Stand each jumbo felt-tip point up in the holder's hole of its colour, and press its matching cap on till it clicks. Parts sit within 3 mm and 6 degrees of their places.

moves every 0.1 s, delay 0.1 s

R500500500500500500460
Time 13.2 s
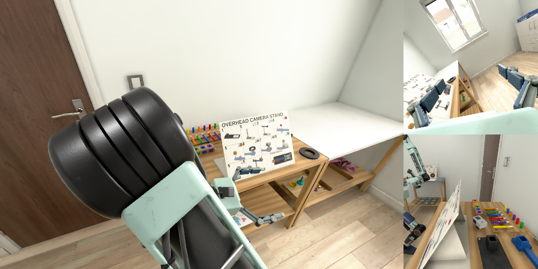C532 R554608335597507521519525405138e485525278 E496532

R499503504500501501460
R496507511499503504460
R490511520499504508460
R483513527498505512460
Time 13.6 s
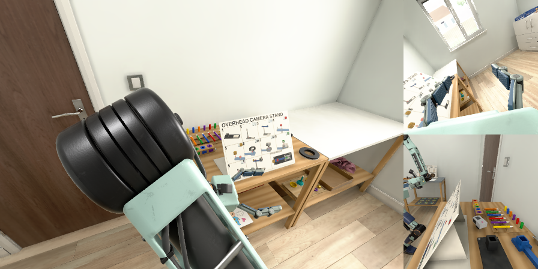C532 R553610338598511518515525404105e485526280 E496532

R477513530498504515460
R471512530498502518460
R467509529498500519460
R466506527499499519472
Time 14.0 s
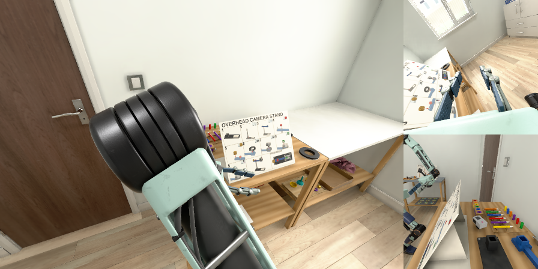C532 R542615351593534512504524403047e488526285 E496532

R466505525499498519500
R465504524498497520500
R466504523498496519500
R467503522498496519500
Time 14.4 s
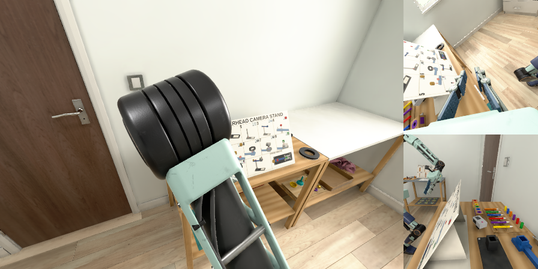C532 R527617362579560513500521402026e494523286 E496532

R468504522498496520500
R470504522498496519500
R472504523498495519500
R476505522497495519500
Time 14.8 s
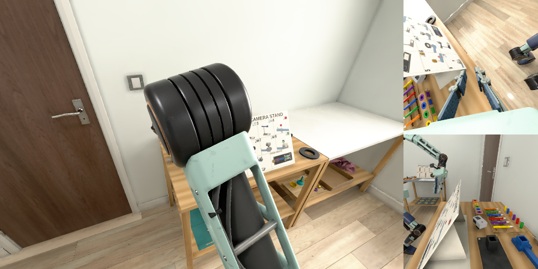C532 R513619372558580514500518402026e500521288 E496532

R483505519498496517500
R487505517498496514500
R492504512499497510500
R497503506499498506500
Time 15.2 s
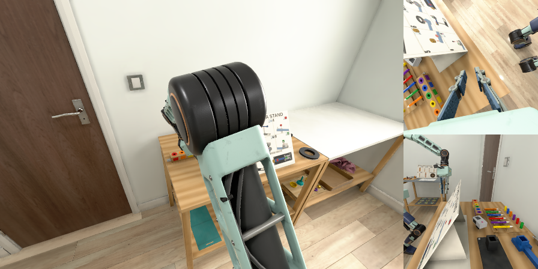C532 R505620380537592514502514401026e505521293 E496532

R499502502
hold
R500500500
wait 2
E507511
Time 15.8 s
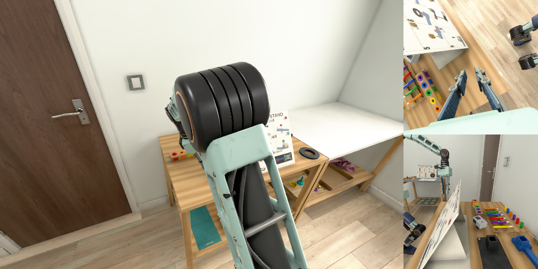C532 R505621381534593514503514401026e506521294 E496532

E522536
E541566
E554586
E553585
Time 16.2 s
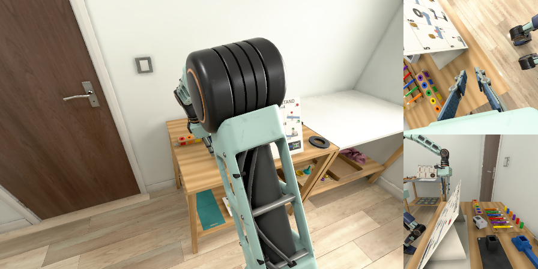C539 R517618381535593511496514401026e511518294 E501539

E539563
hold
hold
hold
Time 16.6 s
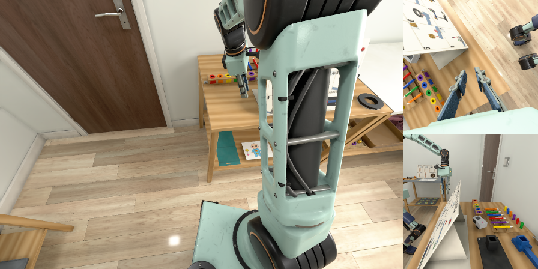C556 R546611378536593504477514404026e524511294 E511556

hold
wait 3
B500501500
B501504500
B503508500
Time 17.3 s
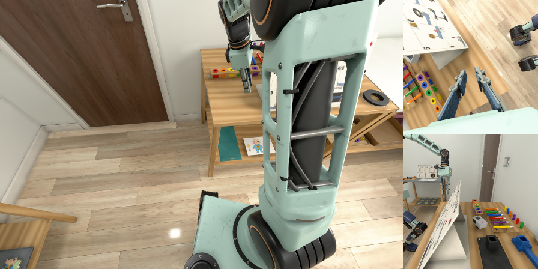C557 R547611378536593504476514404026e525511294 E512557

B504512500
B505516500
B506520500
B507523500
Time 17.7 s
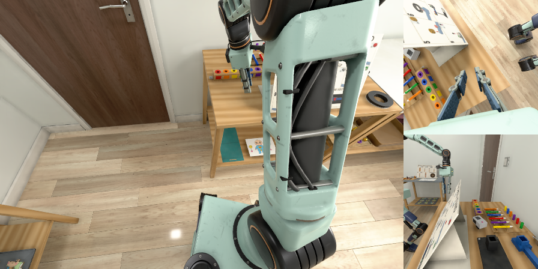C557 R547611378536593504476514404026e525511294 E512557

B508525500
B509528500
B510530500
B510532500
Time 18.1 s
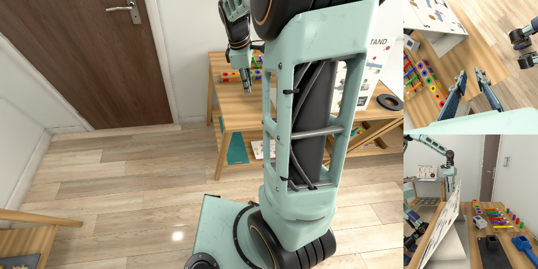C557 R547611378536593504476514404026e524511294 E512557

B511534500
B511536500
B511537500
B512537500
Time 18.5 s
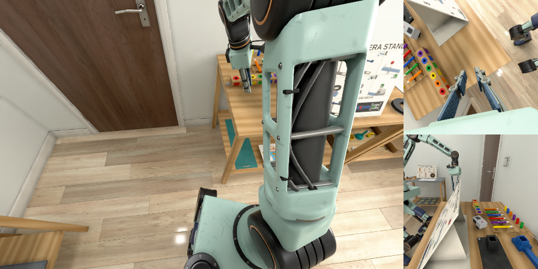C557 R547611378536593504476514404026e525511294 E512557

B512538500
B512538500
B512538500
B511536500
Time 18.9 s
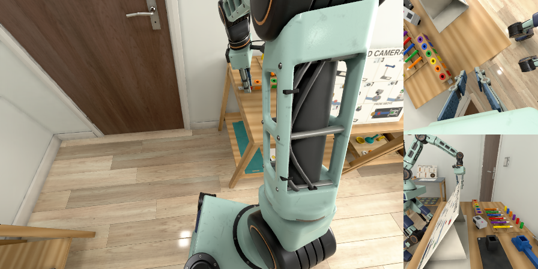C557 R547611378536593504476514404026e525511294 E512557

B511535500
B510533500
B510532500
B509529500
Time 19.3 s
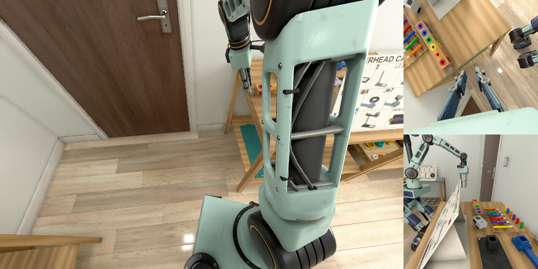C557 R547611378536593504476514404026e525511294 E512557

B509526500
B508524500
B506521500
B505517500
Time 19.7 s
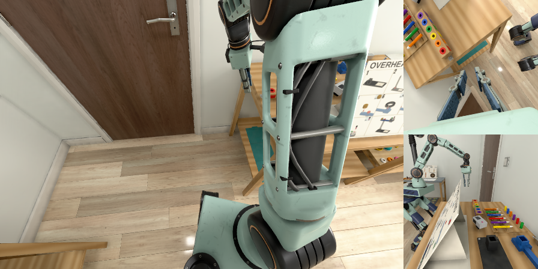C557 R547611378536593504476514404026e525511294 E512557

B504513500
B503509500
B502505500
hold
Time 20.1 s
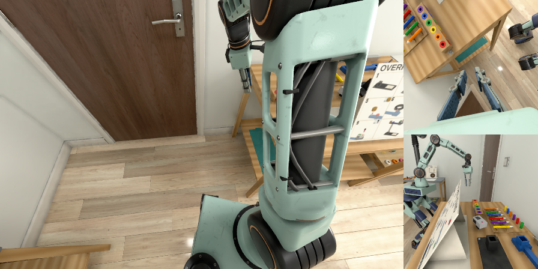C557 R547611378537593504476514404026e525511294 E512557

B501502498
B502504495
B504507491
B505510487
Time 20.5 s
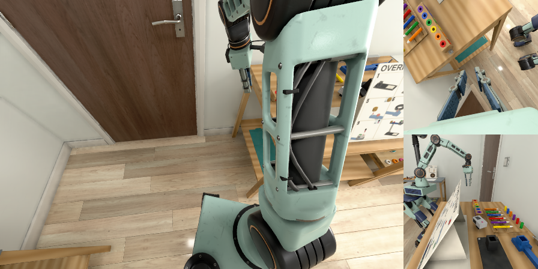C557 R547611378536593504476514404026e525511294 E512557

B507512484
B508514482
B510517478
B511519475
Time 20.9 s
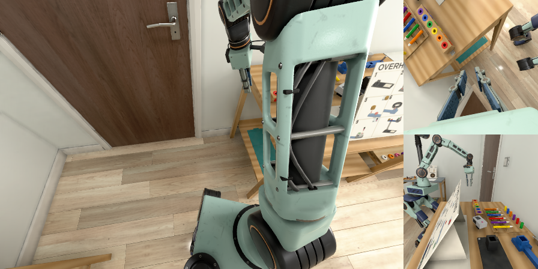C557 R547611378536593504476514404026e525511294 E512557

B513521472
B514523468
B516525465
B517527463
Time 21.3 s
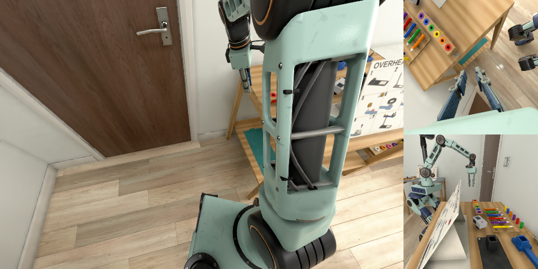C557 R547611378536593504476514404026e525511294 E512557

B518529461
B518530459
B519532457
B521534454
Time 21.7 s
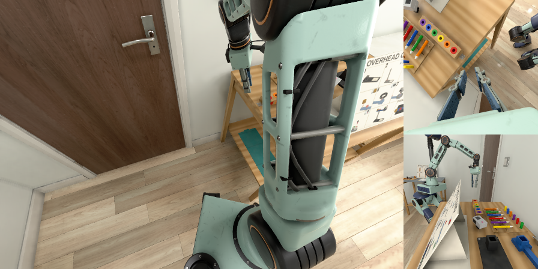C557 R547611378536593504476514404026e525511294 E512557

B522534453
B523535452
B523536451
B523537449
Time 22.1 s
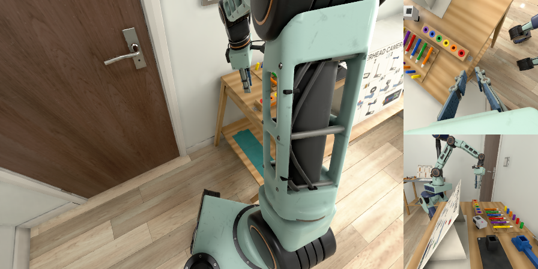C557 R547611378536593504476514404026e525511294 E512557

B523538448
B524538448
B525539447
B525538447
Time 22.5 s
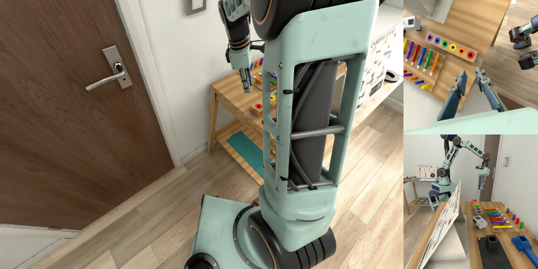C557 R547611378536593504476514404026e525511295 E512557

B524538447
B524539447
B524538449
B524537449
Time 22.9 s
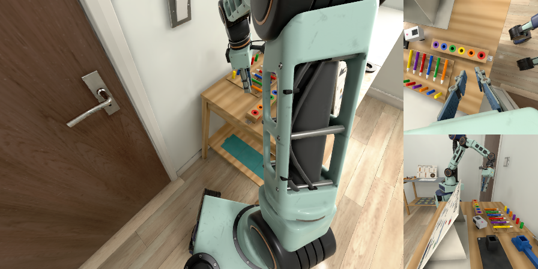C557 R547611378536593504476514404026e525511294 E512557

B523537449
B521535452
B521534453
B521533454
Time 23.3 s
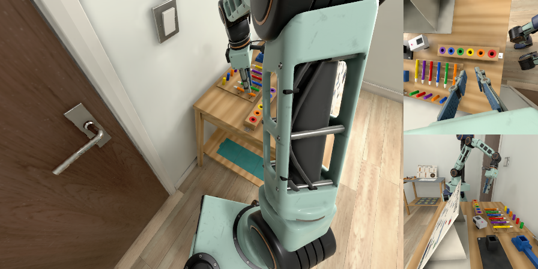C557 R547611378536593504476514404026e525511294 E512557

B521533456
B519531458
B517528461
B516527463
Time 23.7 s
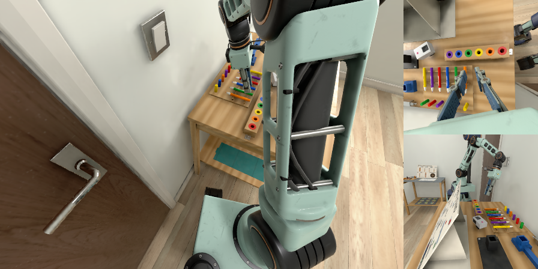C557 R547611378536593504476513404026e525511294 E512557

B516526466
B515524469
B513520472
B511519474
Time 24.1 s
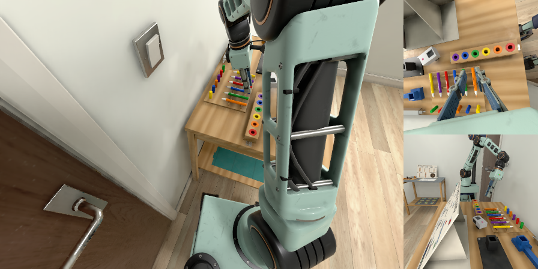C557 R547611378536593504476513404026e525511294 E512557

B509517477
B508514481
B507511484
B506509488
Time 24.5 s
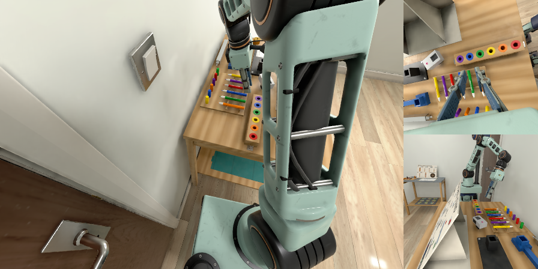C557 R547611378536593504476514404026e525511294 E512557

B504507491
B502504494
hold
hold
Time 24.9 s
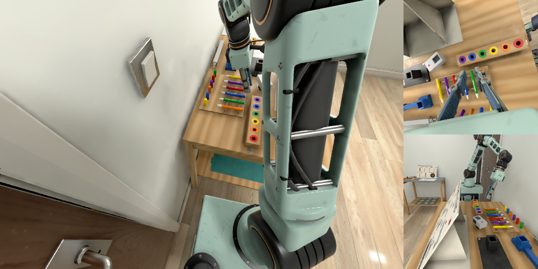C557 R547611378536593504476514404026e525511294 E512557

hold
R499503507
R499506515500500499500
R498510526
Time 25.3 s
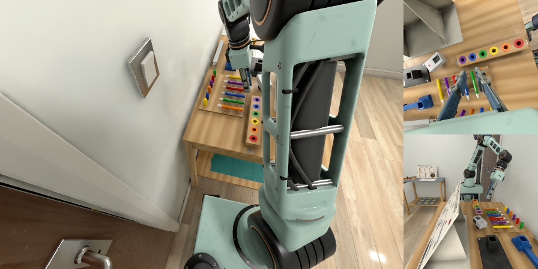C557 R547611379536593504476514404026e524512296 E512557

R497514535501500498500
R495517542
R493518545
R494518546
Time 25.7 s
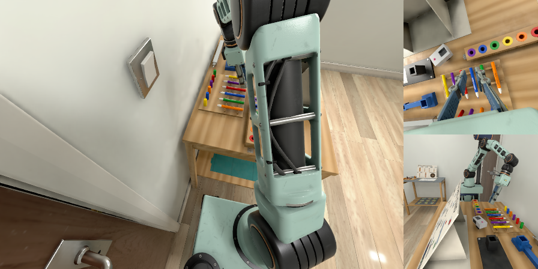C557 R546617393538592504476514404026e522522308 E512557

R495518544501499501500
R495514538
R496510529501499502500
R497506518
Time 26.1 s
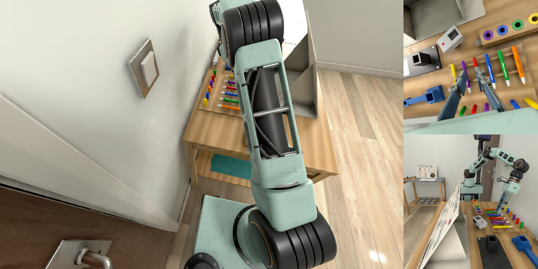C557 R543624412538593504476514404026e522539323 E512557

R498503509
R499501503
R500500501
hold
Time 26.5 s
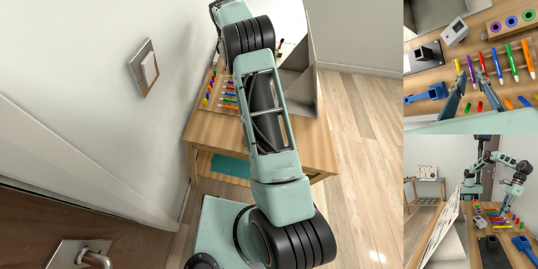C557 R542626417536593504476514404026e523545327 E512557

hold
hold
R500503501
R501507501
R501512502
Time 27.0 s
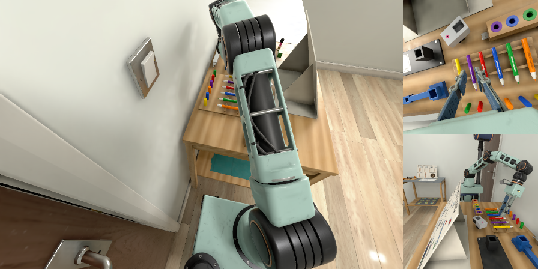C557 R542626417536593505477514404026e523545327 E512557

R501515502
R500517503
R500516503
R501516502500501500500
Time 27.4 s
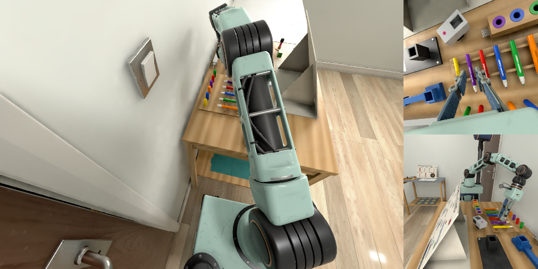C557 R543632418536593505477514404026e523548329 E512557

R501513502
R500509502500500500500
R500504501
R500501500
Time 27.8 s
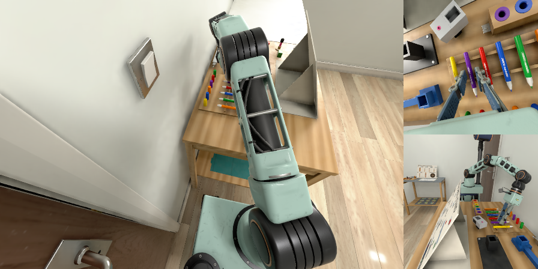C557 R543638419536593504476514404026e523552330 E512557

hold
hold
R500500500500500500474
hold
hold
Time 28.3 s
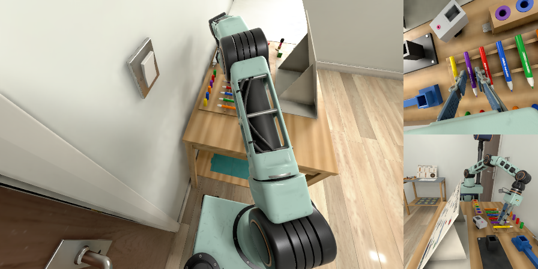C557 R543638419536593504476514404023e523552330 E512557

hold
hold
hold
hold
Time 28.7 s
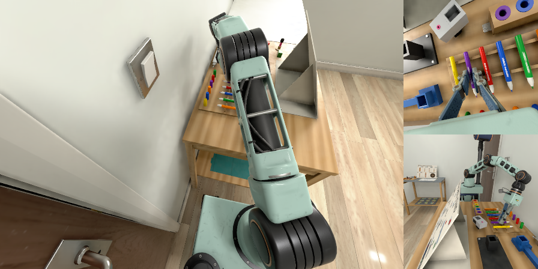C557 R543638419536593504476514404012e523552330 E512557

hold
R500496500
R500492499501501501500
R500489497504503502500
R501488495507506504500
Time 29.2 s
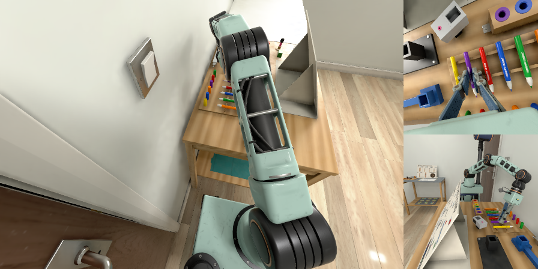C557 R543637419536593505475514404012e523551330 E512557

R502488492510508506500
R502490490511510507500
R502491489512511508500
R503491489513511508500
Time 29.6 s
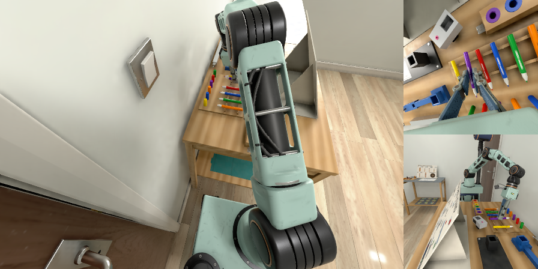C557 R544632416529595514463525410012e524537323 E512557

R504491489514511508500
R504492489514511508500
R504492489514510508500
R504491488514510508500
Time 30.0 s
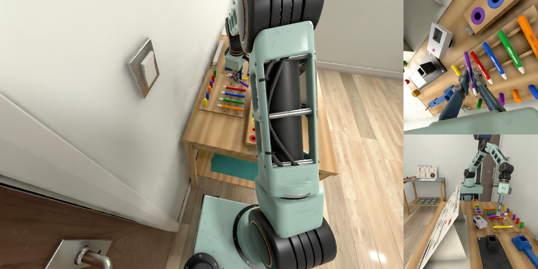C557 R545628411521593530445537425012e526524311 E512557

R505491488514509508500
R506491488514509509500
R507492487514509509500
R508492487514508509500
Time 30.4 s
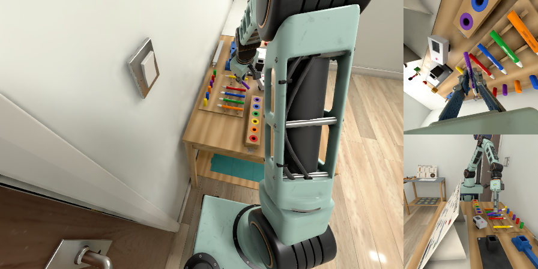C557 R547624406515587547431543443012e529514300 E512557

R508492487514507509500
R508492487515507510500
R509492487515507510500
R510493487514506510500
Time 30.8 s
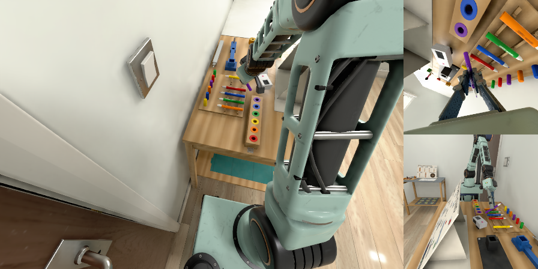C557 R551621400510576565418543462012e535508291 E512557

R510492486514505510500
R511493485515505511500
R511494485514504512500
R512495486513502513500
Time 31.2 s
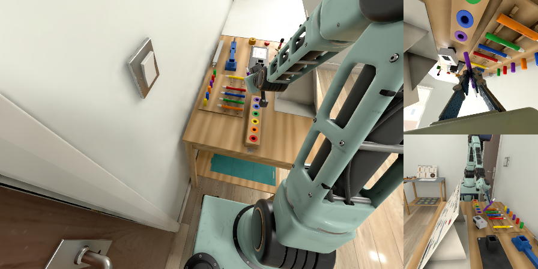C557 R555618394506561579409536479012e547505285 E512557

R513496485513501514500
R513498485512500515500
R513501486510498516500
R513503487508497516500
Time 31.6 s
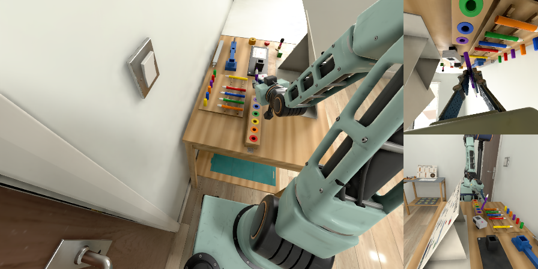C557 R561616387497545589403520487012e557506284 E512557

R510505490505497513500
R506506493503498509500
R504505496501499505500
hold
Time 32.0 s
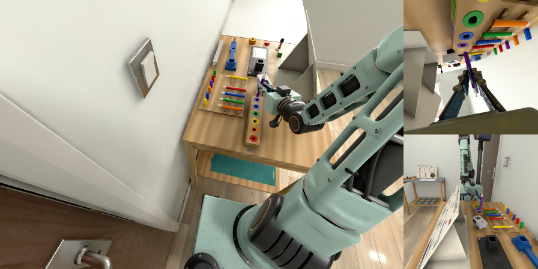C557 R565617382486535593401502484012e568511287 E512557

R501501500
R500501500500500500500
hold
hold
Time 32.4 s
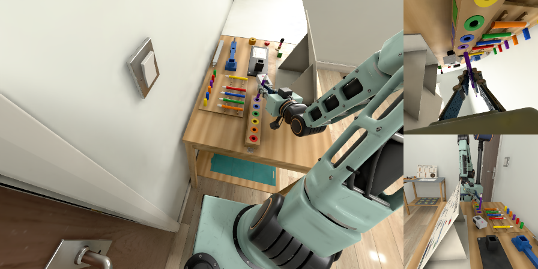C557 R566618382484535592401500483012e570511288 E512557

hold
R501501501
R502503501
R502504501
R501505500
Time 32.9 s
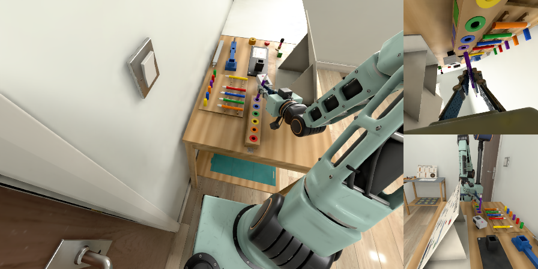C557 R566619382484535592401500483012e570512288 E512557

R500505500
R500505500
R500505500
R500506500
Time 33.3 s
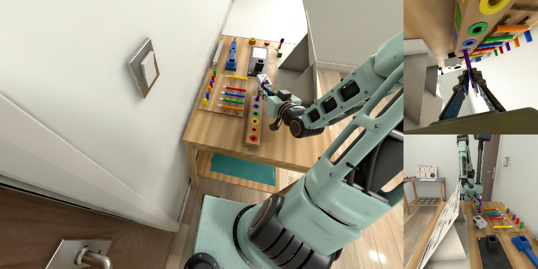C557 R567621382485535593401500483012e572513290 E512557

R500506500
R500505500
R500505500
R500506500
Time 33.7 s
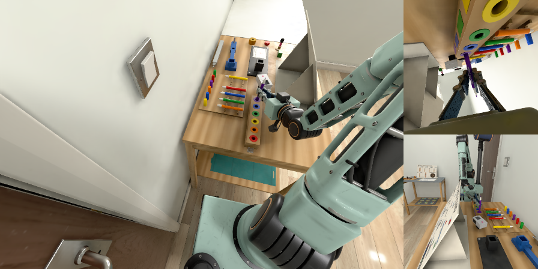C557 R567624382485535593401500484012e573515292 E512557

R500506500
R500505500
R500505500
R500506500
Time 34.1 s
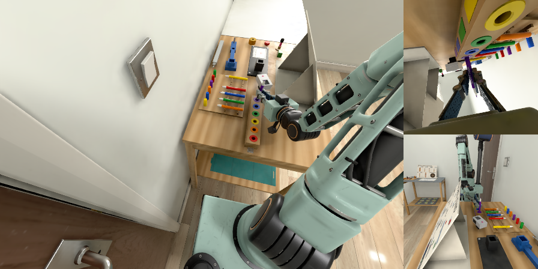C557 R567626382484535593401500483012e575517294 E512557

R500506500
R500505500
R500505500
R500506500
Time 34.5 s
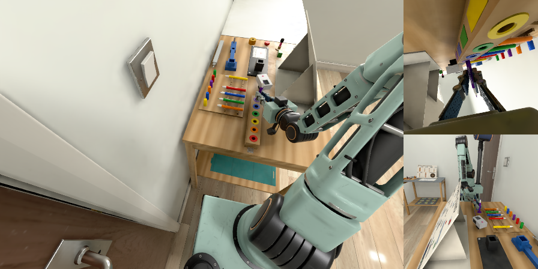C557 R567629382484535593401500483012e576519296 E512557

R500504500
hold
R500501500500500500514
hold
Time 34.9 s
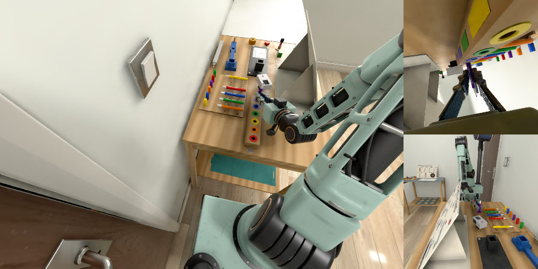C557 R567630382484534593401500483012e577520297 E512557

hold
hold
hold
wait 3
R500496497
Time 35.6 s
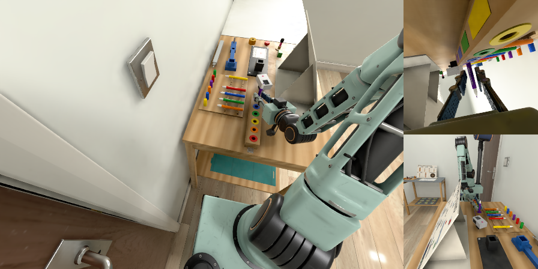C557 R567630382484534593401500483026e577521297 E512557

R501490494
R502483492499500498500
R502478491498500496500
R502473494497500492500
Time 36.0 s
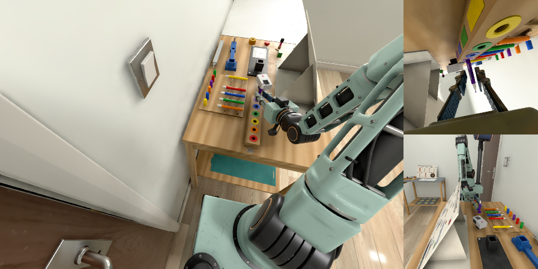C557 R567626380485535592401501483026e574517293 E512557

R501472498495499489500
R498474504492498487500
R495476507491497485500
R491481508490497484500
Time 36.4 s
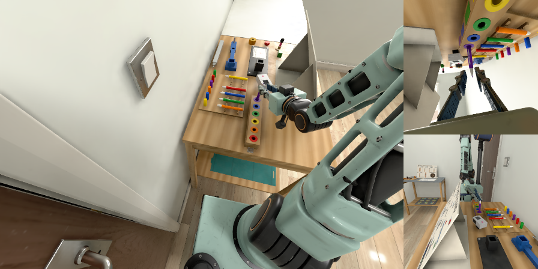C557 R567615379490544589403515481026e561505279 E512557

R488486509489496484500
R486491509489496485500
R484493510489495485500
R483498509488494486500
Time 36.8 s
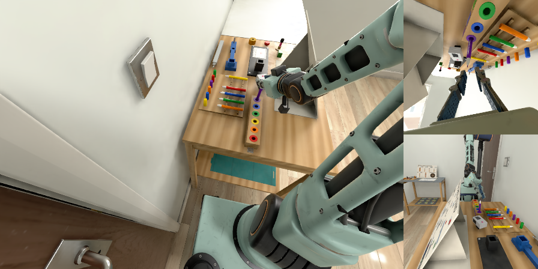C557 R563608383497559580410534472026e550500270 E512557

R483501509488494486500
R482503509488494487500
R481504509487493487500
R483506509487493487500
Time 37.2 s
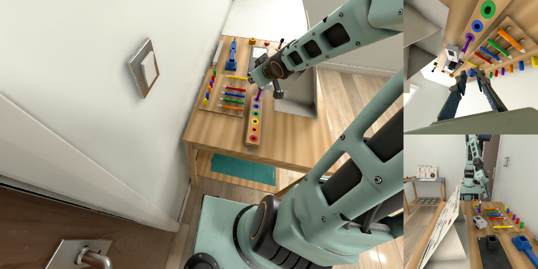C557 R555607387505573569422545457026e548500271 E512557

R482509509487492488500
R483511508487492489500
R485512507486493489500
R485513507486492490500
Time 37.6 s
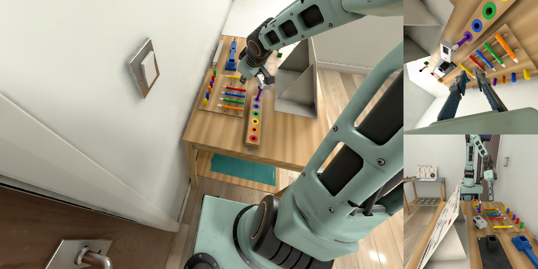C557 R547611391512584554437548439026e550504281 E512557

R486514507486492490500
R489515506486492490500
R489516506486492491500e502522535
R491517506485492491500
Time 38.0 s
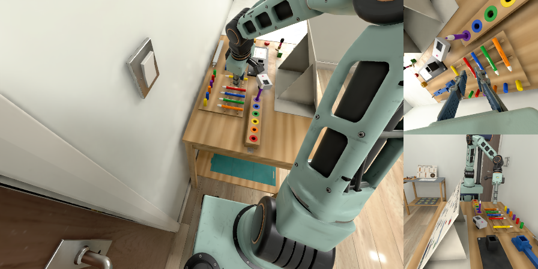C557 R541617394521591536452542423026e551511295 E512557

R493518505485492491500
R494518504485492492500
R496518503486492492500
R498516502487493493500
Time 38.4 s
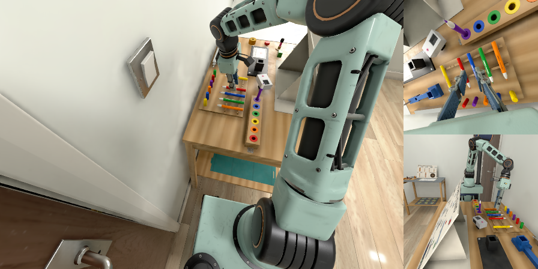C557 R538624396529594518467527410026e550522310 E512557

R499513502490495495500
R501508501494497497500
R500504500497498498500
hold
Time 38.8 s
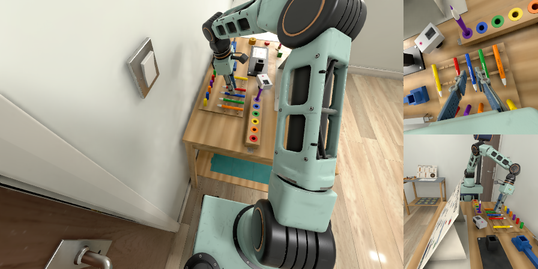C557 R537630396536593505476515404026e547531319 E512557

hold
hold
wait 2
R500503501
R501506502
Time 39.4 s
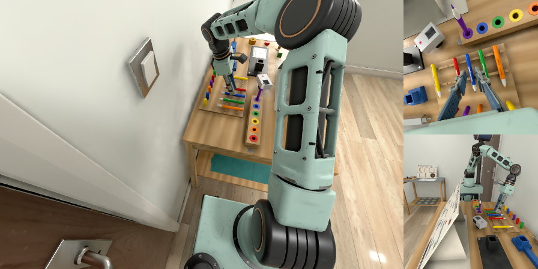C557 R537630396537593505476514404026e546531320 E512557

R502510502500501500500
R501513502
R501514503
R501512502
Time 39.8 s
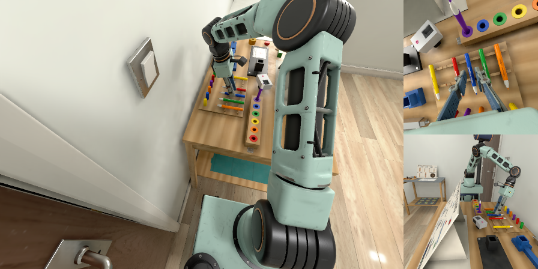C557 R538634397537593504476514404026e546534321 E512557

R501507501
R500504500
hold
hold
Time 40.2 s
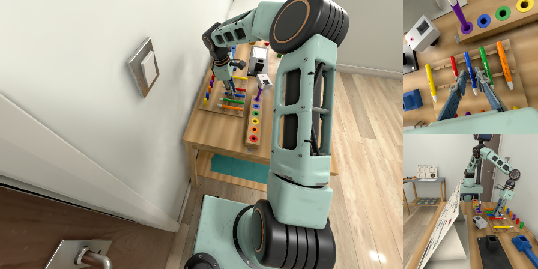C557 R538638398537593504476514404026e546535323 E512557

R500500501500500500474
hold
R500500500
hold
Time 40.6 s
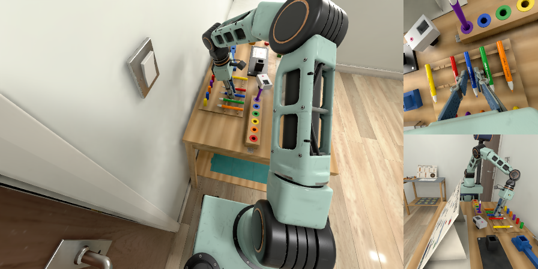C557 R538638398537593504476514404016e546536323 E512557

hold
hold
hold
hold
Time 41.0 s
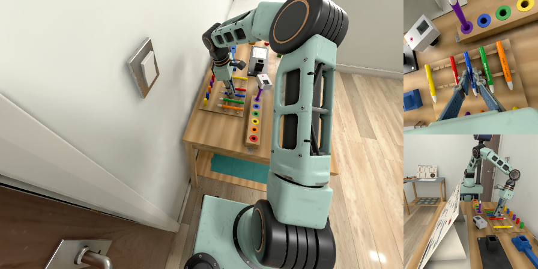C557 R538638398537593504476514404012e546536323 E512557

R500496500500500501500
R500492500501501502500
R501488498503502504500
R503486497505503506500
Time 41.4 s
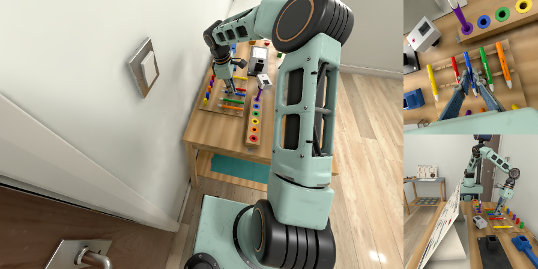C557 R538636398535594505474515404012e547534322 E512557

R505485496507505510500
R505487495509507513500
R506488494510507514500
R507488493510507514500
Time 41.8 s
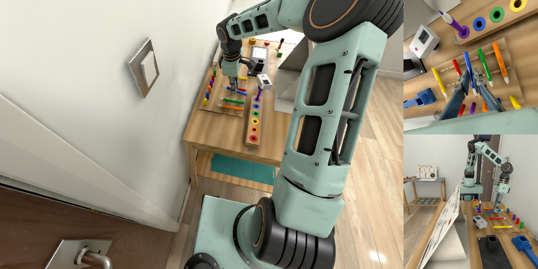C557 R540630396521597515464522409012e553526313 E512557

R508489491510507514500
R507490490510507515500
R508491490510507515500e522485469
R509492490510507514500e522487469
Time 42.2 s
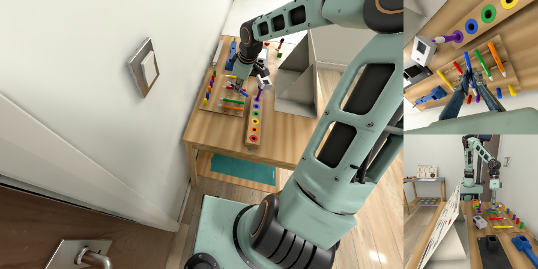C557 R543625392502596529450526418012e562516300 E512557

R509492489510507514500
R509492488510507514500
R510494487510507514500
R510495487510507514500
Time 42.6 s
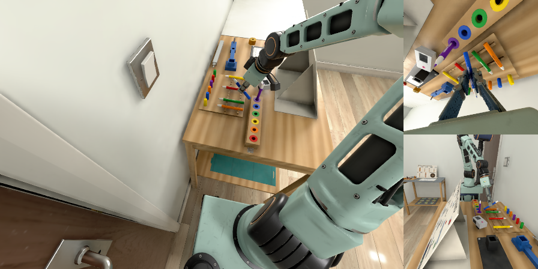C557 R547622387487588545436527428012e571511286 E512557

R511495487510507515500
R511495487510507515500
R511496487511507514500
R511496487511507514500
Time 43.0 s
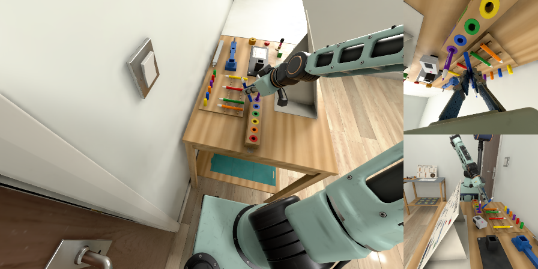C557 R552619381475576560423522440012e584512273 E512557

R512497487510507514500
R512498488510507514500
R512499488511508514500
R512499490511508514500
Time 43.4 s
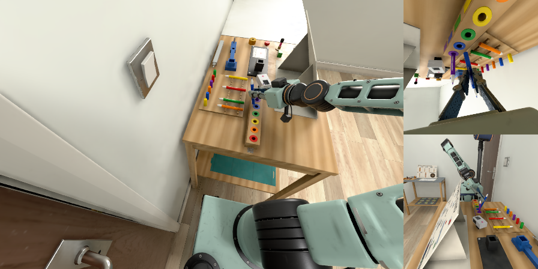C557 R557618376468559574413513452012e602523259 E512557

R512500492511507513500
R512501494510507512500
R509503496508506510500
R506504498506504507500
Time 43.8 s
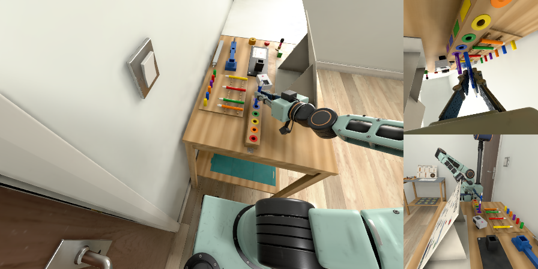C557 R563618372468540586407503464012e618542247 E512557

R503504499
R501503500501500501500
R500501500
hold
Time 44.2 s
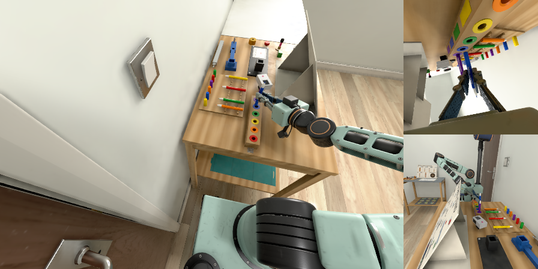C557 R564620372468535588406500466012e623552243 E512557

hold
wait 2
R501501500
R502502500
R503503500
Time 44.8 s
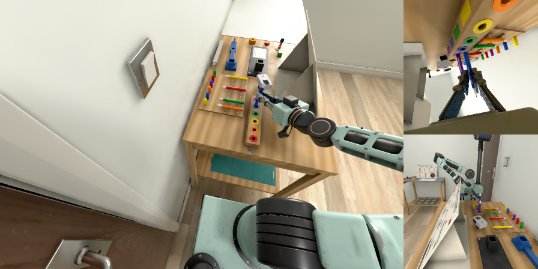C557 R564620372468535588406500466012e623552243 E512557

R503504500
R502504500
R501504500
R500505500
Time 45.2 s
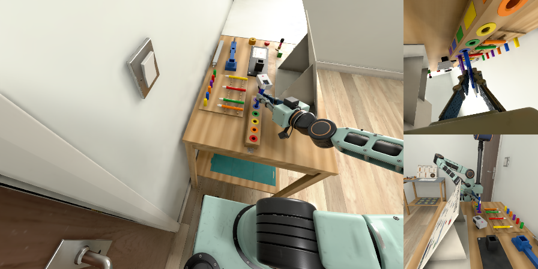C557 R565621372468535588406500466012e624554243 E512557

R500505500
R500505500
R500505500
R500505500
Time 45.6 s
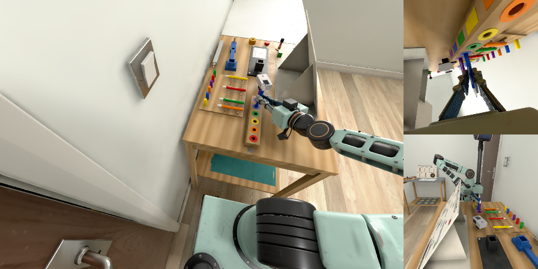C557 R565623372468535588406500466012e624556243 E512557

R500505500
R500505500
R500505500
R500505500
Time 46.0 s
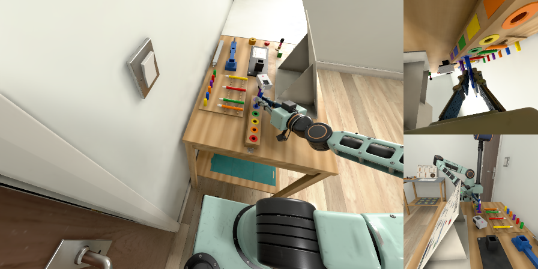C557 R565626372468535588406500466012e625558244 E512557

R500505500
R500505500
R500505500
R500505500
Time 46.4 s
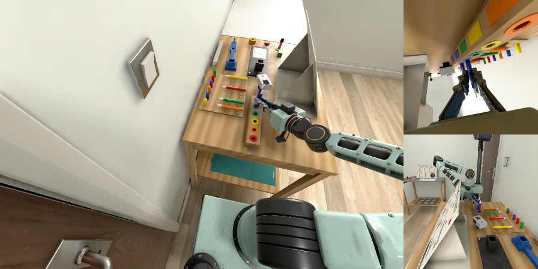C557 R565628372468535588406500466012e626560245 E512557

R500505500
R500504500
hold
R500501500500501500514
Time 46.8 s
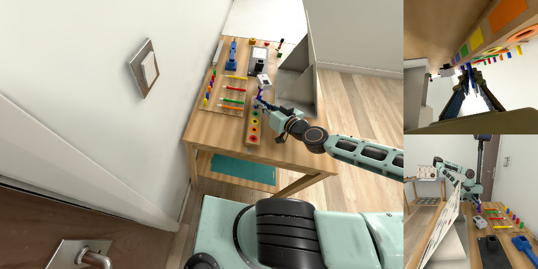C557 R565630372468535588406500466012e626561245 E512557

hold
hold
hold
hold
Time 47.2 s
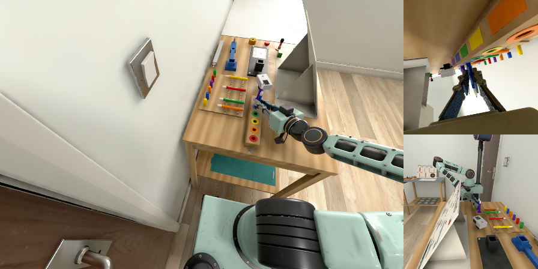C557 R565630372469534589406500467014e626561245 E512557

hold
hold
hold
R501496498
R502491495
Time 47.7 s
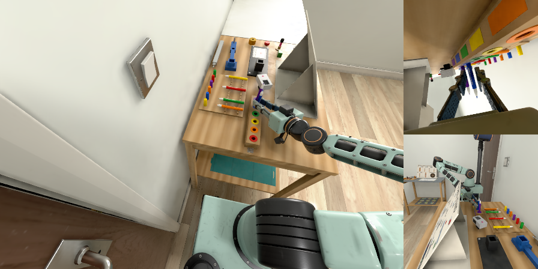C557 R565630372469535588406500467026e626561246 E512557

R503484493499499499500
R503478493498498498500
R503473497496497495500
R501470502494496493500
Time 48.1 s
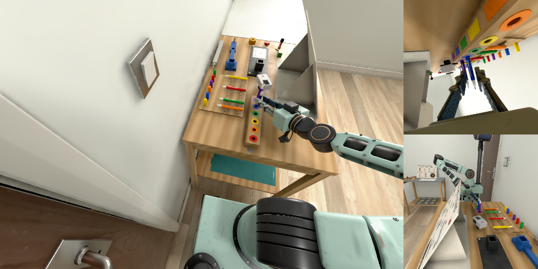C557 R567623369468537587406501465026e623554240 E512557

R497472508492495490500
R493476512491494488500
R488484513490493487500
R487491512490493487500
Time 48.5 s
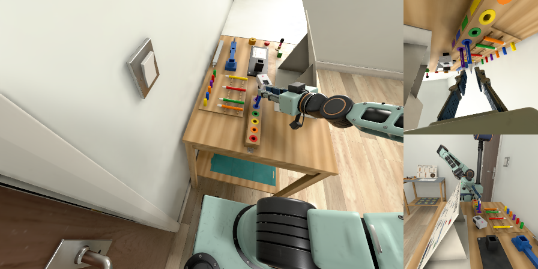C557 R565611372468551580410510458026e610531244 E512557

R485496512490493486500
R484501512490494486500
R483505511490494487500
R483507510489493487500
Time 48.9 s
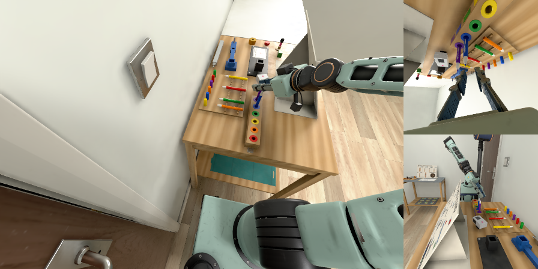C557 R559609377473569567418520447026e593515257 E512557

R483509509489493487500
R484510508490493487500
R484510507490493486500
R485511506490494486500
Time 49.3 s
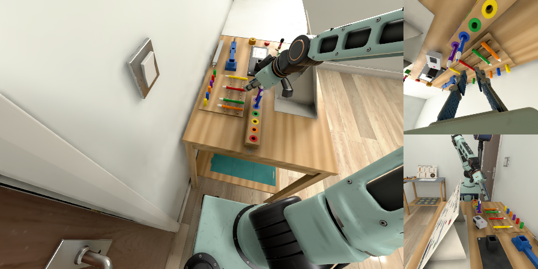C557 R551613381481583552429525434026e579509271 E512557

R485512506490494487500
R486512505489493487500
R487513504489493487500
R488513504490493486500
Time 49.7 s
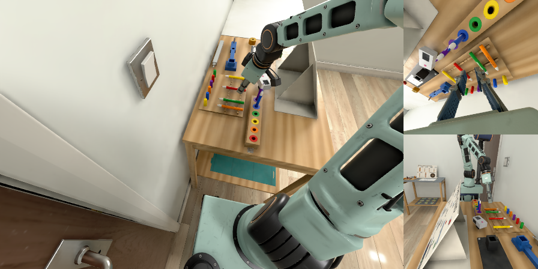C557 R544618384495593537441527424026e568510285 E512557

R489512503490493486500
R489512503490493487500
R491512502490493487500
R492512502490493487500
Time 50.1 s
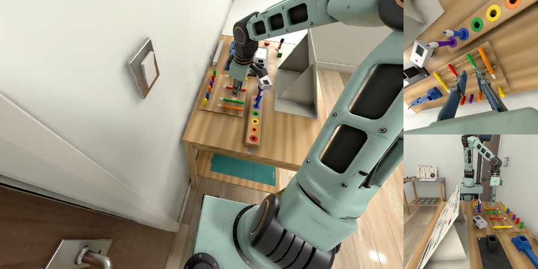C557 R539624386511597522455524414026e562515298 E512557

R492511501490493487500
R493511501490493487500
R494509500492494489500
R496506500494496492500
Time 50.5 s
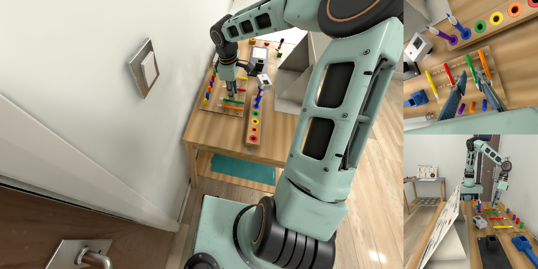C557 R536629386528596508469517406026e554523311 E512557

R498503500496497495500
R499502500498498497500
R500501500
hold
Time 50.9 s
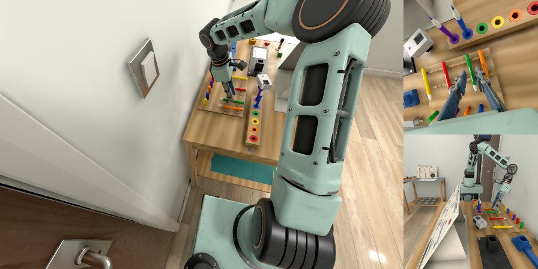C557 R535630386536593504475514404026e550527315 E512557

hold
hold
hold
R500502500
R501506501
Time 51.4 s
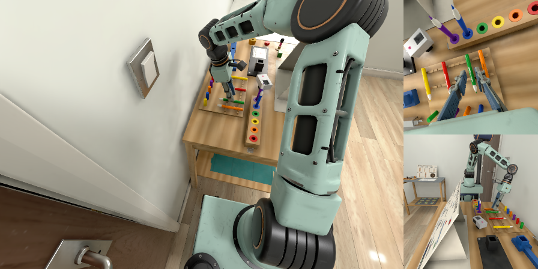C557 R535631386536593504475514404026e550527315 E512557

R501510502
R501513502
R500513502
R500511502
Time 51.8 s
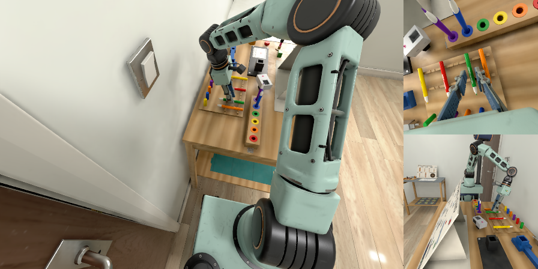C557 R535635387536593504475513404026e550529317 E512557

R500507502
R500504501
hold
hold
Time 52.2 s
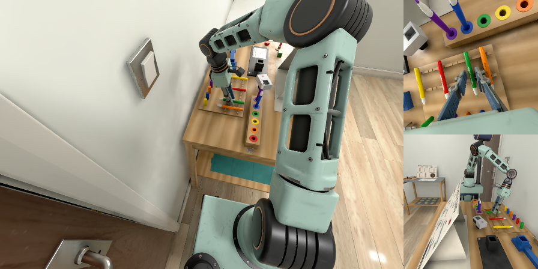C557 R535638388536593504475514404026e549531319 E512557

R500500499500499500474
hold
hold
hold
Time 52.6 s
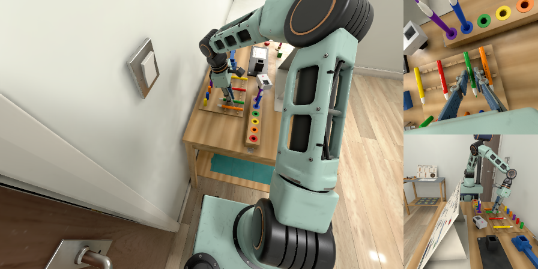C557 R535638387536593504476514404015e550530319 E512557

hold
hold
hold
hold
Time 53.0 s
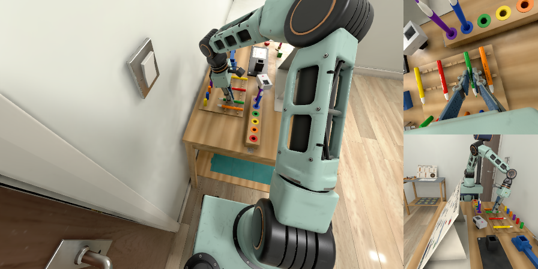C557 R535638387536593504476514404012e550530319 E512557

R501496500
R502491498501501501500
R506484494503501504500
R511479490504502508500
R515478485506503512500
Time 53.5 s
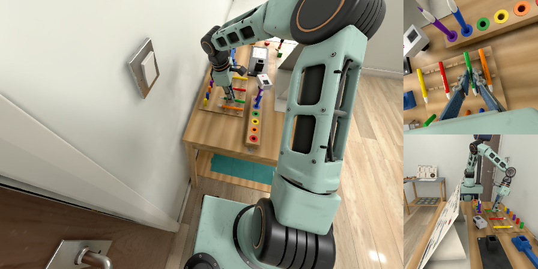C557 R537634386534594506475515404012e551527315 E512557

R517480483507504514500
R516482482508504515500e527475456
R514485484508505516500
R513489485508506516500
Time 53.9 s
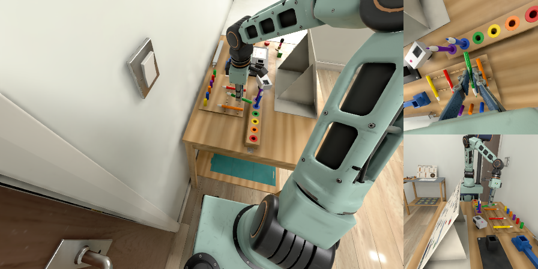C557 R543625379516598516467520408012e562515298 E512557

R511491486508506515500
R511492487508506515500
R510493488508506515500
R510495490509506515500
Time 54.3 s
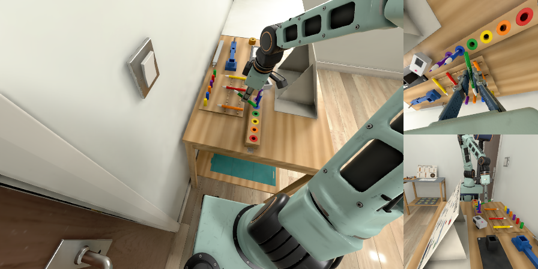C557 R549621373495596528454523414012e569508280 E512557

R509496490509506515500
R509497490509506516500
R509497491509506515500
R509497492509507515500
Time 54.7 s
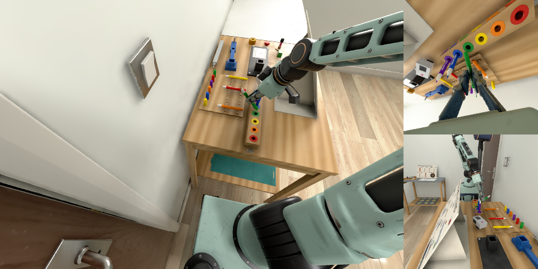C557 R553619368477588542441522422012e580509267 E512557

R508498493509507515500
R507499494509506515500
R507499494509506515500
R508498494509507515500
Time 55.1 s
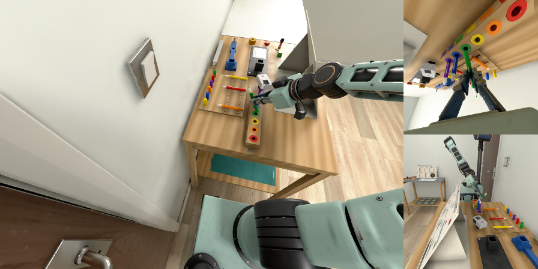C557 R556618365464574556429518432012e598518254 E512557

R507499495510506514500
R507500496510506514500
R507500496509507515500
R507501497509507514500
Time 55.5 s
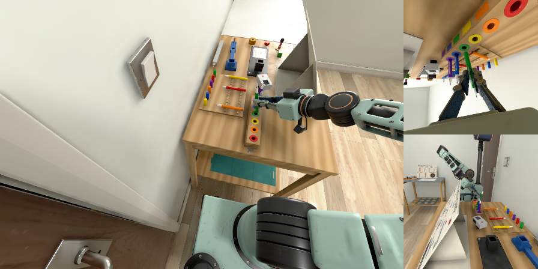C557 R560617363456556570420511441012e614537240 E512557

R507502497509506513500
R506502498507504510500
R503502499504503507500
R501503500
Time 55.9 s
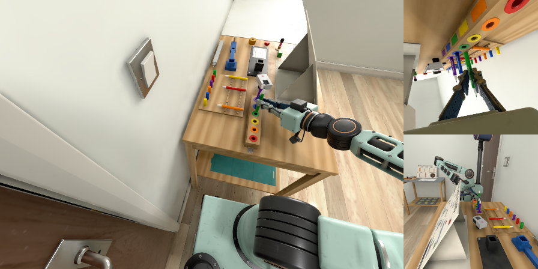C557 R563618362454538580414501449012e624561228 E512557

R501502500501501501500
R500501500
hold
hold
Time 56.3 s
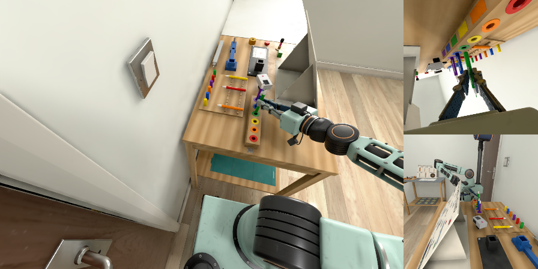C557 R563619361454534582413500451012e625566227 E512557

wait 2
R501501500
R501503499
R501504499
R500505499
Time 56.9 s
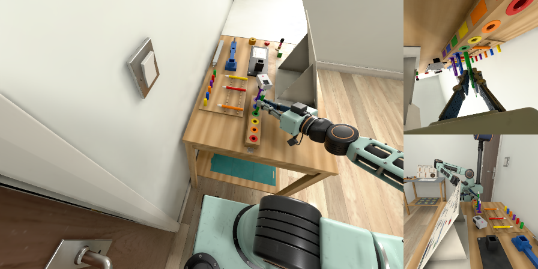C557 R564619361454535582413500451012e625566227 E512557

R500505500
R500505500
R500505500
R500505500
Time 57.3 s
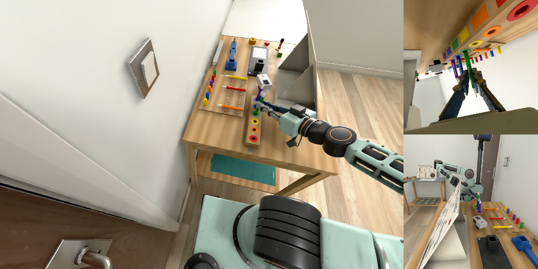C557 R564622361454535582413500451012e625568227 E512557

R500505500
R500505500
R500505500
R500505500
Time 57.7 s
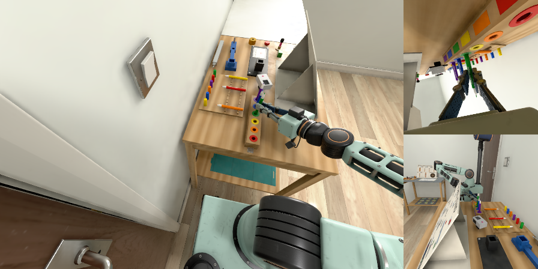C557 R564624361454534582413500451012e626570227 E512557

R500505500
R500505500
R500505500
R500505500
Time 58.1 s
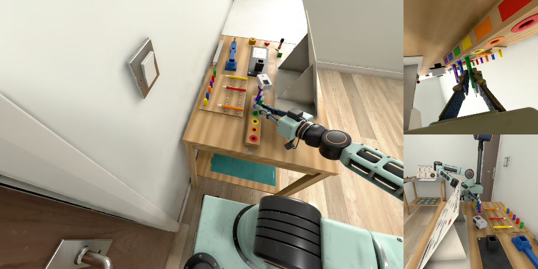C557 R564626361454535582413500451012e626572227 E512557

R500505500
R500505500
R500505500
R500505500
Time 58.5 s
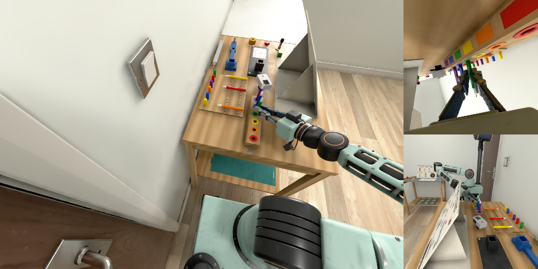C557 R564628361454534582413500451012e627574228 E512557

R500504500
hold
R500501500500500500514
hold
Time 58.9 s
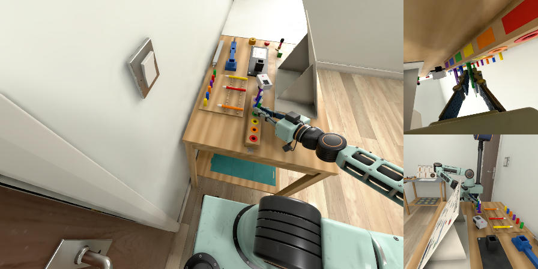C557 R564630361454534582413500451012e627575228 E512557

hold
hold
hold
hold
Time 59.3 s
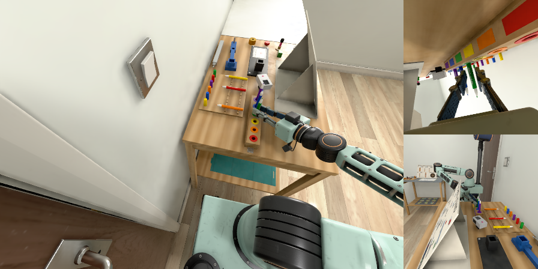C557 R564630361454534582413500451026e627575228 E512557

hold
hold
R502497496
R504492493499499500500
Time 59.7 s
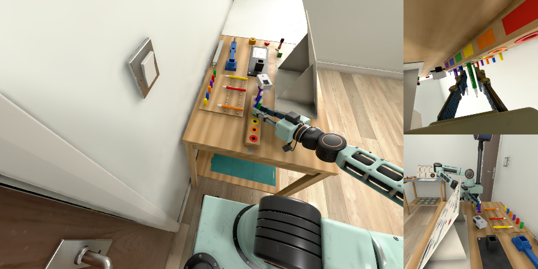C557 R564630361454534582413500451026e627575228 E512557

R505483492498498499500
R505475495497497497500
R501467502496494494500
R496464511494491492500
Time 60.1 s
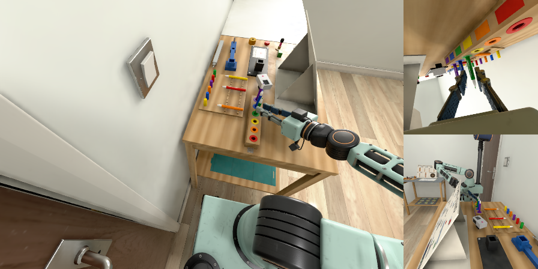C557 R565623358453538580414500449026e624566224 E512557

R490467520492490490500
R487475526492490489500
R485485531493490487500
R484493534493491486500
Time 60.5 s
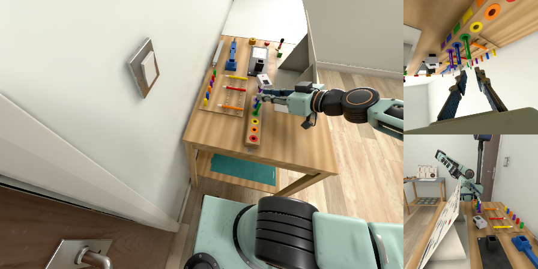C557 R562609366449553567423506437026e617542239 E512557

R483501534493492485500
R485505534493492484500
R486508534494493484500
R487510534494494483500
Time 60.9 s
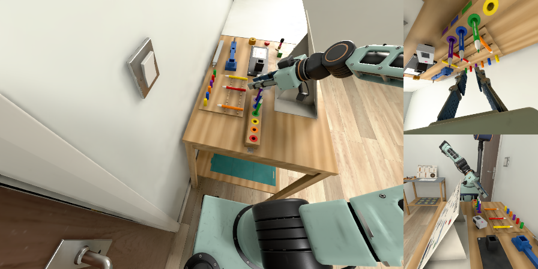C557 R555608381454571553435514426026e605526264 E512557

R489512533494495483500
R490513531494496483500
R492514530494496483500
R493514530494496482500
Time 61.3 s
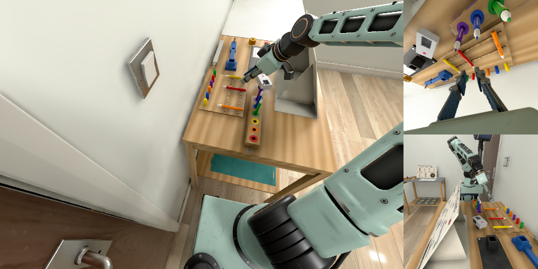C557 R549613395469586542446521418026e588521286 E512557

R495515528494496482500
R495515527494497482500
R496516527494497482500
R498515526494497482500
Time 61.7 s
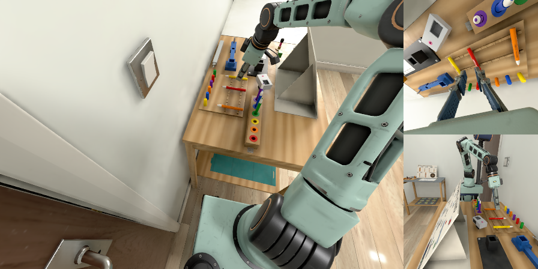C557 R546619408491595531458525413026e573525305 E512557

R500515525493498482500
R499516525493498482500
R500515523493498482500
R502514521494498483500
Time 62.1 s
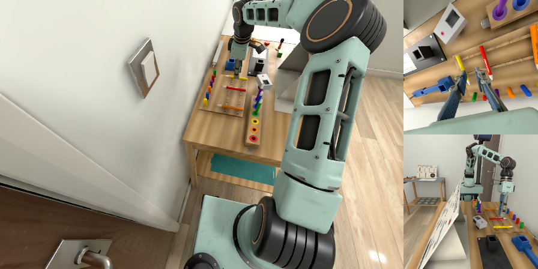C557 R545625419515597521468525409026e557537322 E512557

R502512518495498485500
R502510515495499487500
R502507509497499492500
R501504504499499496500
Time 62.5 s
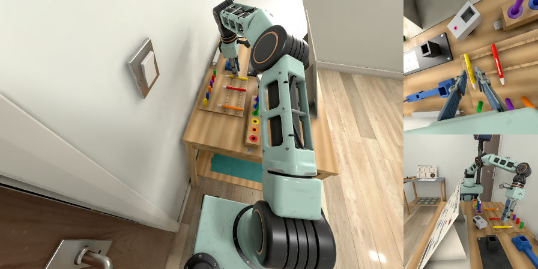C557 R545629427535593512475522406026e541555333 E512557

hold
hold
hold
hold
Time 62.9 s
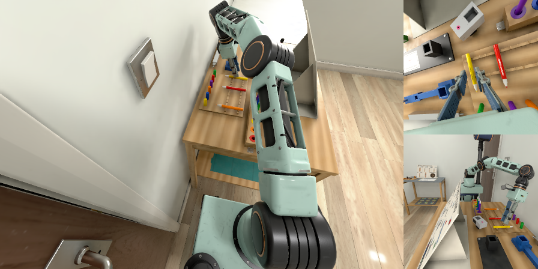C557 R545630428538592512476522405026e539558334 E512557

hold
R500504500
R501507501
R502511502500501500500
R501513502
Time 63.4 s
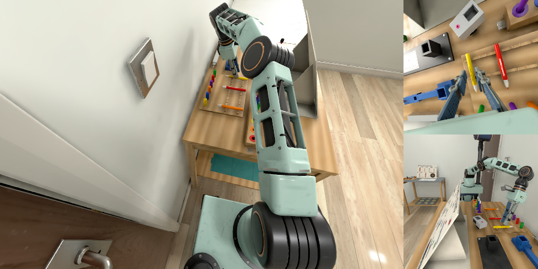C557 R546632428538592512476522405026e539558335 E512557

R501513502
R501512502
R501508502
R500504501
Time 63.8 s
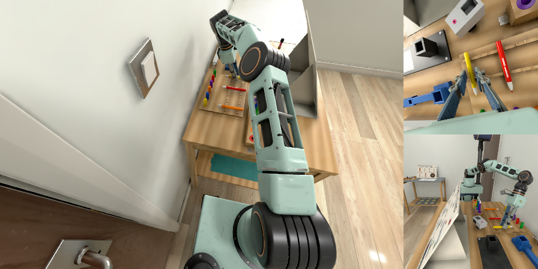C557 R546638429538592511475522406026e539562336 E512557

hold
hold
R500500500500500500474
hold
hold
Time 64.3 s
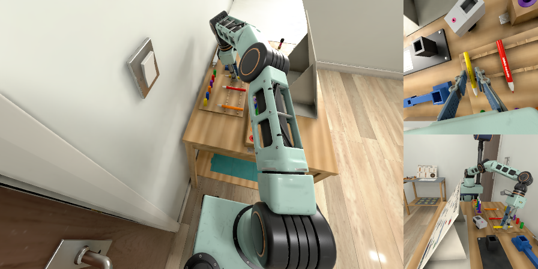C557 R546638429538592512475522406026e539563336 E512557

hold
hold
hold
hold
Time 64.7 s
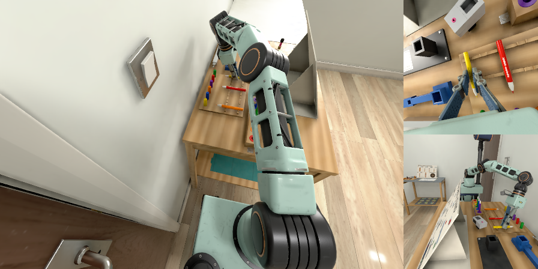C557 R546638429538592512475522406012e539563336 E512557

hold
R501496499
R502491497
R505483491500501501500
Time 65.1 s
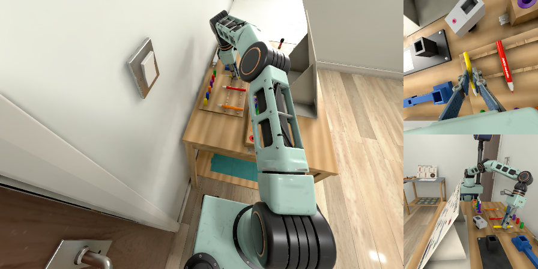C557 R547637429538592512476522406012e539562336 E512557

R508477483500501503500
R510471473499501504500e528457480
R511468466499501506500e531453474
R510466463499502507500
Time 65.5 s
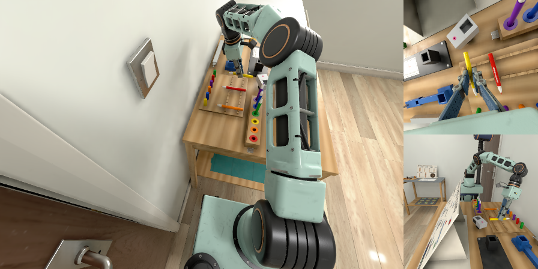C557 R550627420535593512474522406012e546548330 E512557

R508466461499502508500
R505466460498502509500
R503466459499502510500
R501468459500501511500
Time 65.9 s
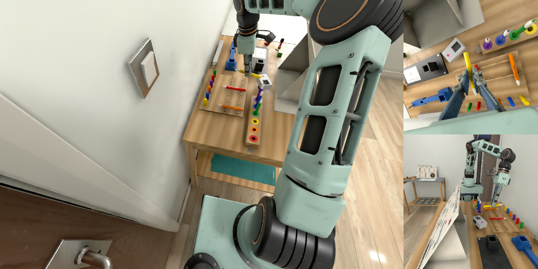C557 R553612403524596511469519407012e557528314 E512557

R500468458501501513500
R499471459501501515500
R498474459501501516500
R498478460502501517500e509479450
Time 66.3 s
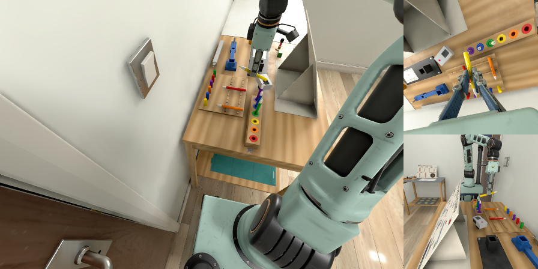C557 R553599385505599514465515408012e563512293 E512557

R498484464503501518500
R500490468504500519500
R500494472504499519500
R501499477504499519500
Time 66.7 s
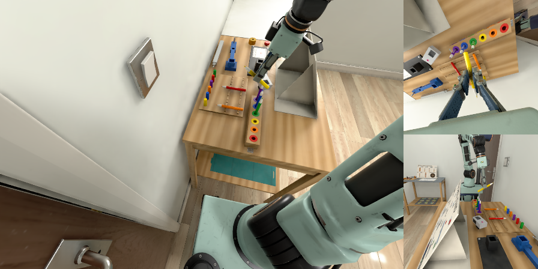C557 R553593370480596520461511409012e565504272 E512557

R502503480505499519500
R503508482505499519500
R504510485505499518500
R505513487505498518500
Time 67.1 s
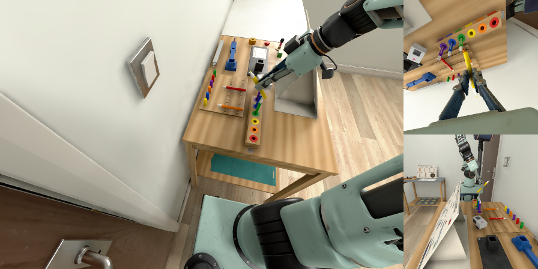C557 R554595361454585526459507409012e570503262 E512557

R506515488505498518500
R507518490505498518500
R507521491505498517500
R508523493505498517500
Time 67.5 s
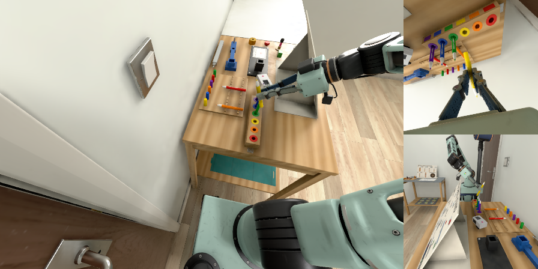C557 R557602356432567531461503408012e590513258 E512557

R508524494506498517500
R509524495505499516500
R509524496504499515500
R507521497503498511500
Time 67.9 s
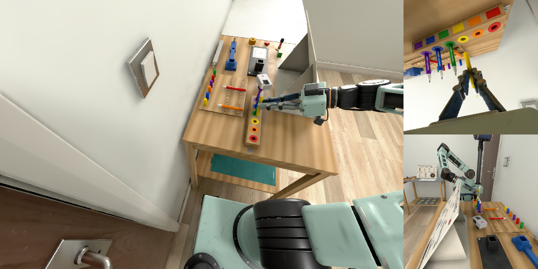C557 R560613353417545533463501407012e611532256 E512557

R505516499503498507500
R502509499502499504500
R501504500
hold
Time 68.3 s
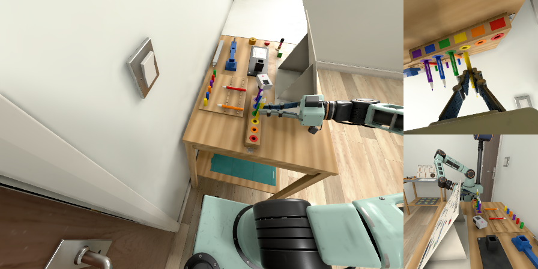C557 R562619353412534533465500406012e620546256 E512557

hold
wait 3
R500501499
R500503499
R500505499
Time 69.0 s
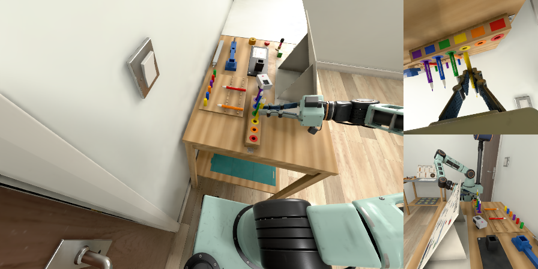C557 R562619352412535533465500406012e620547256 E512557

R500505499
R500505499
R500505499
R500505500
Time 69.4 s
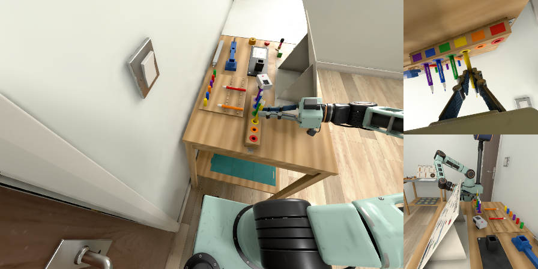C557 R562622352412535533465500406012e621548256 E512557

R500505500
R500505500
R500505500
R500504500
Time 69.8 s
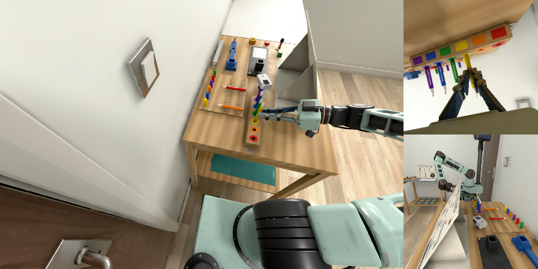C557 R562624352412535533465500406012e622549257 E512557

R500505500
R500505500
R500505500
R500505500
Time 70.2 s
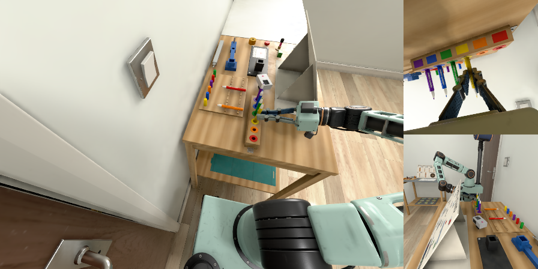C557 R562626352412535533465500406012e622551257 E512557

R500505500
R500505500
R500505500
R500505500
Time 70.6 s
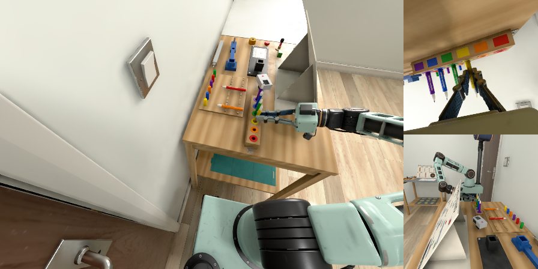C557 R562628352412535533465500406012e623552258 E512557

R500505500
hold
R500501500
R500501500500500500514
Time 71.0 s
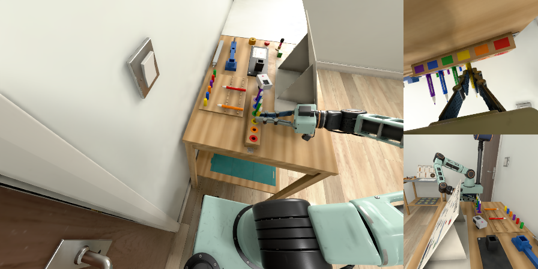C557 R562630352412535533465500406012e623554258 E512557

hold
hold
hold
hold
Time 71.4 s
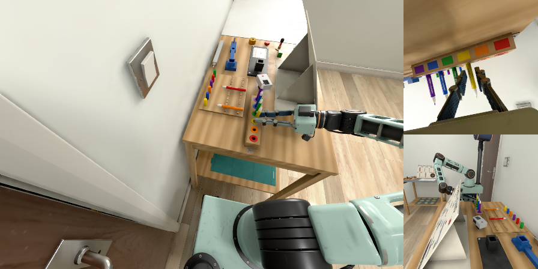C557 R562630352412534533465500406026e623554258 E512557

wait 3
R503496499
R505492498
R508486497499500499500
R509481497498500498500
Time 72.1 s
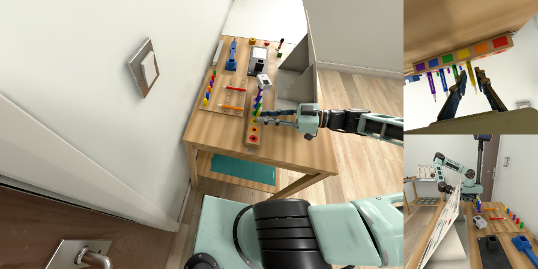C557 R564628351412535533465500406026e623553257 E512557

R508479498497499494500
R505479498495498491500
R500480500493497487500
R495483503493496485500
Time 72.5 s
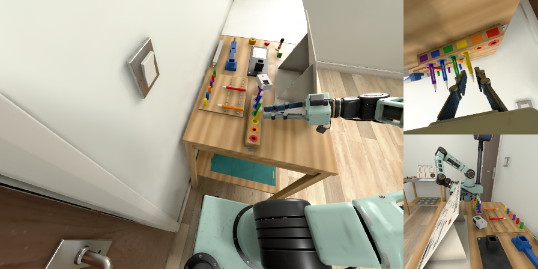C557 R567618350416546529466498406026e617541256 E512557

R490486505493496484500
R487489506494497484500
R484492507495497483500
R482495508495497483500
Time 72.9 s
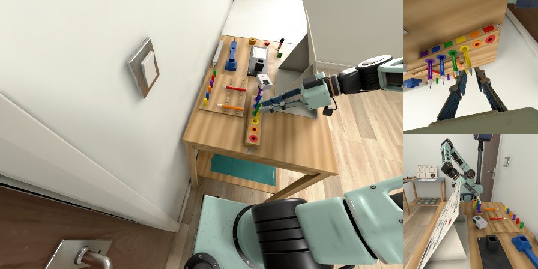C557 R562612353429568519470496405026e602524263 E512557

R481498509495498483500
R481500510496498483500
R479502511497498482500
R479504511497499482500
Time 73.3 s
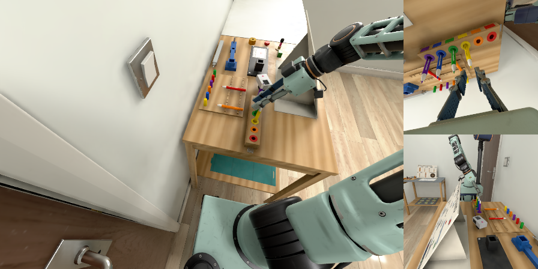C557 R553612357449585512473497404026e586513270 E512557

R480506512498499482500
R482507512498499482500
R482509512498499481500
R483511513499500482500
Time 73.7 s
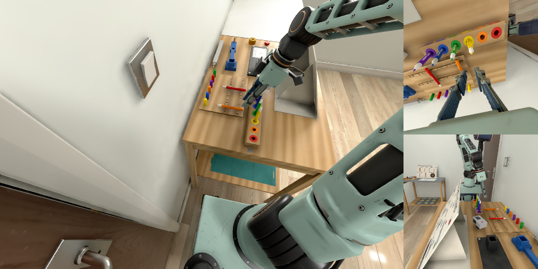C557 R545615362474596507474500403026e571508278 E512557

R484512514499500482500
R485513513499500482500
R486515513500501481500
R489516513500501482500
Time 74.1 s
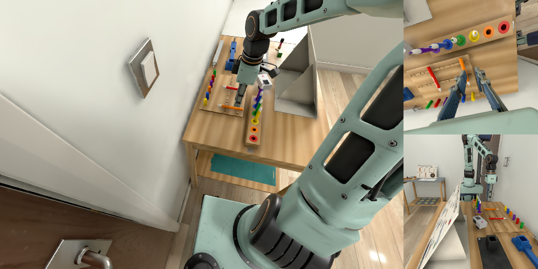C557 R538620368501600506475506403026e560509288 E512557

R490517513500501482500
R492518512500502482500
R494515510500502485500
R495512508500501488500
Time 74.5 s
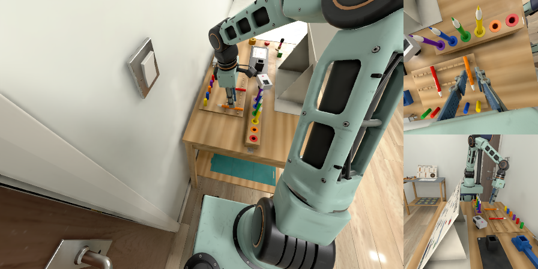C557 R534628373528596505475512404026e549514301 E512557

R498507505500501493500
R499503502501500497500
R500501500501500499500
hold
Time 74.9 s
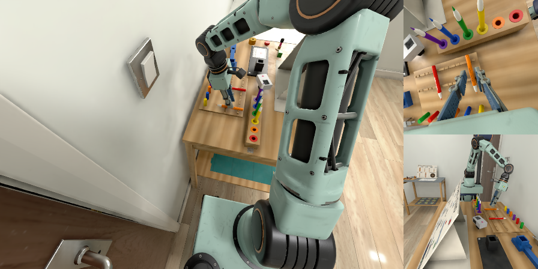C557 R533630375537593505475515404026e543518307 E512557

R500501500
hold
hold
hold
R500502501
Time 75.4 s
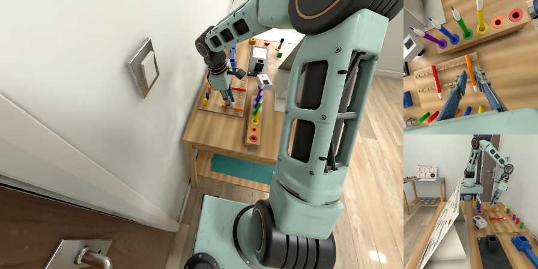C557 R533631375537593505475515404026e543518307 E512557

R500506501499499500500
R500510502
R500513503
R500513503
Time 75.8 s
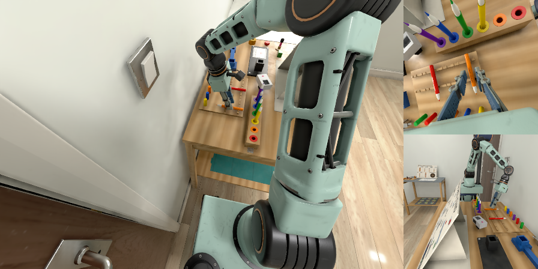C557 R533634376537593504476514404026e543520309 E512557

R500511502
R500507501
R500504500
R500502500
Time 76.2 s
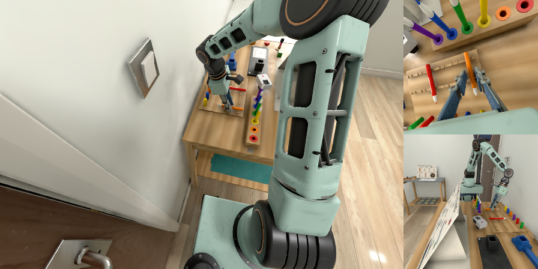C557 R533638377537593504476514404026e543522311 E512557

hold
R500500500500499500474
hold
hold
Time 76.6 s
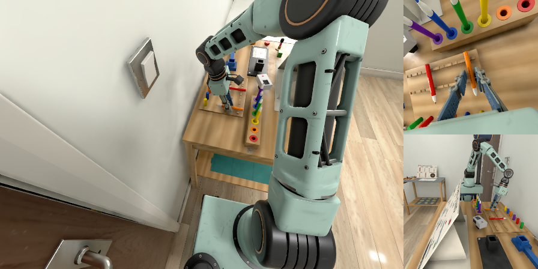C557 R533638377537593504477514404026e543522312 E512557

hold
hold
hold
hold
hold
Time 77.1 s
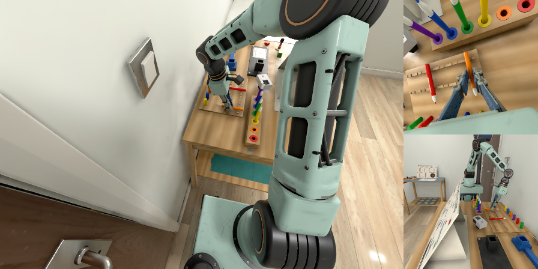C557 R533638377537593504477514404013e543522312 E512557

hold
hold
hold
hold
R500495500500500501500
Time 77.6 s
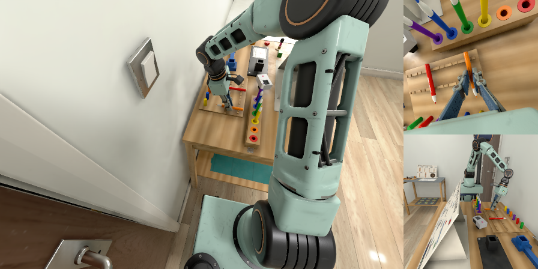C557 R533638377537593505477514404012e543522312 E512557

R501489498500500502500
R503480494499500505500
R505472491499501509500
R507466486499501514500
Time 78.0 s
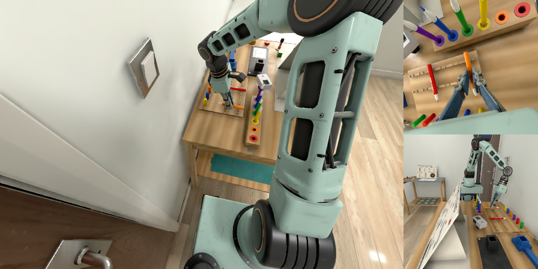C557 R533634376533594504476513404012e545519308 E512557

R507464482499500517500
R506465480499500519500
R505469479500501519500e522483460
R505473479500501520500e518486461
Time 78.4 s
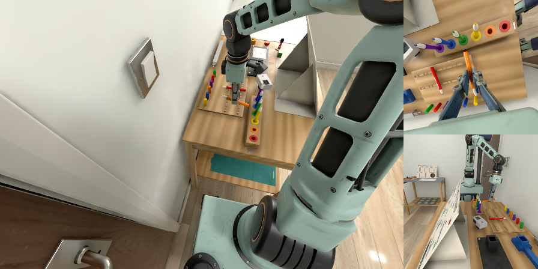C557 R536619369510599504474506404012e554509292 E512557

R505476478500500520500e512488464
R504480479501500520500e509490468
R504484480502500519500
R505488481502500519500
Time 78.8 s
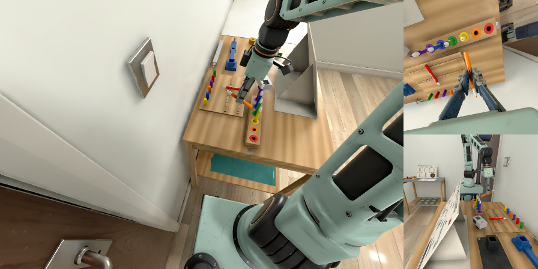C557 R538608359482598506472500404012e559503275 E512557

R506491481502499520500
R507494483503499520500
R508497484503499519500
R509501486504499519500
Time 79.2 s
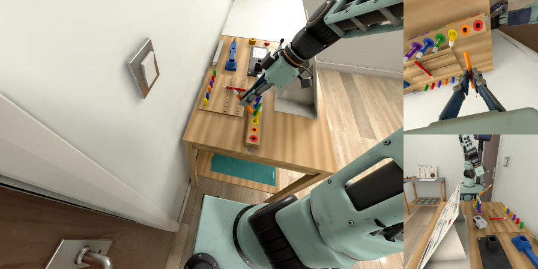C557 R541604351454588509474497404012e563502266 E512557

R511505487504499519500
R513508489504498518500
R514510490504498518500
R516513493505498518500
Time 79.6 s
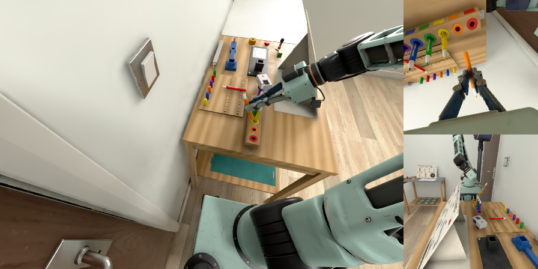C557 R546605345431571513477496403012e578507264 E512557

R519516494505498518500
R520518497505498517500
R521520498505498516500
R517519499504498512500
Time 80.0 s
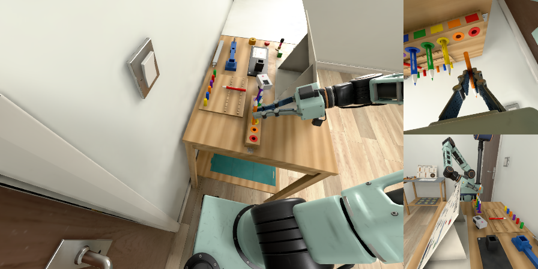C557 R554612343414548516481498402012e602524264 E512557

R512515500503498508500
R506509500501499504500
R502504500500500501500
hold
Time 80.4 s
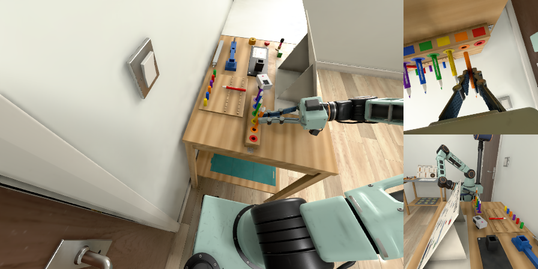C557 R559619342407535515484499401012e613538266 E512557

R500500500500500500500
hold
hold
R500500500
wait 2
R500501500
R499503500501500500500
R499505500
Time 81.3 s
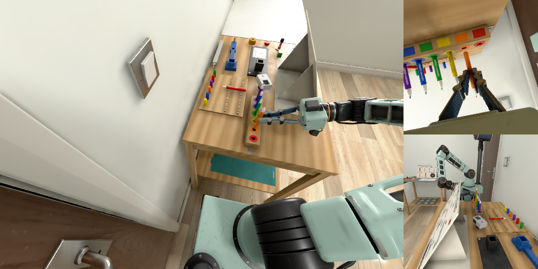C557 R560619342407535515484499401012e614538266 E512557

R499505500
R500505500
R500506500
R500506500
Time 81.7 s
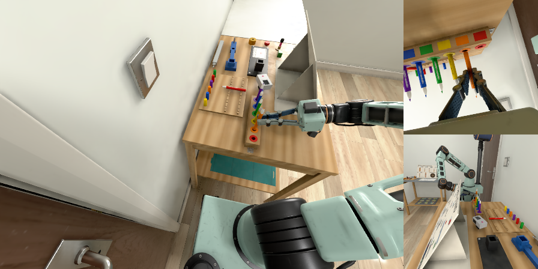C557 R559621342407534515484500401012e615540266 E512557

R500505500
R500505500
R500506500
R500506500
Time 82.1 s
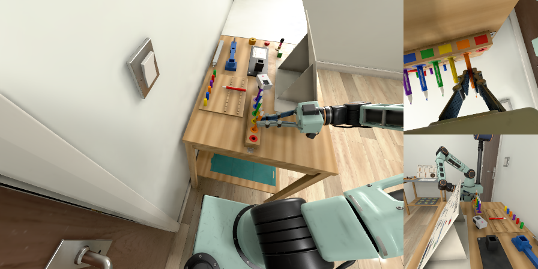C557 R559624342407534515484500401012e615541267 E512557

R500505500
R500505500
R500506500
R501506500
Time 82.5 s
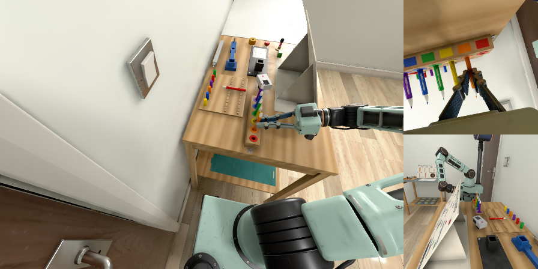C557 R559626342407534515484500401012e616543267 E512557

R500505500
R500505500
R500506500
R500504500
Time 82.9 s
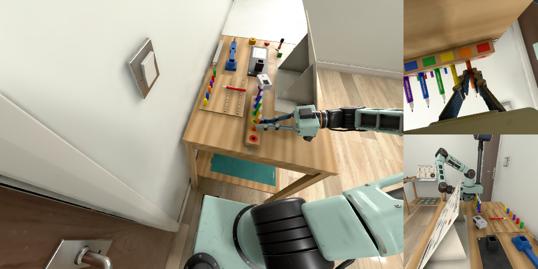C557 R559629342407534515484500401012e617545268 E512557

hold
R500501500500500499514
hold
R500500500
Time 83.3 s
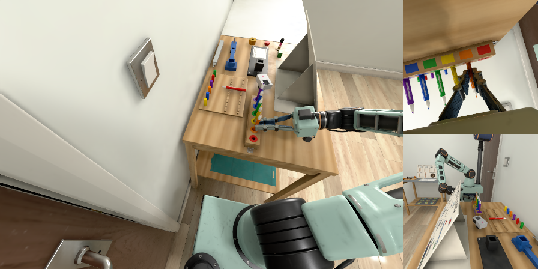C557 R559630342408535516484501401013e617545268 E512557

hold
hold
hold
hold
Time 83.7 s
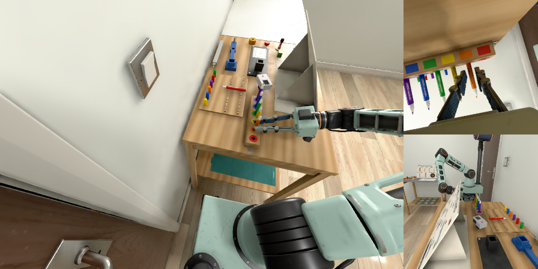C557 R559630342408535516484500401026e617545268 E512557

hold
R503496499
R506491499
R509484499500500499500
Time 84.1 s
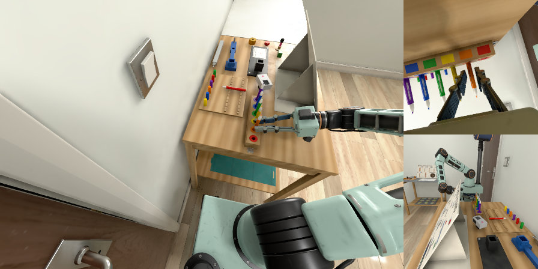C557 R560629342408535515484500401026e617544268 E512557

R510478499500500497500
R509473501499501492500
R506470504498502487500
R502472507497502484500
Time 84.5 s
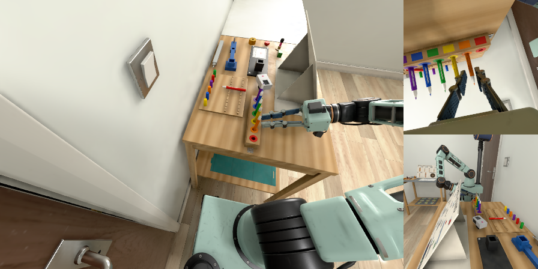C557 R564620342410541516483501401026e612535265 E512557

R499476511497501483500
R495480516497501482500
R493485519497502481500
R492490522497502481500
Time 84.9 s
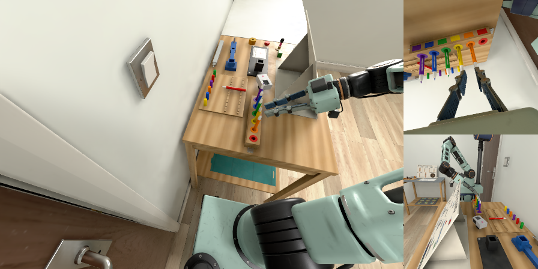C557 R563609347424564516481501402026e595517265 E512557

R490494526497502481500
R489498528498502482500
R488501530498502482500
R487505532498502481500
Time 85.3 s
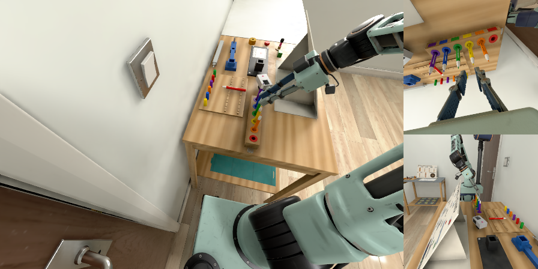C557 R559606358446583514478503402026e579509271 E512557

R486508533498502481500
R485511535498502481500
R485515537498502480500
R485517538498502480500
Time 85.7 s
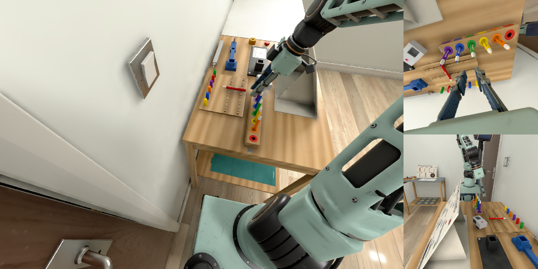C557 R553609372472595512477505403026e570509283 E512557

R485519538498502480500
R486522537498502480500
R486524537498502480500
R488526537499502481500
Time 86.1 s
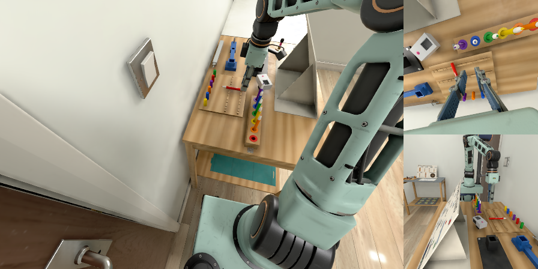C557 R546617389501600508476508403026e559517301 E512557

R490526534499502481500
R492523529499502483500
R493519523499501486500
R497513514499500491500
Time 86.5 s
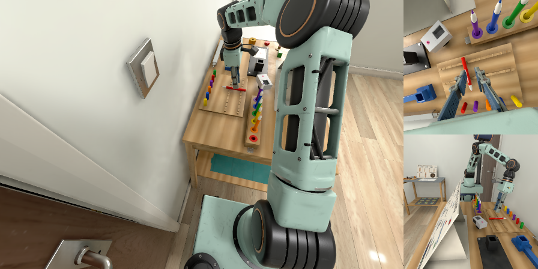C557 R541627404528596505476512404026e544531320 E512557

R499507507500500496500
hold
R501501500
hold
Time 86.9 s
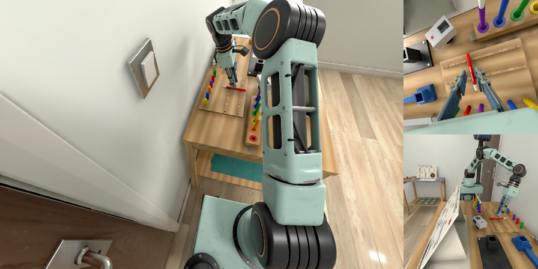C557 R540631408536593504476514404026e539538325 E512557

hold
hold
R500503500
R500506500500500499500
R501510500
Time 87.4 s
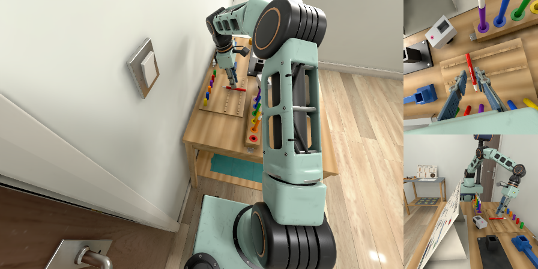C557 R540631408535593505476514404026e539538325 E512557

R501513501
R501513502
R500511501
R500507500
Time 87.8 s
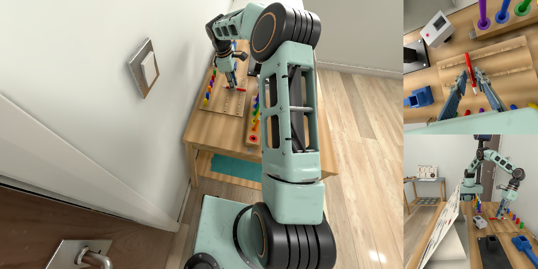C557 R541636408536593504476514404026e538540326 E512557

R500504501
R500501501
hold
R500500500500500500474
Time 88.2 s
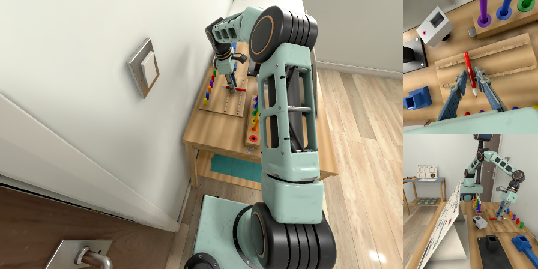C557 R541638408536593504476514404026e538541327 E512557

R500500500
hold
hold
hold
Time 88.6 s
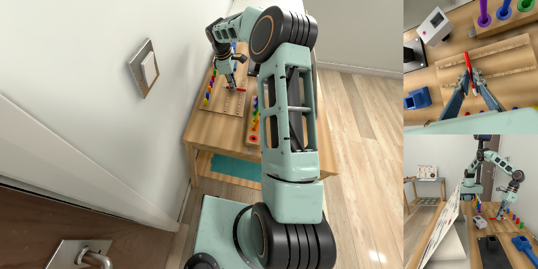C557 R541638408536593504476514404012e538541327 E512557

hold
hold
hold
R501495499
R501489498501500501500
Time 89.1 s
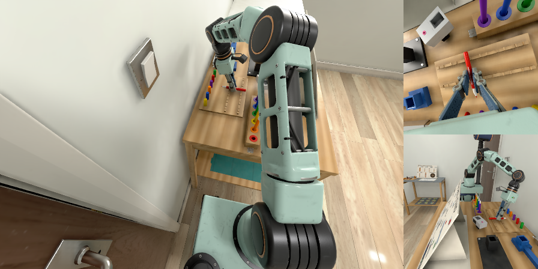C557 R541638408536593504476514404012e538541327 E512557

R502481494501499505500
R504474489501499509500
R507468483502498514500
R506466477502497517500
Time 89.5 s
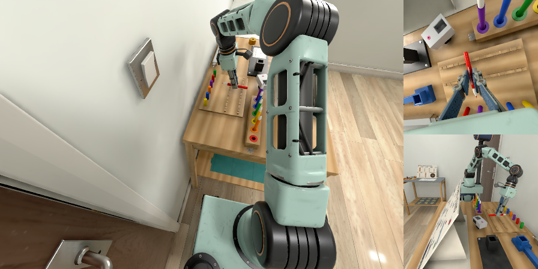C557 R542631406530595506476514404012e543534322 E512557

R506465472502498519500
R505466469502498519500
R504468466502498519500
R502470464501499519500
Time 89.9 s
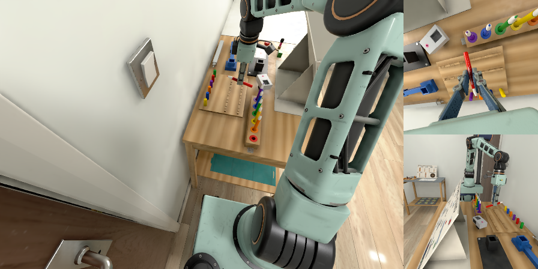C557 R544615394503599512477512404012e557518304 E512557

R502472461501500520500e523481454
R501476460502500520500
R501479458502500520500
R501481457502501520500
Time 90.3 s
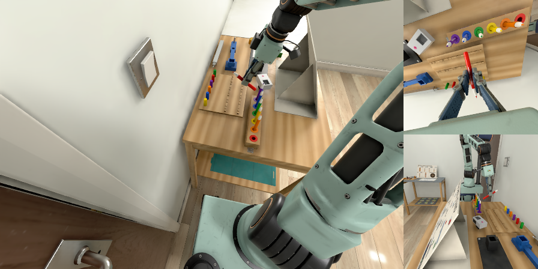C557 R545603378476596516474510404012e565508283 E512557

R501485457502501520500
R501489457502502520500
R502494457502502520500
R503499459503503520500
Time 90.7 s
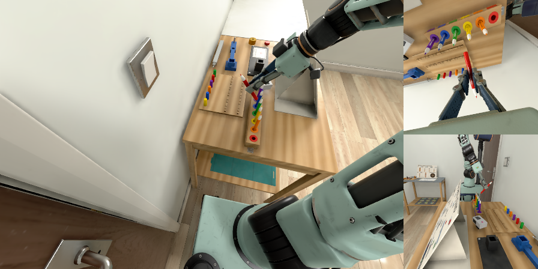C557 R546597359450584521470506405012e564502265 E512557

R505506462504504520500
R507511464505504519500
R509517469505504518500
R510523473505505517500
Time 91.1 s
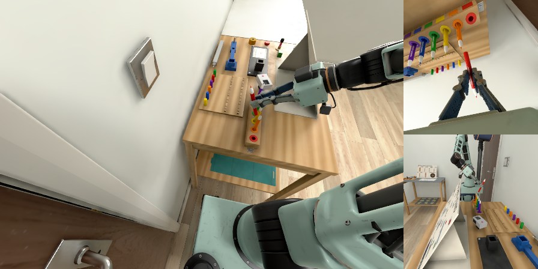C557 R548599342430565530463503407012e566501257 E512557

R512529479505506516500
R514533484505506514500
R513531489504504511500
R509525493503503507500
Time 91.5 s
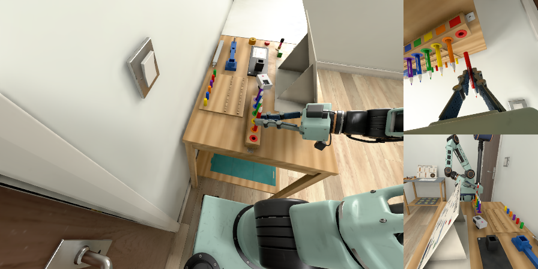C557 R554611332419542541455500411012e591513252 E512557

R505516498501502503500
R502507499
R500502500500500499500
hold
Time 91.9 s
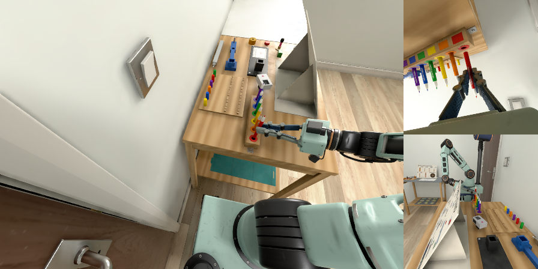C557 R556619330417535545452499412012e602522251 E512557

hold
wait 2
R500501500
R500503501
R500504501
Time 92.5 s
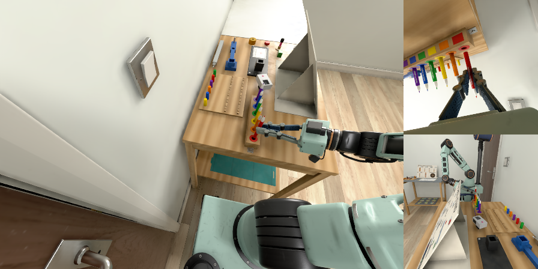C557 R556619330418535545452500412012e602522251 E512557

R500505501
R500505501
R500505500
R500505500
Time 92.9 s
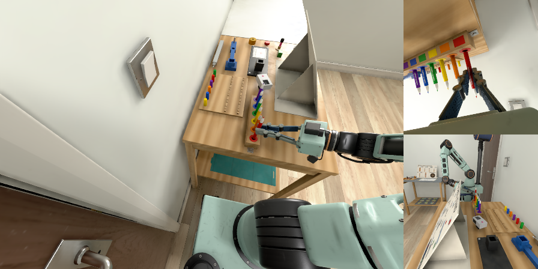C557 R556621331418535545452500412012e604524251 E512557

R500505500
R500505500
R500505500
R500505500
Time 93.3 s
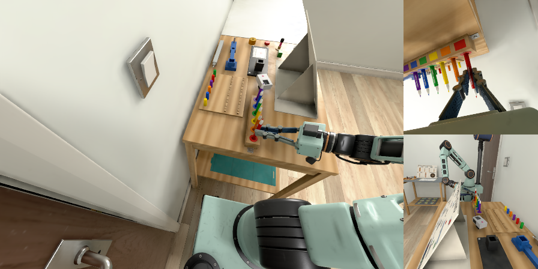C557 R556623331418535545452500412012e606526251 E512557

R500504500
R500504500
R500505500
R500505500
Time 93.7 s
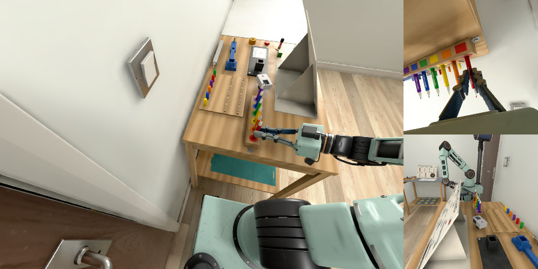C557 R556625331418535545452500412012e607527252 E512557

R500505500
R500505500
R500505500
R500505500
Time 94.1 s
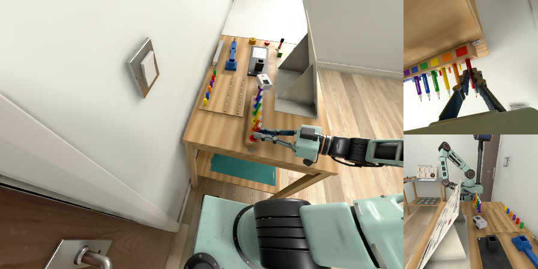C557 R556627331418535545452500412012e609529252 E512557

R500505500
R500504500
hold
R500500500500500500514
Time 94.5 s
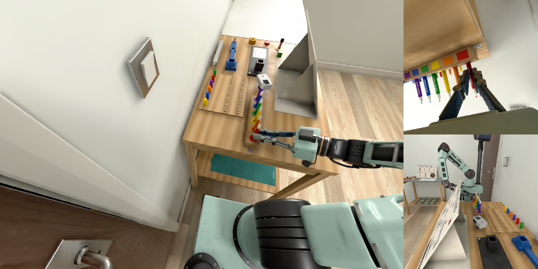C557 R556630331418535545452500412012e610531253 E512557

hold
hold
hold
hold
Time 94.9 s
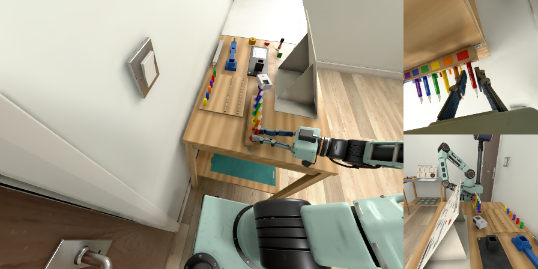C557 R556630331418535545452500412026e610531253 E512557

hold
hold
hold
hold
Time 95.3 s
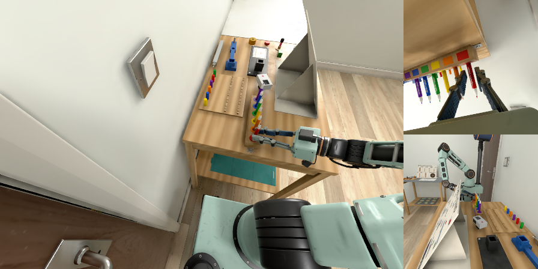C557 R556630331418535545452500412026e610531253 E512557

hold
R502497499
R505492497
R506484496499500500500
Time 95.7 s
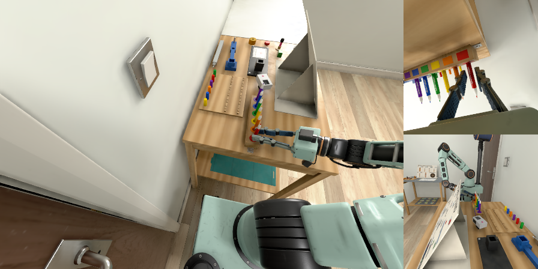C557 R556629331418535545452500412026e610531252 E512557

R505478497497499499504
R499472500494497498500
R492469505490495498500
R485469512487494497500
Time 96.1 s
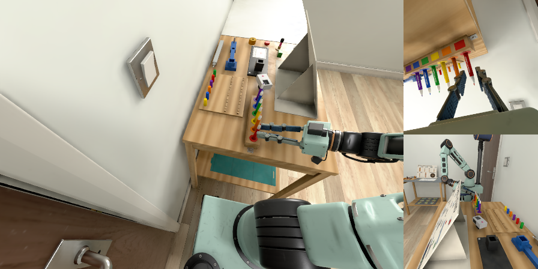C557 R558620330418539542454496412030e601521252 E512557

R480473519486495495500
R475480527485496493500
R474487534486497491500
R475495539488500490500
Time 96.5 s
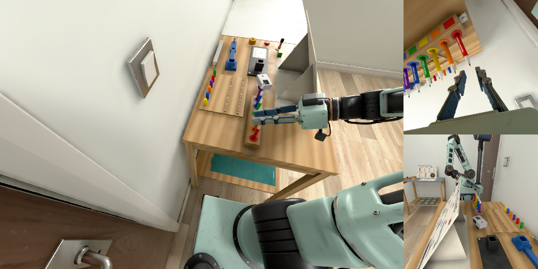C557 R550608338419553525459480411030e584510261 E512557

R476501542489502490500
R477506544491505489500
R478510546493508489500
R478512546495510488500
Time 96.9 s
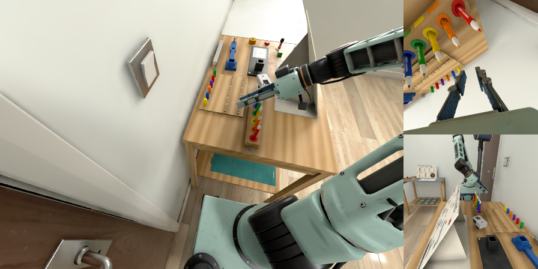C557 R539608355429569516454472416030e576509274 E512557

R480514546496512488500
R482515545497514489500
R484515543499515490500
R485514541500516490500
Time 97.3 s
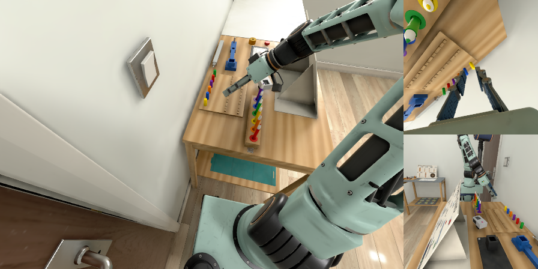C557 R529614376445581520437475427030e569511287 E512557

R486513539500517490500
R487513537501517491500
R489512535501517491500
R490511533502518492500
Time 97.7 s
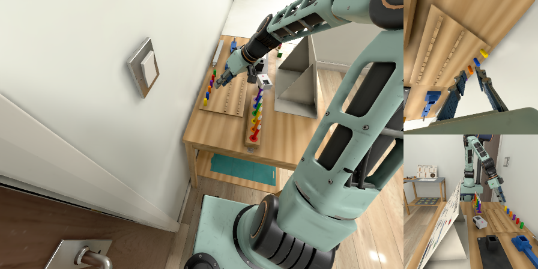C557 R522619393462588530418484444030e558513297 E512557

R490511530502518493500
R491510529502518494500
R492509528502517494500
R494507523502515495500
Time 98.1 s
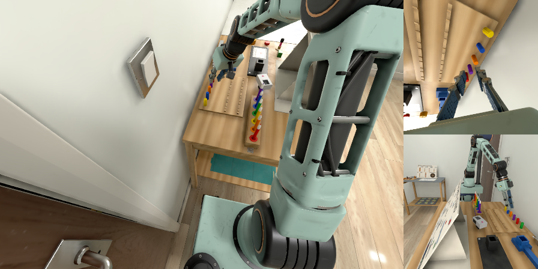C557 R516624407480590539406493467030e543516304 E512557

R496506517502512496500
R500504510501508497500
R500503505
R500501502501501499500
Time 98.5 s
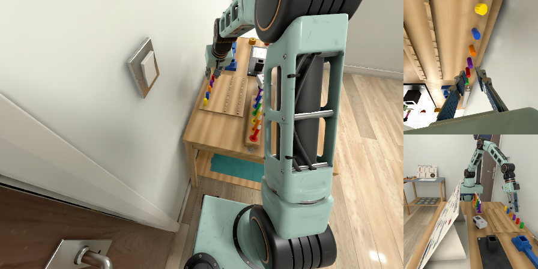C557 R514626414493590543401499484030e531520308 E512557

hold
hold
R501500500
hold
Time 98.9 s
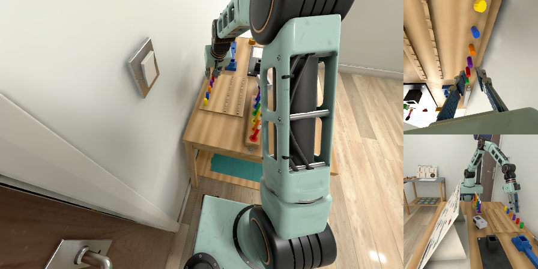C557 R514626415494590543401500485030e530520308 E512557

hold
hold
R499502500
R499505500
R499510499
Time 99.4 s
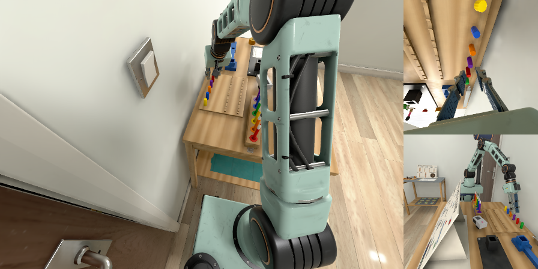C557 R514627415494590543401500485030e530520309 E512557

R499512499
R499514500
R499514500
R500513500
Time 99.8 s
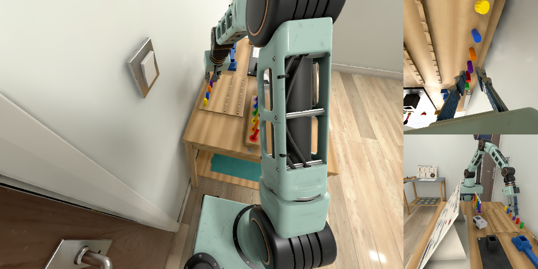C557 R513632415494590543401500485030e529522310 E512557

R500510500
R500507499
R500503500
R500501500
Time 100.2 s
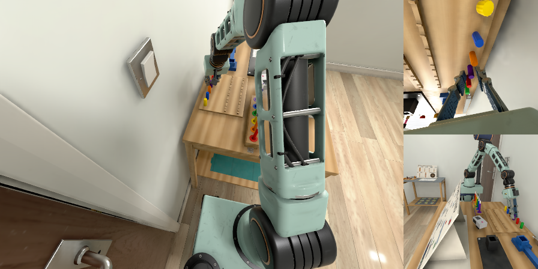C557 R513636415494590543401500485030e529524312 E512557

hold
R500500500500500500470
hold
hold
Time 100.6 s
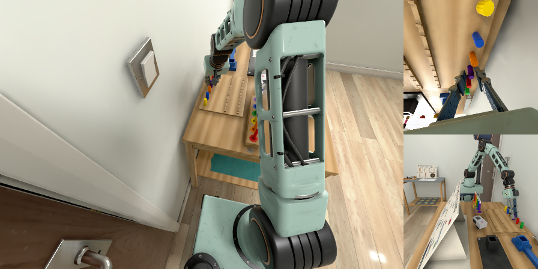C557 R513636415494590543401500485023e529524312 E512557

hold
hold
hold
hold
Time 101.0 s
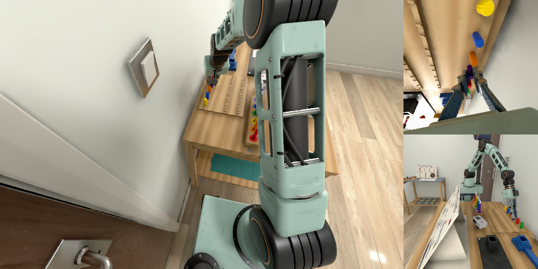C557 R513636415494590543401500485015e529524312 E512557

hold
R500496500
R501491499500501501500
R507484496499502501500
R514481492498504502500
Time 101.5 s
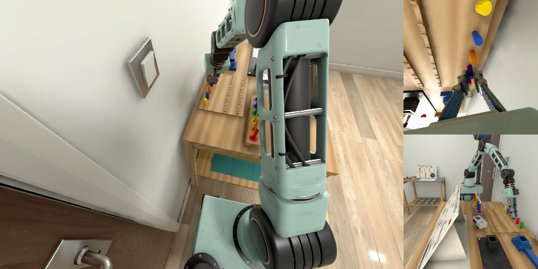C557 R514634414493590543401499486014e529523311 E512557

R525479486498507503500
R534478481497509503500
R540477478497510502500
R543476476498510501500
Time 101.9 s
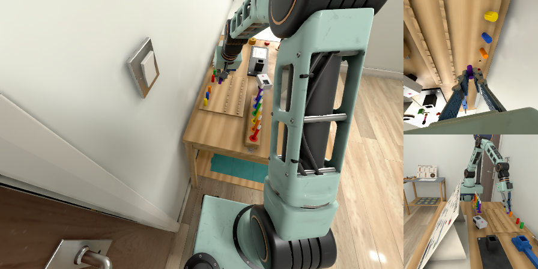C557 R526624408495591541400495498014e534516304 E512557

R542476476499508500500
R542475476499507499500
R542474476499507499500
R541475477500506498500
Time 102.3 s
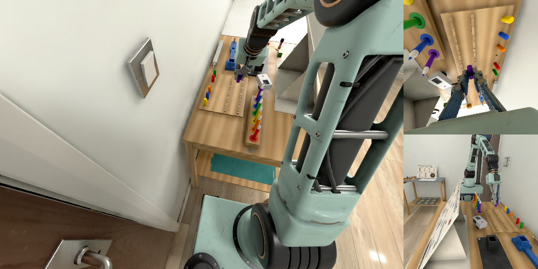C557 R544613397499591541401495510014e540508292 E512557

R541475477501505498500
R538478478501504497500
R531485482501503497500
R521493488501502498500
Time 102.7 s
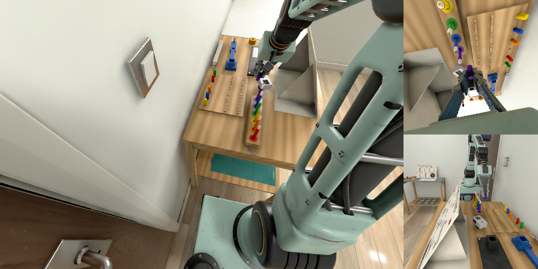C557 R561603387505590543401498516014e543503280 E512557

R513497494
R505500498500501499500
hold
hold
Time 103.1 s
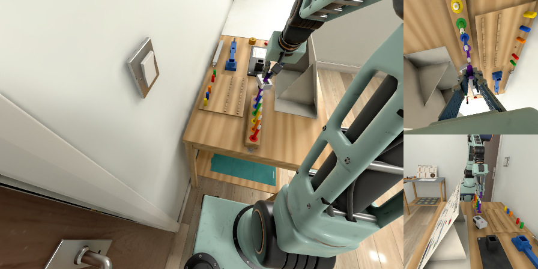C557 R566602385508590543402500518014e544502276 E512557

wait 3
R500501500
R499503500
R499504500
R499505500
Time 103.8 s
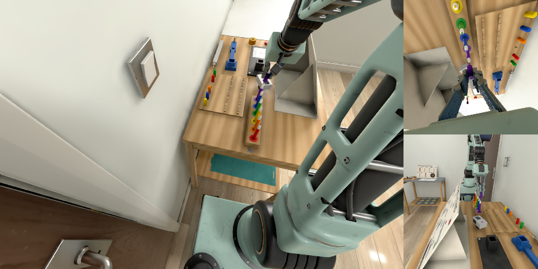C557 R566602385508590543402500518014e544502277 E512557

R500505500
R500505500
R500505500
R500506500
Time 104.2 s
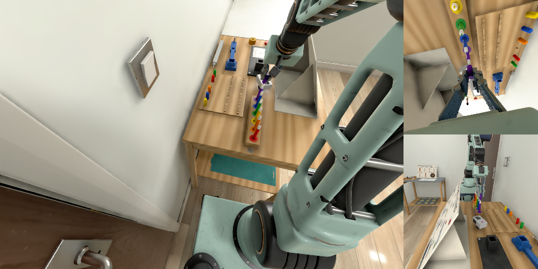C557 R566604385508590543402500518014e544502278 E512557

R500506500
R500505500
R500505500
R500505500
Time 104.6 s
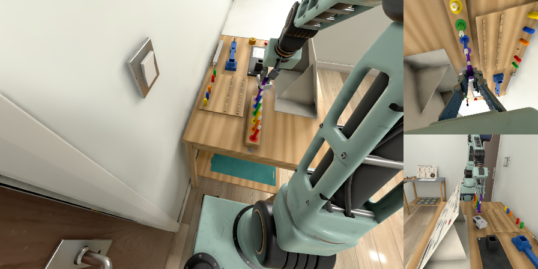C557 R566607385508590543402500518014e544502279 E512557

R500505500
R500505500
R500505500
R500505500
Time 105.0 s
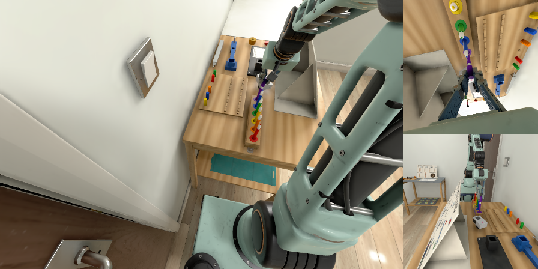C557 R566609385508590543402500518014e544503280 E512557

R501505500
R501505500
R500506499
R500506499
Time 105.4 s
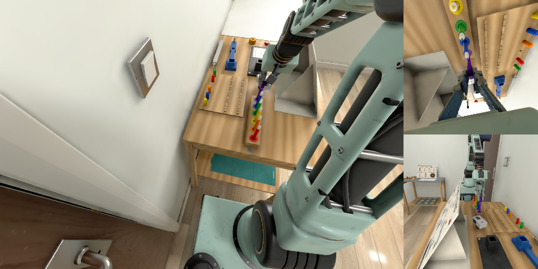C557 R566611385508590543402500518014e544503281 E512557

R500505499
R500505500
R499504500
R499502500
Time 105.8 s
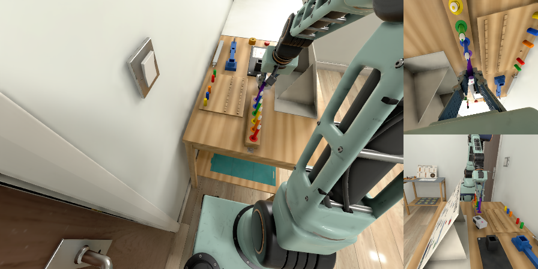C557 R566612385508590544402500518014e544503281 E512557

R500501500
hold
hold
R500501500500500500516
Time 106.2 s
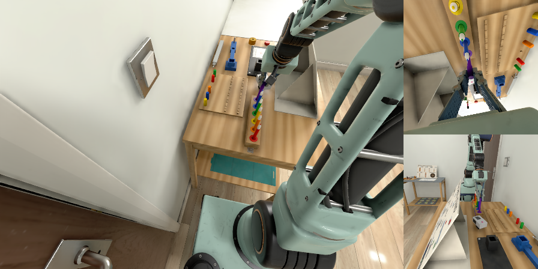C557 R566612385508590543402500518014e544503281 E512557

hold
hold
hold
hold
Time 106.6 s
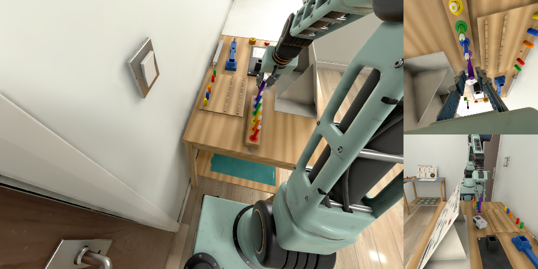C557 R566612385508590543402500518031e544503281 E512557

hold
R499495499
R498489498
R494484496501499498500
R488483495501498496500
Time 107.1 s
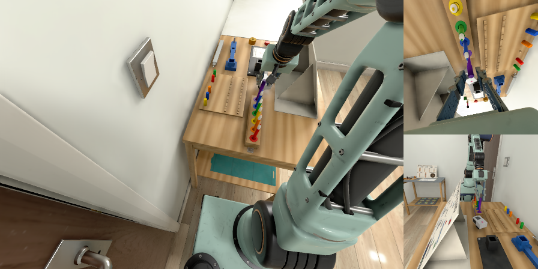C557 R565610384508590543402500518031e544503280 E512557

R475489495501496495500
R466498498501495495500
R459508503500494496500
R456514509500493498500
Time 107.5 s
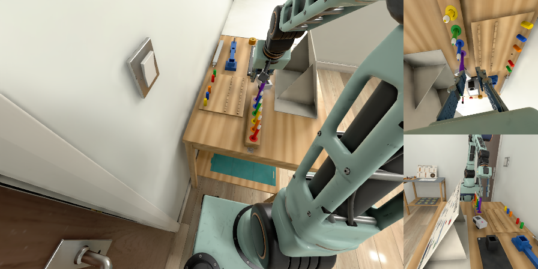C557 R556605383512588545401506513031e540501274 E512557

R454519513499492499500
R454520514499492500500
R455520514499491502500
R455521512498491503500
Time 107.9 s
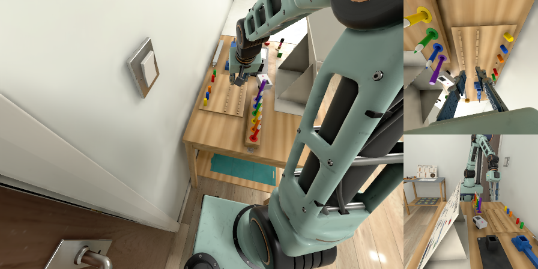C557 R536613387509589546400509502031e535503281 E512557

R456522511498490503500
R456521509498489504500
R464517506498490504500
R473513504499492504500
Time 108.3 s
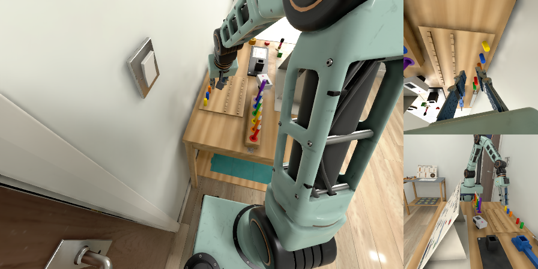C557 R516622392498590543401504487031e532508291 E512557

R484508502500495503500
R492504500
R497501499500499501500
hold
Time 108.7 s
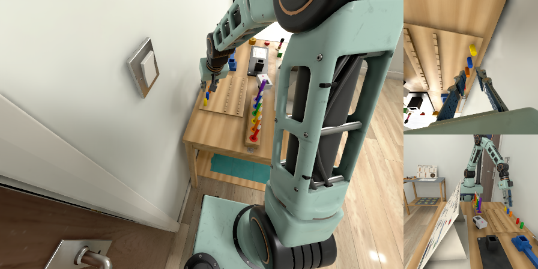C557 R508626393491591542402500479031e532510295 E512557

hold
hold
hold
R500502501
R500505501
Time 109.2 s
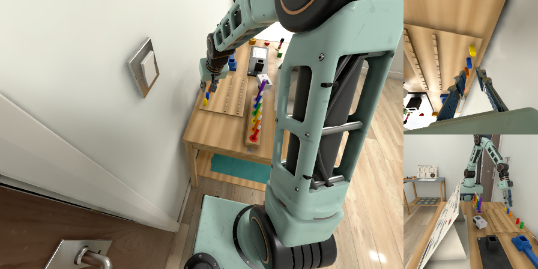C557 R508626393491591541402500479031e532511296 E512557

R500509500
R500512500
R500514500
R500514500
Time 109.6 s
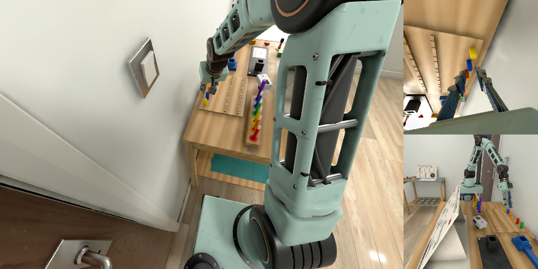C557 R508630393491591541402500479031e532512298 E512557

R500513500
R500510500
R500506500
R500503500
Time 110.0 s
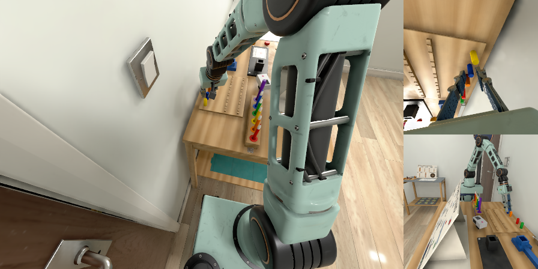C557 R508635393491591541402500479031e531514300 E512557

hold
R500500500500500500470
hold
hold
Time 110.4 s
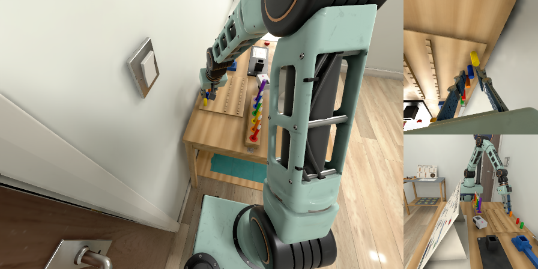C557 R508636393491591541402500479029e531514301 E512557

hold
hold
hold
hold
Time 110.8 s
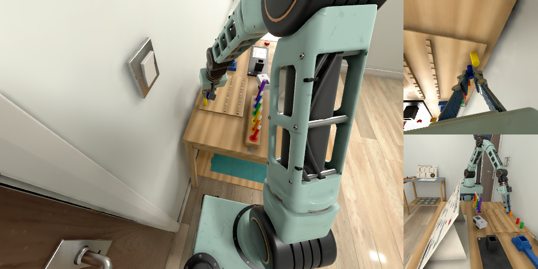C557 R508636393491591541402500479015e531514301 E512557

hold
R500496500
R502492500
R507486498499499500500
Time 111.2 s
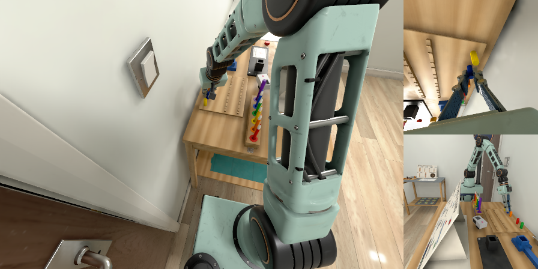C557 R508635393491590542402500479014e531514300 E512557

R514481495
R526477491500498499500
R535478487
R541477485500498499500
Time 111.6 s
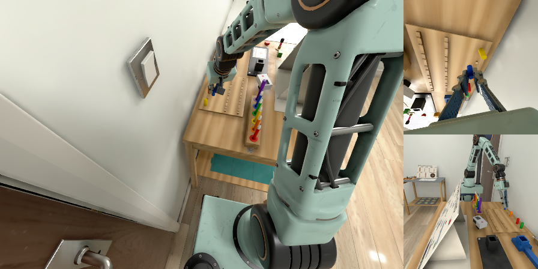C557 R517626390491591541403501476014e536510295 E512557

R543476484500497499500
R543475484499497500500
R544474484499497500500
R544475484
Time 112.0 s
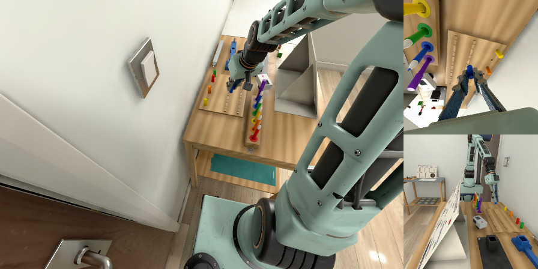C557 R536615383490591541404501472014e546504283 E512557

R543475484500498500500
R543476485500497500500
R541479487499497500500
R533486491499498501500
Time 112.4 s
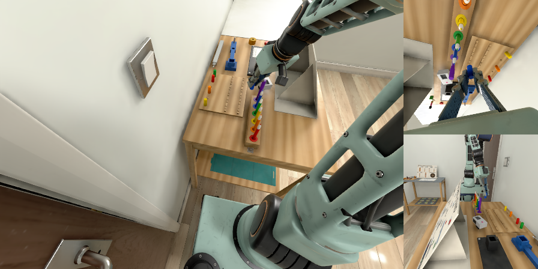C557 R555605377488591541405501469014e550501272 E512557

R524493494499498501500
R513498497
R505501499
hold
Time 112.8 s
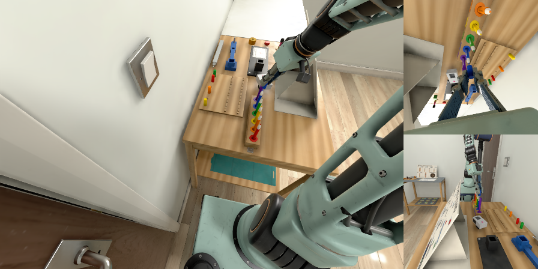C557 R563602374486591539406500466014e551501270 E512557

hold
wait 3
R500501500
R500503500
R500505500
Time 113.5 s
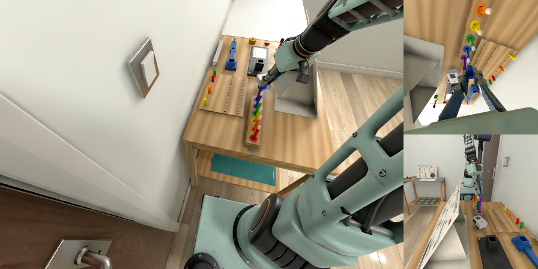C557 R563602374486591539406500466014e552501270 E512557

R500505500
R500505500
R500505500
R500505500
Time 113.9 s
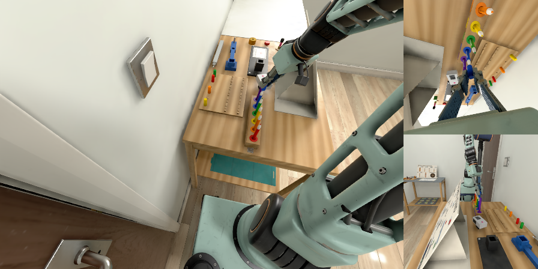C557 R563604374486591539406500467014e552501271 E512557

R500505500
R500505500
R500505500
R500505500
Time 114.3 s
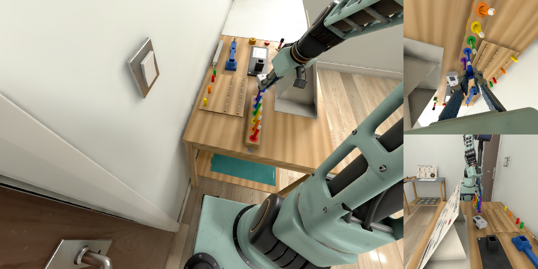C557 R563607374486591539406500467014e553501272 E512557

R500505500
R500505500
R500505500
R500505500
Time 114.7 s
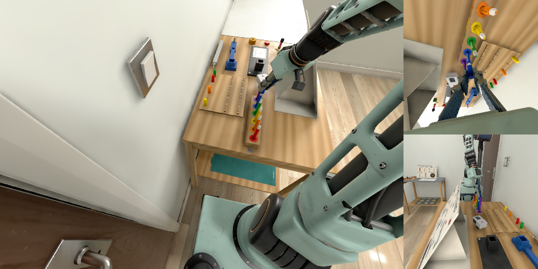C557 R563609374486591539406500466014e554502273 E512557

R500505500
R500505500
R500505500
R500505500
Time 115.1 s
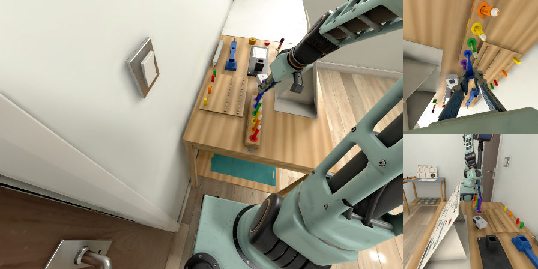C557 R563611374486591539406500466014e554502274 E512557

R500506499
R500506499
hold
R500505499
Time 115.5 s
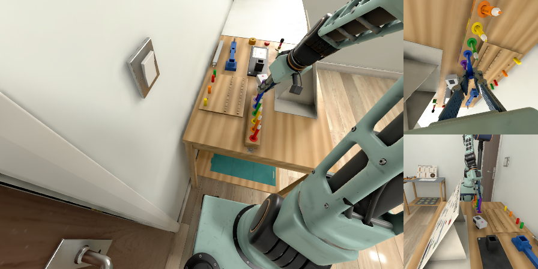C557 R563612375486591540406500467014e555502274 E512557

R500503499
R500502500
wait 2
R500502499
hold
R500502499500500500515
hold
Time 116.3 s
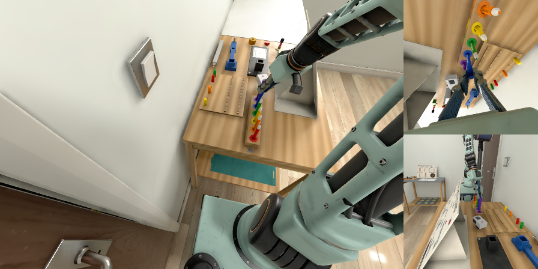C557 R563612375486591540406500467014e554502274 E512557

hold
hold
hold
hold
R500495501
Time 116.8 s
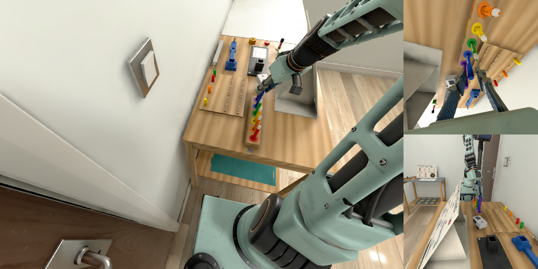C557 R563612374486591540406500467030e554502274 E512557

R498489502
R494484507501502500500
R489484515502503501500
R481490526503504502500
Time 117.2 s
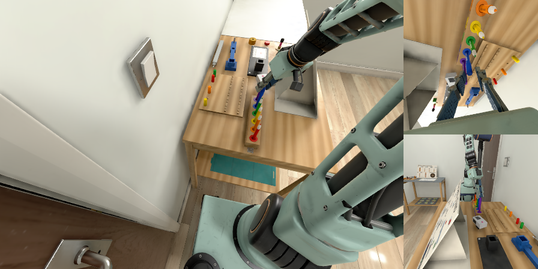C557 R562608376486590540405500468030e553501273 E512557

R475498534503506502500
R472505538503506501500
R470510541503505501500
R472514541502505501500
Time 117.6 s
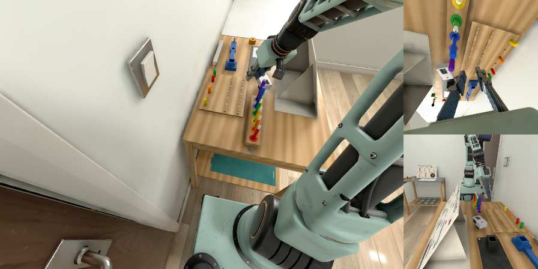C557 R552606389488588545403499475030e552504280 E512557

R471515541502504501500
R471516541502504500500
R472517541501504500500
R472518539501503500500
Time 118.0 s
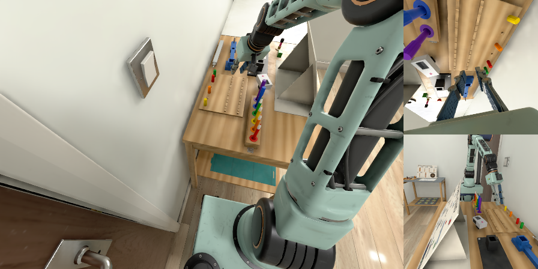C557 R539613407490587547402498481030e548511296 E512557

R472518539501503499500
R472519540500503499500
R473518537500503499500
R477516532500502499500
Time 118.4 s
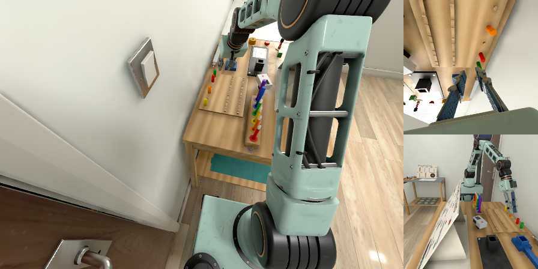C557 R527621425492588547401499486030e540522312 E512557

R481512524500501499500
R489507515
R494503507
R499500503
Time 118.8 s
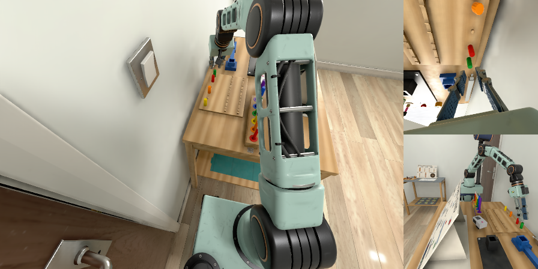C557 R519626435495589546401500488030e533533321 E512557

R500501501500500500500
hold
hold
hold
R500502500
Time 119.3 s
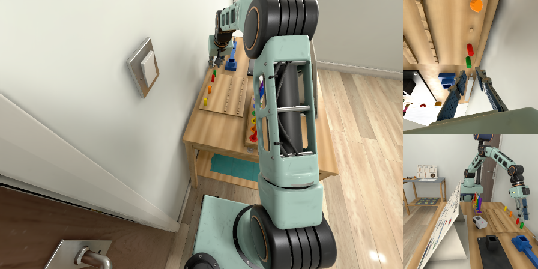C557 R518626436495589546401500488030e532534322 E512557

R500505500
R501509499
R501512499
R501514500501501500500
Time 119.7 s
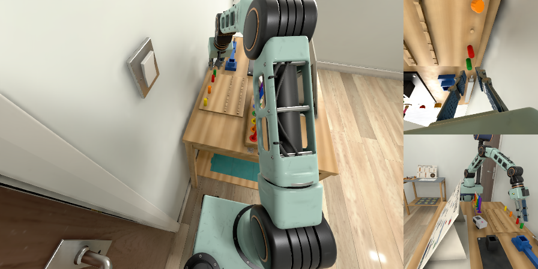C557 R518629436495588546401500488030e532535322 E512557

R500515500
R500513499500500500500
R500510500
R500506500
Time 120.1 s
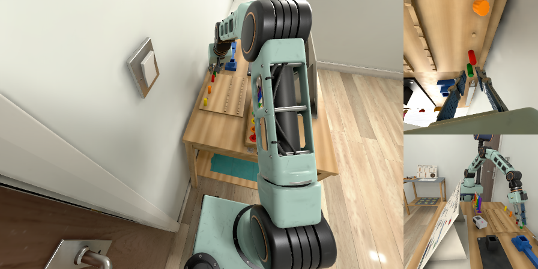C557 R519635436495588547401500489030e532537323 E512557

R500503500
hold
hold
R500500500500500500470
hold
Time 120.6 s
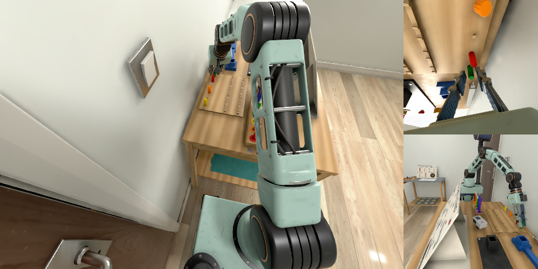C557 R519636436495588547401500489030e532537324 E512557

hold
hold
hold
hold
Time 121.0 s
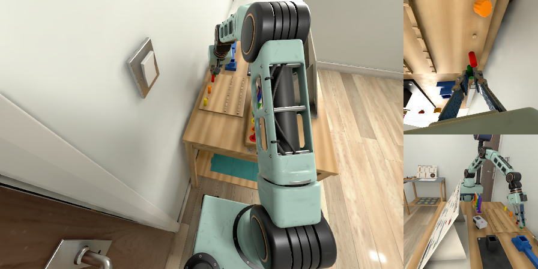C557 R519636436495588547401500489015e532537324 E512557

hold
hold
R500496500
R501491498
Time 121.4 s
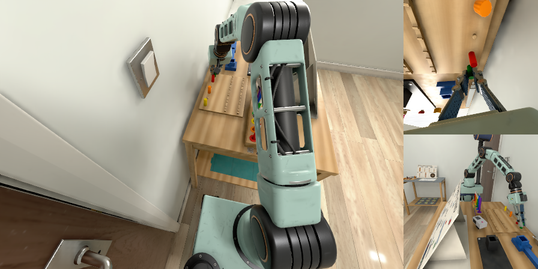C557 R519636436495588547401500489014e532537324 E512557

R503485493500497500500
R507481487500494500500
R513478477499491500500
R517478467498488501500
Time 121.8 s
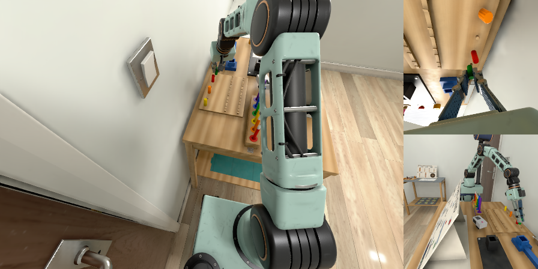C557 R521629431492588547401500483014e535532320 E512557

R521478461498485501500
R524478458498484501500
R524479458498484501500
R525479457498484501500
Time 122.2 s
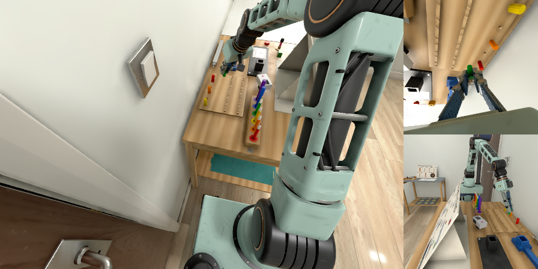C557 R530619414482589543408500462014e549520308 E512557

R524479457499484501500
R525480458499484501500
R526480457499484500500e515485467
R527481457499484501500e510487469
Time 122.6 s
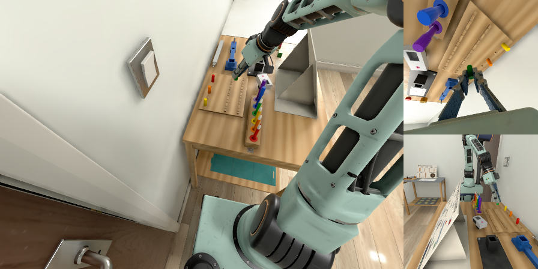C557 R541610396472589537419499442014e561511292 E512557

R527482456499484501500e509489470
R527485456499484501500
R527488457500484500500
R525492460500484500500
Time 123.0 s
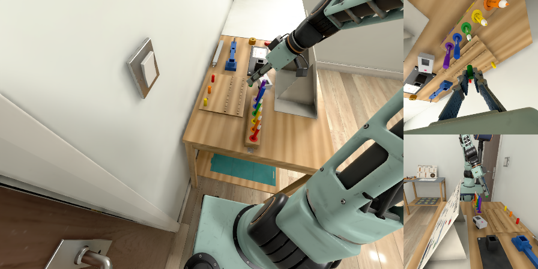C557 R553603377464588530435499424014e564506278 E512557

R520496468500487500500
R514500478500491501500
R508502487499495500500
R503502495499498500500
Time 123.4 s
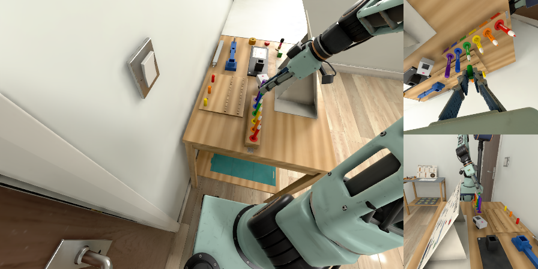C557 R561602365459588525448500415014e565504271 E512557

hold
hold
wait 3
R501501500
R501503499
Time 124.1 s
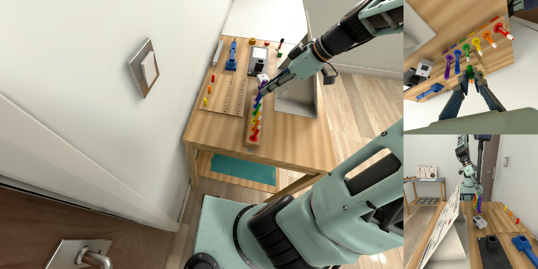C557 R561602364459588524449500414014e566504271 E512557

R501505499
R500505500
R500505500
R500505500
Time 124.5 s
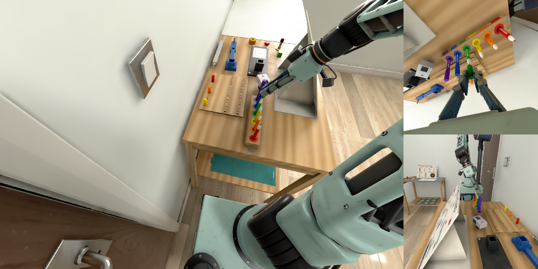C557 R561604364459588524449500414014e566504271 E512557

R500506500
R500506500
R500505499
R500505499
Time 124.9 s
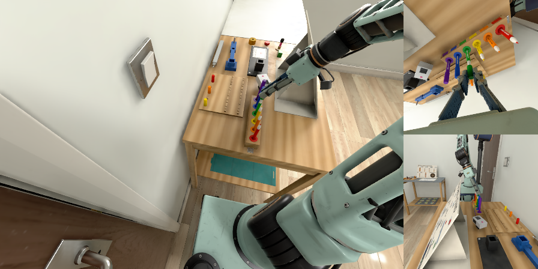C557 R562607364459588524449500414014e567505272 E512557

R500505500
R500505501
R500505500
R500505500
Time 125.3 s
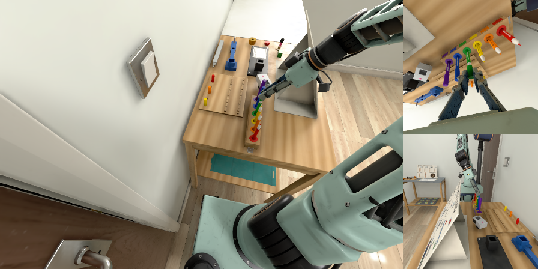C557 R561609364459588524449500414014e568505273 E512557

R500505500
R500505500
R500505500
R500505500
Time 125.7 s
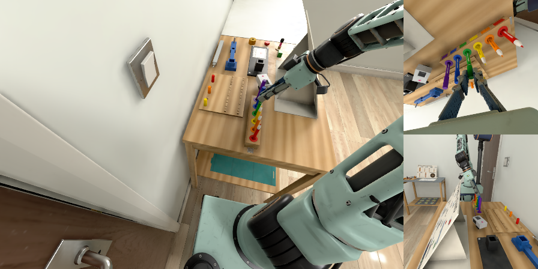C557 R562611364459588524449500414014e569506273 E512557

R500506500
R500506499
R500506499
hold
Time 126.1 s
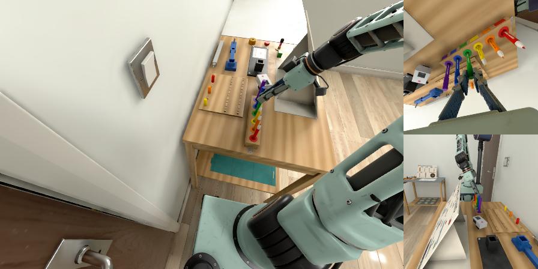C557 R562612364459588524449500414014e570506274 E512557

R500501501500500500500
R500501500
hold
R500501500
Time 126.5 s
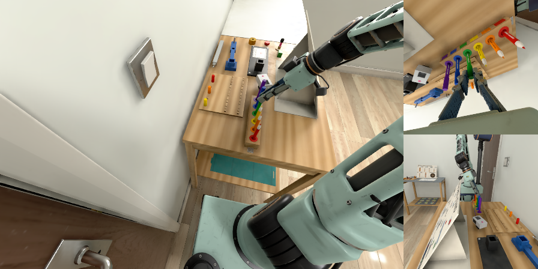C557 R562612364459588524449500414014e570506274 E512557

hold
hold
R500501500500500500515
hold
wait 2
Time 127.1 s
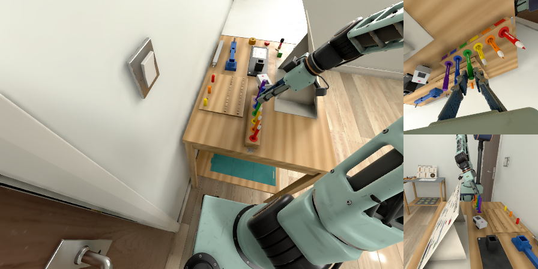C557 R562612364459588524449500414025e570506274 E512557

hold
hold
R499495500499500499500
R498491500
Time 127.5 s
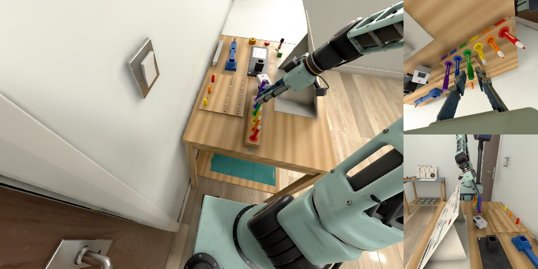C557 R562612364459588524449500414030e570506274 E512557

R493489502499501499500
R486491504499503499500
R475498507498505497500
R466506509497507497500
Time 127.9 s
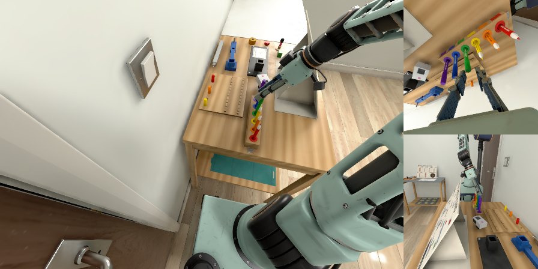C557 R557608365462589524446500416030e566504273 E512557

R460511512498509497500
R458514514499510497500
R457516515499510498500
R457516516500510499500
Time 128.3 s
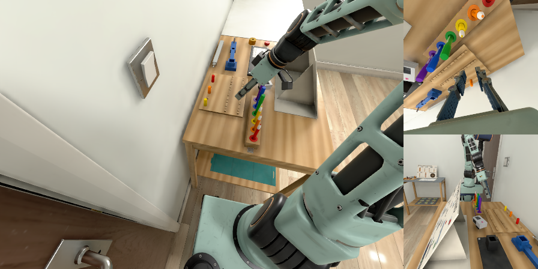C557 R539613371470592526435500424030e559504276 E512557

R456516516500510500500
R456516515500510500500
R458516515501510500500
R460515515501509500500
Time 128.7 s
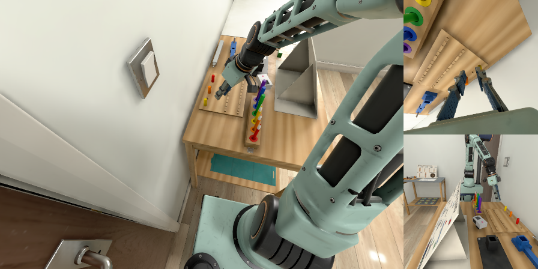C557 R520621377474592529424500435030e553506285 E512557

R467513512501507501500
R476510509501506501500
R486506505
R493503502501501500500
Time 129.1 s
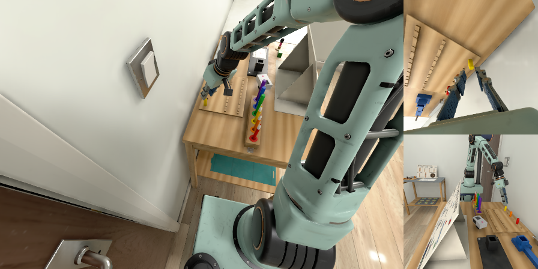C557 R507626382477592532418500443030e545509293 E512557

R498501501
hold
hold
hold
hold
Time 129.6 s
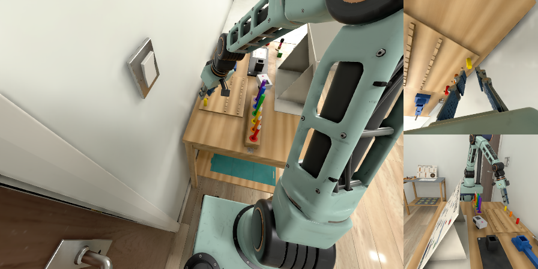C557 R505626383477591533418500443030e544509293 E512557

R500503500
R500505500
R500509500500501500500
R500512500
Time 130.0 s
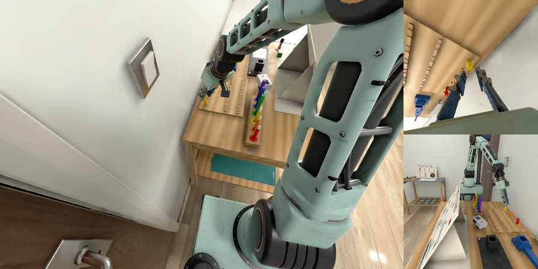C557 R505628383477591533418500443030e544509294 E512557

R500514500
R500513500
R500512500
R500510501
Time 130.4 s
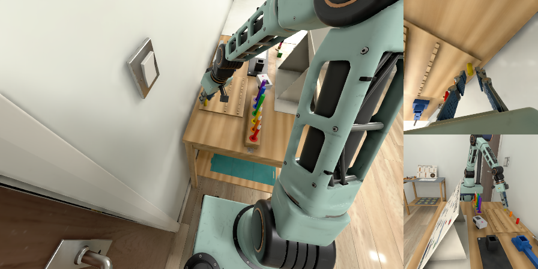C557 R506634383477592533417500444030e544511297 E512557

R500507500
hold
R500500500
R500500500500500500471
hold
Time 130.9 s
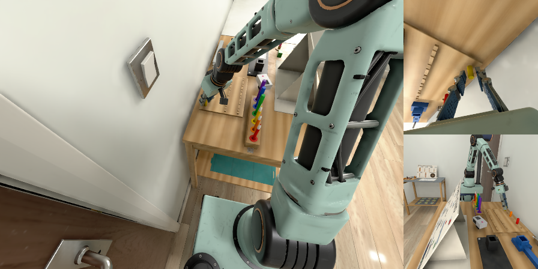C557 R505636383477591533417500444030e544512299 E512557

hold
hold
hold
hold
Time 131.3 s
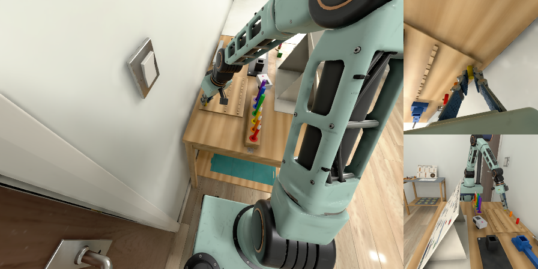C557 R505636383477591533417500444016e544512299 E512557

hold
hold
R500496500
R501492500
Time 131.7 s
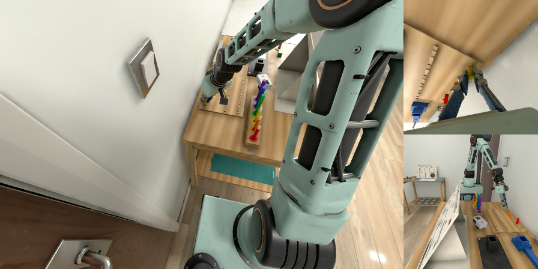C557 R505636383477591533417500444015e544512299 E512557

R504487498500498500500
R508484494499496500500
R516481489497493500500
R525479484496490501500
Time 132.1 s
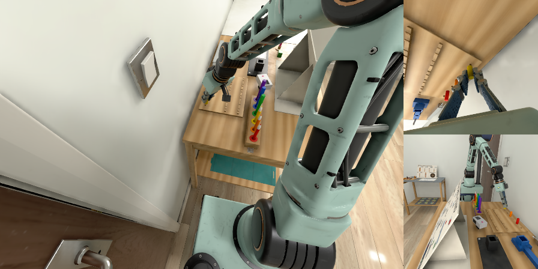C557 R507631382476592532419500441015e546510295 E512557

R532477480497489501500
R536477477497489501500
R536477477497490501500
R537477479498491501500
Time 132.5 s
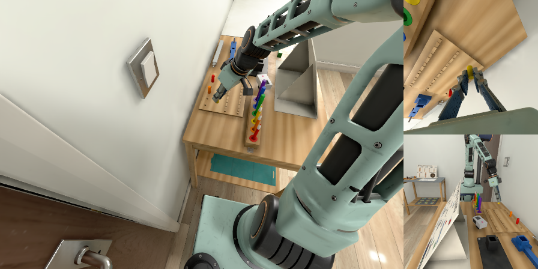C557 R521621373472593525429497430015e555506285 E512557

R538476478499492501500
R539476478499492501500
R539477479500493500500
R540478480501493500500
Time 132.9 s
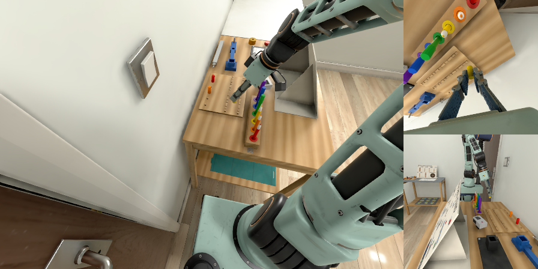C557 R537611364467592520438495422015e557502274 E512557

R538482480502492500500
R535487483503493500500
R528493488503494500500
R519498492502496500500
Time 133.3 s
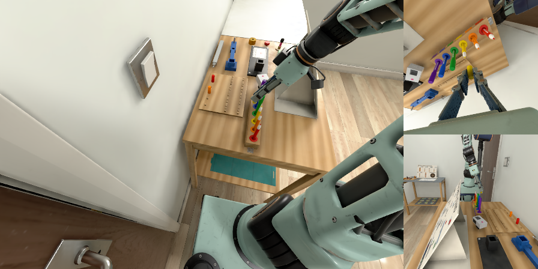C557 R553603355465592520447498415015e556500265 E512557

R510501496501498499500
R504501498
hold
hold
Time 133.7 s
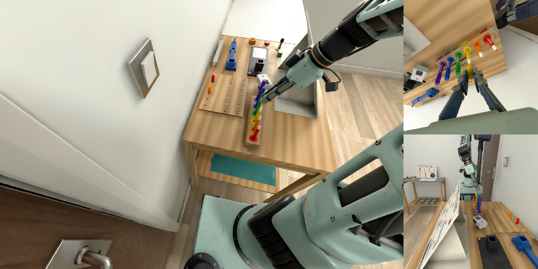C557 R559602353465591520450500413015e556500264 E512557

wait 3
R500501500
R499503500
R499505499
R500505499
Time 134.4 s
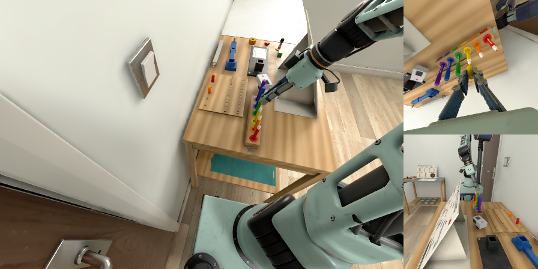C557 R559603353465592520450500413015e556500265 E512557

R500505500
R500505500
R500505500
R500505500
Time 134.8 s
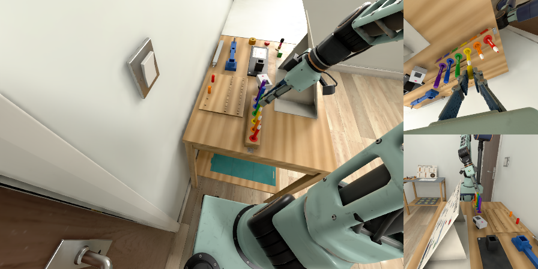C557 R559605353465591520450500413015e557500265 E512557

R500505500
R500505500
R500505500
R500505500
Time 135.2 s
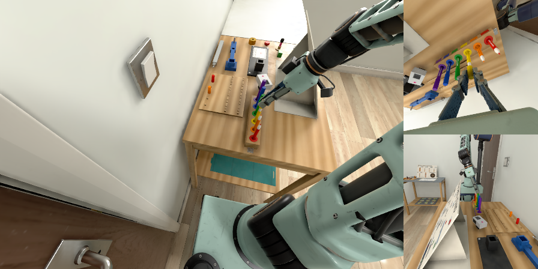C557 R559608353465591520450500413015e558501266 E512557

R500505500
R500505500
R500506500
R500505499
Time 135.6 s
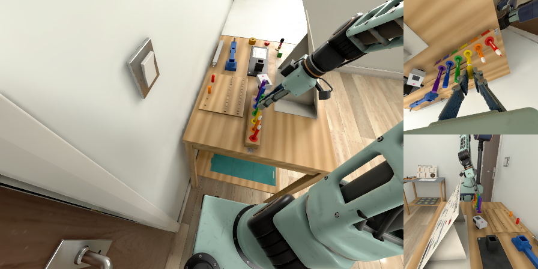C557 R559610353465591520450500413015e559501267 E512557

R500505499
R500505500
R500505501
R500505500
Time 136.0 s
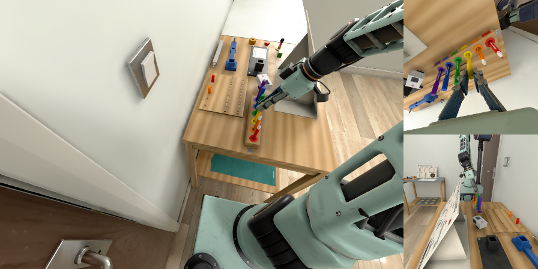C557 R559612353465591521450501413015e560502267 E512557

R500506500
hold
R500500500
hold
hold
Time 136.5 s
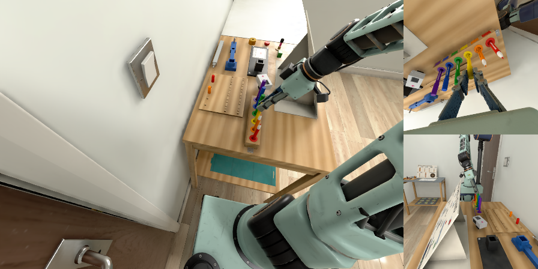C557 R559612353465591520450500413015e560502268 E512557

hold
hold
hold
R500501500500500500515
hold
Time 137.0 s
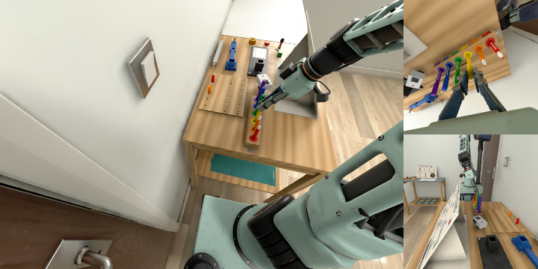C557 R559612353465592521450501413015e560502267 E512557

hold
hold
hold
hold
R499495500
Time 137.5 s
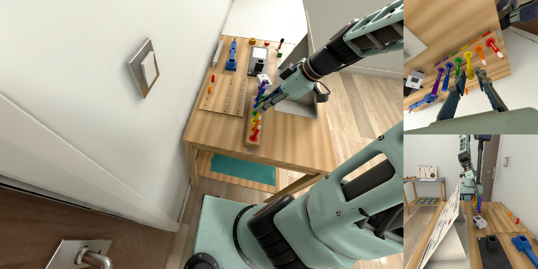C557 R559612353465592520450501413030e560502268 E512557

R498490500500500501500
R493489502499501501500
R488492506499502502500
R479500514499503503500
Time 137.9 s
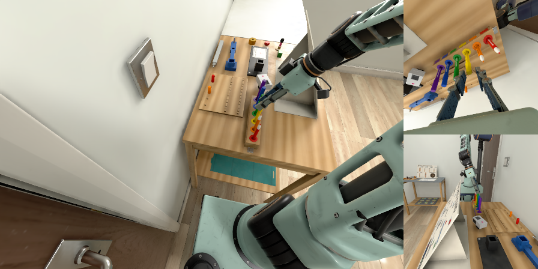C557 R557608354464591520449499414030e559501267 E512557

R473507521499505503500
R469512528499506502500
R468513533499507501500
R469514537500508501500
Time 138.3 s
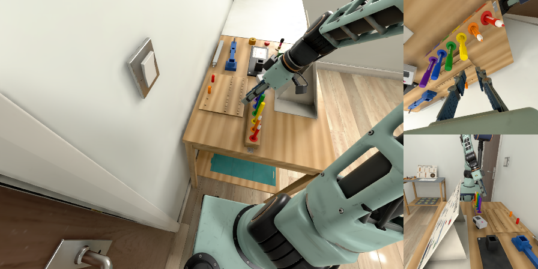C557 R545612364463590521443496418030e561503273 E512557

R469513538501508501500
R470513538501509500500
R470512539501509500500
R470512538502510500500
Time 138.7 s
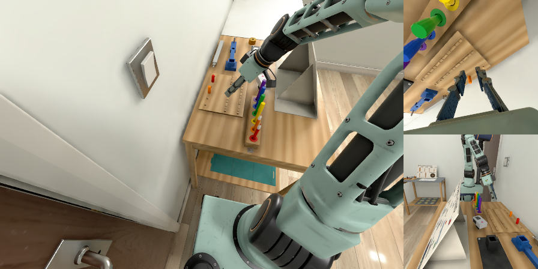C557 R531618380465590525433495426030e562508286 E512557

R470513538502512499500
R470512537502513498500
R471511534503513498500
R476510527503512498500
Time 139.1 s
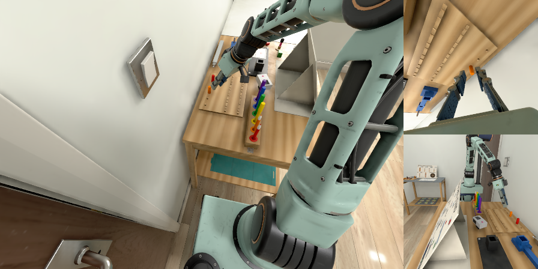C557 R517623397471590532421497438030e554514299 E512557

R483507520502510499500
R490504512502507499500
R496502506
hold
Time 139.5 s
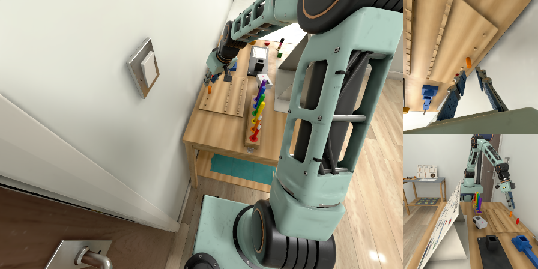C557 R510626404477590537414499449030e545517305 E512557

hold
hold
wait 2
R500502500
R500505500
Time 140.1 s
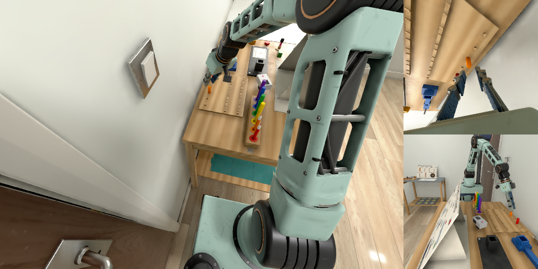C557 R511626404477590538414500449030e544517305 E512557

R500510500500501500500
R500512499
R500514499
R501514500
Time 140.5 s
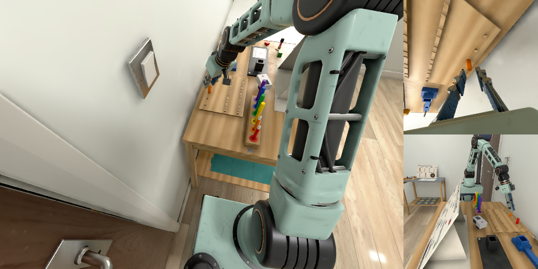C557 R510630404478590538414500450030e544518307 E512557

R501513499
R500510499
R500506500
R500503500
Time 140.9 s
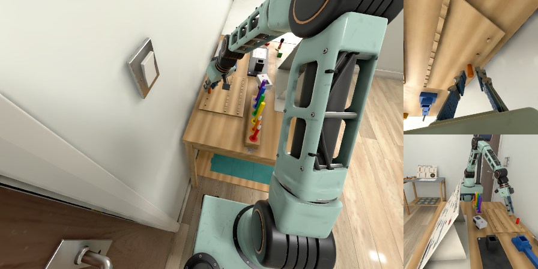C557 R511635404478590538414500449030e544520309 E512557

hold
R500500500
R500500501500500500470
hold
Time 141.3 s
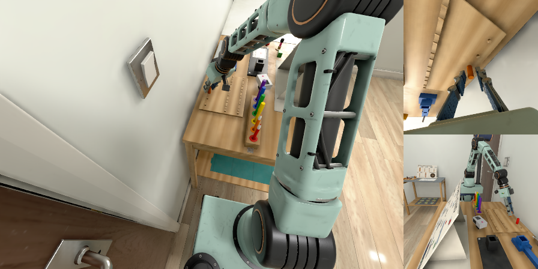C557 R511636404478590538414500449030e544520309 E512557

hold
hold
hold
hold
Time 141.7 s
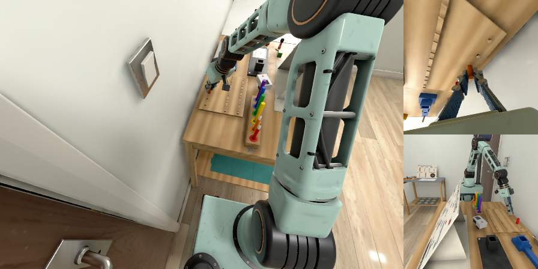C557 R511636404478590538414500449016e544520309 E512557

hold
hold
R500496499
R501492498
R503486495499498500500
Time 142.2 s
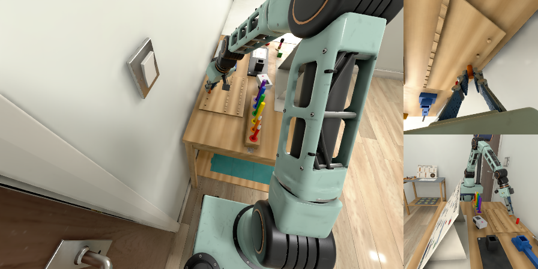C557 R511635404478590538414500449015e544520309 E512557

R507482490499496501500
R514479482499493502500
R519478474499490502500
R523476468498488502500
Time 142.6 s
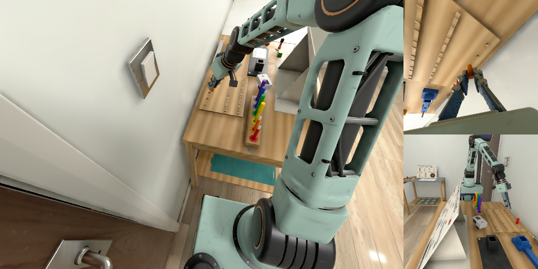C557 R515627398474590535418498443015e549516303 E512557

R525476465498486502500
R526476465499485501500
R527476464499485501500
R527476463499485501500
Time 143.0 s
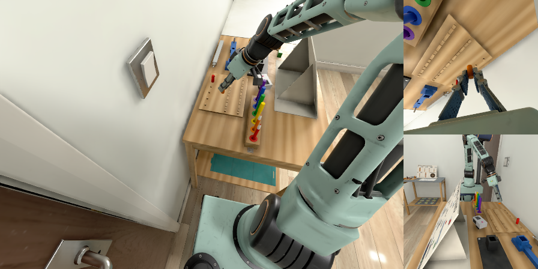C557 R526616383466590528431497427015e559509290 E512557

R527477463500485501500
R527479463500484500500
R528482462500483500500
R529484461500483500500
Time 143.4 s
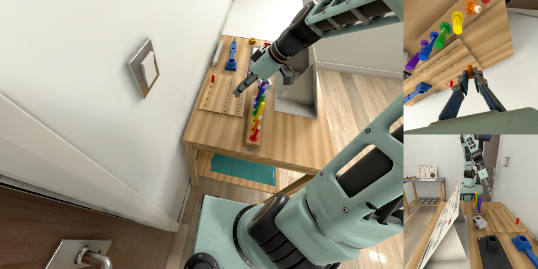C557 R539606366460589521450498414015e562504275 E512557

R529487461500483500500
R527491461500483499500
R526495464500484499500
R520499473500488499500
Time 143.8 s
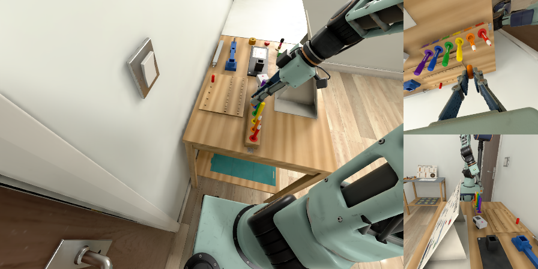C557 R551601350457589512472500404015e559501266 E512557

R514502481500491500500
R508503489500495500500
hold
R501501499
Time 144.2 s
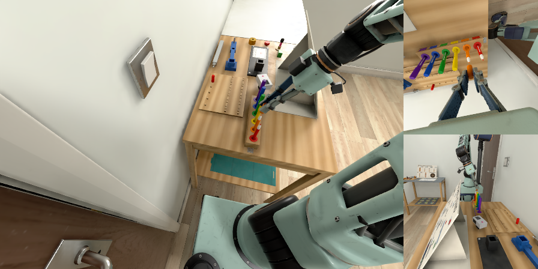C557 R556602343456589508483500401015e559500263 E512557

hold
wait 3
R500501500
R501503501
R501504501500499500500
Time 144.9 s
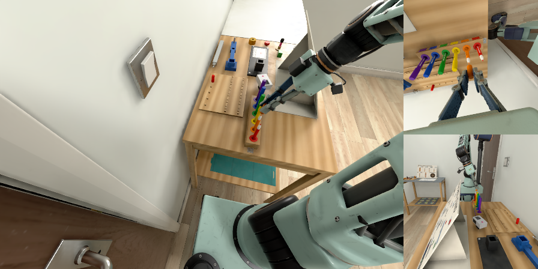C557 R556602343456590508483500401015e559500264 E512557

R500505500
R500505500
R500505500
R500505500
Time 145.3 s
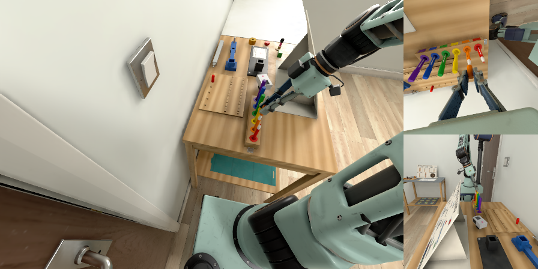C557 R556605343456590507484500401015e560501264 E512557

R500505500
R500505500
R500505499
R500505499
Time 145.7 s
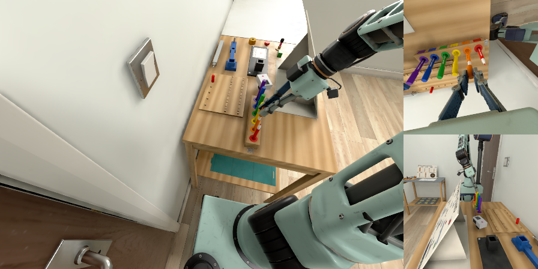C557 R556607343456589507484500401015e561501265 E512557

R500505500
R500505501
R500505500
R500505500
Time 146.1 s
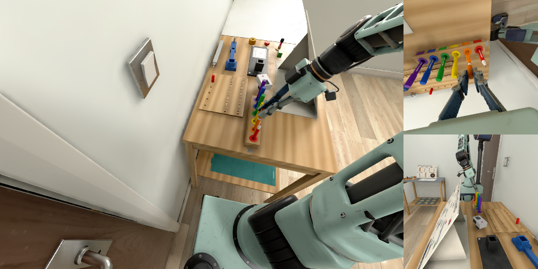C557 R556609343456590507484500401015e563502266 E512557

R500505500
R500505500
R500505500
R500505500
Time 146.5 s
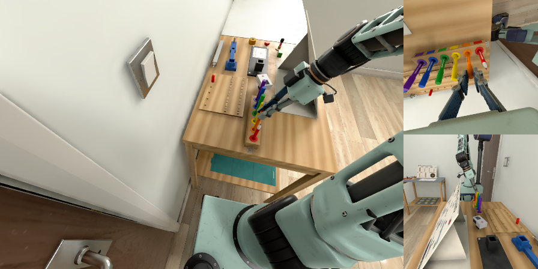C557 R556611343456590507484500401015e564502266 E512557

R500505500
R500505500
hold
R500500501
R500500500
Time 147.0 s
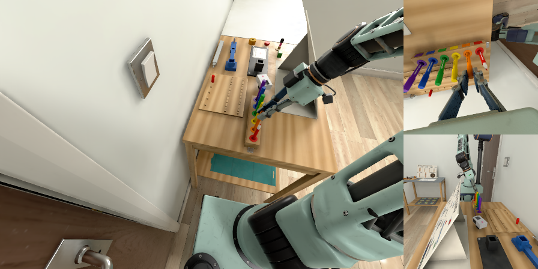C557 R557612343456589508484500401015e565503267 E512557

R499501500
hold
hold
hold
R500501500500500500515
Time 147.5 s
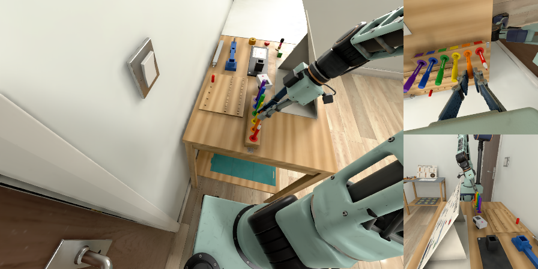C557 R556612343456590507484500401015e564502267 E512557

hold
hold
hold
hold
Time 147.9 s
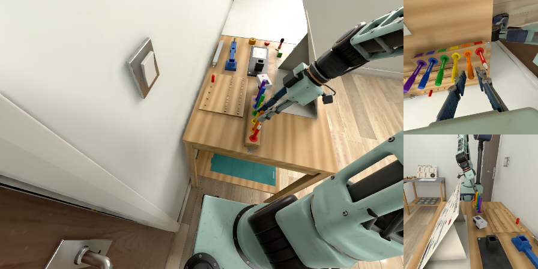C557 R556612343456590507484500401030e564502267 E512557

hold
R499494500
R497489501500501500500
R492488505501503500500
R486490511501504500500
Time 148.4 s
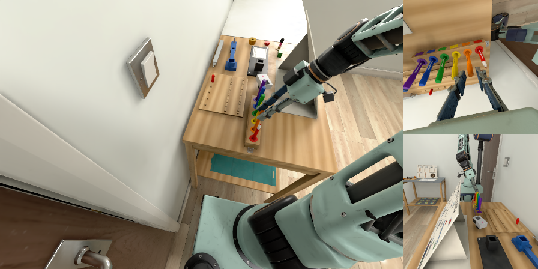C557 R556609343456590508483500401031e563502266 E512557

R480497523501507501500
R476504534502511501500
R475508542502513501500
R477509546501514501500
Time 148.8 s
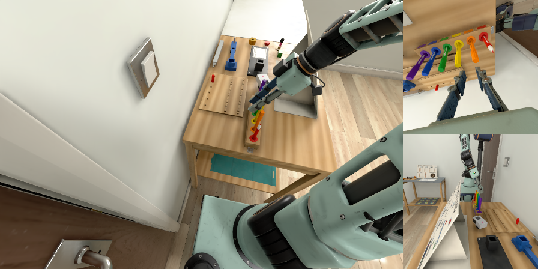C557 R548608352457589514472502404030e561502268 E512557

R479511550501514501500
R480511550501515501500
R479511550501516500500
R481511549500515500500
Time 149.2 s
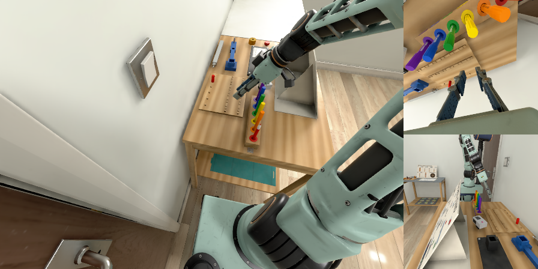C557 R538612373459588523453501412030e565507281 E512557

R481511549500515500500
R481513551501516500500
R480513550501517500500
R480513549500517500500
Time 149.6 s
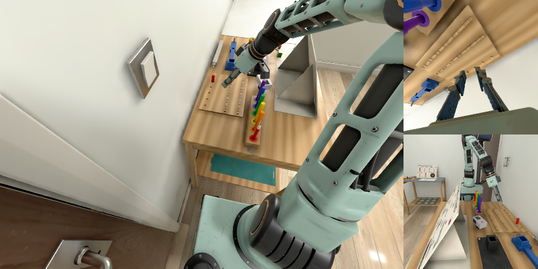C557 R529617395465589531434500425030e562514296 E512557

R480513548500517499500
R480513547500517499500
R482511540501515499500
R486509531501512500500
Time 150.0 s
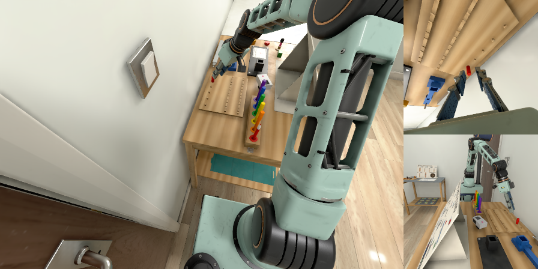C557 R520623416474589537418499443030e550523311 E512557

R492506520501508500500
R497503510
R499501504
hold
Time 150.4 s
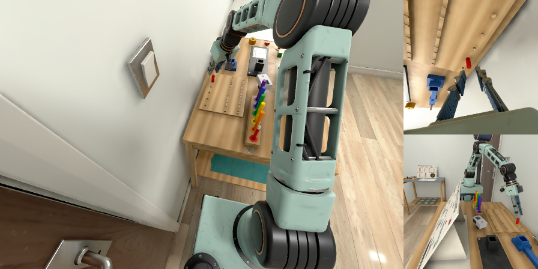C557 R516626425479589540411499454030e543528317 E512557

hold
hold
hold
R501502500
R501505500
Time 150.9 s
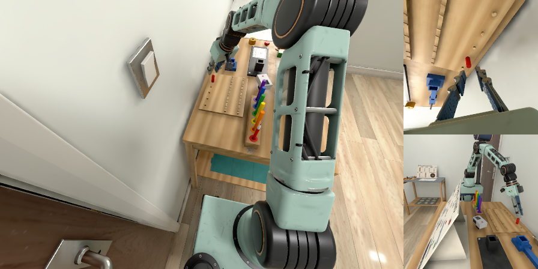C557 R516626425479589540411500454030e543529317 E512557

R501510500500501500500
R500512500
R500514500
R501514500
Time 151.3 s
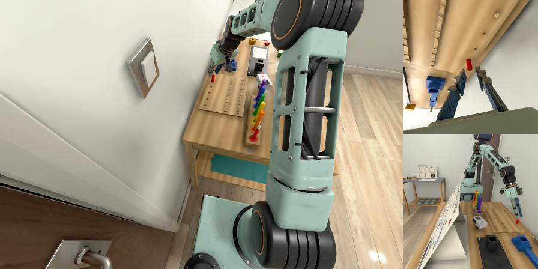C557 R516630425479589540411500455030e543530318 E512557

R501513500
R500511500
R500507500
R500503500
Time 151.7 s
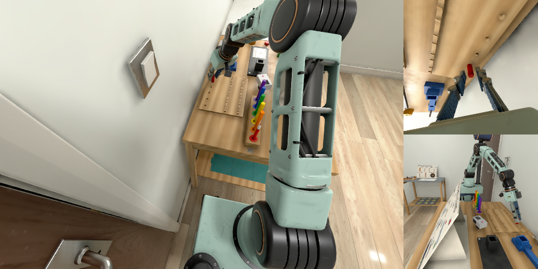C557 R516636425479589540411500455030e544532320 E512557

hold
R500500500500500500470
hold
hold
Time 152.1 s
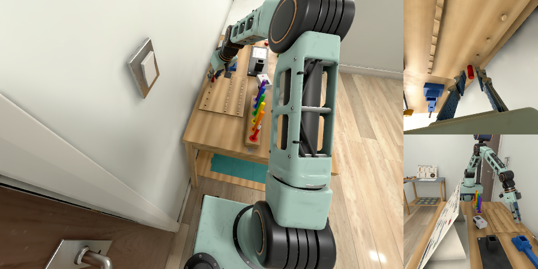C557 R516636425479589540411500455029e544532321 E512557

hold
hold
hold
hold
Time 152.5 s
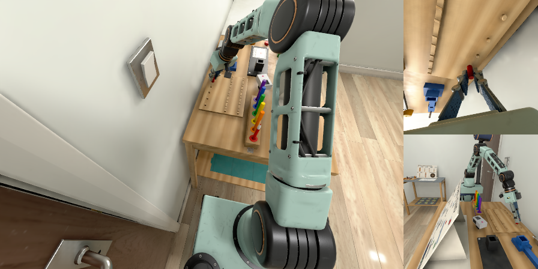C557 R516636425479589540411500455015e544532321 E512557

hold
R500496500
R500492499
R502488494500498500500
R505485487499495499500
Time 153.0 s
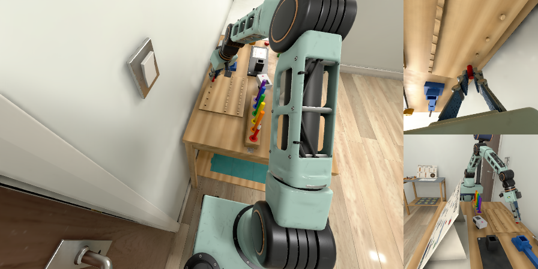C557 R516635425479589541411500455015e544531320 E512557

R509485476499492500500
R512485466499490500500
R515485458499488500500
R515485454498487500500
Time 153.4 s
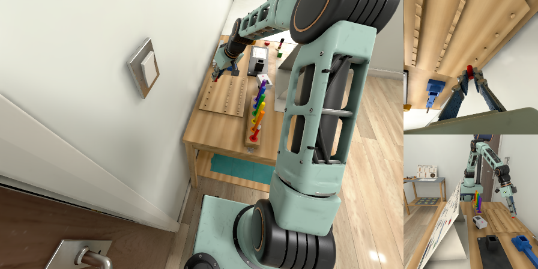C557 R520628415476589538416501445015e550524312 E512557

R516485453498487501500
R516484454498488501500
R516483455498488500500
R516482453498488500500
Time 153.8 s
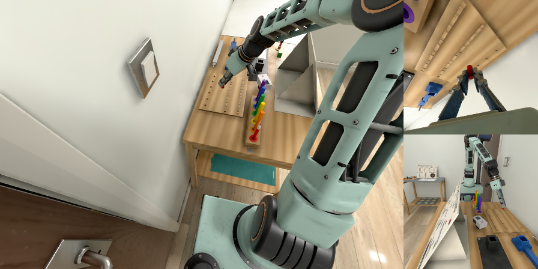C557 R527621395469589532428500431015e559514298 E512557

R516482454498488501500
R516482455499488501500
R516482455499488501500
R517482454499488501500
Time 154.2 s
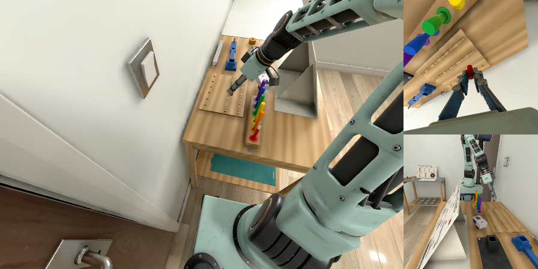C557 R534613375464590526441499419015e562506281 E512557

R518483455499488501500
R518484455499487500500
R519485455499486500500
R520487456499486501500
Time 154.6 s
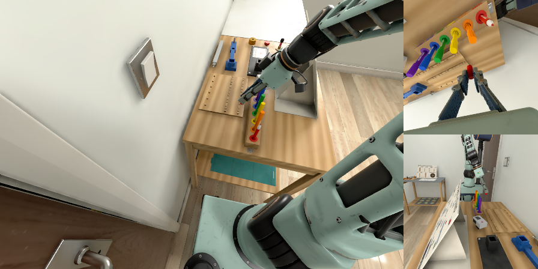C557 R542606355460590519457500410015e556500266 E512557

R521490459500485501500
R520494463500485501500
R516498472500488501500
R511501481500491501500
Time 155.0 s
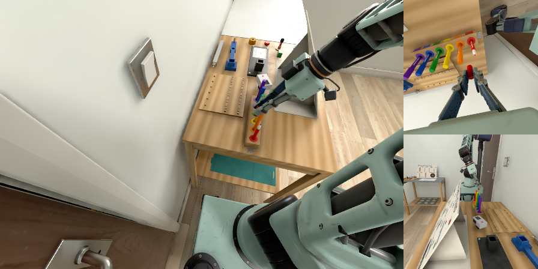C557 R551601337456589511477500403015e549498259 E512557

R507502490
hold
R500501500
R500500500500499499500
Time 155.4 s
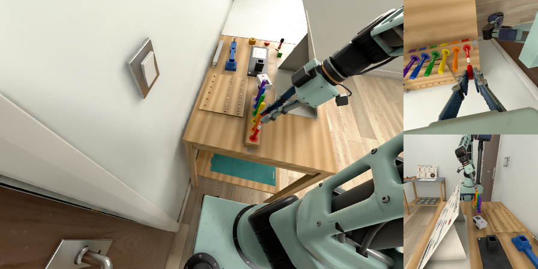C557 R554602332455589507485500401015e549498259 E512557

R500500500
R500500500500500500500
hold
R500500500
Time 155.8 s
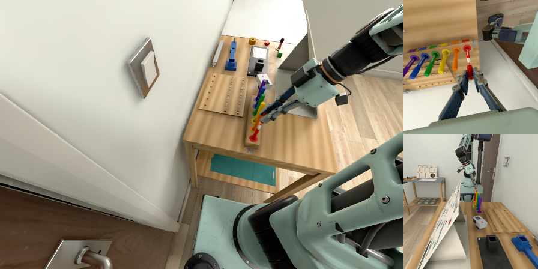C557 R554602332455589507486500401015e549498259 E512557

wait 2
R500501500
R499503500
R499504500
R499505501
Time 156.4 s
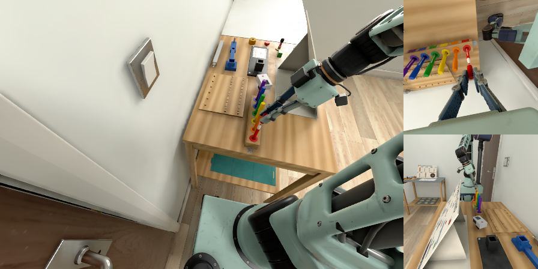C557 R554603332455589507485500401015e549498259 E512557

R499505501
R500505500
R500505499
R500506500
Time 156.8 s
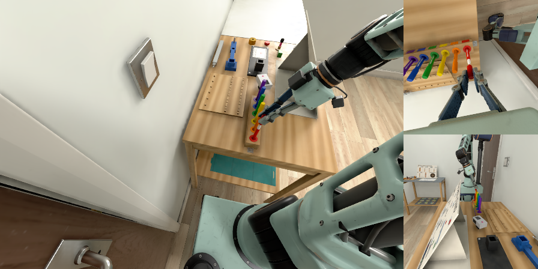C557 R554605332455589507485500401015e550499259 E512557

R500506500
R500505500
R500505500
R500505500
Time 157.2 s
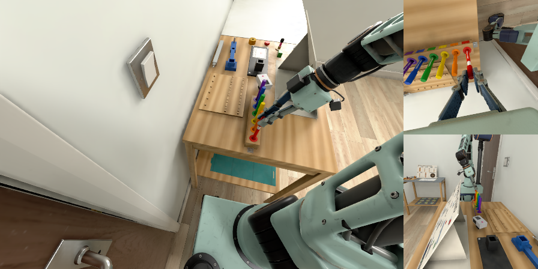C557 R553607332455589507485500401015e552499260 E512557

R500505500
R500505500
R500505500
R500505499
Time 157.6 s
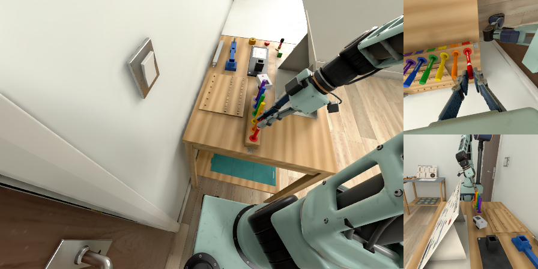C557 R554609332455589507485500401015e553499261 E512557

R500506499
R500506500
R500505500
R500505500
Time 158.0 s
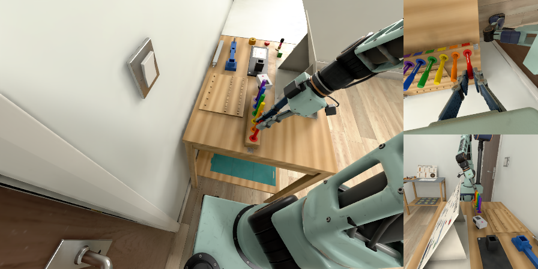C557 R553612332455589507485500401015e555499262 E512557

R500505500
hold
R500500500
hold
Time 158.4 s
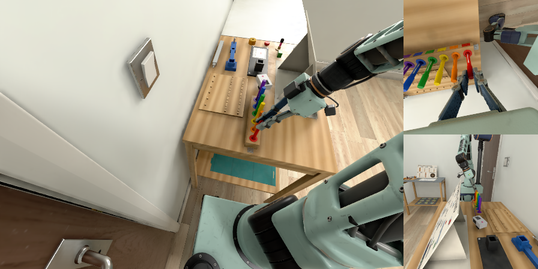C557 R554612332455589507485500401015e555500262 E512557

hold
hold
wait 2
R500501500500500500515
hold
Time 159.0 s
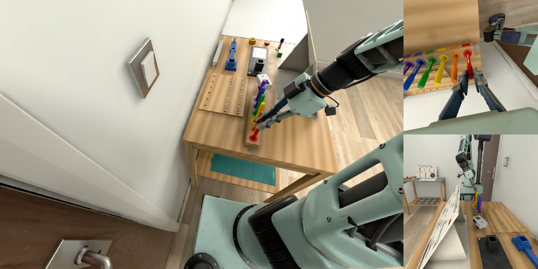C557 R554612332455589507485500401015e555499262 E512557

hold
hold
hold
hold
R500495501
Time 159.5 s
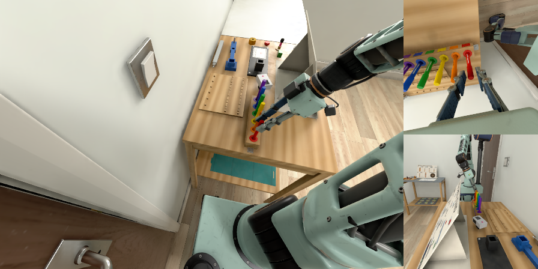C557 R554612332455589507485500401030e555499262 E512557

R500488501500500500540
R500479500
R500471500
R500464500
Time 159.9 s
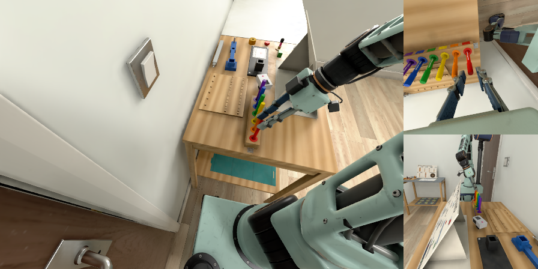C557 R554607332455589507485500401036e551499260 E512557

R500462500
R500466500500500501500
R500473500
R500484501
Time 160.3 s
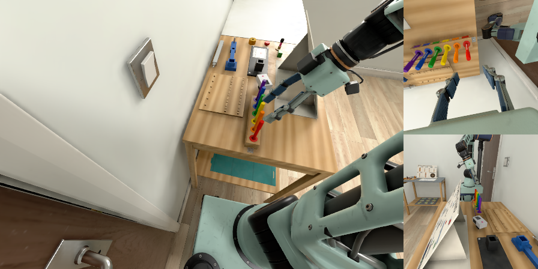C557 R554591332455589507485501401070e543498256 E512557

R500492501
hold
hold
hold
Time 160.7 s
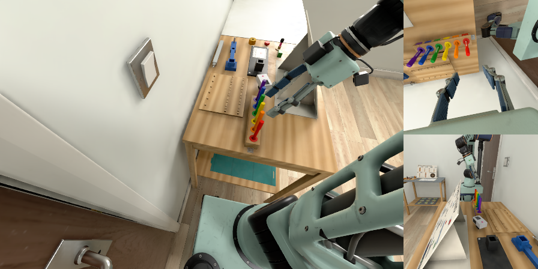C557 R554587332455589507485501401070e542498255 E512557

hold
hold
hold
hold
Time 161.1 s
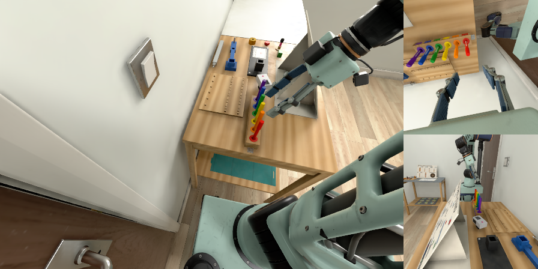C557 R554587332455589507485500401070e542498255 E512557

hold
hold
hold
hold
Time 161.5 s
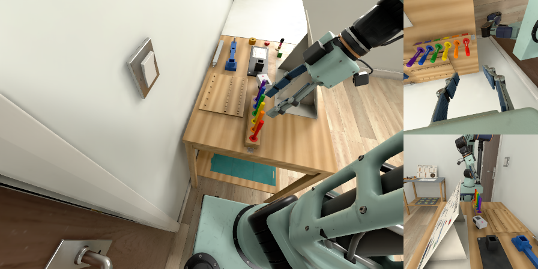C557 R554587332455589507485500401070e542498255 E512557

done
